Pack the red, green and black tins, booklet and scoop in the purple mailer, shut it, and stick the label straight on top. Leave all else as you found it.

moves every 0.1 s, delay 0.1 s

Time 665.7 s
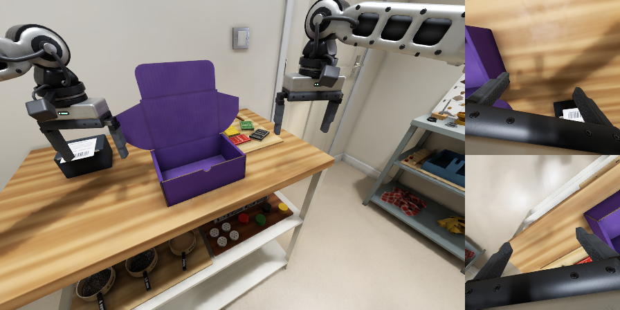C534 R543549349500600500400500490110e591504296 L422558335500600500400500490110e389515272

hold
R500497500 L500497500
R500490500e500491500 L500490500e500491500
R500482500e500482500 L500482500e500482500
R500476500e500477500 L500476500e500477500
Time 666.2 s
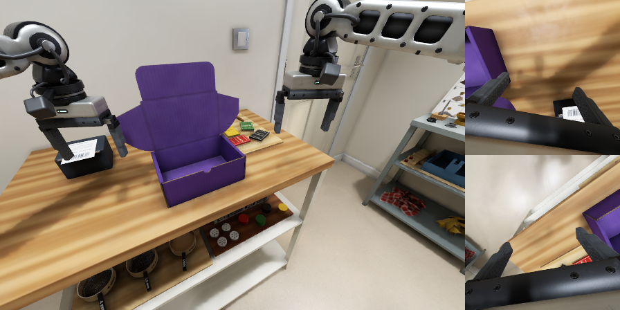C534 R543548349500600500400500490110e591505296 L422558335500600500400500490110e389516272

R500476500e499477500 L500476500e500477500
R500477500e500478500 L500478500e500478500
R500484500e501480500 L500484500e499480500
R500492500 L500492500
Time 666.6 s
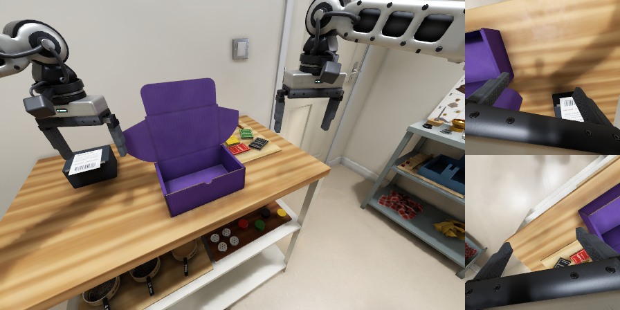C534 R543548349500600500400500490110e591505296 L422557335500600500400500490110e389516272

hold
hold
R500499500
hold
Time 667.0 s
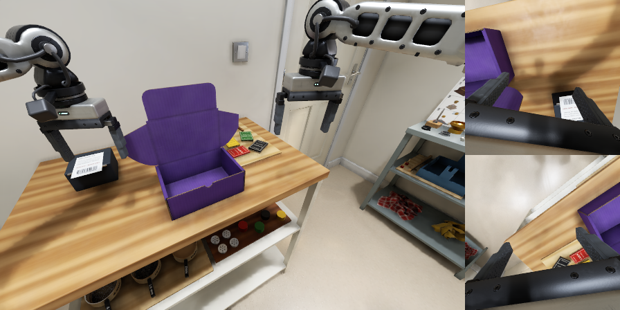C534 R543549349500600500400500490110e591504296 L422558335500600500400500490110e389515272

L500499499
R501498502 L501494495
R503496504 L501488488
R505494506 L502480480
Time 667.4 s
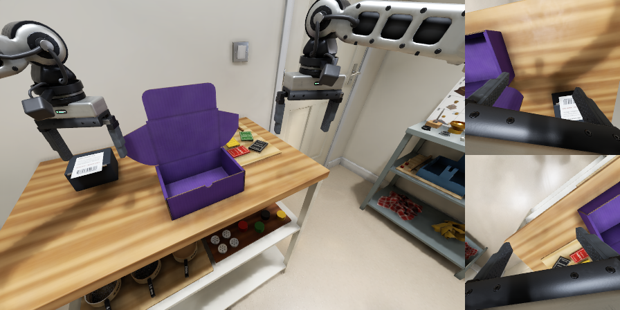C534 R543548349500600500400500490110e591504296 L423557333500600500400500490110e389515271

R507493507 L502473473
R508491510 L503468469
R510489512 L503466467
R511487514 L503466466e494484481
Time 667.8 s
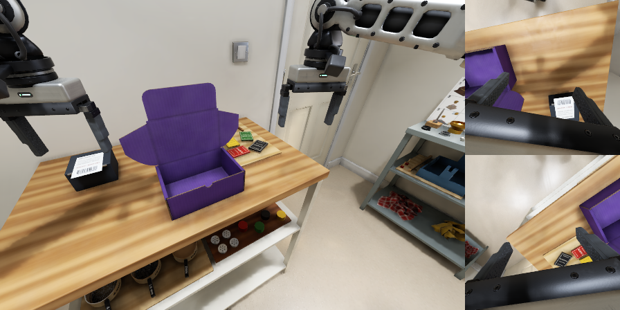C534 R546545353500600500400500490110e589504296 L424545322500600500400500490110e385512265

R512487515 L503466466e496477477
R511488513 L504466465e498476476
R510490512 L504466466e499478476
R509491510 L503468468e501479477
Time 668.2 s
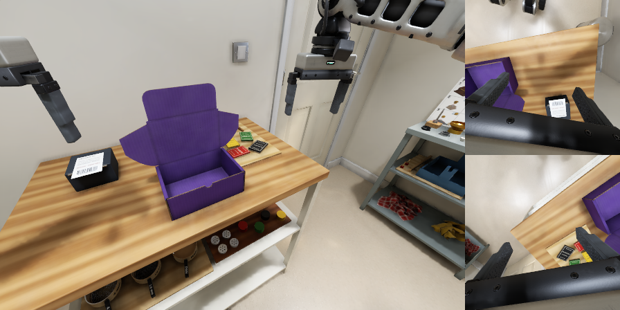C534 R551540359500600500400500490110e586503298 L425531307500600501400500490110e383504256

R507492508 L503471471e502482480
R505494506 L502478478e501490487
R503496505 L501485486e501495493
L500493493
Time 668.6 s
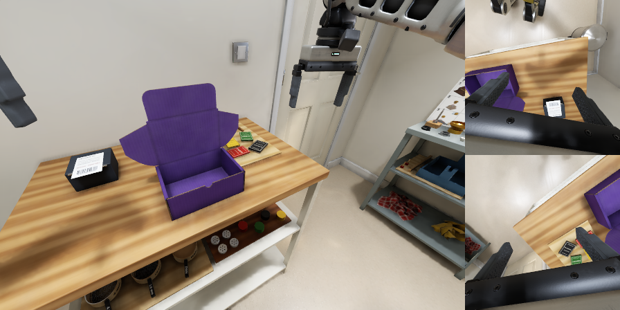C534 R554537362500600500400500490110e583502299 L426520296500600500400500490110e384497248

R501500501
hold
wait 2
B500500495
B500500485
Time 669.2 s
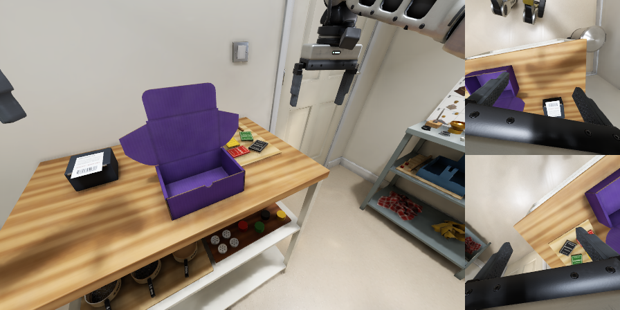C534 R554536362500600500400500490110e582502299 L426518295500600500400500490110e384496247

B500500472
R501500500 L502500501 B500500461
B500500450
R501500500 B500500441
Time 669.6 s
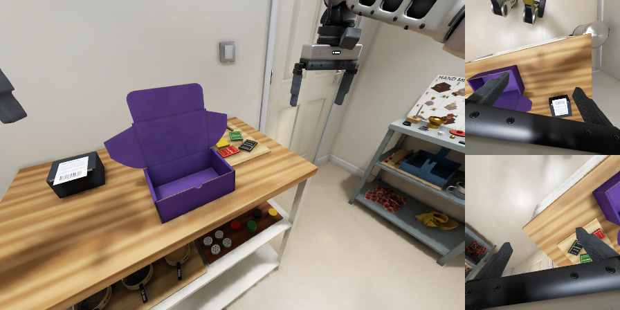C534 R554536362500600500400500490110e582502299 L426518295500600500400500490110e384496247

B500500434
R501500499 B500500428
R501500499 B500500424
B500500421
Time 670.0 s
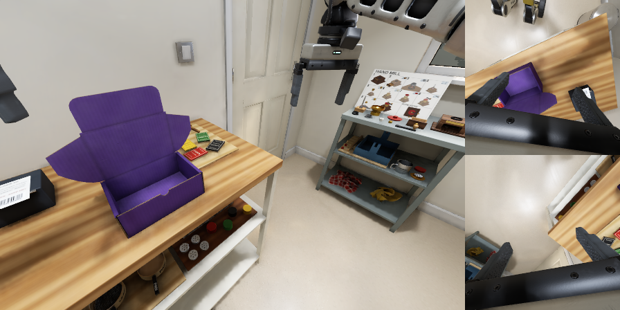C534 R555536362500600500400500490110e582502299 L426518295500600500400500490110e384496247

B500500421
R500500500 B500500423
B500500426
B500500431
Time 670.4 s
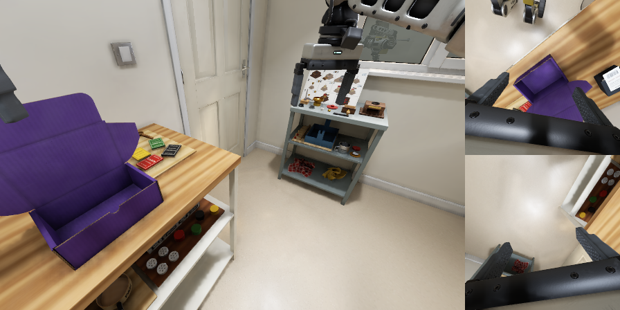C534 R555536362500600500400500490110e583502299 L426518295500600500400500490110e384496247

B500500438
R499500500 B500500447
B500500456
B500500467
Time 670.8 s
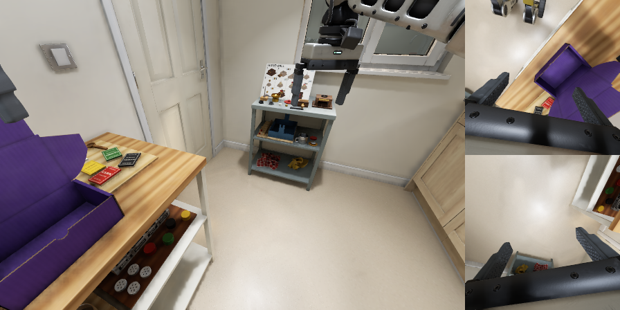C534 R555536362500600500400500490110e582502299 L426518295500600500400500490110e384496247

R499500500 B500500479
L499500499 B501500491
R498500501 B507500498
B519500501
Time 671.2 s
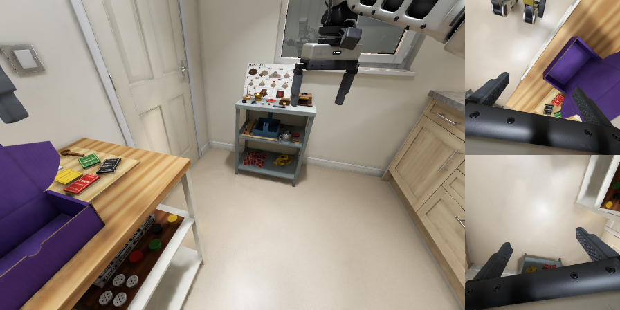C534 R554536362500600500400500490110e582502299 L426518295500600500400500490110e384496247

B535500501
B548500500
B556500500
B560500500
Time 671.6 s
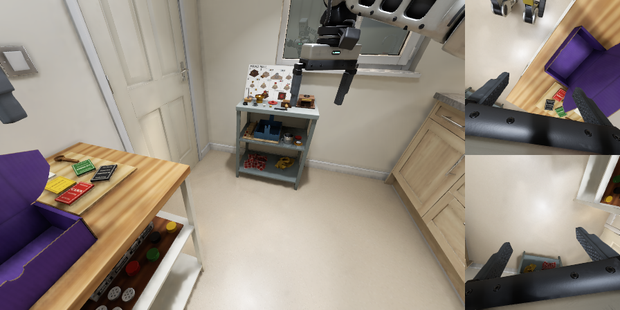C534 R554536363500600500400500490110e582502299 L426518295500600500400500490110e384496247

B559500500
R500500500 B553500500
B544500500
L500499498 B531500500
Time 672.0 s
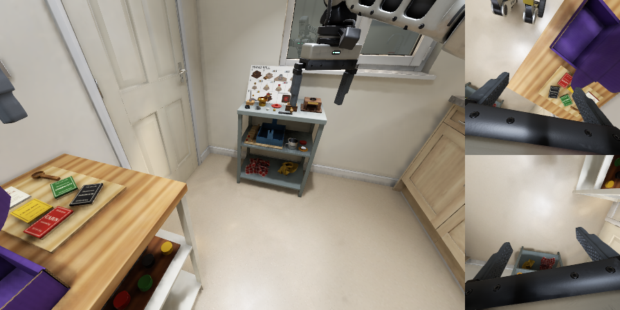C534 R554536362500600500400500490110e582502299 L426518295500600500400500490110e384496246

B516500500
B504500502
B499500507
B498500513
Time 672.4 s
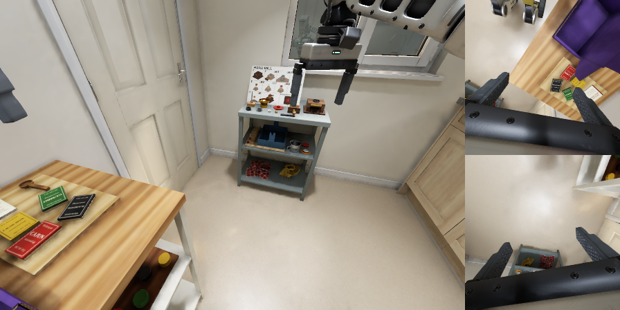C534 R554536362500600500400500490110e582502299 L426518295500600500400500490110e384496247

B499500520
L499500500 B500500527
R499500500 B501500534
B501500541
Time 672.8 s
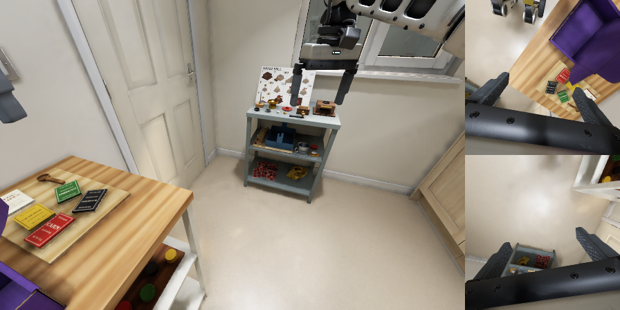C534 R554536363500600500400500490110e582502299 L426518295500600500400500490110e384496247

B501500547
R499500500 B500500552
B500500557
B500500562
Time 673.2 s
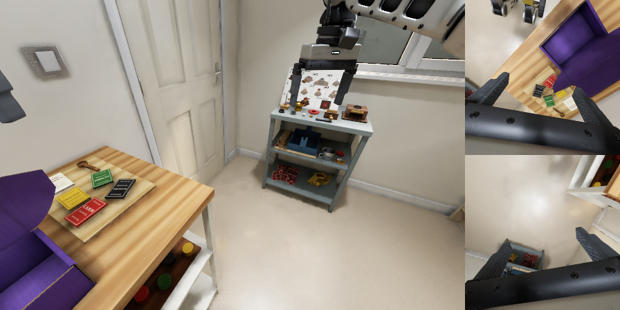C534 R554536363500600500400500490110e582502299 L426518295500600500400500490110e384496247

B500500567
L499500499 B500500571
R499499500 L499500499 B500500574
B500500578
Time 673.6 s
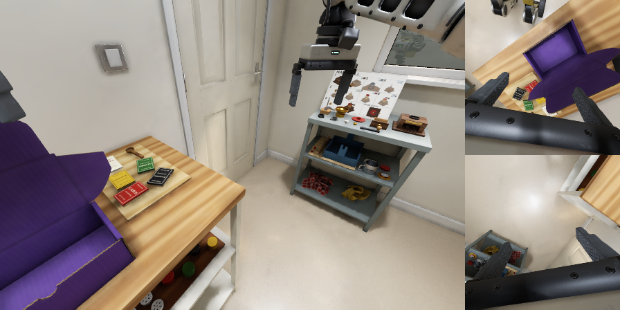C534 R554536363500600500400500490110e581502299 L426518295500600500400500490110e384496246

B500500581
B500500583
B500500584
B500500585
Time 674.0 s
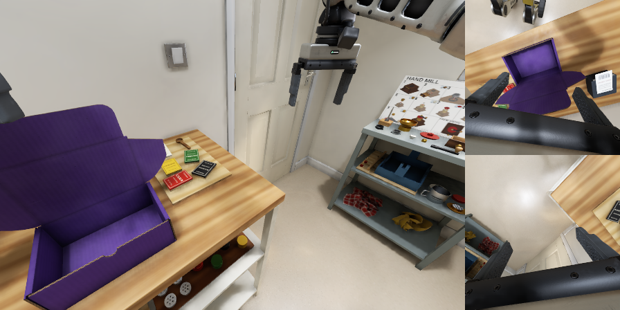C534 R554536363500600500400500490110e581502299 L426518295500600500400500490110e384496246

B500500586
B500500586
B500500586
B500500585
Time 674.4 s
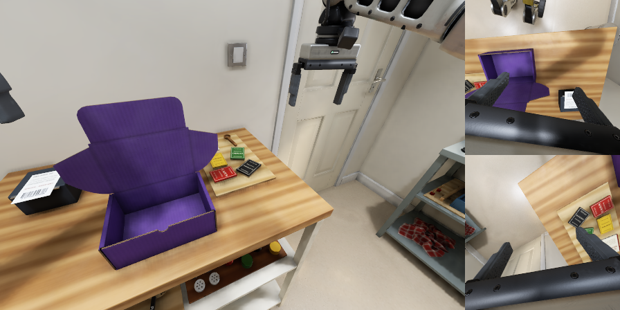C534 R554536363500600500400500490110e581502299 L426518295500600500400500490110e384496246

B500500583
B500500580
B500500577
B500500574
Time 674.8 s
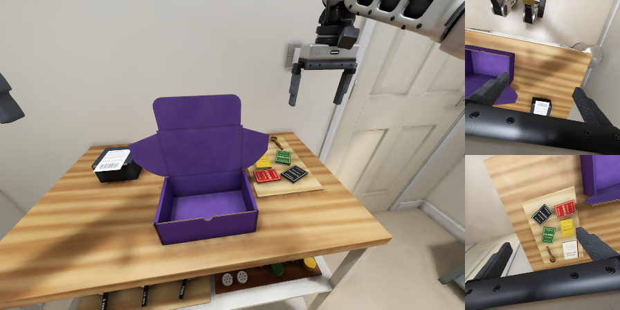C534 R554536363500600500400500490110e581502299 L426518295500600500400500490110e384496246

B500500571
B500500567
B500500562
R501500500 B500500557
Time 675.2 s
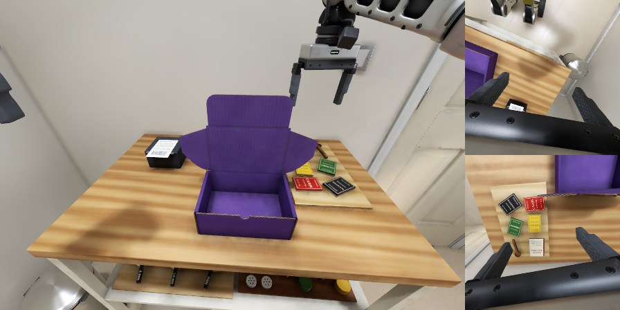C534 R554536363500600500400500490110e581502299 L426518295500600500400500490110e384496246

L501500500 B500500551
B500500546
B500500540
B500500533
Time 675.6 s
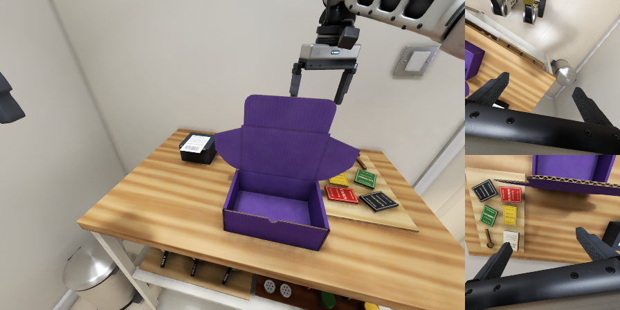C534 R554536363500600500400500490110e581502299 L426518295500600500400500490110e384496247

R501500500 B500500526
B500500520
L501500501 B500500514
R501500499
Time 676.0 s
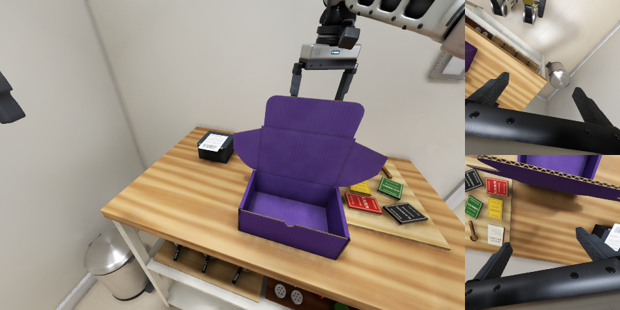C534 R554536363500600500400500490110e582502299 L426518295500600500400500490110e384496247

hold
hold
hold
hold
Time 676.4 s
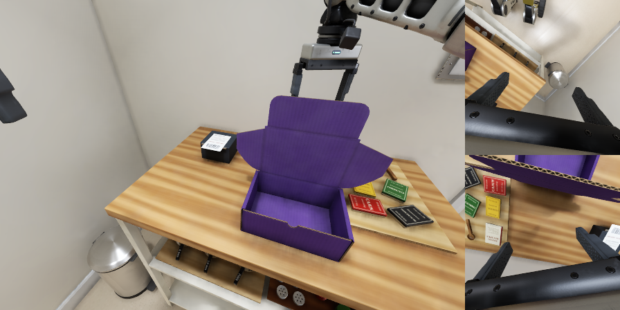C534 R554536362500600500400500490110e582502299 L426518295500600500400500490110e384496247

R506502495500505500500
R513505490500512501500
R522508484500520502500
R528510479500525502500
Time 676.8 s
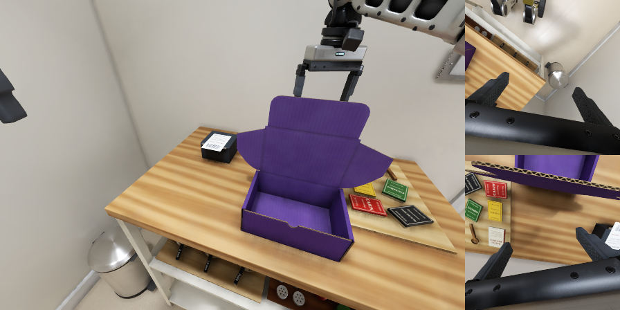C534 R557537360500600500400500498110e586502297 L426518295500600500400500490110e384496247

R532511476500529502500
R533512475500530503500
R533513475499531503500
R533513475499531503500
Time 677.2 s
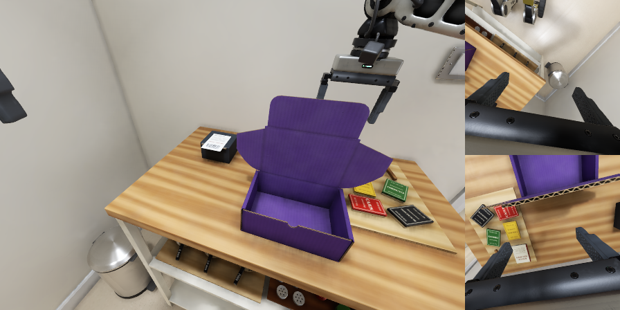C534 R570542351496600502408496538110e603505288 L426518295500600500400500490110e384496247

R532513475498531503500e529511470
R532514475498531503500
R529517478498530503500
R526520481498530503500
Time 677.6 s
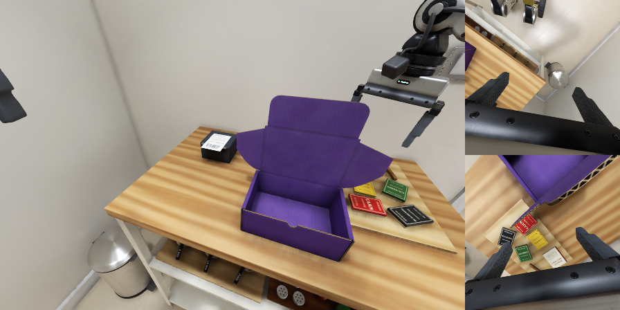C534 R583547340493600502434493575110e616511275 L426518295500600500400500490110e384496247

R522525485497531503500
R518529488497531503500
R513535492497530503500
R508538496497530503500
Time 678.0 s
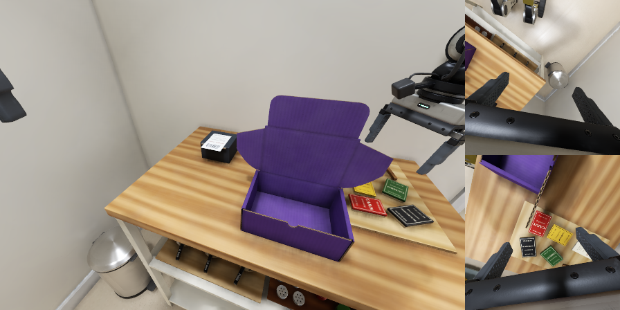C534 R593558333489599503474494596110e623519265 L426518295500600500400500490110e384496247

R506539498497529503500
R504537499497526503500
R503529500498520502500
R501519500498513501500
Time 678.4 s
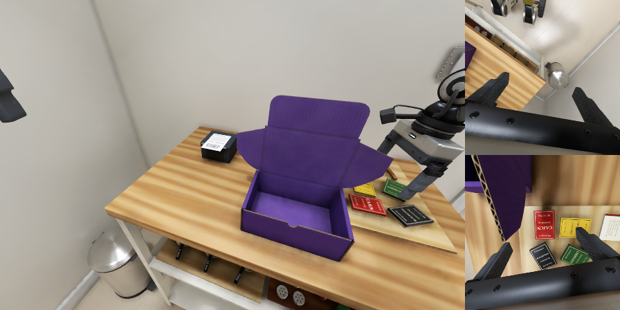C534 R596574332486599504516498599110e626525261 L426518295500600500400500490110e384496247

R500509500499506501500
R500502500500502500500
hold
hold
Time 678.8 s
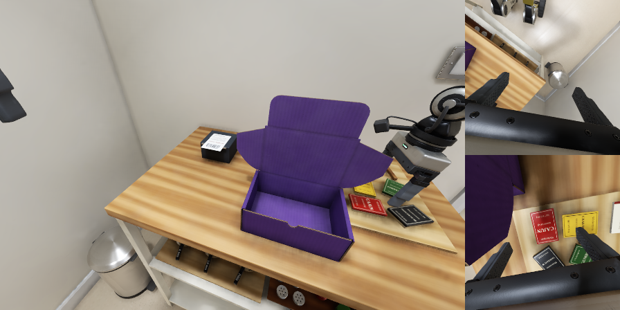C534 R596579332485599504528500596110e626526261 L426518295500600500400500490110e384496247

R496507503500500500460e499497502
R492515505500501500460e497495507
R489521506500501500460
R489523505500501500490
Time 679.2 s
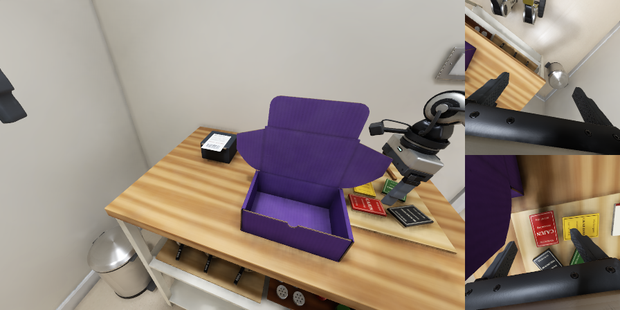C534 R595582333486599504529500596077e625526262 L426518295500600500400500490110e384496247

R492523503500501500500
R495520502
R498518501
R500518501
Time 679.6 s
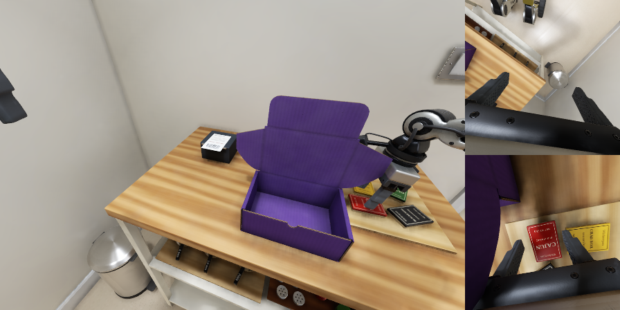C534 R591592335486599504530500595067e624526266 L426518295500600500400500490110e384496247

R501517500
R500514500
R500508499
hold
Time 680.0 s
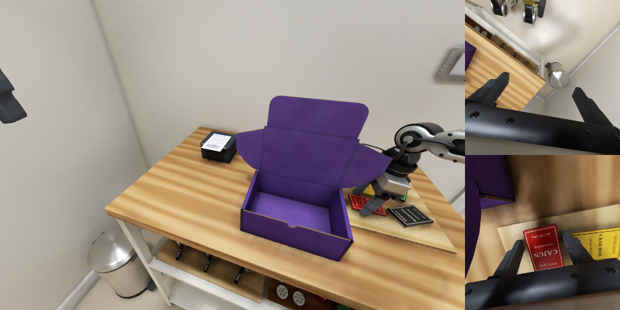C534 R591599335486599504530500595067e624527267 L426518295500600500400500490110e384496247

hold
R500500500
R500500500500500500485
hold
hold
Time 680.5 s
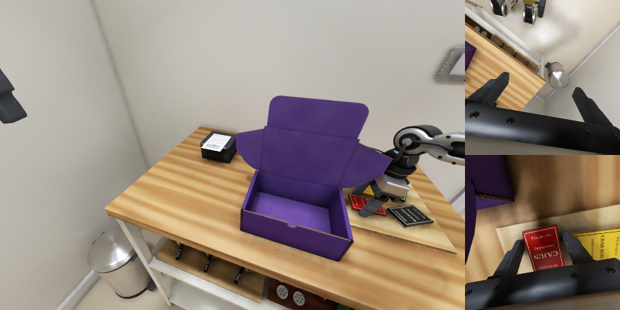C534 R591599335486599504530500595055e624528267 L426518295500600500400500490110e384496247

R500500500500500500494
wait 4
R500490500
R501479500
R506468498
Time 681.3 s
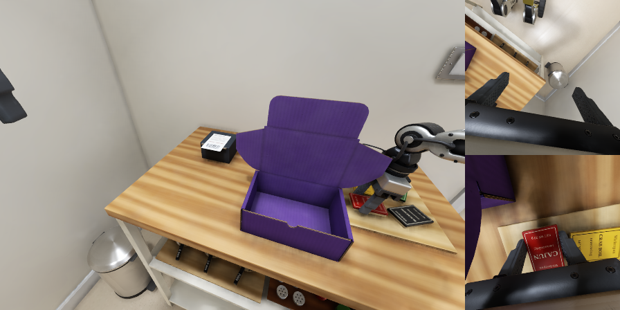C534 R591597335486599505530500595055e624527266 L426518295500600500400500490110e384496247

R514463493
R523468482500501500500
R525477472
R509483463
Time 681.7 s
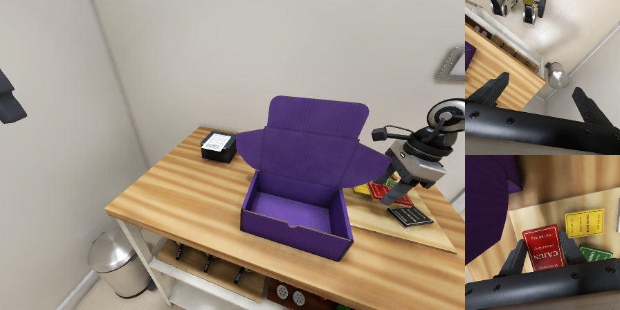C534 R598583329486599505531500595055e627528260 L426518295500600500400500490110e384496247

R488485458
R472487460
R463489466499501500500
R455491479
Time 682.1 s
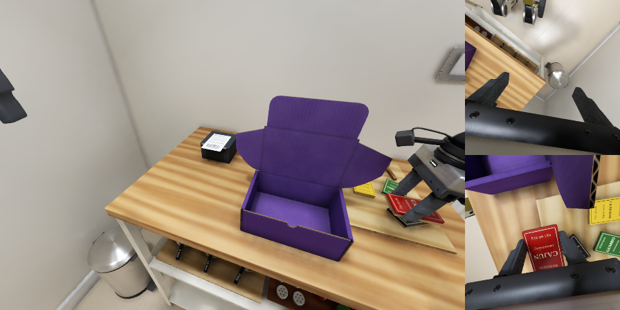C534 R592577313486599505531499595055e630534246 L426518295500600500400500490110e384496247

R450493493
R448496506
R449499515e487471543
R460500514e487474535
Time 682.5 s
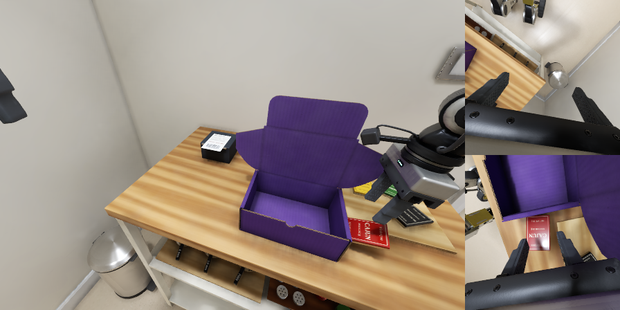C534 R572574311486599505532500595049e628530253 L426518295500600500400500490110e384496247

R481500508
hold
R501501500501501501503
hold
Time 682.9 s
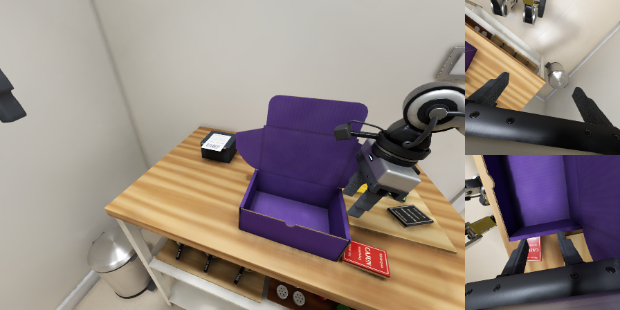C534 R564574314486599505532500595051e625522263 L426518295500600500400500490110e384496247

R500500500500500500500
hold
hold
R504504491499503498528
R508509482498506496500
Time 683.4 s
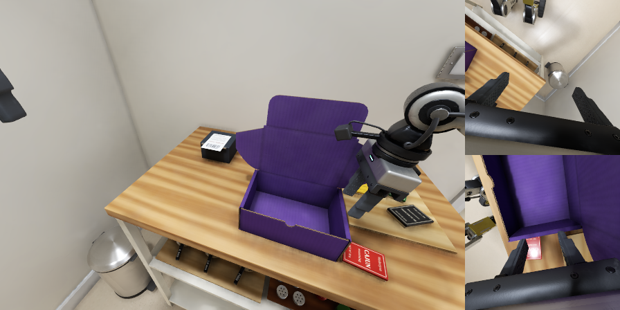C534 R564574314486599505533500595052e625523262 L426518295500600500400500490110e384496247

R512513472497508493500
R514515467496510492500
R512513471496509493500
R509510480498506495500
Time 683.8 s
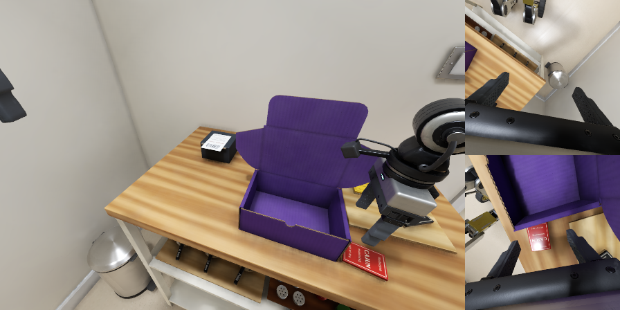C534 R569579304495600502543500590080e627527257 L426518295500600500400500490110e384496247

R505505490499503497500
hold
hold
hold
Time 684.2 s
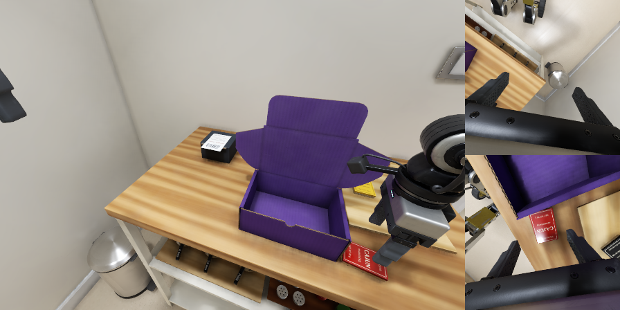C534 R571582298500600500548500587080e628529254 L426518295500600500400500490110e384496247

R501510500500500500496
R502520500
R503528500
R503531500499499500500
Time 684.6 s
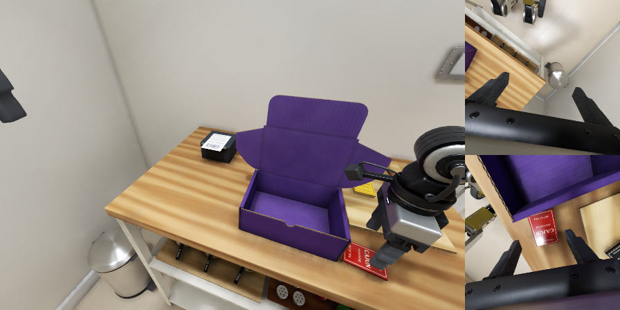C534 R572587298500600500548500588076e628530253 L426518295500600500400500490110e384496247

R502528500
R501522500
R500518500
R500515500
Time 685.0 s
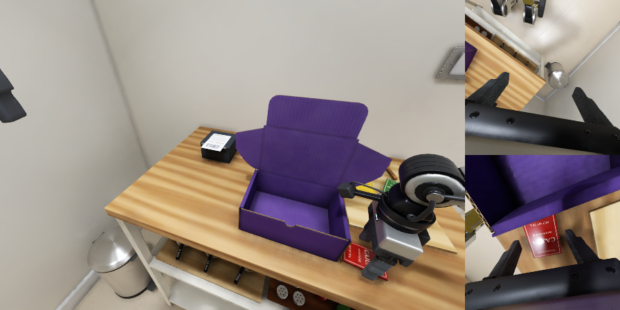C534 R573599298500600499548501588076e628532254 L426518295500600500400500490110e384496247

R500509500
hold
R500500500
hold
R500500500501500500475
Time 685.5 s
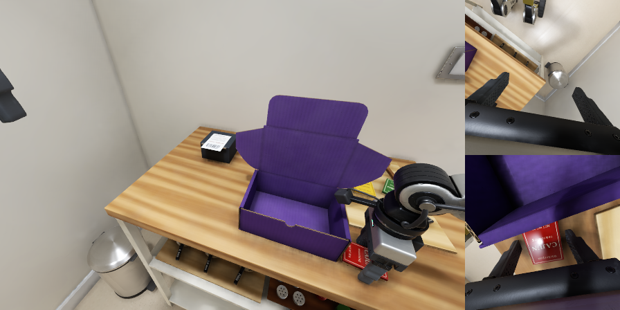C534 R573602298500600499548501588076e628532255 L426518295500600500400500490110e384496247

hold
hold
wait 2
R500500500499500500494
hold
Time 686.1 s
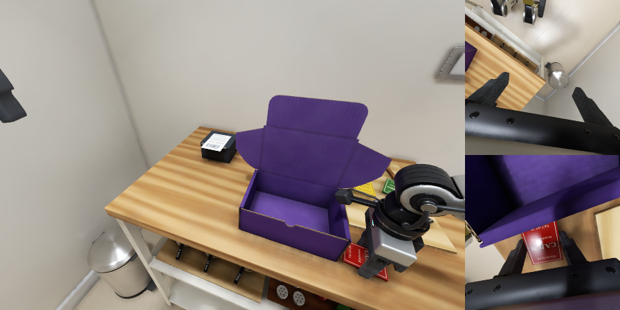C534 R573602298500600500548500588055e628532255 L426518295500600500400500490110e384496247

hold
R500490500
R501478500
R507465499
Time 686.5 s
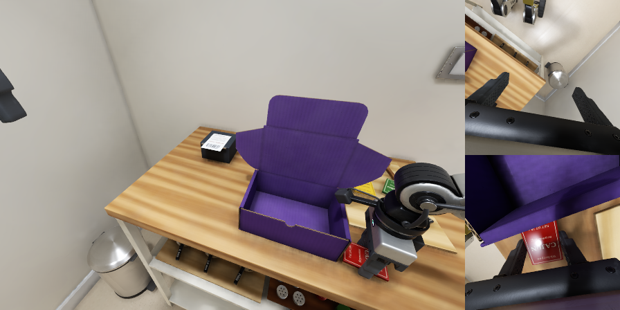C534 R573600298500600499548501588055e628532254 L426518295500600500400500490110e384496247

R515459497
R529461495500499500500
R536468497500498499500
R516475507500497499500
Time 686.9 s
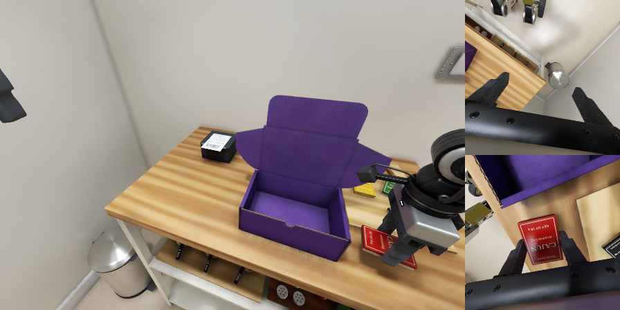C534 R579585297500600500547500588055e630534246 L426518295500600500400500490110e384496247

R488480519500496499500
R466487526500496499500
R455495527500497500500
R451499526500498501500
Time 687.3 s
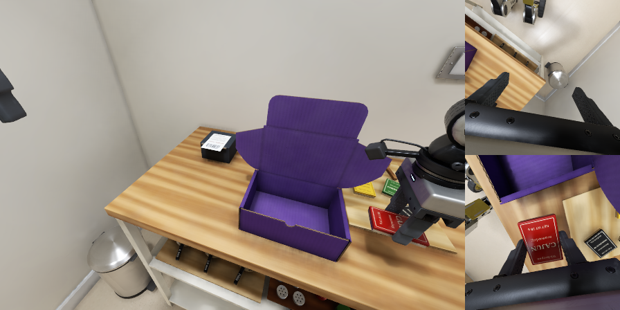C534 R577576303501600500543500590055e628530253 L426518295500600500400500490110e384496247

R451499526500498501500e473473552
R451499526e468475549
R450499526500498501500e464478546
R450499526500498501500
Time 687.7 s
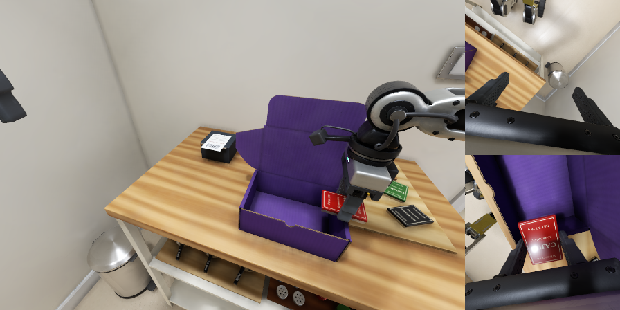C534 R557575314501600499540500592055e617518276 L426518295500600500400500490110e384496247

R451499526501498500500
R453499525501498500500
R457499523501498501500
R467499518
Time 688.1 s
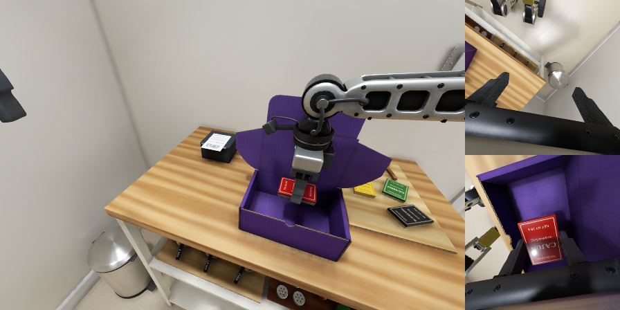C534 R536575325501600499537500593055e600512293 L426518295500600500400500490110e384496247

R478499512
R489500506500499500500
hold
R500500500500500500500
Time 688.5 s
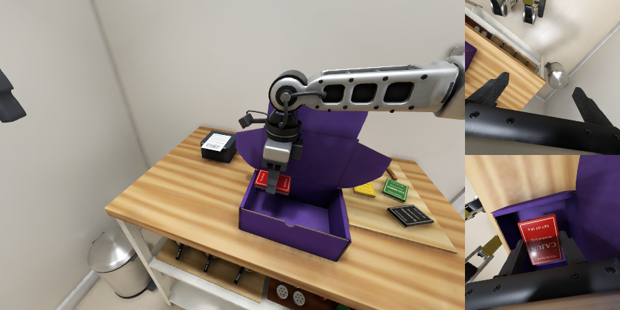C534 R526575331500600500536500593055e590512299 L426518295500600500400500490110e384496247

hold
R501501500
R501508500
R501517500
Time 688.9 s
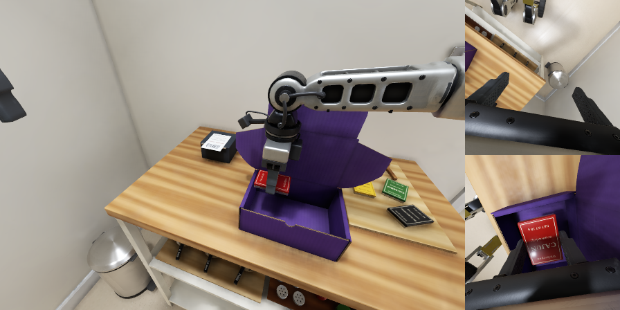C534 R526575331500600500536500593055e590512300 L426518295500600500400500490110e384496247

R500527500
R500534500
R500536500e499513504
R501534500500500501500e497511504
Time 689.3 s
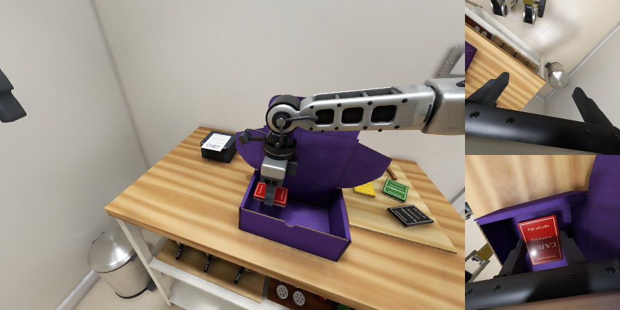C534 R526587331501600499536500593055e590517301 L426518295500600500400500490110e384496247

R500527500e498509503
R500520500e500510502
R500515500
R500512500
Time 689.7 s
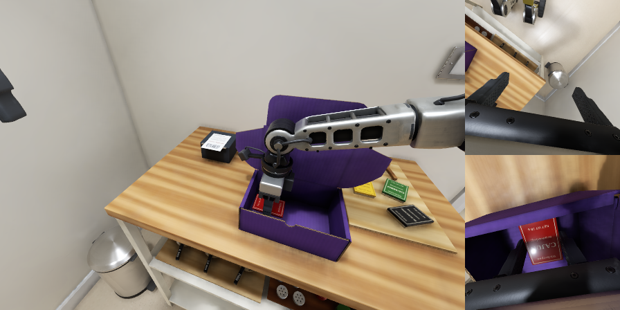C534 R526598331500600499536501593055e589521302 L426518295500600500400500490110e384496247

R500507500
hold
hold
hold
R500499500500500500512
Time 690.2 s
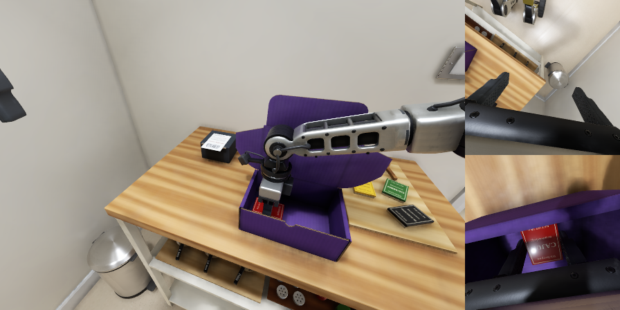C534 R526601331500600499536501593055e589523303 L426518295500600500400500490110e384496247

hold
hold
hold
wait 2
R500491500
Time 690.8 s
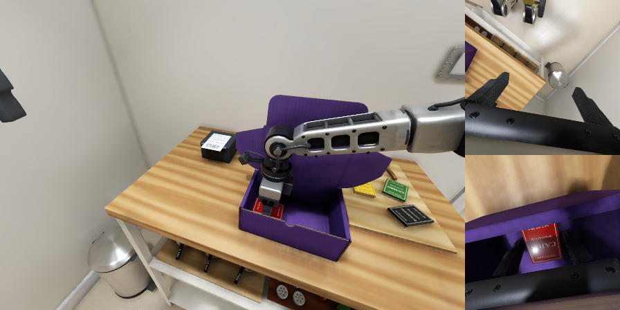C534 R526600331500600499536501593067e589523303 L426518295500600500400500490110e384496247

R500479500
R500465500
R501456500
R504451498500499500500
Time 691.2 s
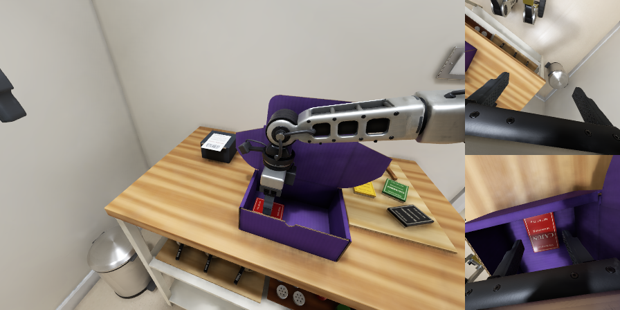C534 R526590331500600500536501593067e590520302 L426518295500600500400500490110e384496247

R509453494500498500500
R523468485500494500500e523486481
R536486477500489500500e535495474
R544497472500487500500
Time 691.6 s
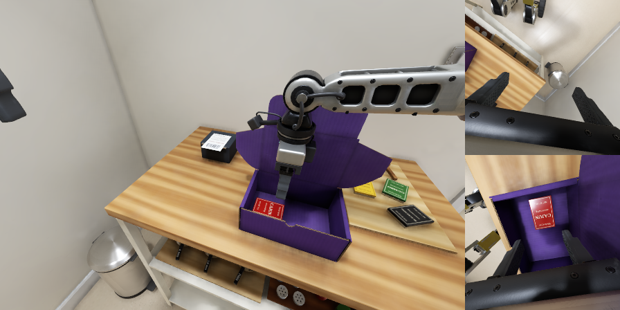C534 R533573326499600500530500596067e596512296 L426518295500600500400500490110e384496247

R545501472500487499500
R545502472500487499500
R545502472499487500500
R545502471499487500500
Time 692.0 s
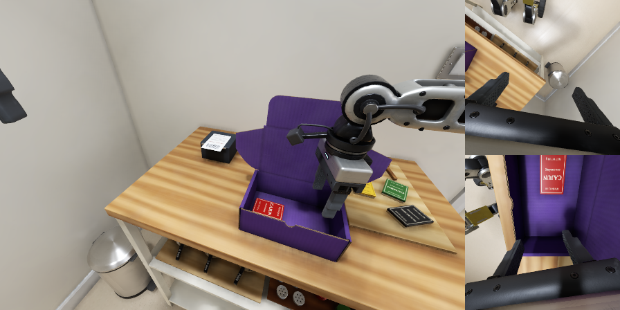C534 R552574314500600500510500599067e613516281 L426518295500600500400500490110e384496247

R545501472500486499500
R547501477500486499500
R549501483500486499500
R551501494499485499500
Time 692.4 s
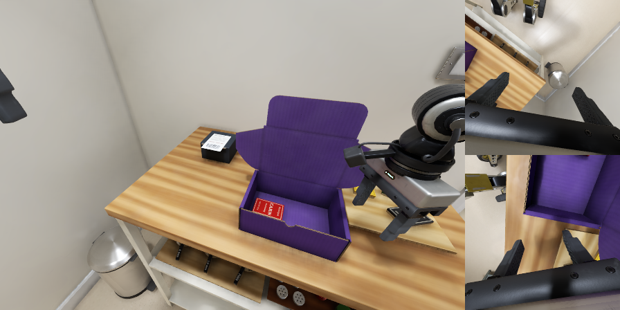C534 R572574303499600500490500600067e626526260 L426518295500600500400500490110e384496247

R551501506499484499500
R549501519500485500500
R546500528500486500500
R543500533500487499500
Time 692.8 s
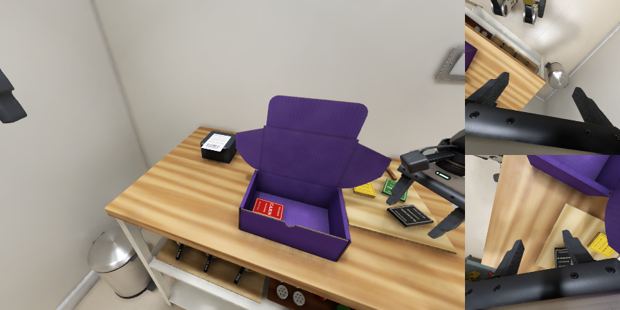C534 R592575307499600500468500595067e630533247 L426518295500600500400500490110e384496247

R541501535500487499500
R540503537501486499500
R538504539501486499500
R536506540500487499500e492487528
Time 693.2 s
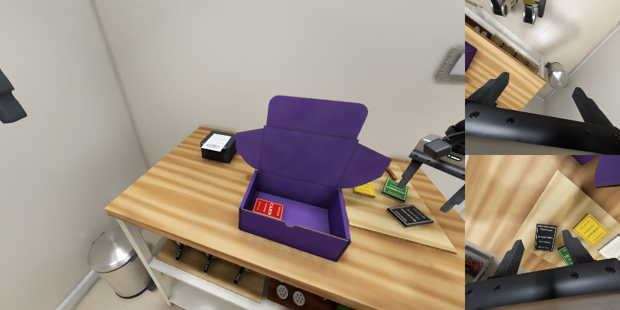C534 R610575322499600500450500587067e629531251 L426518295500600500400500490110e384496247

R534507542500487499500e489486531
R531507542501487499500e486486535
R528507539501488499500
R521505530501491499500
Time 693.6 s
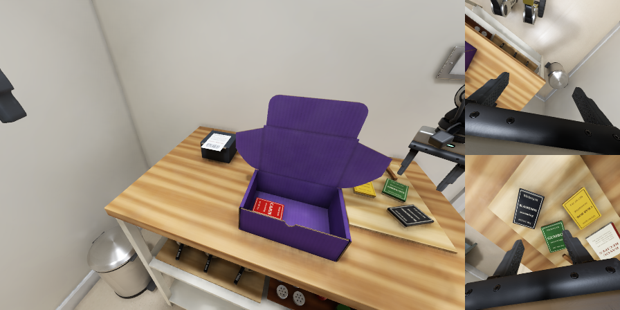C534 R624578338500600499435500576067e625526264 L426518295500600500400500490110e384496247

R513504520501494499500
R506501511
R502500505
hold
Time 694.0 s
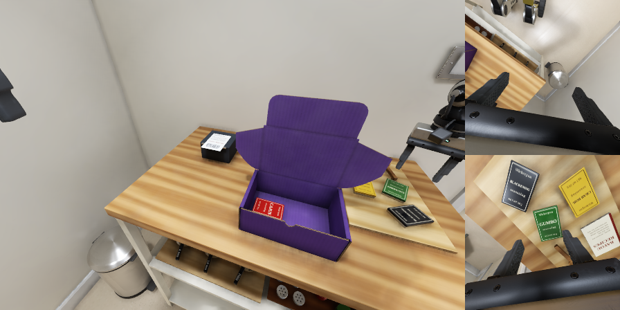C534 R629579345500600500429500571067e620524273 L426518295500600500400500490110e384496247

hold
R498510503500500500509
R496520505
R495529506500499501500
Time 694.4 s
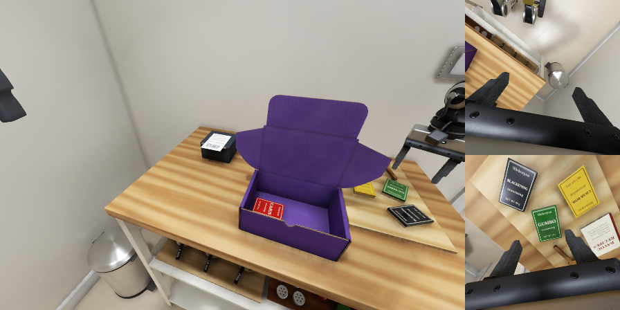C534 R629582346500600500429500571076e620525274 L426518295500600500400500490110e384496247

R495531506
R497528504
R497523502
R499519501
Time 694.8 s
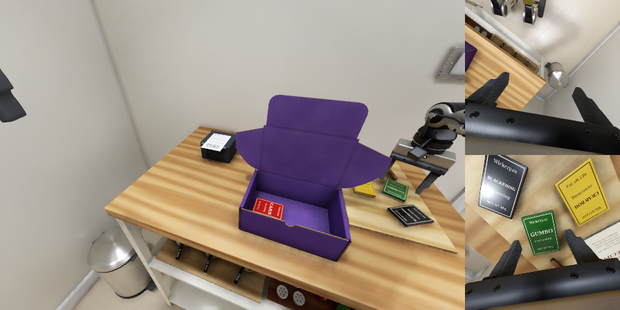C534 R627594348500600500429500570076e618528277 L426518295500600500400500490110e384496247

R500516500
R501509500
hold
hold
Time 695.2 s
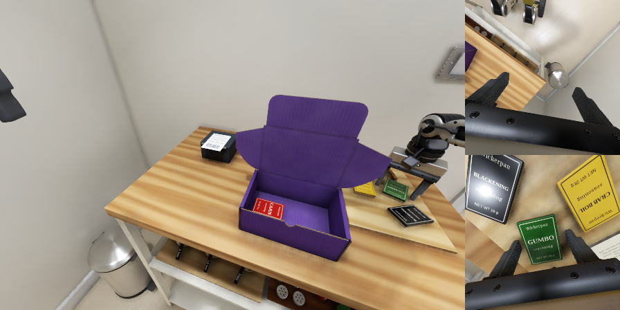C534 R627600348500600500429499570076e618530278 L426518295500600500400500490110e384496247

hold
R500500500500500500475
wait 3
R500500500500500500494
hold
hold
R500490500
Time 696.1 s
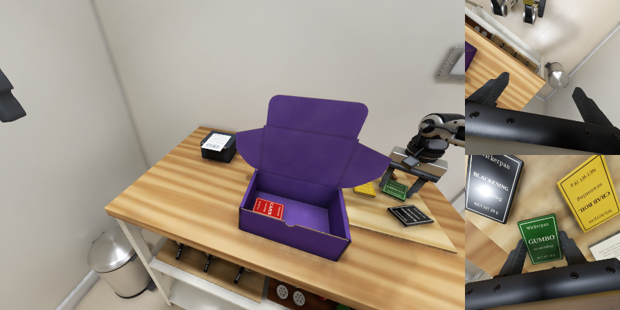C534 R627600348500600500429499570055e618530278 L426518295500600500400500490110e384496247

R499478499
R495467492500503500500
R489464483500506500500
R482472470500511500500
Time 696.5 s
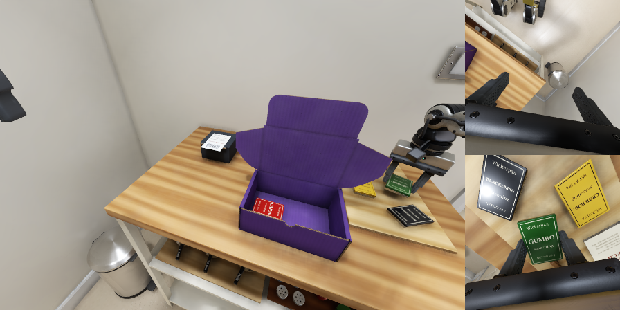C534 R626592347500600500430499571055e619528275 L426518295500600500400500490110e384496247

R475484459499515500500
R471492455499517500500
R469492456499518500500
R466491458500518501500
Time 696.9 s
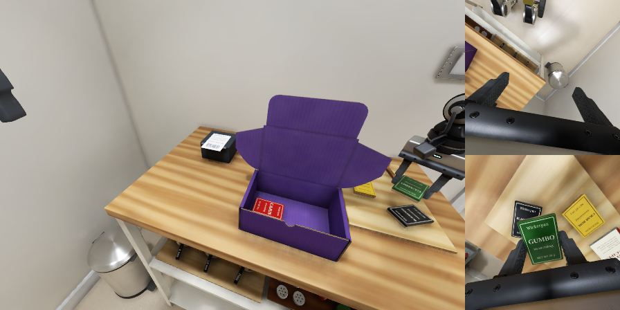C534 R616583332501600501445500584055e626529260 L426518295500600500400500490110e384496247

R463491460500518501500
R460490463499518501500
R457489467499518501500
R453489475499519500500
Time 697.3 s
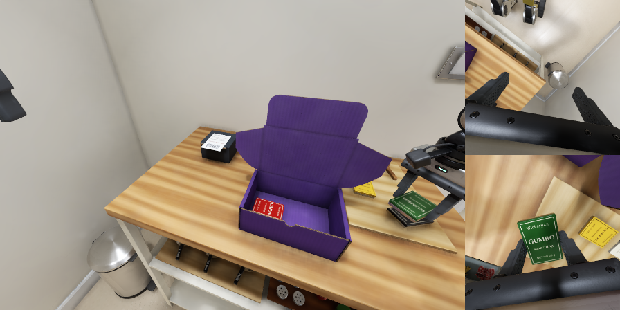C534 R601579315501600501469499595055e629533249 L426518295500600500400500490110e384496247

R450491484499519500500
R447494496499519501500e492482530
R446496507499520501500e487476542
R448497517500520501500e481472547
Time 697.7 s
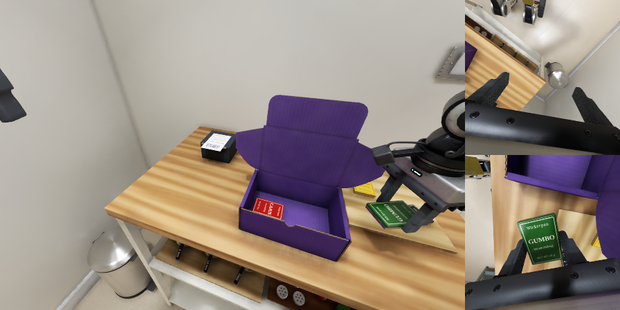C534 R580575308501600501496499600055e628530254 L426518295500600500400500490110e384496247

R450500523500518501500e474475550
R453500525500517501500e471481548
R457501524500515501500e470484542
R467500519501512500500e475489531
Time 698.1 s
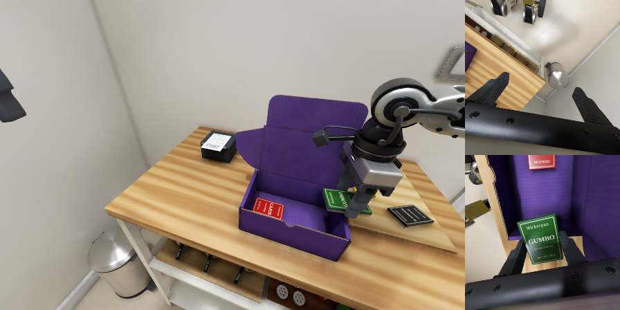C534 R559575316501600500523500597055e618519275 L426518295500600500400500490110e384496247

R477500513501508500500e482493520
R488500506500504501500
hold
hold
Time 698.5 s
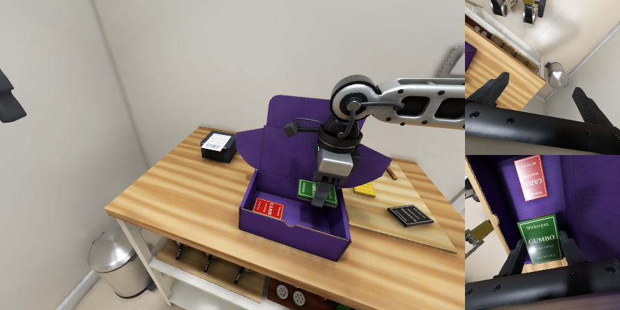C534 R549575322501600500535499594055e610515284 L426518295500600500400500490110e384496247

hold
R500508500
R500518500
R501528500
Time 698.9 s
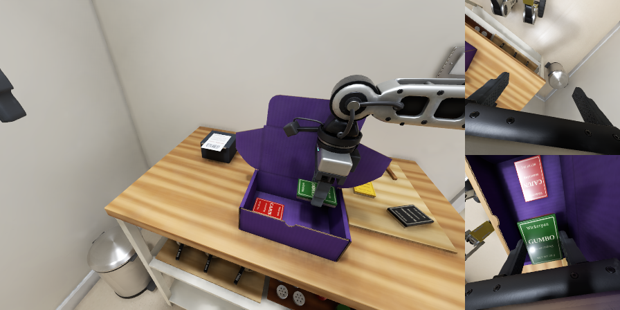C534 R549576322500600500535500594055e610516285 L426518295500600500400500490110e384496247

R501534501
R501536501501501500500
R500534501
R500528500
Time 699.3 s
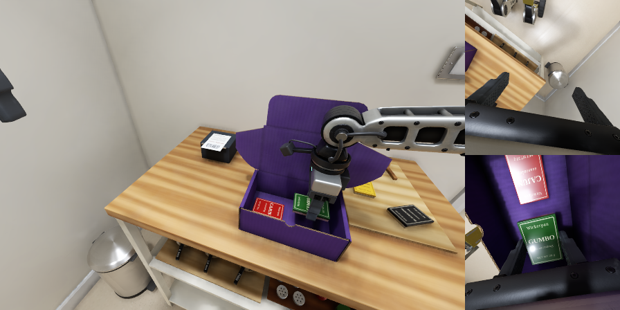C534 R549589322501600500536499593055e610521286 L426518295500600500400500490110e384496247

R500520500
R500515500e499503502
R500512500e497501503
R500507500
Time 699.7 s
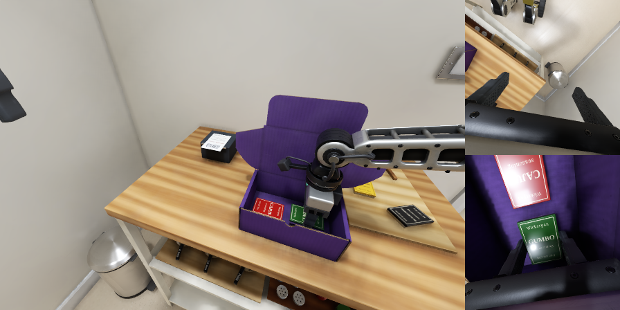C534 R549599322501600501536499593055e609525288 L426518295500600500400500490110e384496247

hold
hold
hold
R500500500500500500512
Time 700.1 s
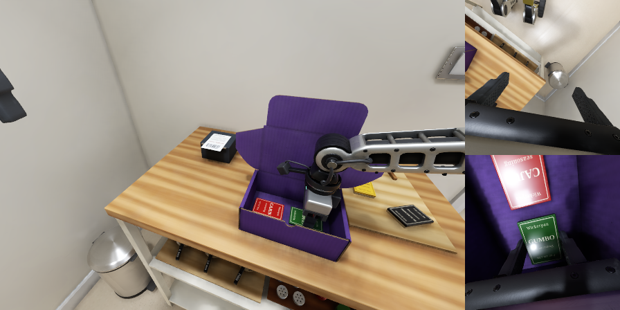C534 R549601322501600501536499593055e609525288 L426518295500600500400500490110e384496247

hold
hold
hold
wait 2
R500491500
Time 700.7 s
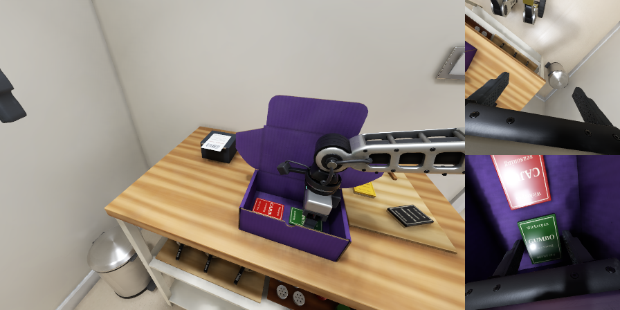C534 R549601322501600501536499593067e609525288 L426518295500600500400500490110e384496247

R500480500
R500466500
R500457500
R502452499500499500500
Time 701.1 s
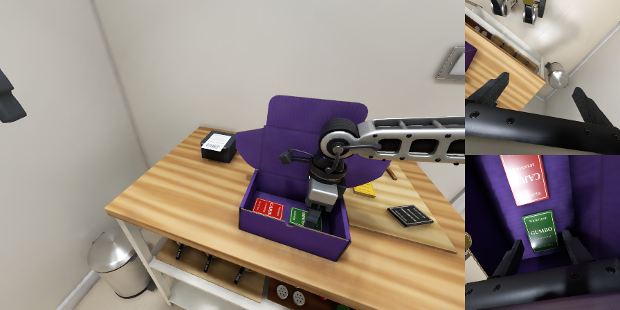C534 R549591322500600501536499593067e610522287 L426518295500600500400500490110e384496247

R506454496
R519467487499496500500e516493478
R533482478499493500500e525502466
R541495473500491500500
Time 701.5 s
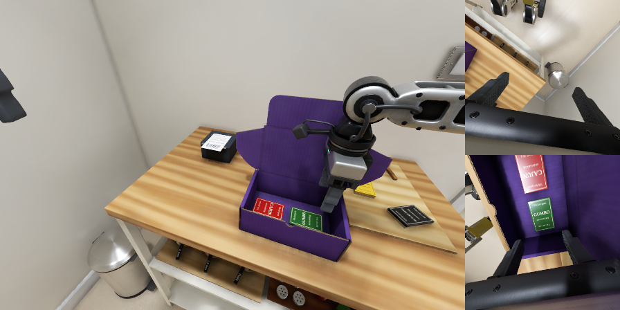C534 R555574318500600501532499595067e614517281 L426518295500600500400500490110e384496247

R542500472500491500500
R544502475499491499500
R546502480499490499500
R549503490499489500500
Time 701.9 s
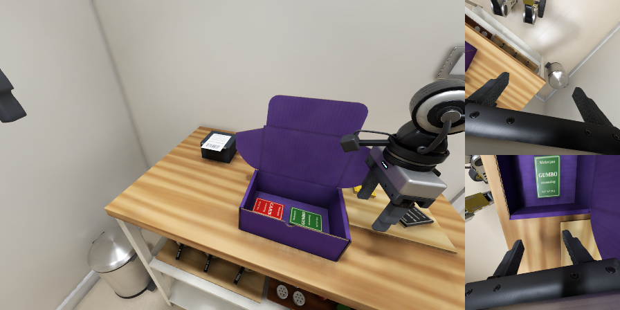C534 R573574307500600501519499598067e626525261 L426518295500600500400500490110e384496247

R550502501500489500500
R548501514500490499500
R545501523499490499500
R543502529499491500500
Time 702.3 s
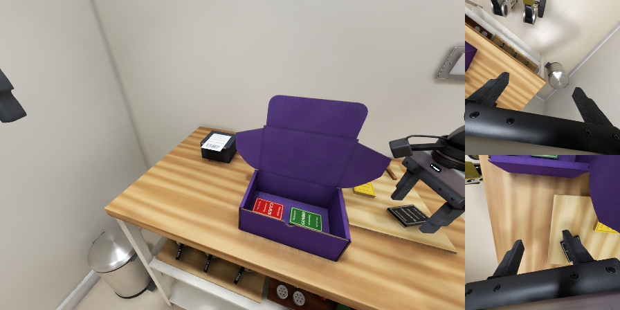C534 R594574309500600500503500600067e629533248 L426518295500600500400500490110e384496247

R541503530500491500500
R539506527501491499500
R536510523501492499500
R527511516500494499500
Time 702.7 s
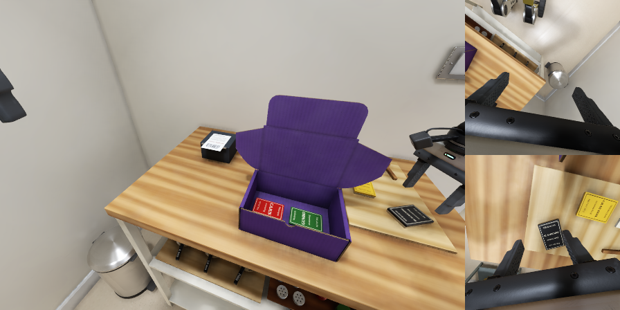C534 R611576320499600500490500600067e629531251 L426518295500600500400500490110e384496247

R518510509500496499500
R508506504
R502503502501499500500
hold
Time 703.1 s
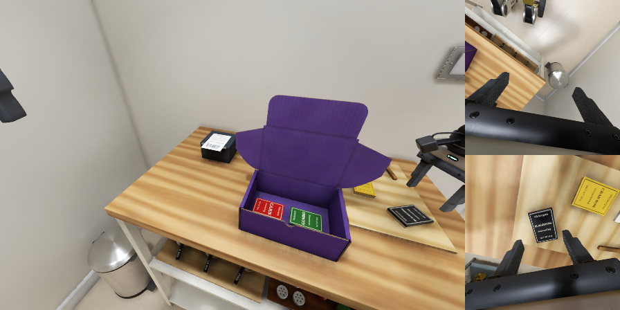C534 R618580324500600500485500599067e628531253 L426518295500600500400500490110e384496247

R500500500500500500500
R500501500500500500509
R500509500
R501520500
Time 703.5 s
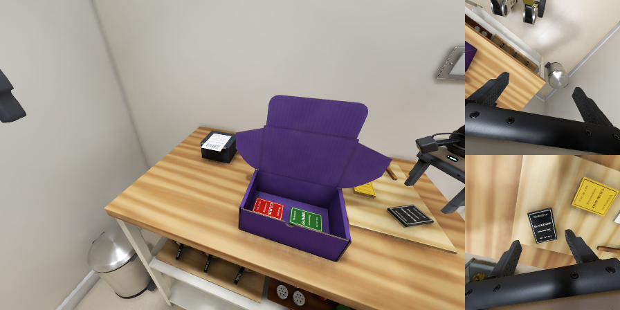C534 R618580324500600500485500599076e629531253 L426518295500600500400500490110e384496247

R501528501
R501530501
R501527501
R501522501
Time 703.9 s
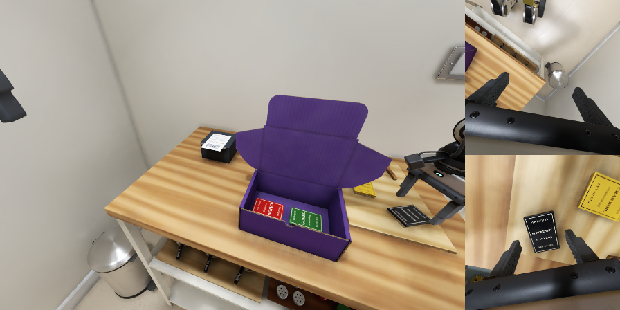C534 R618592324500600500485500599076e629532253 L426518295500600500400500490110e384496247

R501519500
R500516500
R500509500
hold
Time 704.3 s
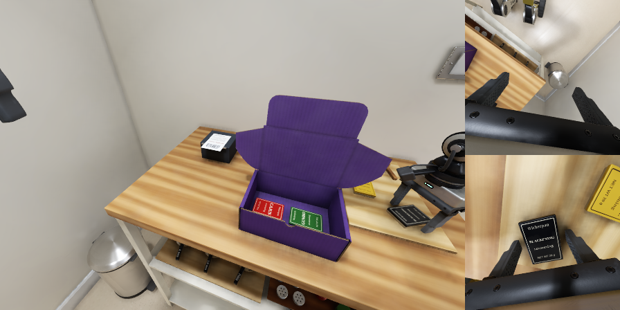C534 R618600324500600500485500599076e628533254 L426518295500600500400500490110e384496247

hold
hold
R500500500500500500475
hold
hold
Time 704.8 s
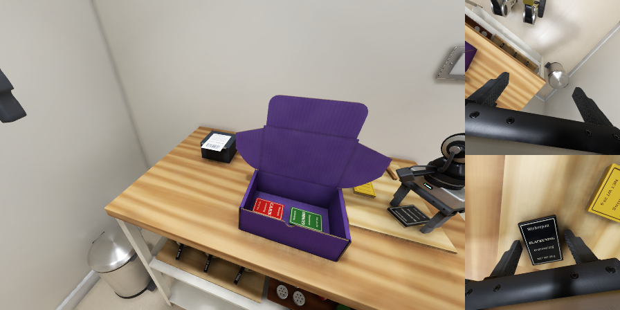C534 R618600324500600500485500599058e628533254 L426518295500600500400500490110e384496247

hold
hold
R500500500500500499494
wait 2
R500490500
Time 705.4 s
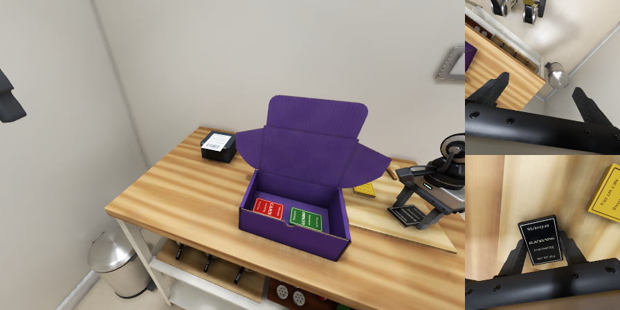C534 R618600324501600500485500599055e628533254 L426518295500600500400500490110e384496247

R499478500
R493465497500497500500
R486459491499494501500
R474462483499489500500
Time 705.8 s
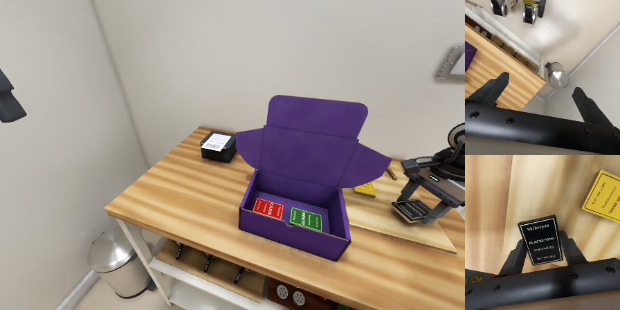C534 R617591324501600500483500599055e629532253 L426518295500600500400500490110e384496247

R464471476500485500500
R457480473500482500500
R454485473499481501500
R450490479499481501500
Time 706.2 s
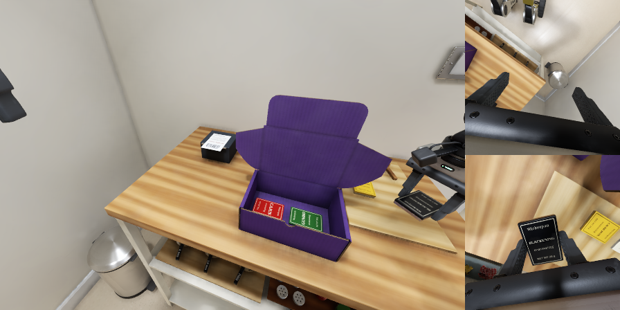C534 R603578315501600501464500593055e629533248 L426518295500600500400500490110e384496247

R448493488500481501500
R446496500500480500500
R446498511499480500500e487481543
R447499518499481501500e481481549
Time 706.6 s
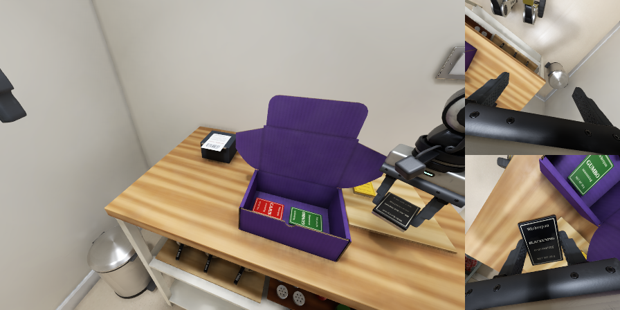C534 R582575310501600500439500579055e628530255 L426518295500600500400500490110e384496247

R449499522500482501500e477482548
R449501523500482501500e472486548
R450500524501482501500e468487545
R451500523501482501500e466490541
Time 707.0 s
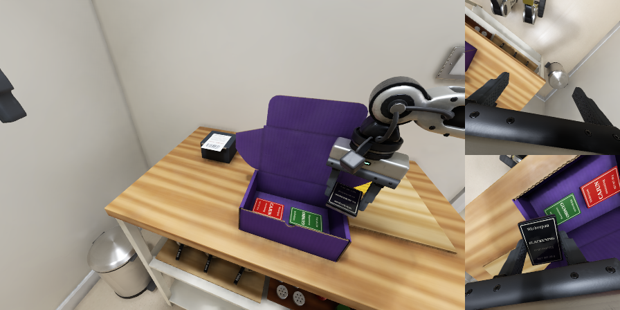C534 R560575318500600499420501559055e618522276 L426518295500600500400500490110e384496247

R455499520500484500500e465490536
R466500516500488500500
R478500511501492500500
R489500505501496501500
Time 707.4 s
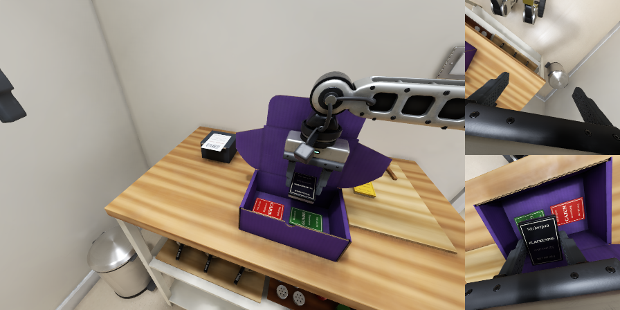C534 R541574327500600499408501539055e604518292 L426518295500600500400500490110e384496247

hold
hold
hold
R501510500
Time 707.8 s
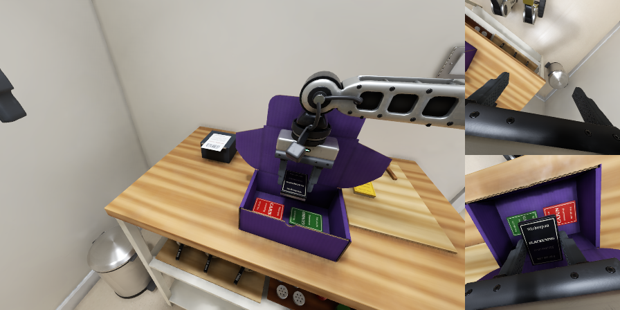C534 R538574328500600500407500536055e602518293 L426518295500600500400500490110e384496247

R501522500
R501533500
R501538500500499499500
R500535500
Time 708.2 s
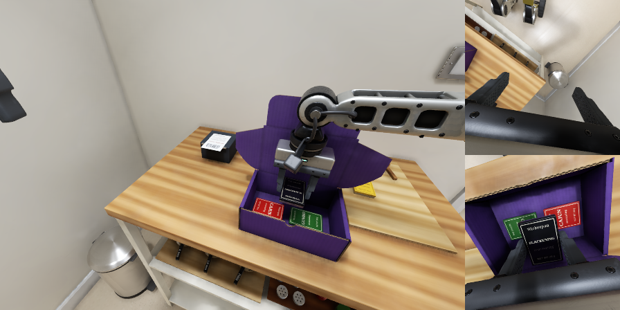C534 R538583328500600500407500536055e602522294 L426518295500600500400500490110e384496247

R500527500
R500520500
R500516500
R500509500
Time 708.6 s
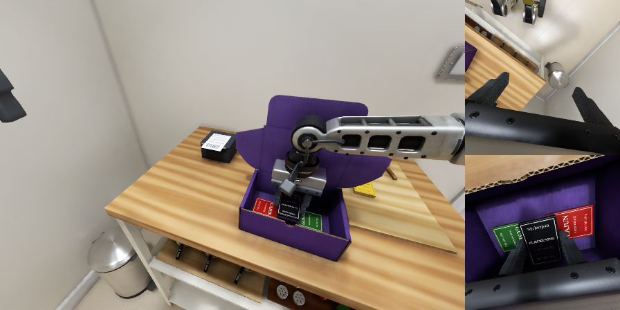C534 R539595328501600500406501535055e601527295 L426518295500600500400500490110e384496247

hold
hold
R500499500500500500512
hold
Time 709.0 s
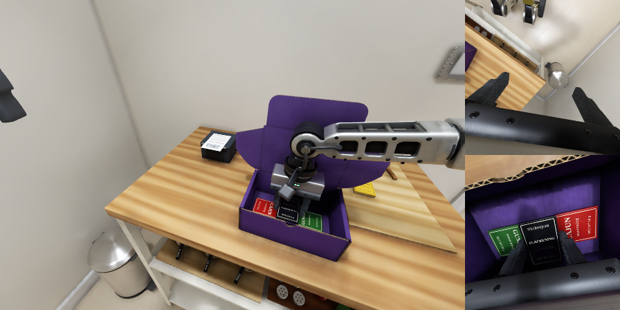C534 R539598328501600500406500535055e601528296 L426518295500600500400500490110e384496247

R500500500
hold
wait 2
R500490499
R500479500
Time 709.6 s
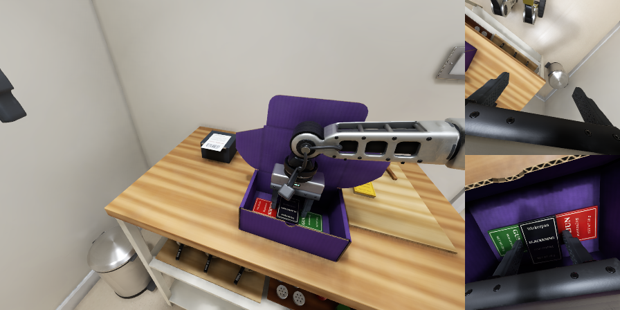C534 R539597328501600500406501535067e601528296 L426518295500600500400500490110e384496247

R500465500e502481496
R502456499
R510454497501500500500
R521461493502500499500
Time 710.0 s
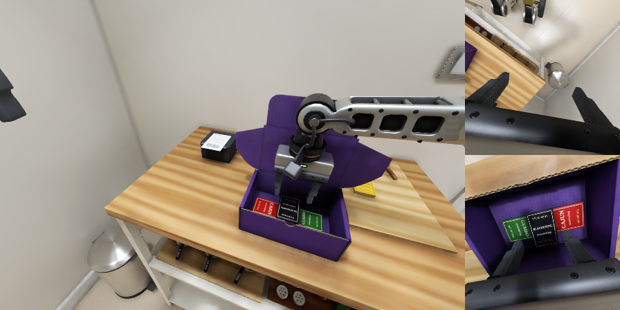C534 R539581328500600500406500535067e602522294 L426518295500600500400500490110e384496247

R535478489503501499500
R545493486504501498500
R551501484504501498500
R551502484504500498500
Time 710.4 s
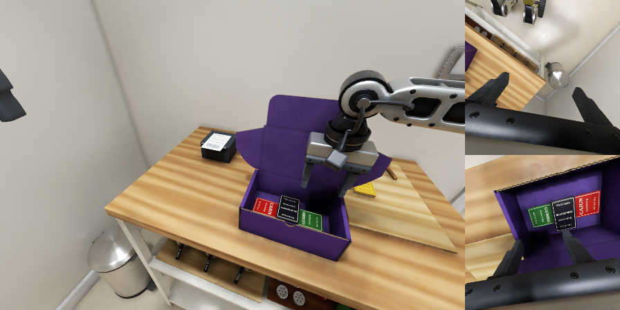C534 R555573323502600506407500536067e613520283 L426518295500600500400500490110e384496247

R551502484504500498500
R551501484504501498500
R551501485504501498500
R551502487504501497500
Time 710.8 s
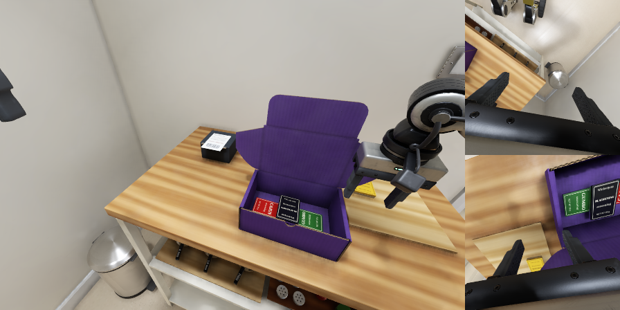C534 R577574316504599512407500537067e625527263 L426518295500600500400500490110e384496247

R552502494504501497500
R551501504504501497500
R543501521505501498500
R532502538505500498500
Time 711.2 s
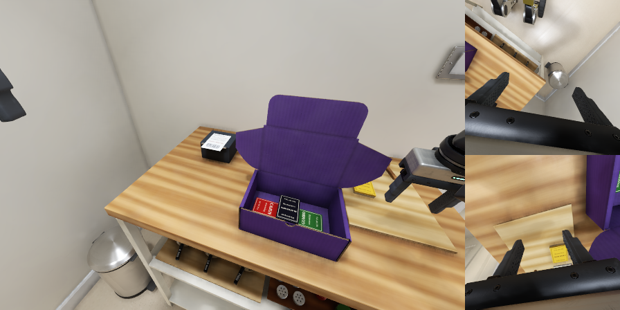C534 R599574315508598518408500538067e630534245 L426518295500600500400500490110e384496247

R521503549504500498500
R515504553504501498500
R511504554505501498500e490488536
R509504554505501498500e488486537
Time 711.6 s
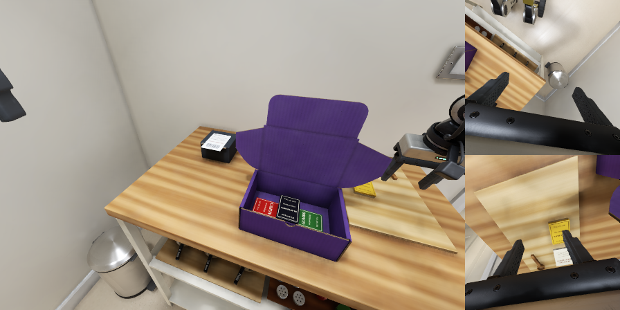C534 R608576335510597524408500539067e629531253 L426518295500600500400500490110e384496247

R508503555506501498500
R507504555505501498500
R507504555505500498500
R507503555505500498500
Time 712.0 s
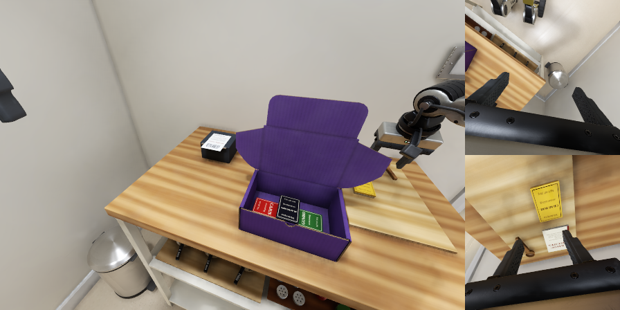C534 R612578358513594530408500540067e623527269 L426518295500600500400500490110e384496247

R507503553505500498500
R506503549505501498500
R504503538504501499500
R501502525503500499500
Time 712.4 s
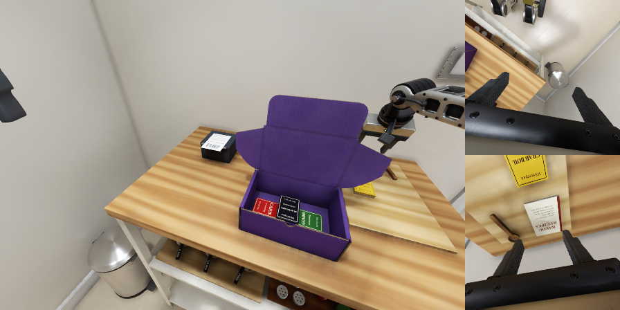C534 R616579378516592535409500540067e612527285 L426518295500600500400500490110e384496247

R499500513
hold
hold
R500500501
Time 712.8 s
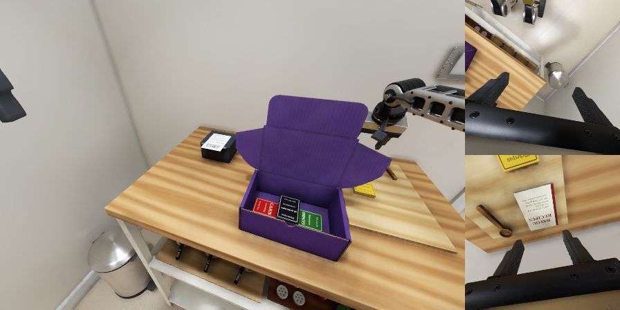C534 R616579383516591537408500540067e607527291 L426518295500600500400500490110e384496247

hold
hold
R499510500500500500528
R499521499
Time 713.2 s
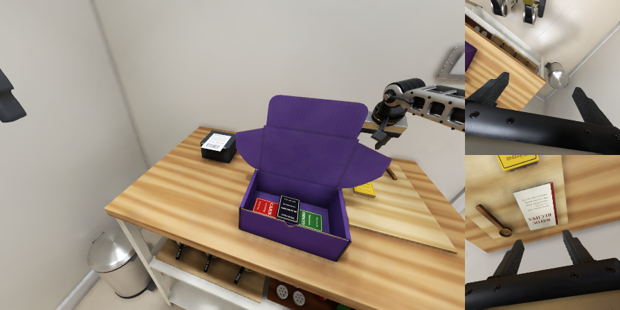C534 R616580384517591538408500540067e607527291 L426518295500600500400500490110e384496247

R499530499
R499531499
R499528500
R500522500
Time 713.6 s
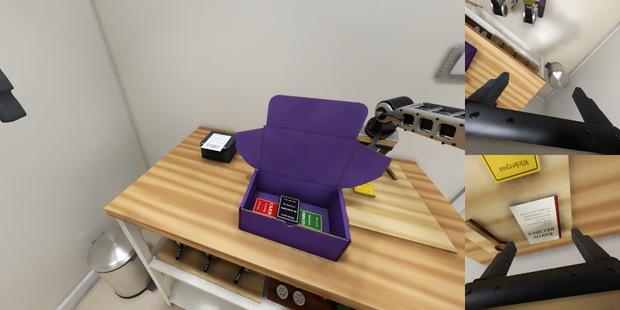C534 R616592383517591537408500540095e607532291 L426518295500600500400500490110e384496247

R500518500
R500516500
R500510500
hold
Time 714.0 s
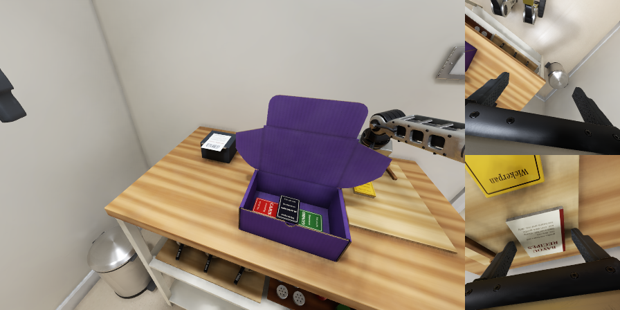C534 R616599383517591537408500540095e606535292 L426518295500600500400500490110e384496247

hold
R500501500500500501475
hold
hold
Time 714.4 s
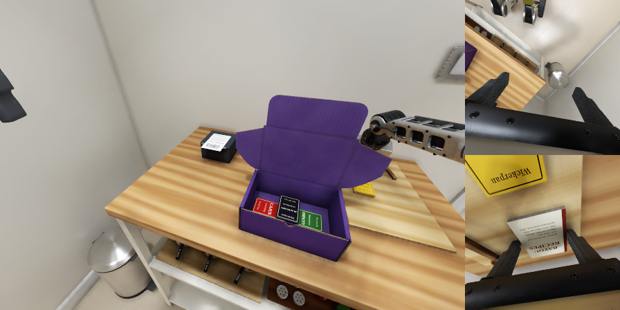C534 R616599383516591538409500540074e606536292 L426518295500600500400500490110e384496247

hold
hold
R499501500500500500493
R499501500500500500504
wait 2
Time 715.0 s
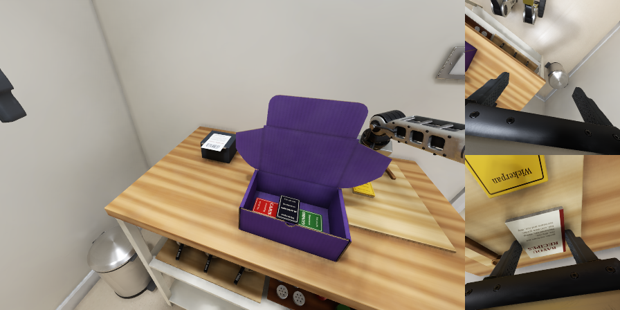C534 R616599383516591538408500540075e606536292 L426518295500600500400500490110e384496247

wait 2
R499491500
R500480499
R502466491500502501500e510482491
R503462480499505501500
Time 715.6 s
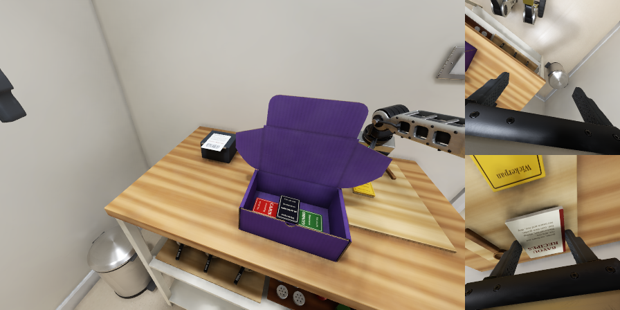C534 R616594382516591537409500540075e607534291 L426518295500600500400500490110e384496247

R504470464498510502500
R505482452498514503500
R506489446498515503500
R506490445497515502500
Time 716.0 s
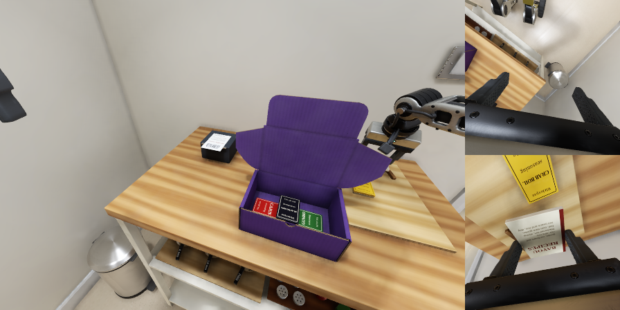C534 R617582366519592533416498554075e617527279 L426518295500600500400500490110e384496247

R506490445497516502500
R505490445497516502500
R504490444498516502500
R501490444498517501500
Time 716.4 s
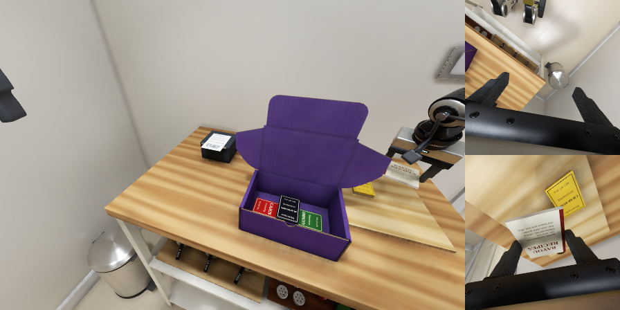C534 R619578343523594525430498572075e626529262 L426518295500600500400500490110e384496247

R492490447498518501500
R482491450497519501500
R470492457497518501500
R460492464498518500500
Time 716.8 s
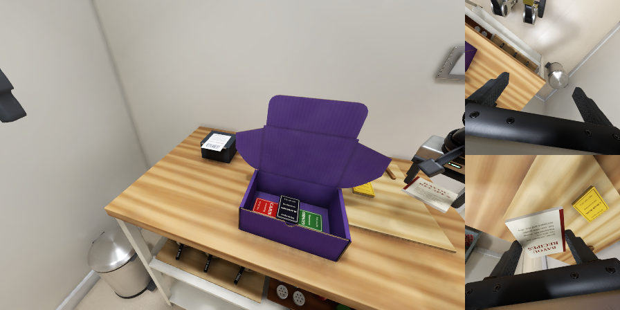C534 R615574321527595516452499588075e630533248 L426518295500600500400500490110e384496247

R453494472498517500500
R449495480499517500500
R447497488499517499500e488483541
R446499496499517499500e482477550
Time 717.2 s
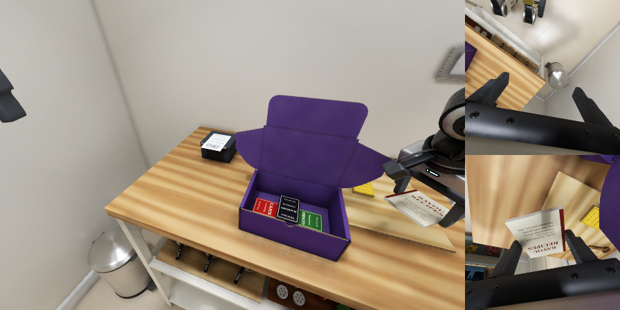C534 R595572310531595508475500597075e629531253 L426518295500600500400500490110e384496247

R446500505499517499500
R446502512499517499500
R447504516499516499500e460479555
R448504519500515498500e455476549
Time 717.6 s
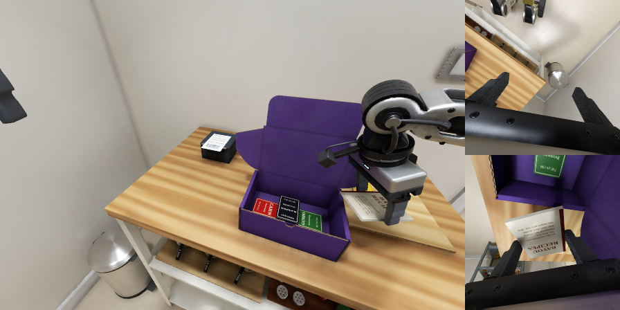C534 R572572313534594498499502600075e618522275 L426518295500600500400500490110e384496247

R449503519500515498500e450474543
R450502519501516497500e449481538
R452502519501515497500e450489532
R456504518501513498500
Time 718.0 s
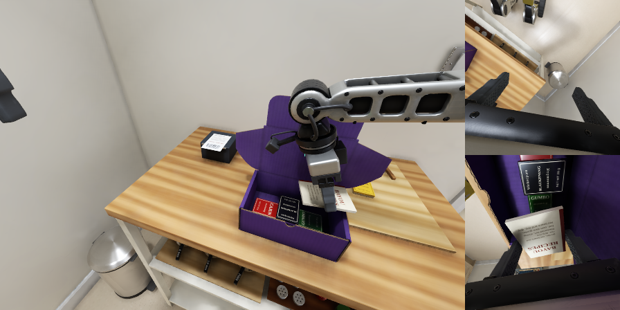C534 R551573321537592490523501597075e598512295 L426518295500600500400500490110e384496247

R466503513500510498500
R477501508500507498500e474496510
R489500504
R497500502
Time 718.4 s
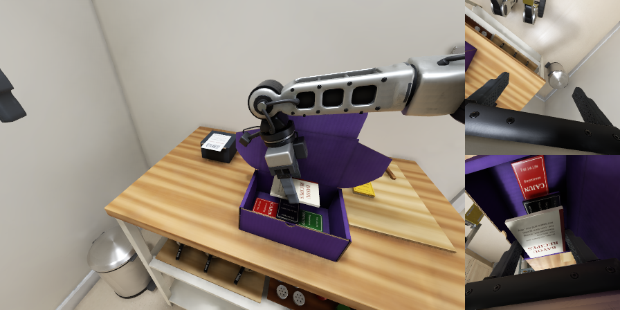C534 R538574326539591485535500594075e581511303 L426518295500600500400500490110e384496247

hold
hold
R500509500
R500518500
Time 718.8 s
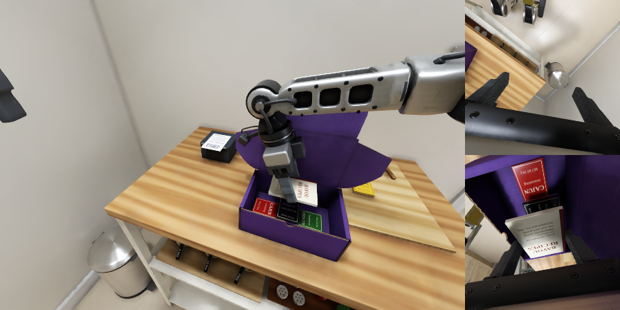C534 R537574326538591486535500594075e580511303 L426518295500600500400500490110e384496247

R500528500
R500532500500501500500
R500529500
R500522501501500501500
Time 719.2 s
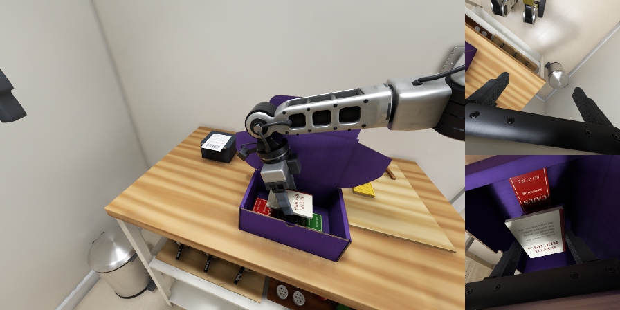C534 R537586326539591485536500593075e580516305 L426518295500600500400500490110e384496247

R500517500
R500513500
R500507500
hold
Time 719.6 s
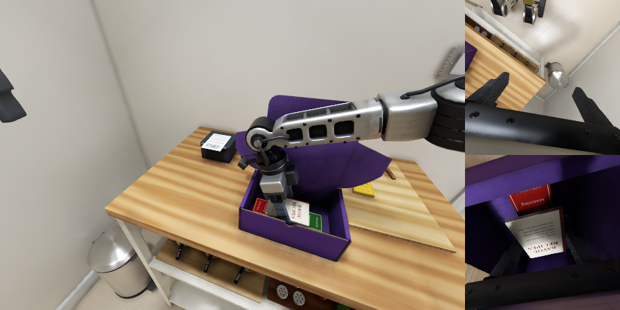C534 R537593326538591486536500593075e579520306 L426518295500600500400500490110e384496247

hold
R500500500
R500500500500500500512
hold
hold
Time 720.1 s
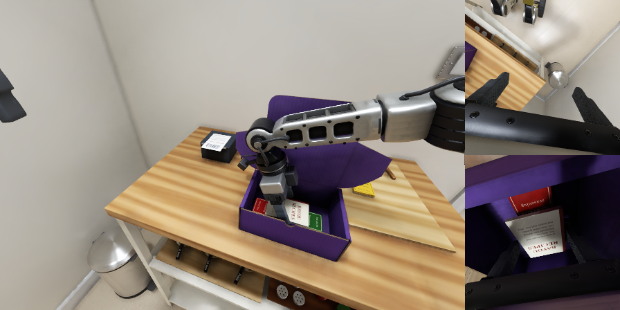C534 R537593326538591486536499593087e579520306 L426518295500600500400500490110e384496247

hold
R500490500
R500477500
R500463500e503479494
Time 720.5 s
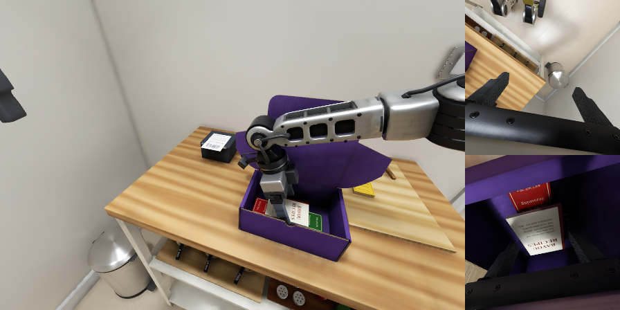C534 R537591326538592486536499593087e579519306 L426518295500600500400500490110e384496247

R503455498501501500500
R516461489504505500500
R530475478507509500500
R539489471509512501500
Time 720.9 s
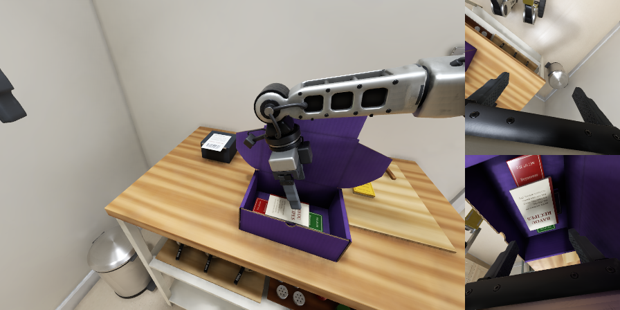C534 R542574323537592488540496591087e584511302 L426518295500600500400500490110e384496247

R543498469511513501500
R544502468511513502500
R545503469511514502500
R547502474511515503500
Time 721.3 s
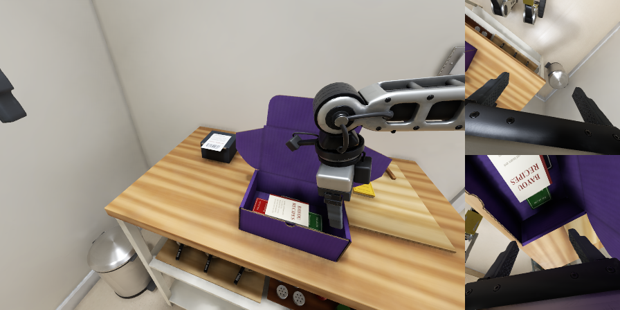C534 R560573310533594497557483581087e605510288 L426518295500600500400500490110e384496247

R549502481511515503500
R551502495512516504500
R551502510512516504500
R549501523511516504500
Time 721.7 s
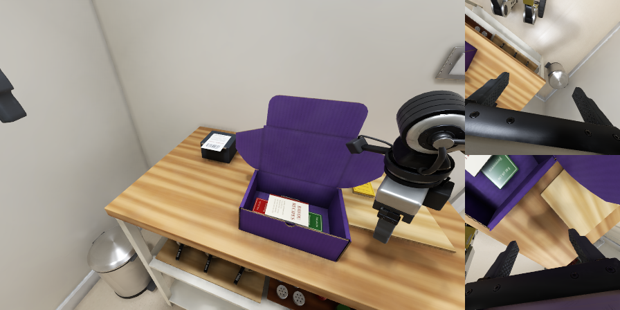C534 R581574304527596507575475562087e624522264 L426518295500600500400500490110e384496247

R546500532510515504500
R544500537510514505500
R542501539510514505500
R540502541509514505500
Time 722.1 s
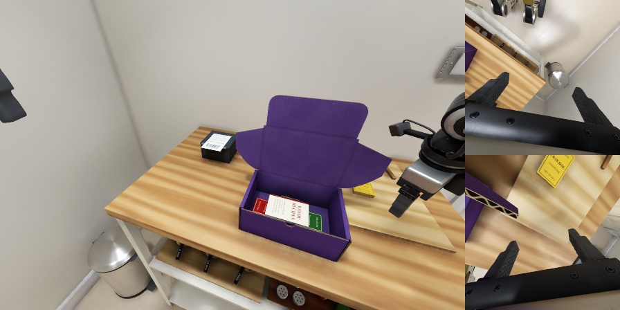C534 R600574317522596515588473540087e629531251 L426518295500600500400500490110e384496247

R538502544509513505500
R536503546510513506500
R535504547510514506500e495490516
R533504548509514506500e493486521
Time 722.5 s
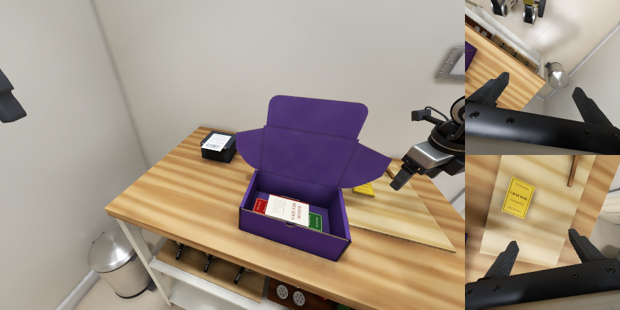C534 R616576335518596524596478518087e628530253 L426518295500600500400500490110e384496247

R532504549509513507500
R531504549509513507500
R531504549509513507500
R529504548509512508500
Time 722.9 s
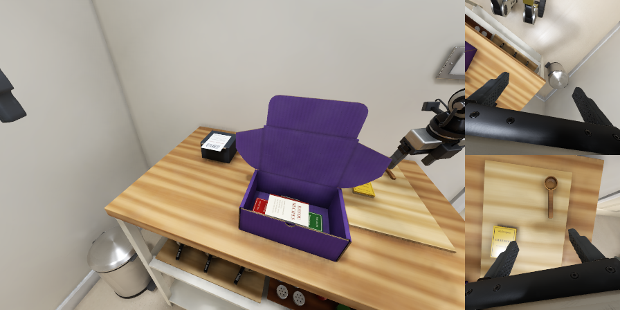C534 R629577355513594532599487496087e625525264 L426518295500600500400500490110e384496247

R527504544508511507500
R521503535506509505500
R513502524504506504500
R506501513503503502500
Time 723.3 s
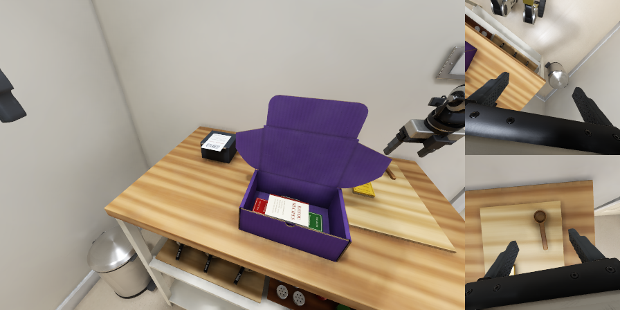C534 R640579371509592538598498480087e617525278 L426518295500600500400500490110e384496247

hold
R500500502
hold
hold
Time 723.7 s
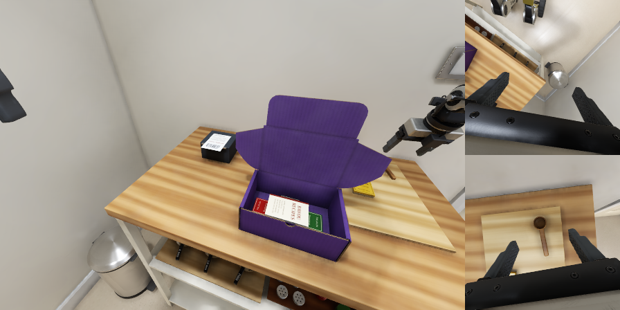C534 R641579373509591540598500479087e615526282 L426518295500600500400500490110e384496247

hold
hold
R498509500500500500460
R497520501500499500460
R496529501499499500462
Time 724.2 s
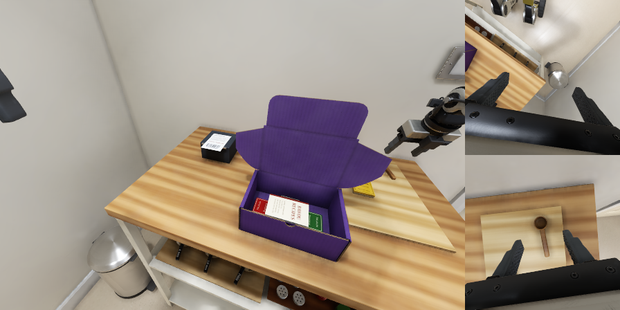C534 R640582373509591540598500479054e615526282 L426518295500600500400500490110e384496247

R496531501
R497528500
R499523499
R499518500
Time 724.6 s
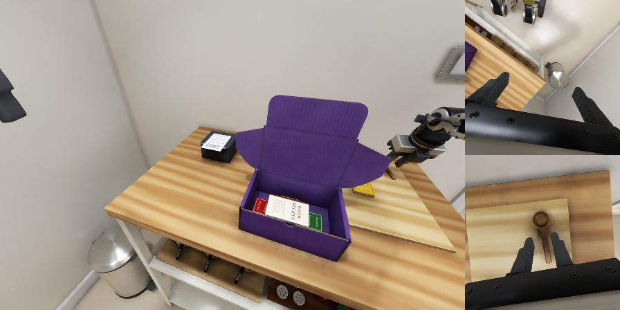C534 R639594373509592539598499480031e614531283 L426518295500600500400500490110e384496247

R500515500
R500509500
hold
hold
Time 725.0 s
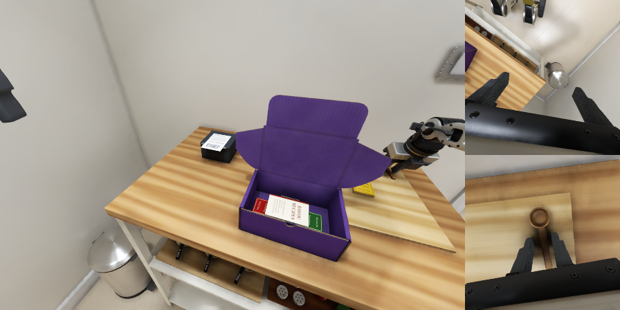C534 R639599373508592539598500480031e613533284 L426518295500600500400500490110e384496247

R500500500500500500477
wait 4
R500500500500500500490
hold
hold
R500490500
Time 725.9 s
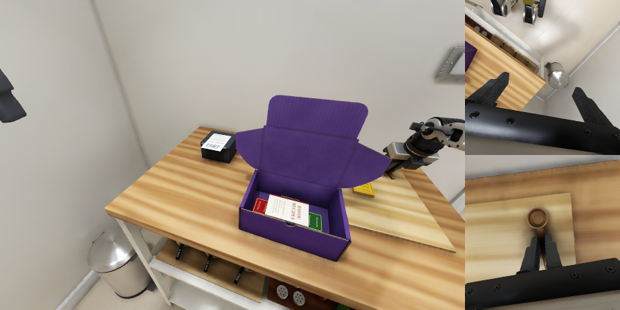C534 R639599373508592539598500480011e613534284 L426518295500600500400500490110e384496247

R499479498500499500500
R495467491500497500500e511481485
R490463482499494500500
R481471469498490500500
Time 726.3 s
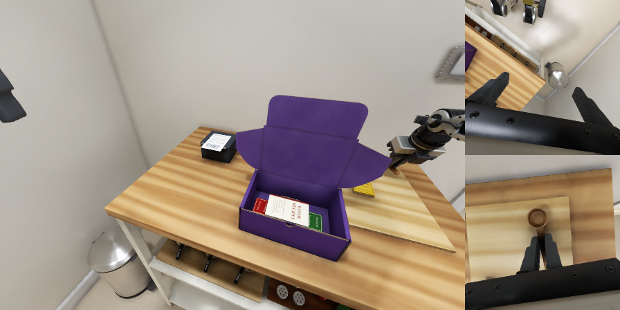C534 R638591372508591540598499482011e616529281 L426518295500600500400500490110e384496247

R474483458497487500500
R471490453496485500500
R470491453496484500500
R470491453497484500500
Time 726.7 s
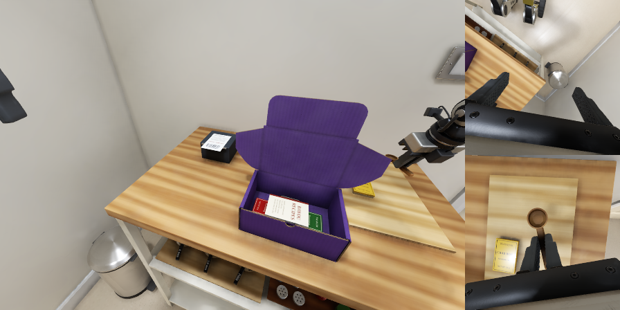C534 R628582356502593537600498499011e625527263 L426518295500600500400500490110e384496247

R471491452497484500500
R471491452497484500500
R470490453498484501500
R468487455498484501500e502518469
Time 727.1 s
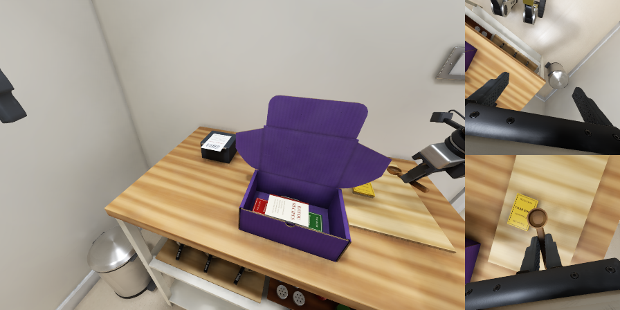C534 R616578336494594534597498522011e630534246 L426518295500600500400500490110e384496247

R467485457498483501500e500518475
R465482460498483501500e499514483
R462479464498483501500e499508491
R458477470499483501500
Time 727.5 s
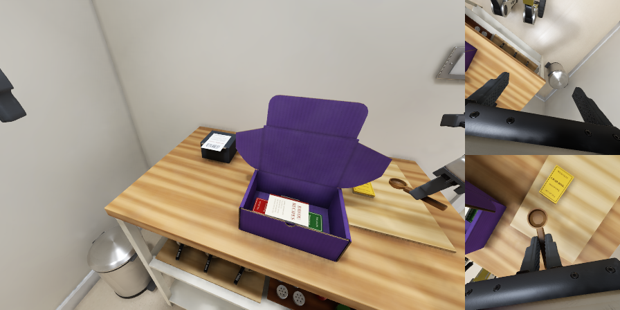C534 R602571318486594530589499545011e630541235 L426518295500600500400500490110e384496247

R454478478500482502500
R449486490500481502500
R446495501500480502500
R446505512500481502500
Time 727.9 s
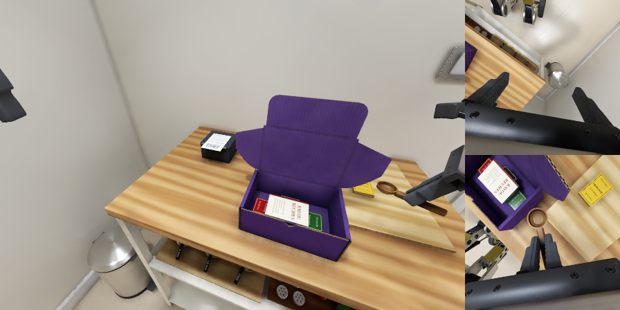C534 R582563308478594525575500566011e630539238 L426518295500600500400500490110e384496247

R448511519501483503500
R450515523502484503500
R452516524502485503500e486474544
R454516524502485503500
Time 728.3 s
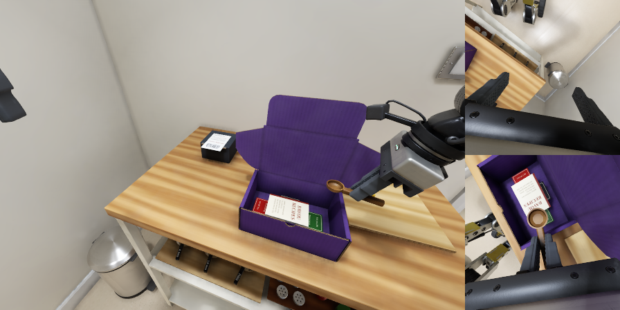C534 R560567315470593520556501583011e628528255 L426518295500600500400500490110e384496247

R457514522503486503500
R466511517502489502500
R477507512502493502500
R488503507
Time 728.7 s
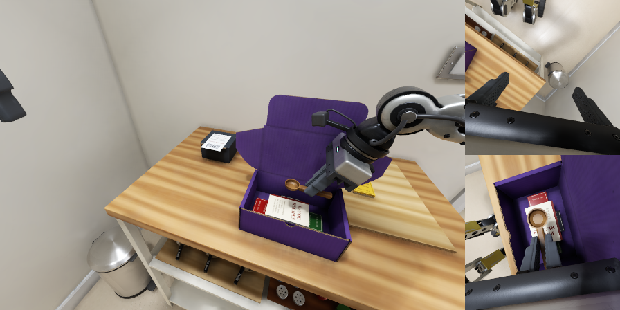C534 R543573323464592515538500592011e621520271 L426518295500600500400500490110e384496247

hold
R500500501500500500500
hold
R500502500
R500509500
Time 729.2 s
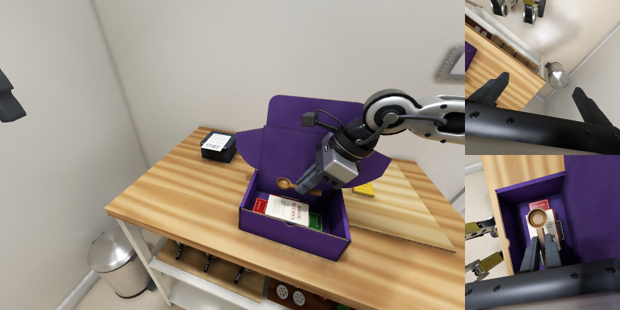C534 R540574325462591515535499593011e619520274 L426518295500600500400500490110e384496247

R500517500
R500525500
R500529501
R501526501499500499500
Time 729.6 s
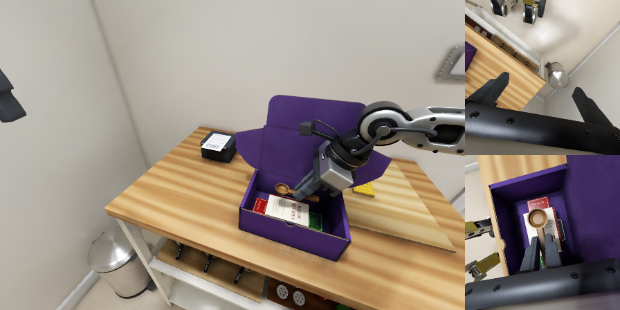C534 R540580325462591515535499594011e619522275 L426518295500600500400500490110e384496247

R501520501
R500516500
R500513500
R500508500
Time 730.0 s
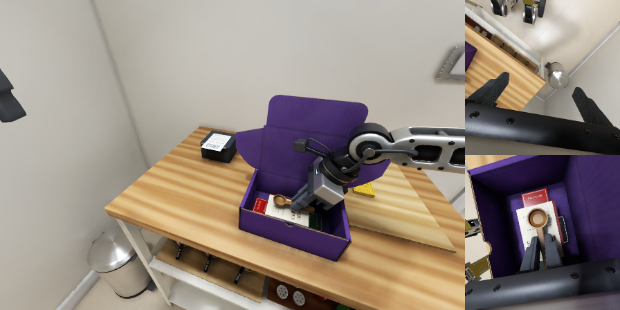C534 R540590325463592514535500594011e618525277 L426518295500600500400500490110e384496247

R500502500
hold
hold
R500500500500500500512
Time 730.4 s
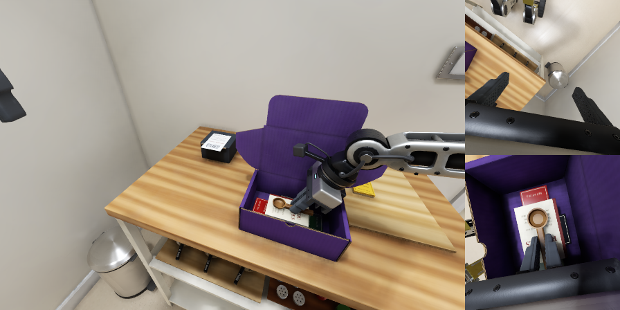C534 R540592325463592514535500594011e618525277 L426518295500600500400500490110e384496247

hold
hold
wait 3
R500489500e502494497
R500478500e502492496
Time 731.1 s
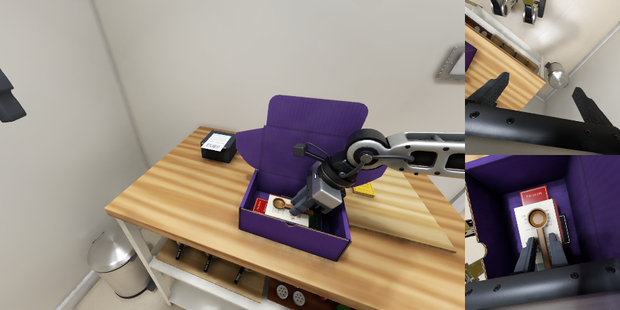C534 R540592325463592514535500593023e618525277 L426518295500600500400500490110e384496247

R500466500e503490494
R500460500e502487494
R500465500
R500476500500500500500
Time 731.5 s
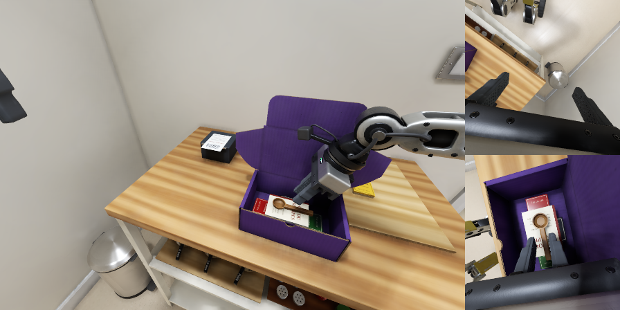C534 R540579325463592514536500593023e619521275 L426518295500600500400500490110e384496247

R500488500
hold
hold
hold
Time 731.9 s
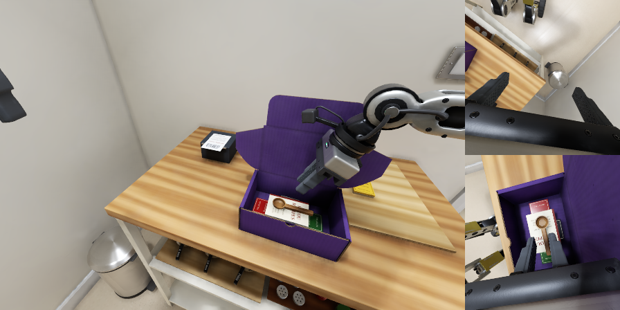C534 R540572325463592514536500593023e619519274 L426518295500600500400500490110e384496247

hold
R500500500 B499500499
B495500490
B487500474
R501500499 B479501456
L502499499 B472501443
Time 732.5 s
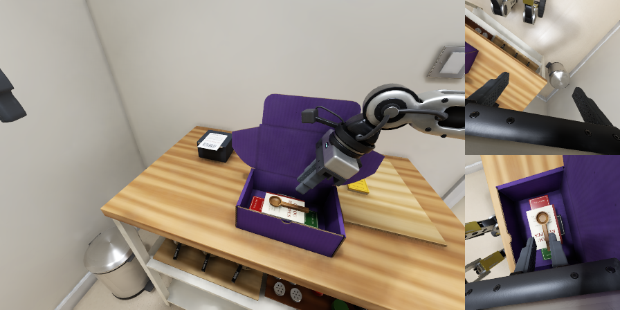C534 R540572325463592514536500593023e619519274 L426518295500600500400500490110e384496246

R501500499 B469502437
B470502438
B474502446
B480501460
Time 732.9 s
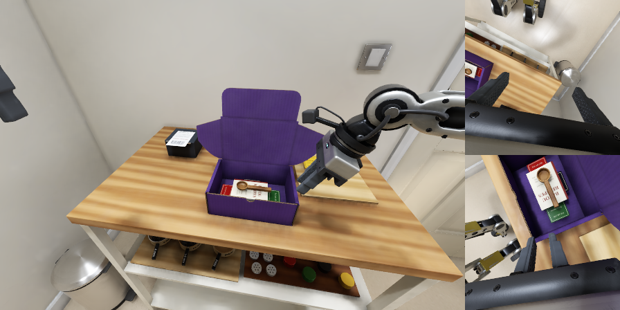C534 R540572325463592514536500593023e619519274 L426518295500600500400500490110e384496247

B489500478
R499500501
L498501501
R499500501
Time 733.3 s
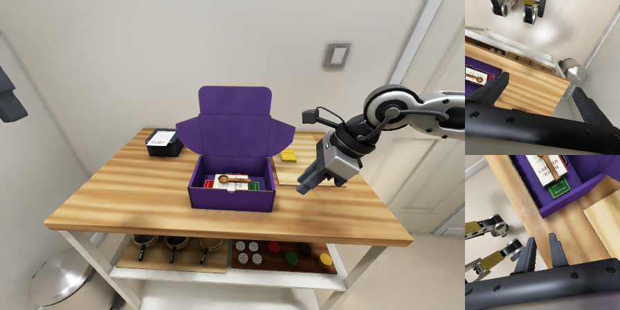C534 R540572325463592515536500593023e619519274 L426518295500600500400500490110e384496247

hold
hold
hold
hold
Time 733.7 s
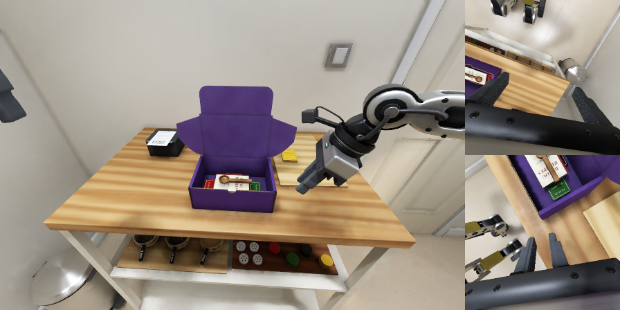C534 R540572325463592514536500593023e619519274 L426518295500600500400500490110e384496247

hold
R500496504497507503540 L503503507500495499470
R499491508494515507540 L507506516501490497500
R499485514491523512540 L511510526501483495500
R499481517487529515518 L514513533501478493500
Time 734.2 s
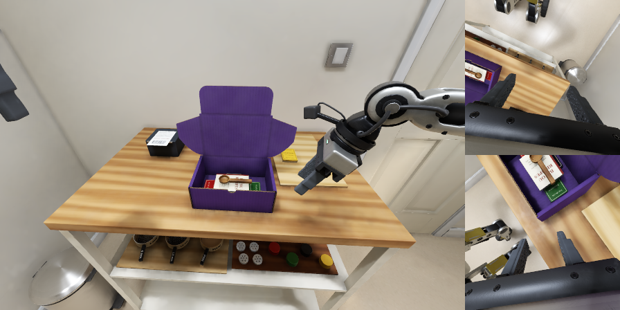C534 R540570327460591515545506589062e619519274 L428519298502600501401502483080e385496248

R498478520484533517500 L517515538500475492500
R498477520481534518500 L518516541500473491500e512496519
R498477521479533518500 L519516542499472491500
R498477520476531518500e496493504 L519516542498472491500
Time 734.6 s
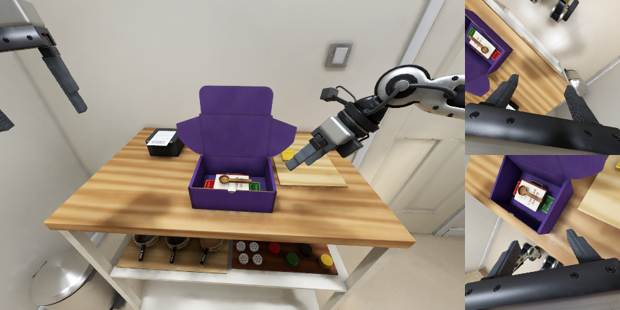C534 R540561335446583517574537556080e619520274 L434525314512599503414512450080e389495256

R497477520475530518500e495494506 L518516542497473490500
R497477521475529519500e495495506 L518516542497473490500
R496478521474529519500e495497507 L518516541496473490500
R496477522473528518500 L519516542495473490500
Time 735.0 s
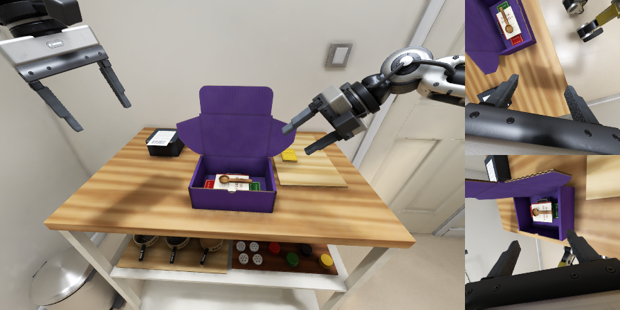C534 R538552343432572516573568501080e617517276 L442532331524597506443519420080e395495266

R494478522472527518500 L519515542495473489500
R494479522472526519500 L518516542494474489500
R493479522471525519500 L518516541493474489500
R493479523469523519500 L518515541492475489500
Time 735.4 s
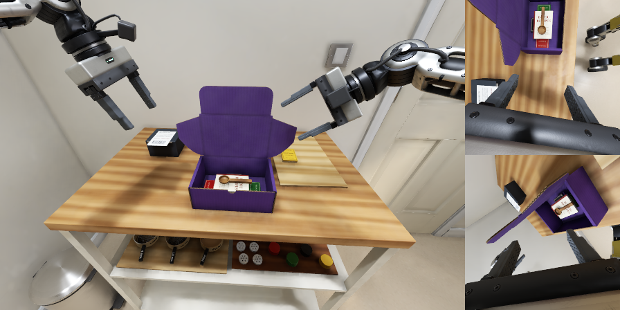C534 R536542353421558519542574447080e614516280 L450539349536593509482517403080e404499278

R493480522469520519500 L517514539492477490500
R493482519471517518500 L515513534492479491500
R495486514478512514500 L512509525494484493500
R496490510485508509500 L507505517497490495500
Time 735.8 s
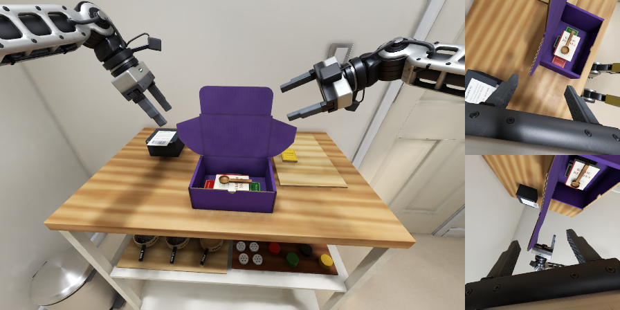C534 R533534362413544521503547412080e610515285 L457545365545588512518504402080e416506289

R498495505493504504500 L503502509499495497500
R499499501498501501500
R500500500
hold
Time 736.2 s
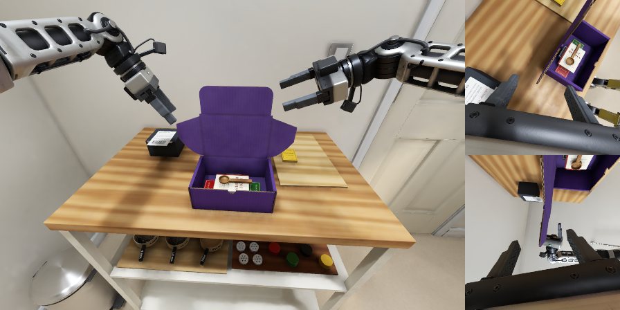C534 R532531365411540521493534406080e608515286 L459547370548586513527500404080e420509292

hold
hold
R493503499 L504507498
R485507499 L508515497
R480509499 L510520496
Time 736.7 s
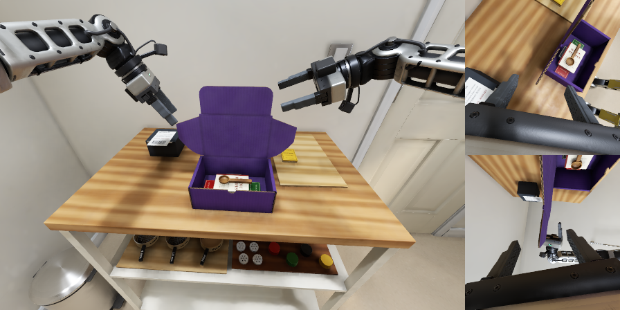C534 R530532365411540521493534406080e608515287 L460549369548586514527500404080e420509292

R479510499 L510521495500500501500e494501497
R481508497e495498504 L509519493e495499497
R485507497e496497503 L508514494
R491503498 L504507496
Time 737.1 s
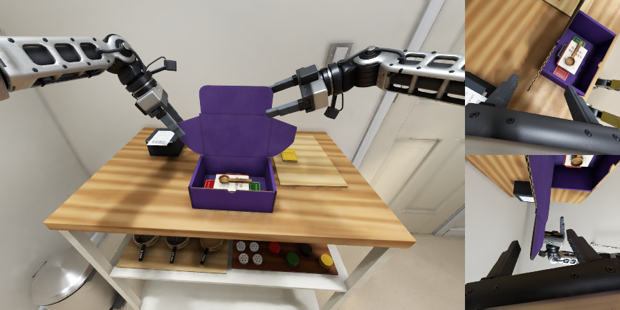C534 R522535364411540521493534406080e606515289 L464557367548587514527500404080e417509291

hold
hold
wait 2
R500500500500499501460 L501500500500500500460
R500500500500499501460 L501500500500500500460
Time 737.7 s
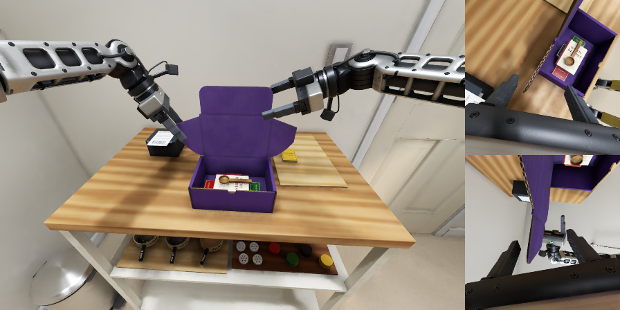C534 R520536363411540521493534406080e605515289 L465558366548587514527500404080e416510290

R500500500500500500460 L500500500500500500460
R500500500500500500460 L500500500500500500460
L500500500500500500468
R501499501501501500500
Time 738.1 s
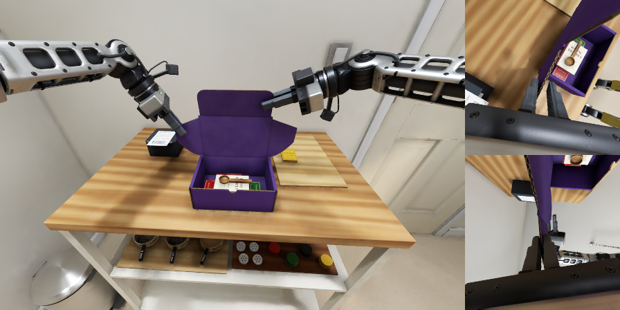C534 R520537363410540520494534406003e605515289 L465558367548587514527501404004e416510290

hold
hold
hold
R500500499506500500500
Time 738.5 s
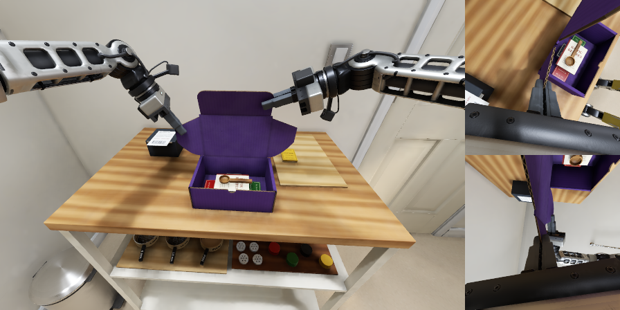C534 R520537363411540521494534406002e605515289 L465558367547587514527501404002e416510290

R500500497513500500500
R501501495520500500500
R501503494525501499500
R501505493529501499500
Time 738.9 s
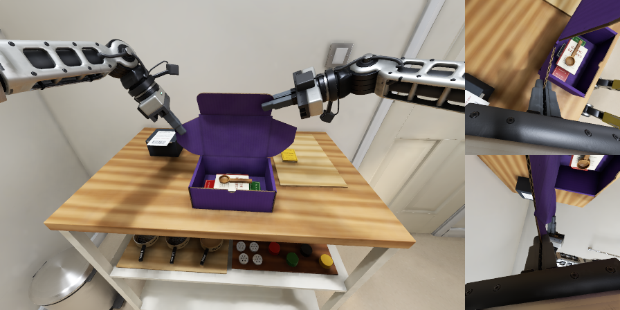C534 R520537362411537526494548413002e608517287 L465558367547587514527501404002e416510290

R501506493530500499500
R501506494530500499500
R500507494530500499500
R500508495530501499500
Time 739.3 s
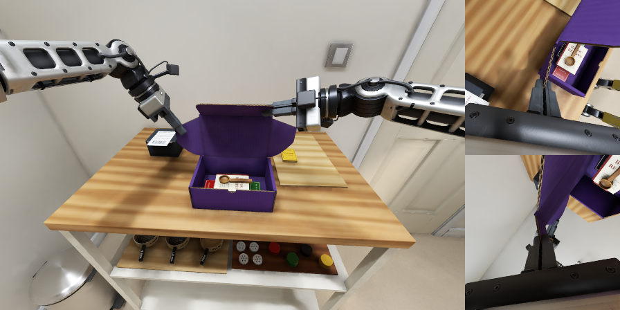C534 R520540359412525540496580440002e614525282 L465558367547587514527501404002e416510290

R500509495530500498500
R500509497530500498500
R500510498530500498500
R500510499530500498500
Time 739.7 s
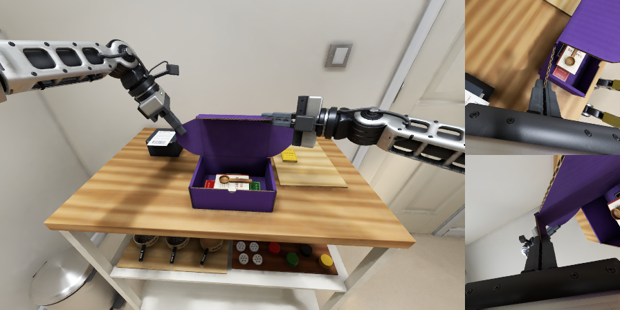C534 R520544358412509547499598479002e617539279 L465558367547587514527501404002e416510290

R500510499529501498500
R500510501528501498500
R500509502526500498500
R500507502520500499500
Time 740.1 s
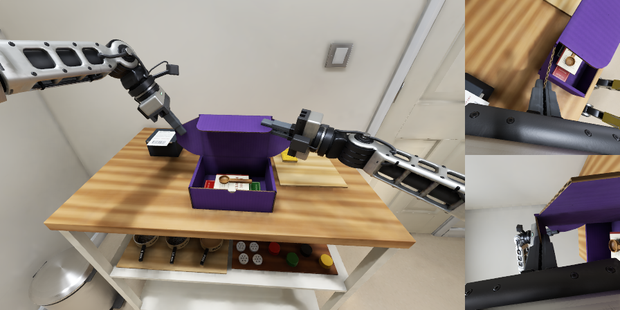C534 R520548358412491547501598522002e614558276 L465558367547587514527501404002e416510290

R500505501514501500500
R500503501507501500500
hold
hold
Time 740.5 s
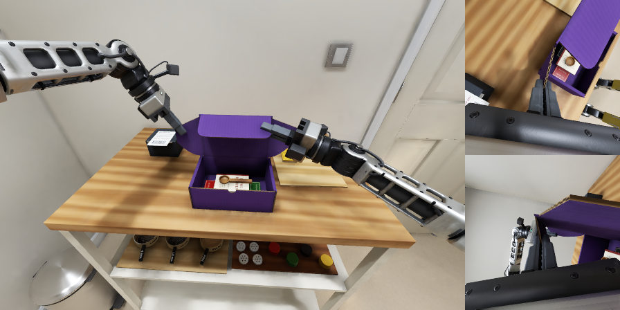C534 R520550358412482545503591542002e609568275 L465558367547587514527501404002e416510290

R500501500500500500540
R500501500500500500540
R500501500500500500540
R500501500500500500522
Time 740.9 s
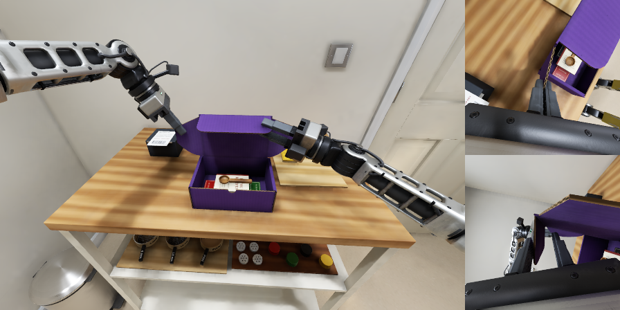C534 R520550358412482545503590543042e609568275 L465558367547587514527501404002e416510290

hold
hold
R503501497
R511502493498500500500
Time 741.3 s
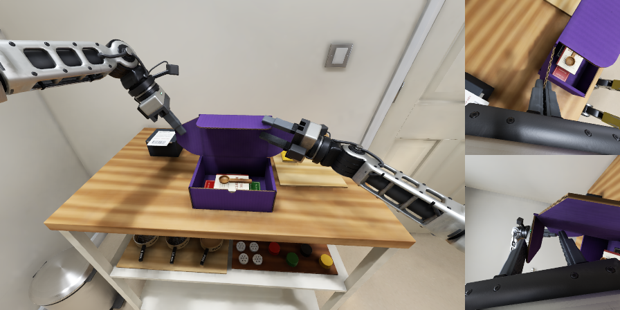C534 R520550358412482545503590542055e609568275 L465558367547587514527501404002e416510290

R519503490498500498500
R525503488499501495500
R526502489502501487500
R523499493506500476500
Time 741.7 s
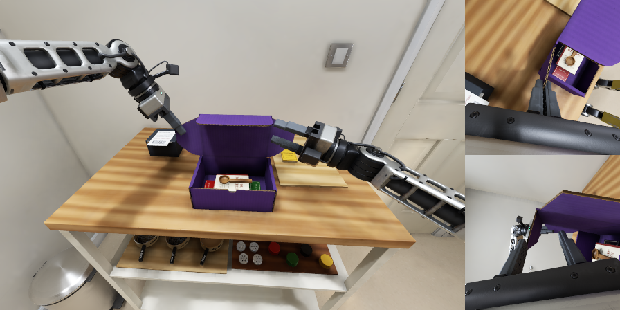C534 R529551354412488546508591541055e615565269 L465558367547587514527501404002e416510290

R521495497510498469500
R521495500511496467500
R520496501511493467500
R518496502511491467500
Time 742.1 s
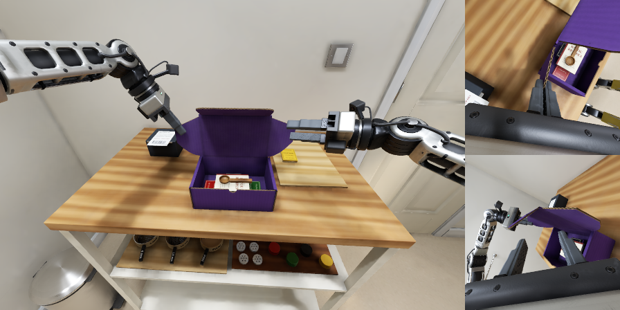C534 R538550353412521543544572554055e623547267 L465558367547587514527501404002e416510291

R516496503510489467500
R514497506509487467500
R511498509509486467500
R507499512509485467500
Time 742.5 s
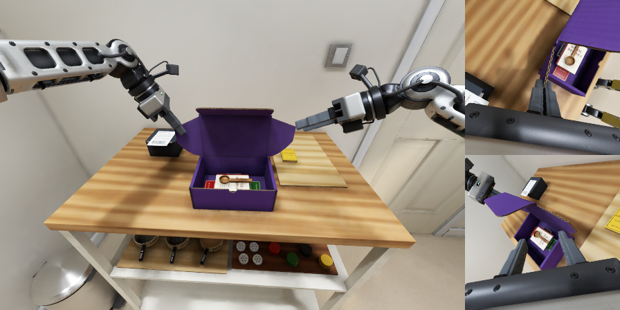C534 R545548355424555535560537571055e620541274 L465558367547587514527501404002e416510291

R504499515507483470500
R501499516504482472500 L500500500
R500500514502484477500
R499500509501488484500
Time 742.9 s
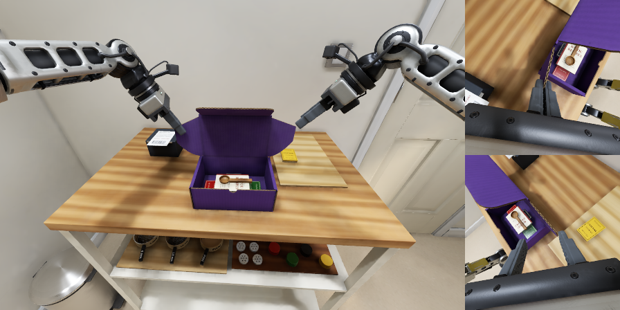C534 R546547361447581524549506587055e609534289 L465558367547587514527501404002e416510290

R500500505501493491500
R500500502
hold
hold
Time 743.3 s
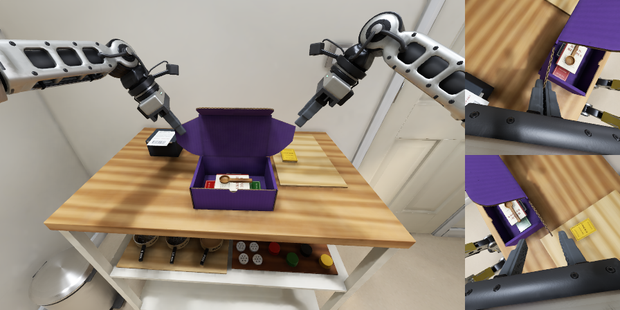C534 R546547363454586521541499591055e603531294 L465558367547587514527501404002e416510291

hold
R496507502499499500525
R492514503
R490520503500499500500
R490520501500499500500
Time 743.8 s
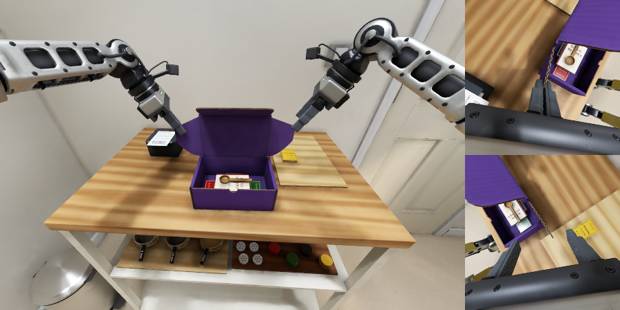C534 R544550364454587520540500592080e602532295 L465558367547587514527501404002e416510291

R490518498
R491514496
R496508497
R499502499
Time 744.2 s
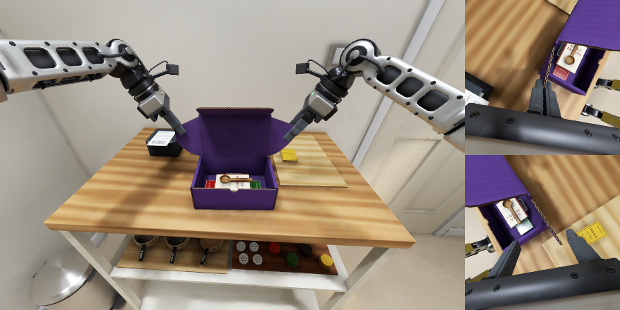C534 R540558363454587519539500592080e602535295 L465558367547587514527501404002e416510291

hold
hold
R500500500500500500460
R500500500500500500460
R500500500500500500460
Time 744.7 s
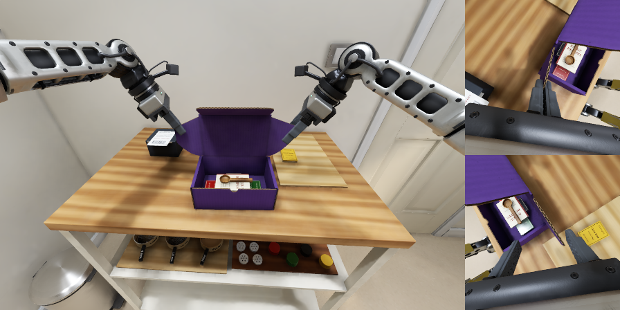C534 R540558363454587519539500592062e602535295 L465558367547587514527501404002e416510291

R500500500500499500461
hold
hold
hold
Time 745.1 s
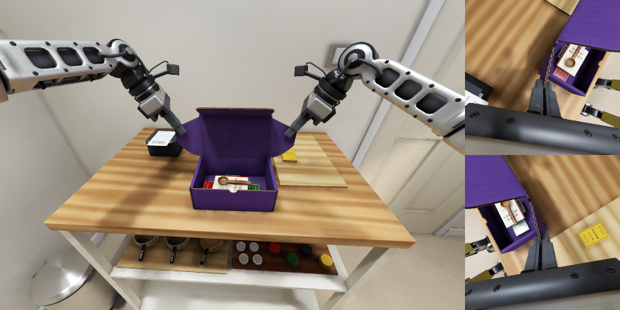C534 R540558363454587519538500592002e602536295 L465558366547587513527500404002e416510291

hold
R500500498499505500500 L500500499500495499500
R498500496499510500500e506495496 L501500497500490499500
R497500494499516500500 L502500495500485499500
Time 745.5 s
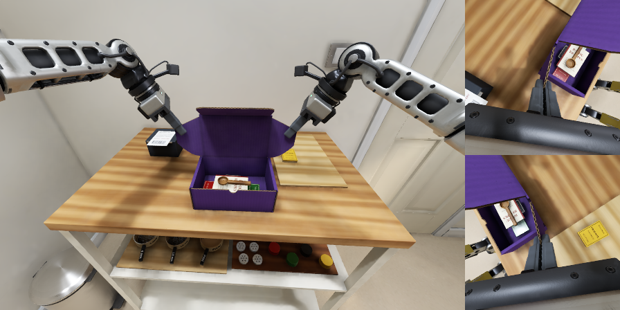C534 R540558362455587521542500591002e602535295 L465558366547587515531500405002e416509290

R496500493499519500500 L503500493500480498500
R495500492499522500500 L504500492500477498500
R494500492499523500500 L505500492500476498500
R493500493499524500500 L506500493500476499500
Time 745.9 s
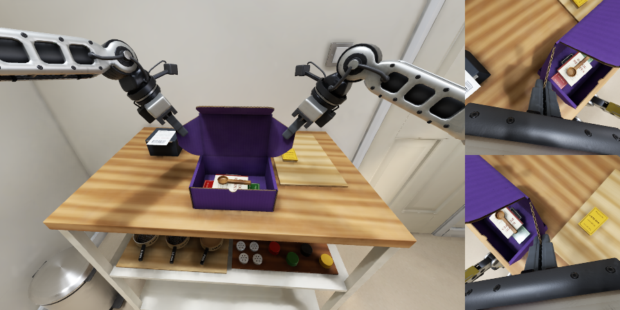C534 R538557359463587533566500575002e606533292 L467557363541587528557500418002e411503285

R492501493499524500500 L506500493500476499500e502480490
R492501493500524501500 L507501493501476499500e503484492
R491501493500524500500 L507501493501476499500e506485494
R491501494501523500500 L508501493502476499500e510486496
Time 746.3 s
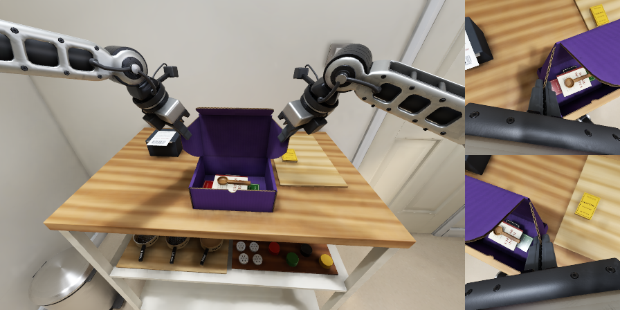C534 R534558356476586545588499548002e605532292 L470558360529586542581501442002e412494281

R491501494502523501500 L509502493502476499500e513487497
R490502494503523501500 L509502493503476498500e515489498
R490503494504523502500 L509503492505476497500e515491500
R490504492508522502500 L509505491508478497500e513494501
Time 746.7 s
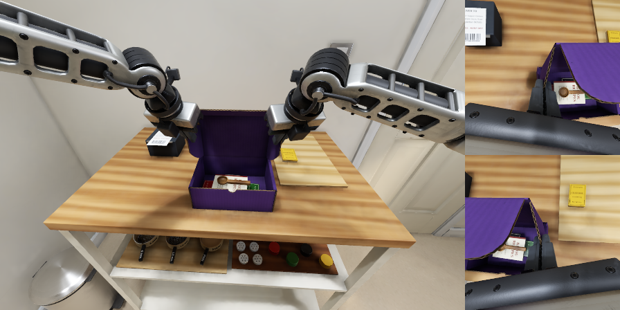C534 R530559354492583555599498516002e600530296 L474558357514583553596501473002e417489279

R492507490511519502500 L508507490511480497500e510498503
R494510488515514502500 L505511488515485497500e502505506
R496513487519509501500 L503514487518490497500e494516511
R497515487520504500500 L501516487520495497500e491524514
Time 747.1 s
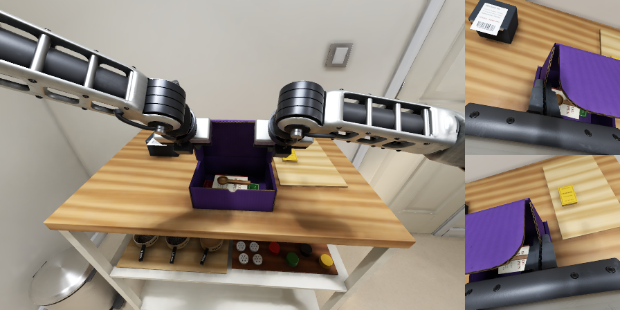C534 R527562349505571571600501492002e595532300 L477562352502571571600499498002e421488280

R498515488518501500500 L499515488519498498500e494524514
R499511491514500500500 L499512491514499499500e499518511
R500508494509500500500 L500509494509499499500e502512508
R500504497 L500505497504500499500
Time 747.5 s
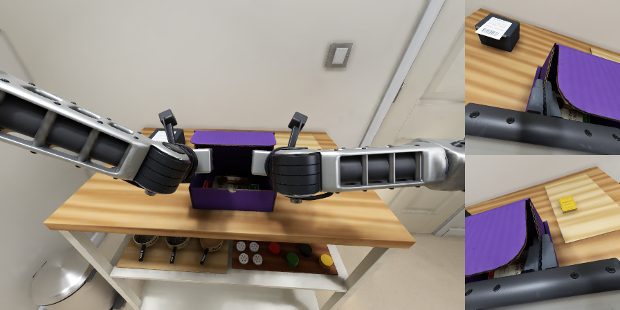C534 R527567345507550586599503490002e595538300 L477567347502550586600497500002e419497286

hold
hold
hold
L500501500500500500513
hold
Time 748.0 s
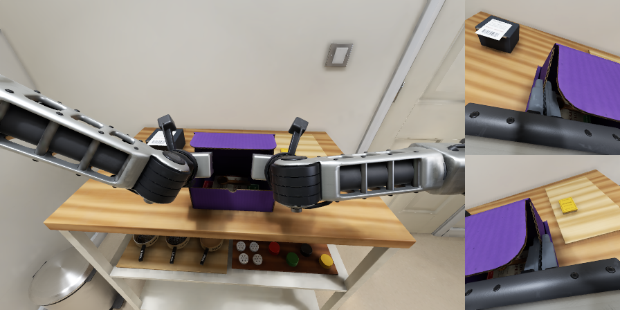C534 R527568345507548587600503490002e595539300 L477568347502548588600497500002e419498286

hold
hold
L500499496
L500495489499500500500
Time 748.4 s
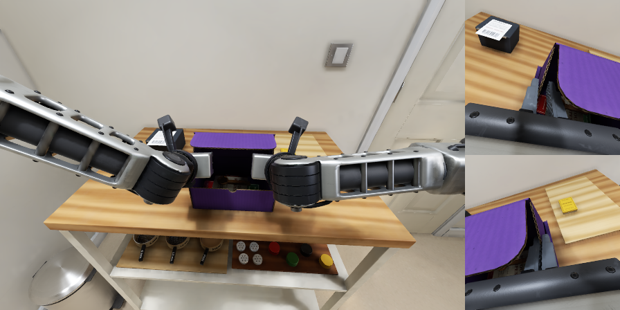C534 R527568345507549587599503490002e595539300 L477568347502548588600497500015e419498286

L500489482
L498486478498501499500e491486487
L494481475496504497500e479483477
L489474473494507495500e463482464
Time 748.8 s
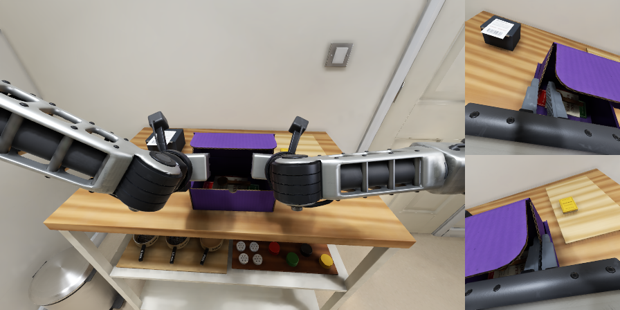C534 R526568345507549587600503491002e595539300 L476563339504550587600496498015e417495283

R500501500500501500500 L488467473491510493500e454484452
L493463476489513492500e454489446
L507463486489514491500e467499461
L524467501490513490500e490500486
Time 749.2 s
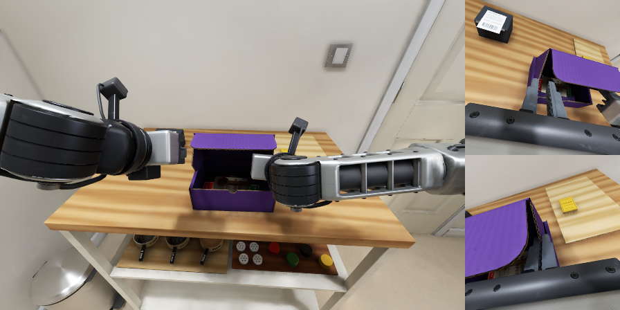C534 R527568345507549587599503490002e595539300 L473549328522559577597484484015e400488265

L537476514490512491500
L543488521490512492500
L543499522490512492500
L540507522491510493500
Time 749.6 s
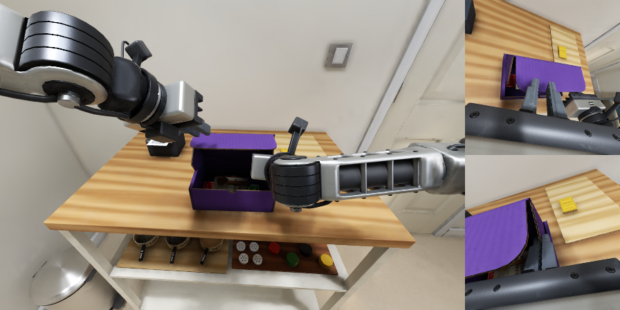C534 R526568344507549587599503490002e595539300 L488540334543565562590468471015e401488265

L532510518493508494500e519512528
L523509513495506496500
L513505507497503498500
L505503503499501499500
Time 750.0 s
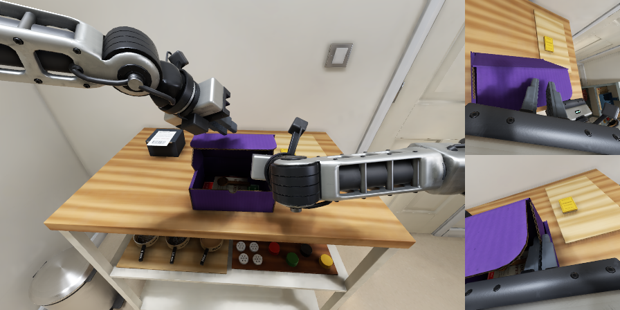C534 R526568344507549587599503490002e595539300 L500543341554567550584459465015e409493277

hold
L499501500
hold
L500504499500500500485
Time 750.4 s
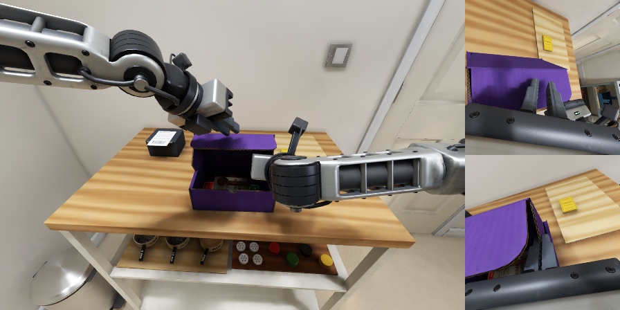C534 R526568344507549587599503490002e595539300 L501544341555567550584458464015e409494278

L499510498
L499515496
L499515496501500501500
L499512497
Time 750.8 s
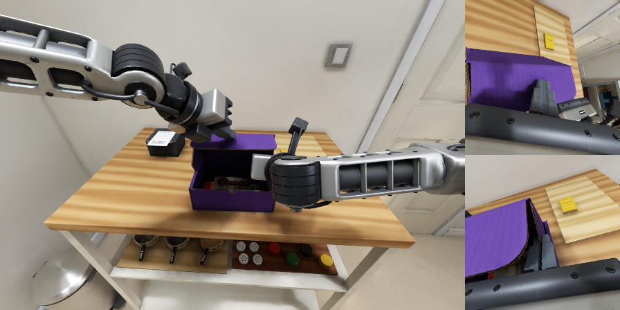C534 R526568344507549587599503490002e595539300 L501548340555567550584458464000e409494278

hold
hold
hold
hold
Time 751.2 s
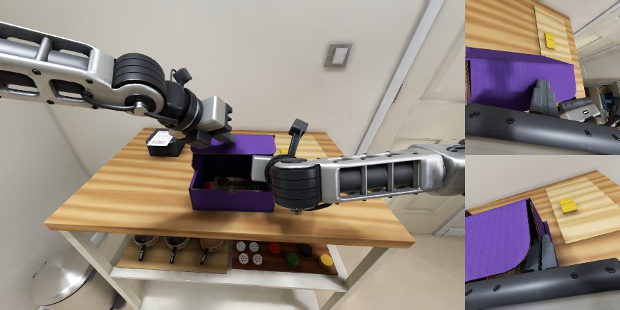C534 R526568344507548588600503491002e595539300 L501550339555566551584459464000e409494279

hold
R500500500499500500513
hold
hold
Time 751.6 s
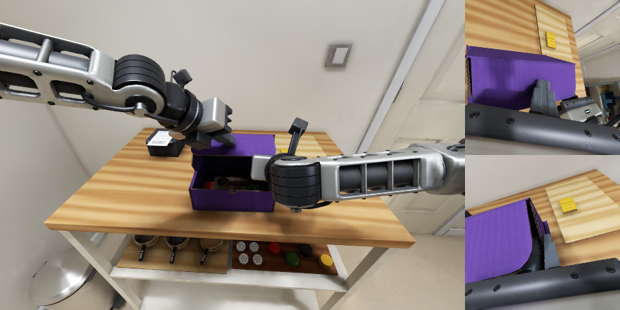C534 R527568344507549587599503490015e595539300 L501550339554567551584459464000e409494279

hold
hold
R499496492
R499491484e499489502
R506488485497499500500e507483497
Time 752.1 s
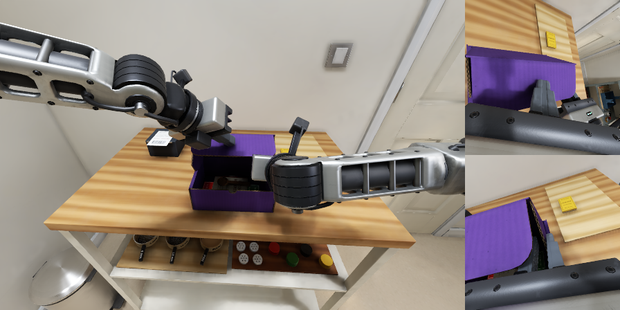C534 R526567342507549587599503490015e595539300 L501550339554567551584459464000e409494278

R517488492493499500500
R532489504488499501500
R542490516485500501500
R539495529482499501500
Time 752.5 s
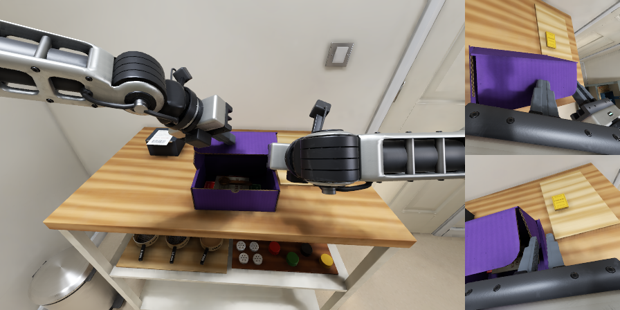C534 R536561341506560580600502491015e602532295 L501549339554567551584459464000e409494278

R527499539479499501500 L500501500
R506503544480499500500e486491513 L500506497499500500500e501497500
R486508544481498500500 L500511493
R470513539482498500500 L499514491
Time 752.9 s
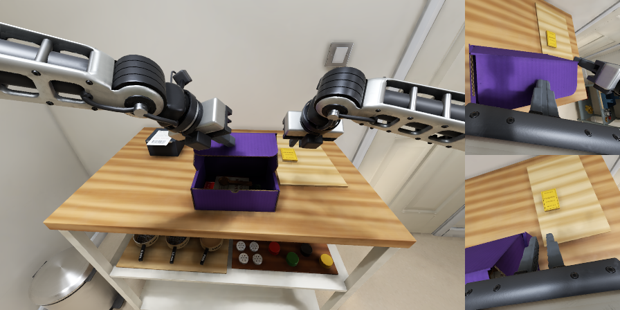C534 R543562357504580560600501492015e607529291 L501551338554567550584459464000e409494278

R461515533483499501500 L499514490499500500500
R454516525483499501500 L499514491
R450517518483499500500 L499515491
R449517513484499500500 L499515492
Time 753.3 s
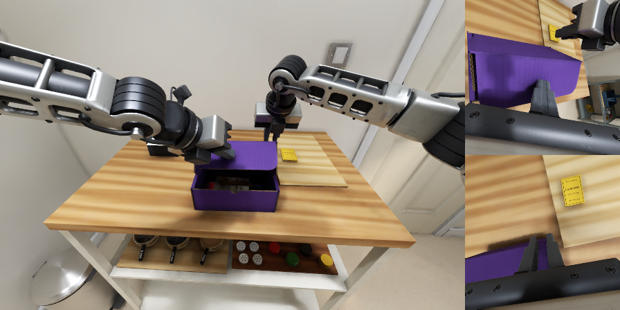C534 R527568370501593537600501494015e586528305 L500557334554568550584459465000e409495279

R452516510486499500500 L499513493
R462513507489499500500 L500508496e501501502
R474509505493499500500
R487505503496500500500
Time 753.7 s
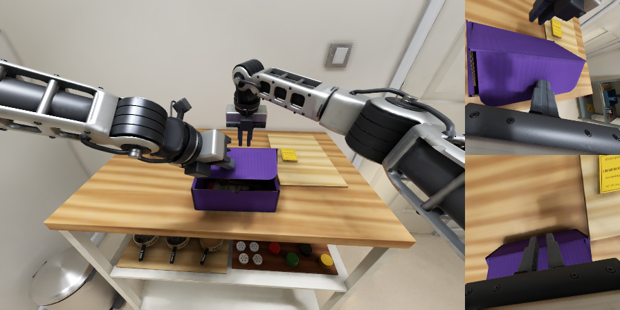C534 R509574375501598518600500495015e559529311 L500562332554568550584459465000e408497280

R495502501499500500500
hold
hold
R502509498501500500521
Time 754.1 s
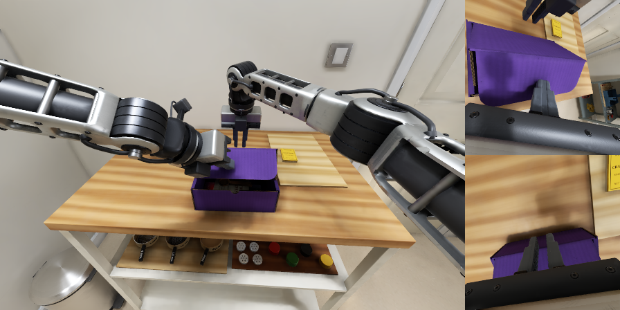C534 R507574375500599516600500496015e553529311 L500562332554568550584459465000e408497280

R503517496 L501501501
R504522495501500500500 L504505503
R504520494 L507510506
R502516492 L506514507
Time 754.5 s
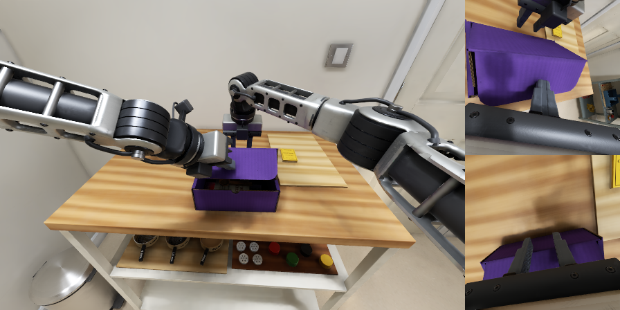C534 R508581373500598517600500496036e557532311 L501563333554568550584459465000e409497281

R501511492 L503517507
R499507493 L501518506
R499505496 L500519504
L500520501e499517507
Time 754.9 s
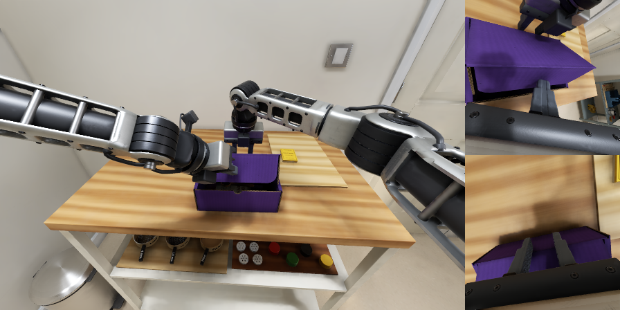C534 R509584371501598518600500496036e560535311 L502569335554568550584459465000e410502284

R499502498499500500500 L500520498e498516506
R499495499 L500518497501499500500e499517506
R498486498 L500514497e499515505
R498475491501500500500 L500509498e499509503
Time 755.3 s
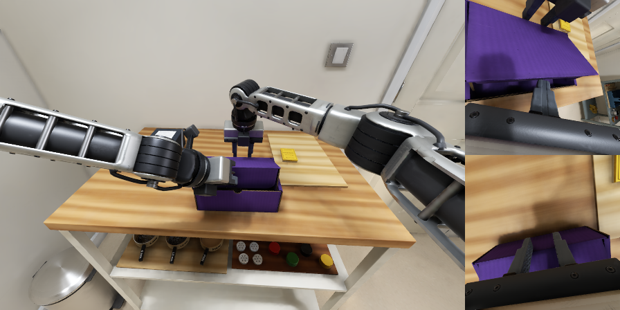C534 R509583371501598518600500496036e560534311 L502576333554567550584459465000e409509287

R498470482502500500500
R499471473502500500500
R499475467503500500500
R499479466503500500500
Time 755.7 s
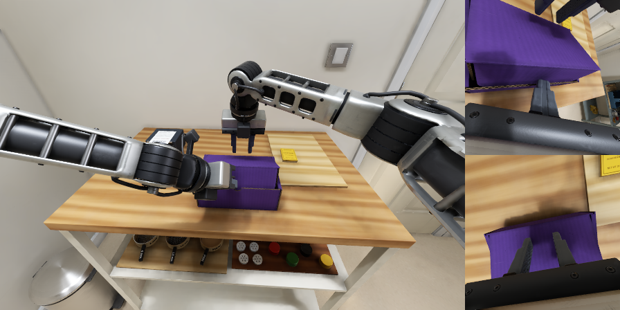C534 R508572362501598521600500496036e565529311 L502578333554567551584459465000e409511287

R499482469502500500500
R499493474501500500500
R500504480
R500511485
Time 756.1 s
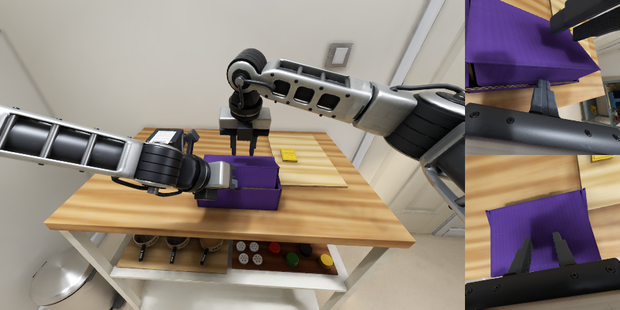C534 R508566350501597525600500496036e572527309 L502578333554567551584459465000e409511288

R499511489 L500500500
R499508493 L497498495
R499506496 L493494489
R500505498 L489492483
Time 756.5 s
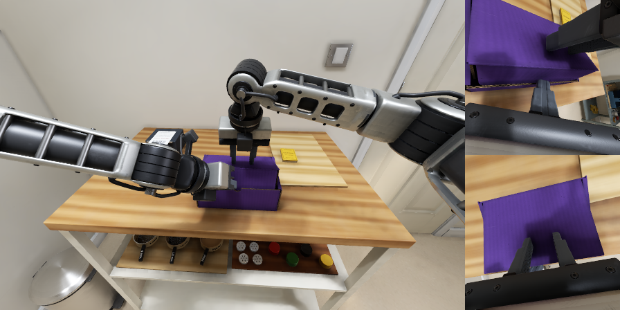C534 R508570346501597525600500496036e574528309 L501577331554567551584459465000e408511287

R500505498 L488491481
L490492483e487492488
L493494487
L496497493
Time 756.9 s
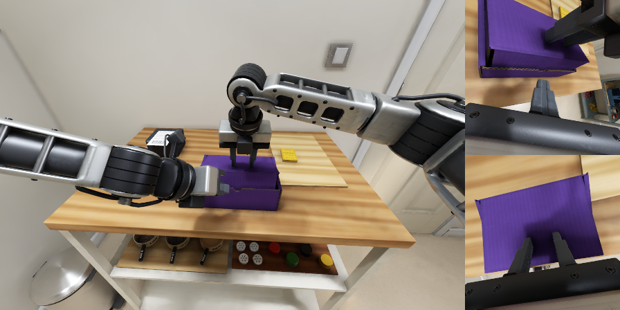C534 R508571345501597524600500496036e575529309 L497574324554567551584459465000e403509282

hold
hold
hold
R500507498500501499500 L490500502503503503540
R500513496500502499500 L478500506508505508540
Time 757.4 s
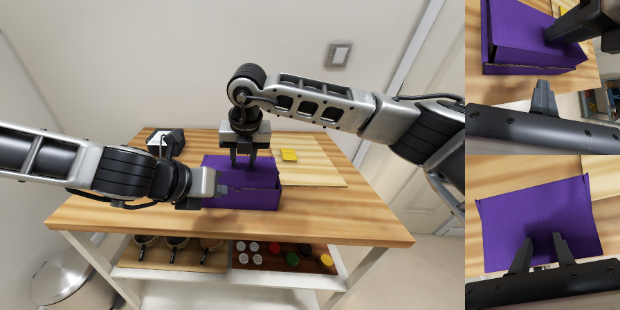C534 R508571345501597524600500496036e575529309 L496573323554567551584459465000e401508281

R500516496 L464500511513508514535
R500515497 L456500517516510519500e481493478
R500513498 L453500525517512522500e480501480
R500512499 L455501533518513523500e483509486
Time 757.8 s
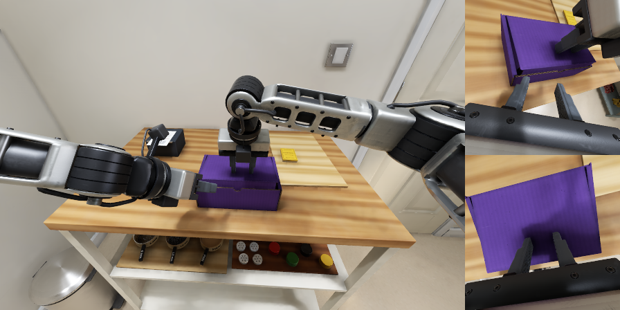C534 R508577344502597524600500494036e575532309 L482573328547567557585482450045e395506274

R500510499 L459502540517513524500e488513493
R500508499 L463502543517512525500e493515499
R500507499 L465501544516512525500e497515503
R500507500 L465501545514512525500e499513505
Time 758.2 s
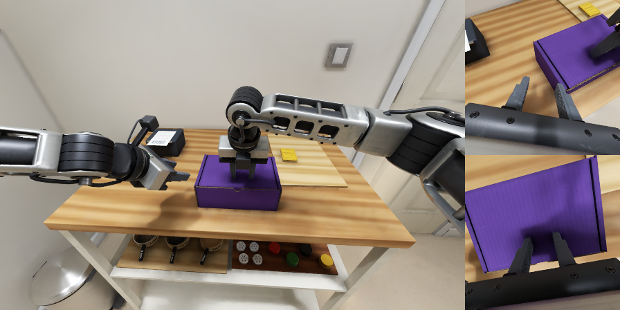C534 R508580344502597524600500494036e575534309 L465574344535566566573525436045e390510270

R500505500 L465502545513512526500e503510508
L466502545513512527500e506506510
L466502545512511527500e509505512
L466501545510510527500e510506513
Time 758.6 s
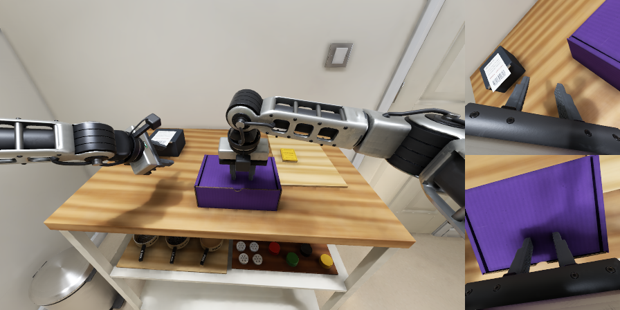C534 R508582344502597525600500494036e575534309 L450575363523563574545560434045e391515273

L467502543509510527500e510508513
L470501539508509525500e512507514
L477501530506507520500e510506511
L485501520503504513500e506508508
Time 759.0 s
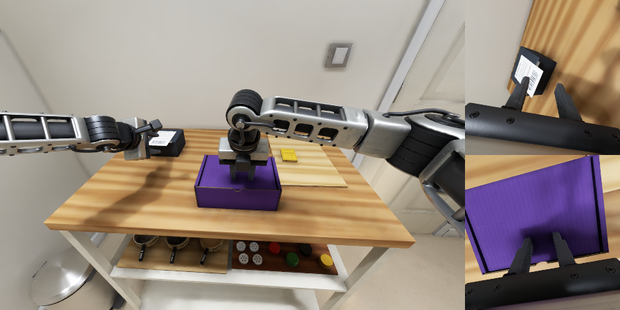C534 R508581344502597525600500494036e575534309 L436575381510559580508579440045e395517279

L493500510502502507500
hold
hold
hold
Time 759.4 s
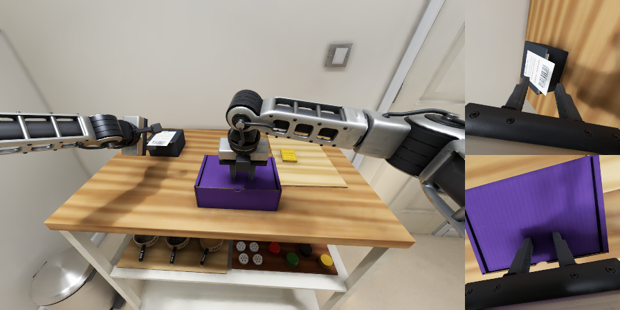C534 R508582344502597525600500494036e575534309 L432575386506558581495582443045e397520281

R500495500 L496505507500499499500
R501486501 L493509513500498499500
R508478506500500502500 L496512516500498500500
R519477511501500504500 L499511516
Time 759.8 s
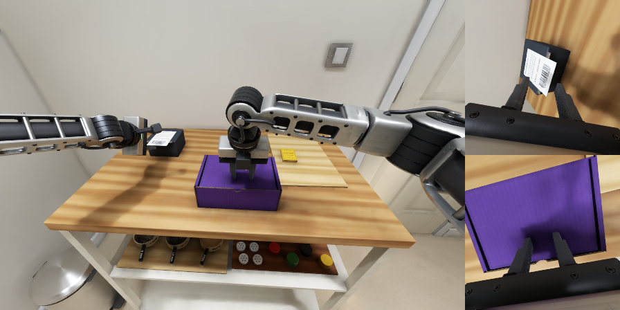C534 R508579343502597524600499494036e575533309 L430577389505558582497582442045e398521283

R531484517501499506500 L501510515
R538490521501498507500 L500509513
R540494522501499508500 L500506507
R537495520501499507500
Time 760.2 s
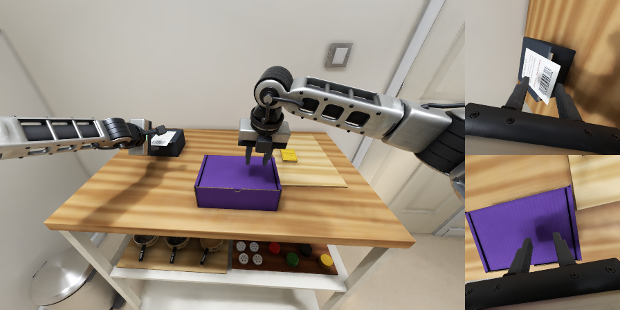C534 R519572350494597525600507496036e586532305 L430582395504558582497582442045e403524287

R528496515501499505500
R518497510501499503500 L500500500
R509499505
R503500502500500501500
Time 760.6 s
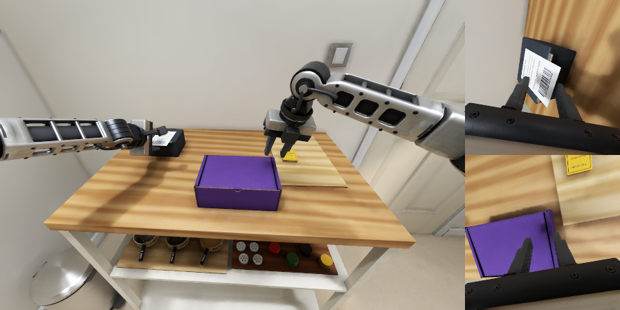C534 R532570357486595526599516497036e596533300 L430582396504558582497582443045e404525288

hold
R500500500
L500500500500500500460
L500500500500500500460
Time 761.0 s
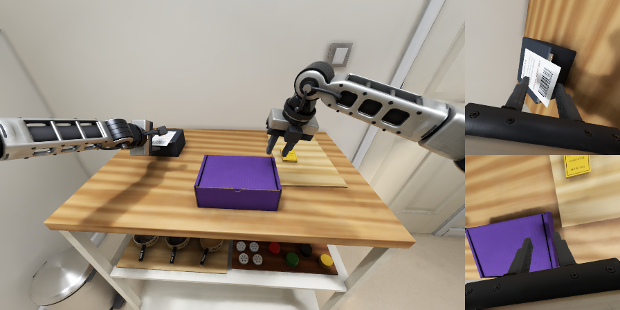C534 R533570357485595526599517497036e596533299 L430582396504558582497582443045e404525288

L500500500500500500473
hold
hold
hold
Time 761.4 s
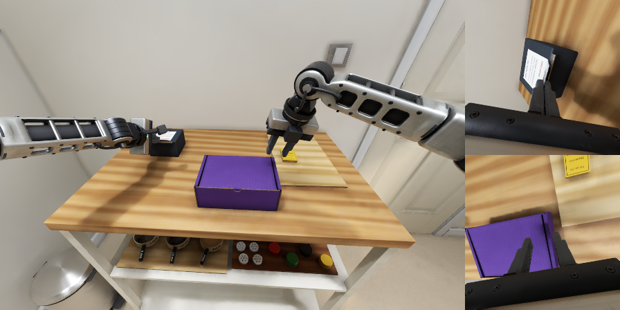C534 R532570357485595526599517497036e596533299 L430581396505557582497582444000e404525288

L499498498
L498490495498499500500
L498479491
L498472488
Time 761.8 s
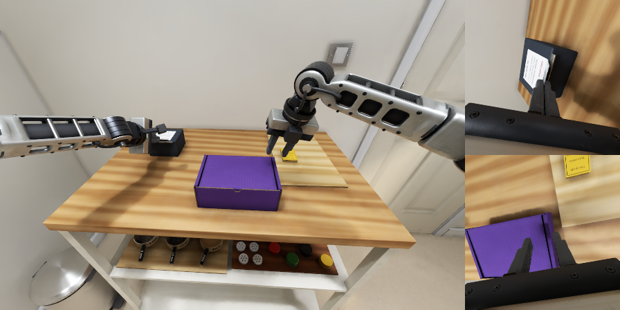C534 R532571357485595526599516497036e596533299 L430580395504558582497582442000e403523286

L500470489499500500500e493479489
L503470488e493479488
L513473483e494481489
L523481480e497485492
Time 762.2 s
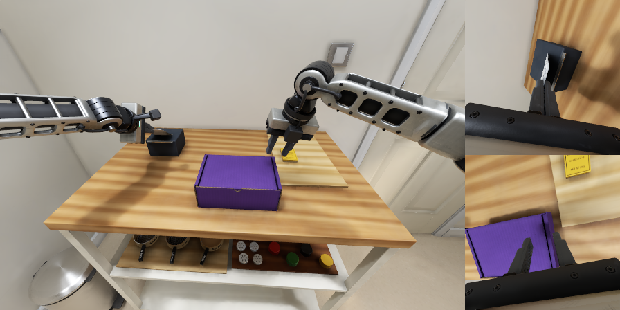C534 R532570357485595526599516497036e596533299 L430567390504558581497581442000e400515282

L534490479e502489497
L541496479
L545498479500501500500
L544500478
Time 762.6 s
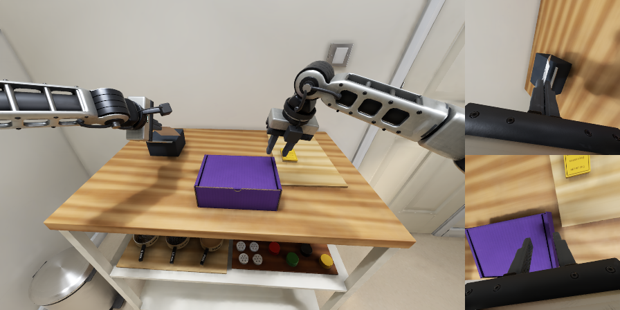C534 R532570357485595526599516497036e596533299 L443561381504558581497581442000e400510281

L544500478
L544500478e518493510
L544499478e520492510
L544499478e522493511
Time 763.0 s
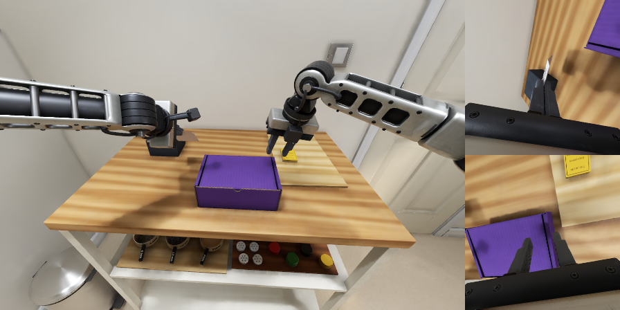C534 R532570357485595526599516497036e596533299 L462561372504558581497581442000e406508284

L544499478500501500500e525494511
L544499478e527494511
L544499478e530494511
L544498478
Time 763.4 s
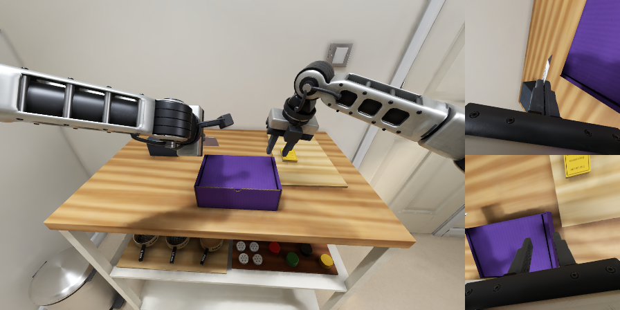C534 R532570357485595526599516497036e596533299 L481561362505558581496581442000e416505289

L543499478
L539499480
L531500485
L521500490
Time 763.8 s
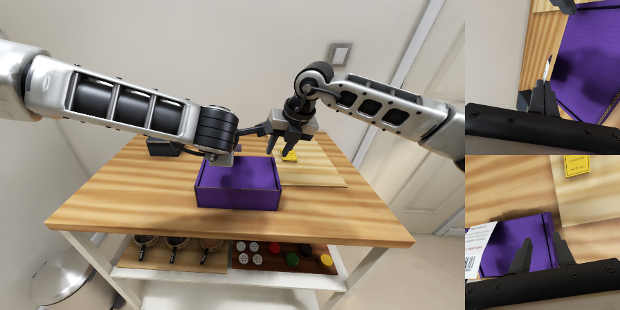C534 R532570357485595526599516497036e596533299 L499560353505558581496581442000e430504293

L510500495
L503500498
hold
hold
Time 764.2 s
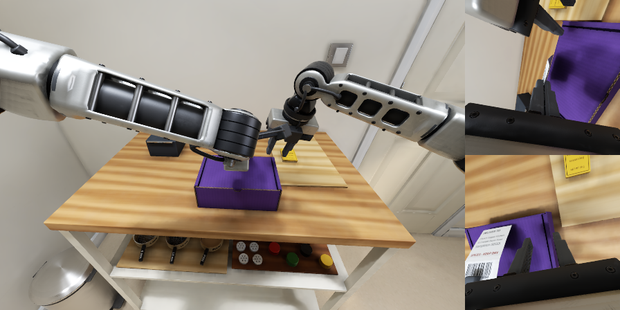C534 R532570357485595526599516497036e596533299 L505560350505558581497581442000e435504294

L500506499501501500500
L500512498
L500516494
R499500500 L500515491
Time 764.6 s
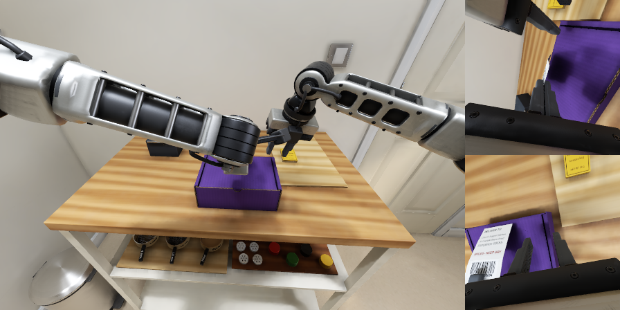C534 R532570357485595526599516497036e596533299 L505563350506558582496582443000e435505294

R492501502500501498500 L500514490
R484503504500501497500 L499513491e503503501
R476504506499501496500 L499513493e503503501
R472505507499501495500 L500512493e503504502
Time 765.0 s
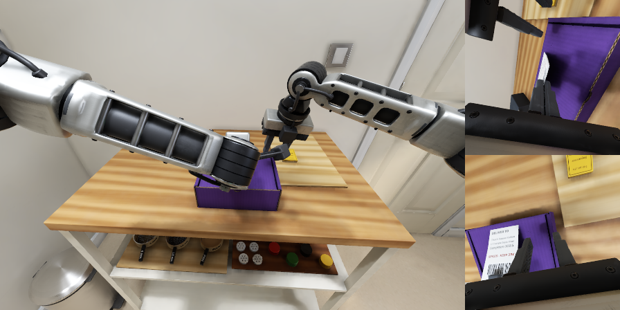C534 R529571358487596526599514496036e593533301 L505569346506558582496582443000e436507295

R470505508499501494500 L500512494
R470505508500501494500 L499510495
R470506508500501495500 L499507497
R471505508500501495500
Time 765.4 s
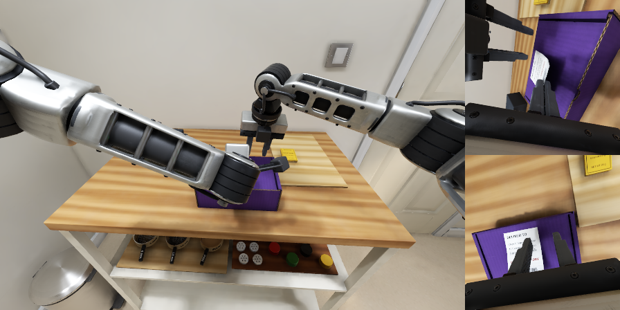C534 R517573361495597525600506495036e579532308 L504574343506558582496582443000e437509296

R476504506499501496500
R483503504500501497500
R491501502
R497500501
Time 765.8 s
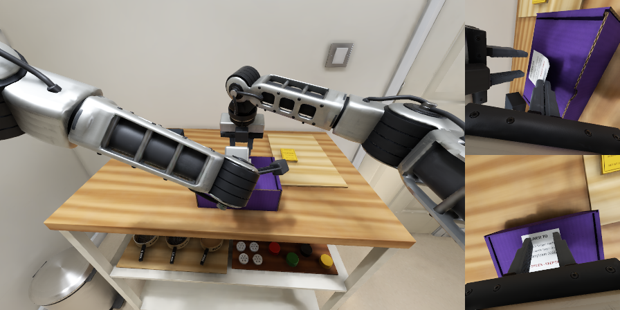C534 R507575364502597524600500493036e565531311 L504574343506558582496582442000e437510296

hold
hold
R500507501499499500500
R499514502499498501500
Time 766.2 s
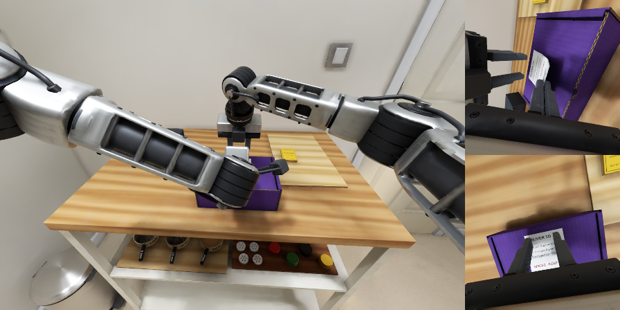C534 R506575364502597524600500493036e564531311 L504574343506558582496582442000e437510296

R499515502
R500512501
R500509500
R499507500
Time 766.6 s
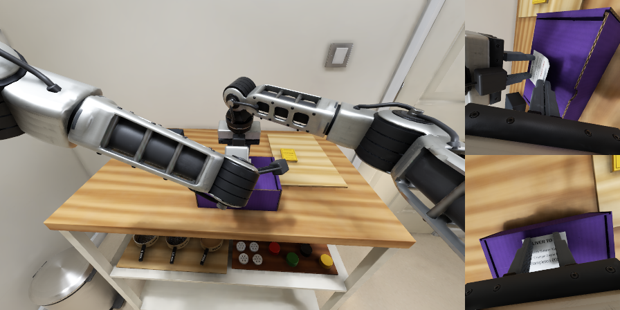C534 R506581365501597524600500495036e564533311 L504574343506558582496582443000e437510296

R500507500
hold
hold
L501500500500500500515
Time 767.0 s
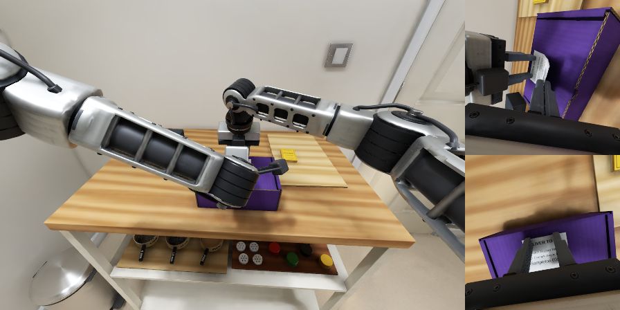C534 R506581365501597524600500495036e564534311 L504574343506557582496582443000e437510297

hold
hold
hold
hold
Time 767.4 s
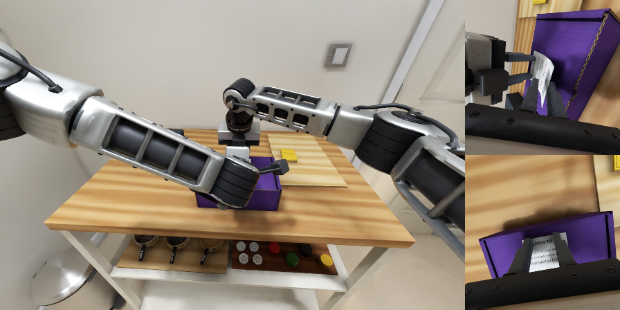C534 R506581365501597524600500495036e564534311 L505574343506557582496582443015e437510297

hold
L499498498
L499495492
L499492487
L499491485
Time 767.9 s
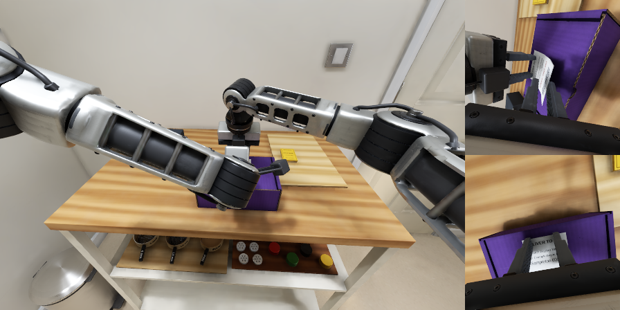C534 R506581365501597524600500495036e564534311 L504573341506557582496582443015e437509296

L498496481
L497504476500499500500
L497514476
L498524481500499500500
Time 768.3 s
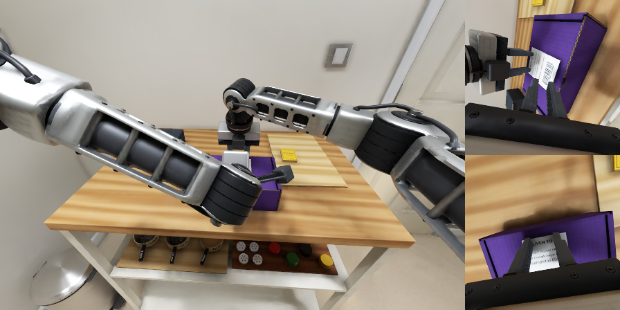C534 R506581365501597524600500495036e564534311 L503571333505557582496582443015e437507296

L499531490e512516506
L500534498e512518506
L500530504
L500524506
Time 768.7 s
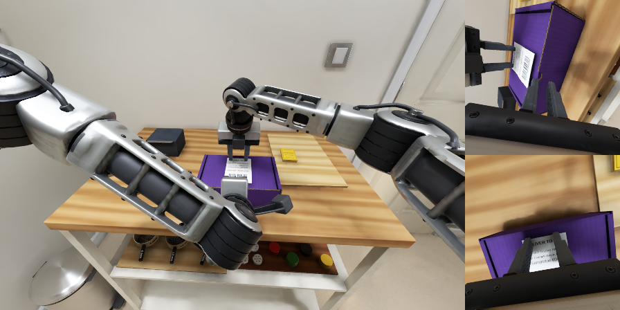C534 R506580365501597524600500495036e564534311 L503583328505557582497582443015e441513298

R500508498 L500518507
R499510493500500500500 L500514507
R499511487 L500509506
R498512482
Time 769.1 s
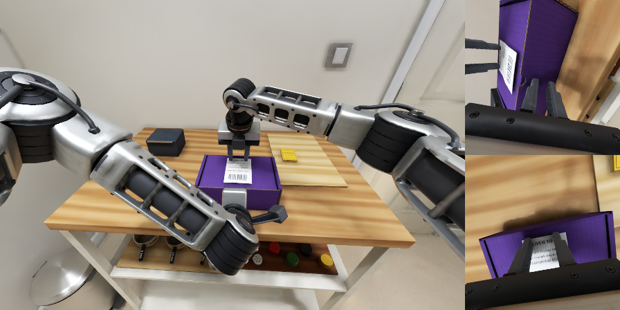C534 R506580364501597525600500495036e565534311 L503591330505557582497582443015e443519299

R498512481e508501499
R498512480e507501499
R499512481e507504499
R499512480e506506499
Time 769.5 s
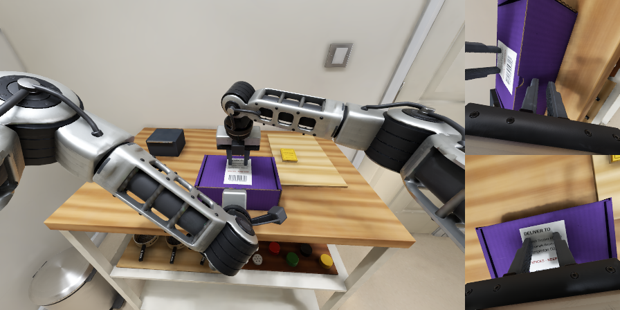C534 R505581359501596527600500495036e568533311 L503592330505557582497582443015e443520300

R499512479e506506499
R499512479e505508499
R499512479e505508499
R499512480e505504499
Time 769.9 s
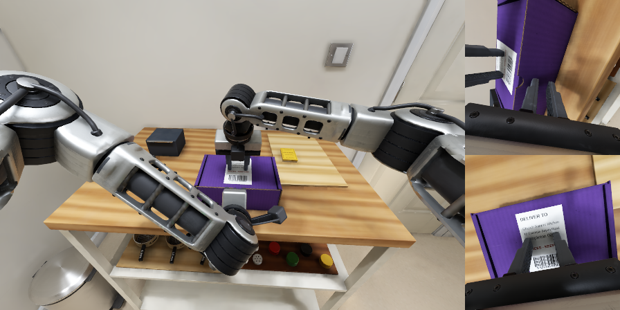C534 R505581353501596527600500495036e570533310 L503592330505557582497582443015e443520300

R499511479e505503499
R499511479e504506499
R499511480
R499511481
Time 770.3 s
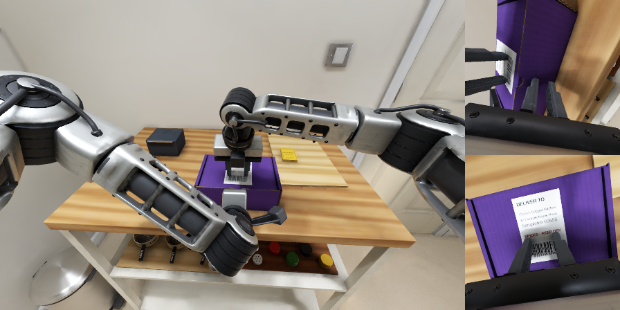C534 R505581346501596527600500495036e572533310 L503592330505557582497582443015e443519299

R499506485
R500496491
R500486497 L500500500
R500479502 L499498492
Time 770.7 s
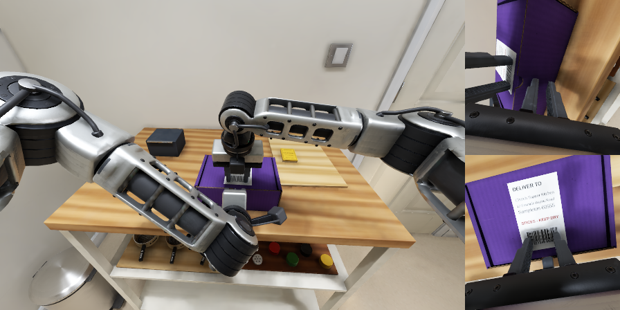C534 R504581341502597525600500495036e573534309 L503592330505557582497582443015e443520299

R500483501 L499496486
L499496485
L500497490
L500499495
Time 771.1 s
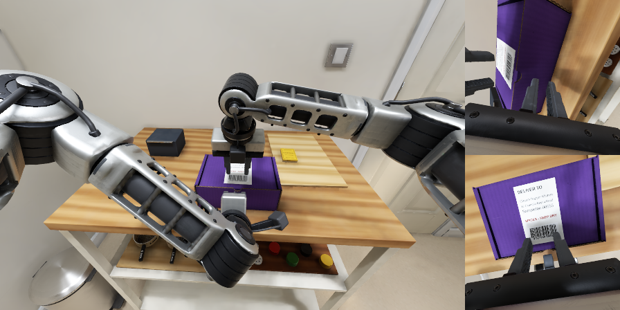C534 R504574341501597524600500495036e573530309 L503591326505557582497582443015e443519299

hold
hold
L500500500
R502497500500500500540 L496497499499500500540
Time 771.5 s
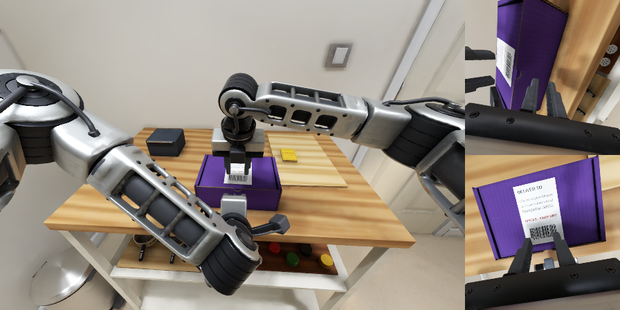C534 R504575341501597524600500495036e573530309 L503591324505557582497582443015e443519299

R505492501500500500540 L489491498497500500540
R510484501501500500538 L479484497494500501540
R515477501 L468477495490500501535
R521473500502499501500 L463471496487500501500e448467478
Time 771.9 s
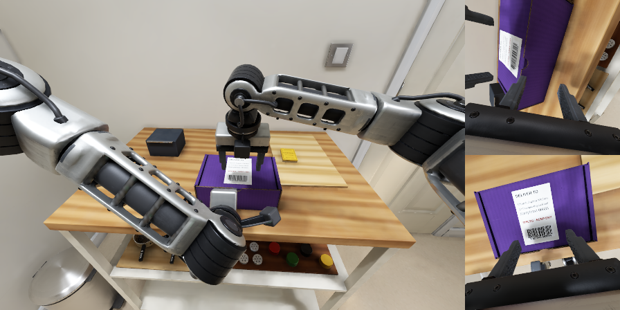C534 R507570342501597525600500495080e574529309 L496586323504562578496578438070e437515298

R526472499504499502500 L462467500485499501500e446467471
R530473497505499504500 L465465506482499501500e450472467
R532476495505498506500 L468464512480500501500
R531480495506498507500 L472464516480500501500
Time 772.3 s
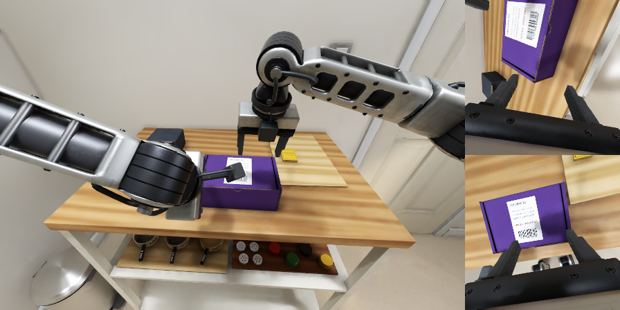C534 R519558341496595530600505497080e585525305 L481571324503579561496561421080e415502286

R528483496505498506500 L474465515480500501500
R522486497504498504500 L478470511483500501500
R515490498503499503500 L484479508487501501500
R509494498502499502500 L491488505492501501500
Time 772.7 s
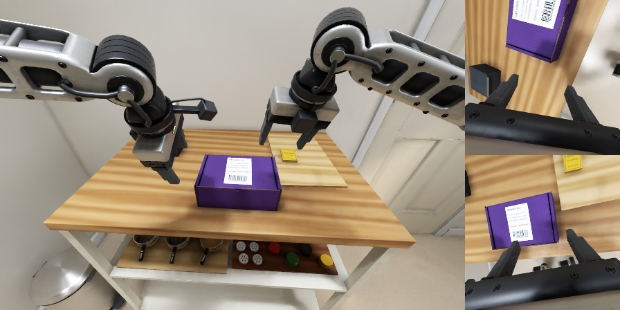C534 R529551339488592537599513500080e599525297 L470557330502592539496539408080e405498278

R504498499
hold
hold
hold
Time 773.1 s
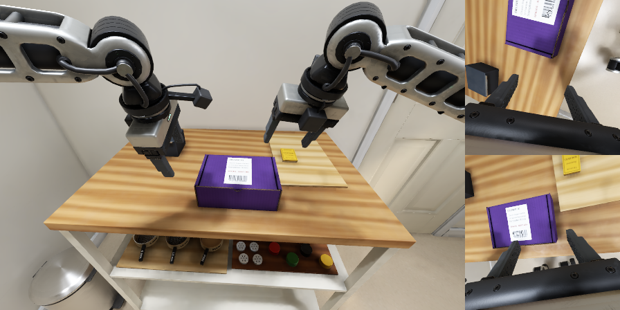C534 R531550339486591538599515501080e602525294 L469555331502594534495534406080e405498278

hold
hold
hold
hold
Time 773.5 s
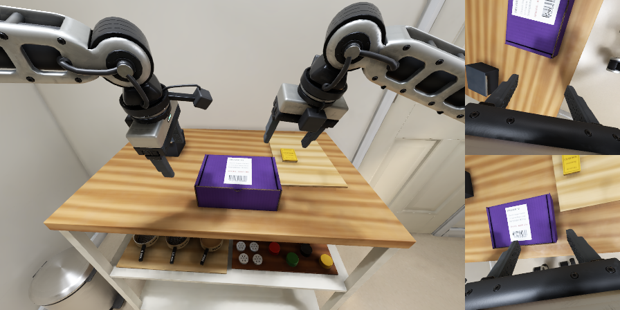C534 R531550339486591538599514501080e602525294 L469555331502594534495534406080e405498278

hold
hold
hold
hold
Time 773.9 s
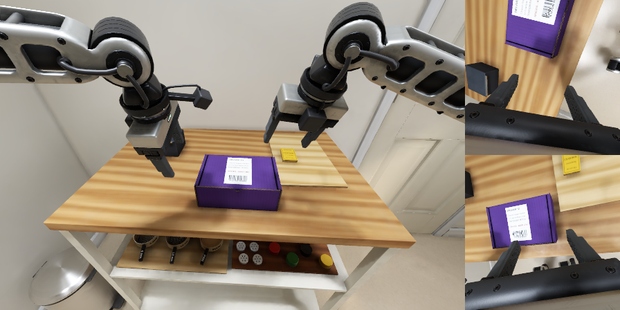C534 R531550339486591538599514501080e602525294 L469556331502594534495534406080e405498278

done
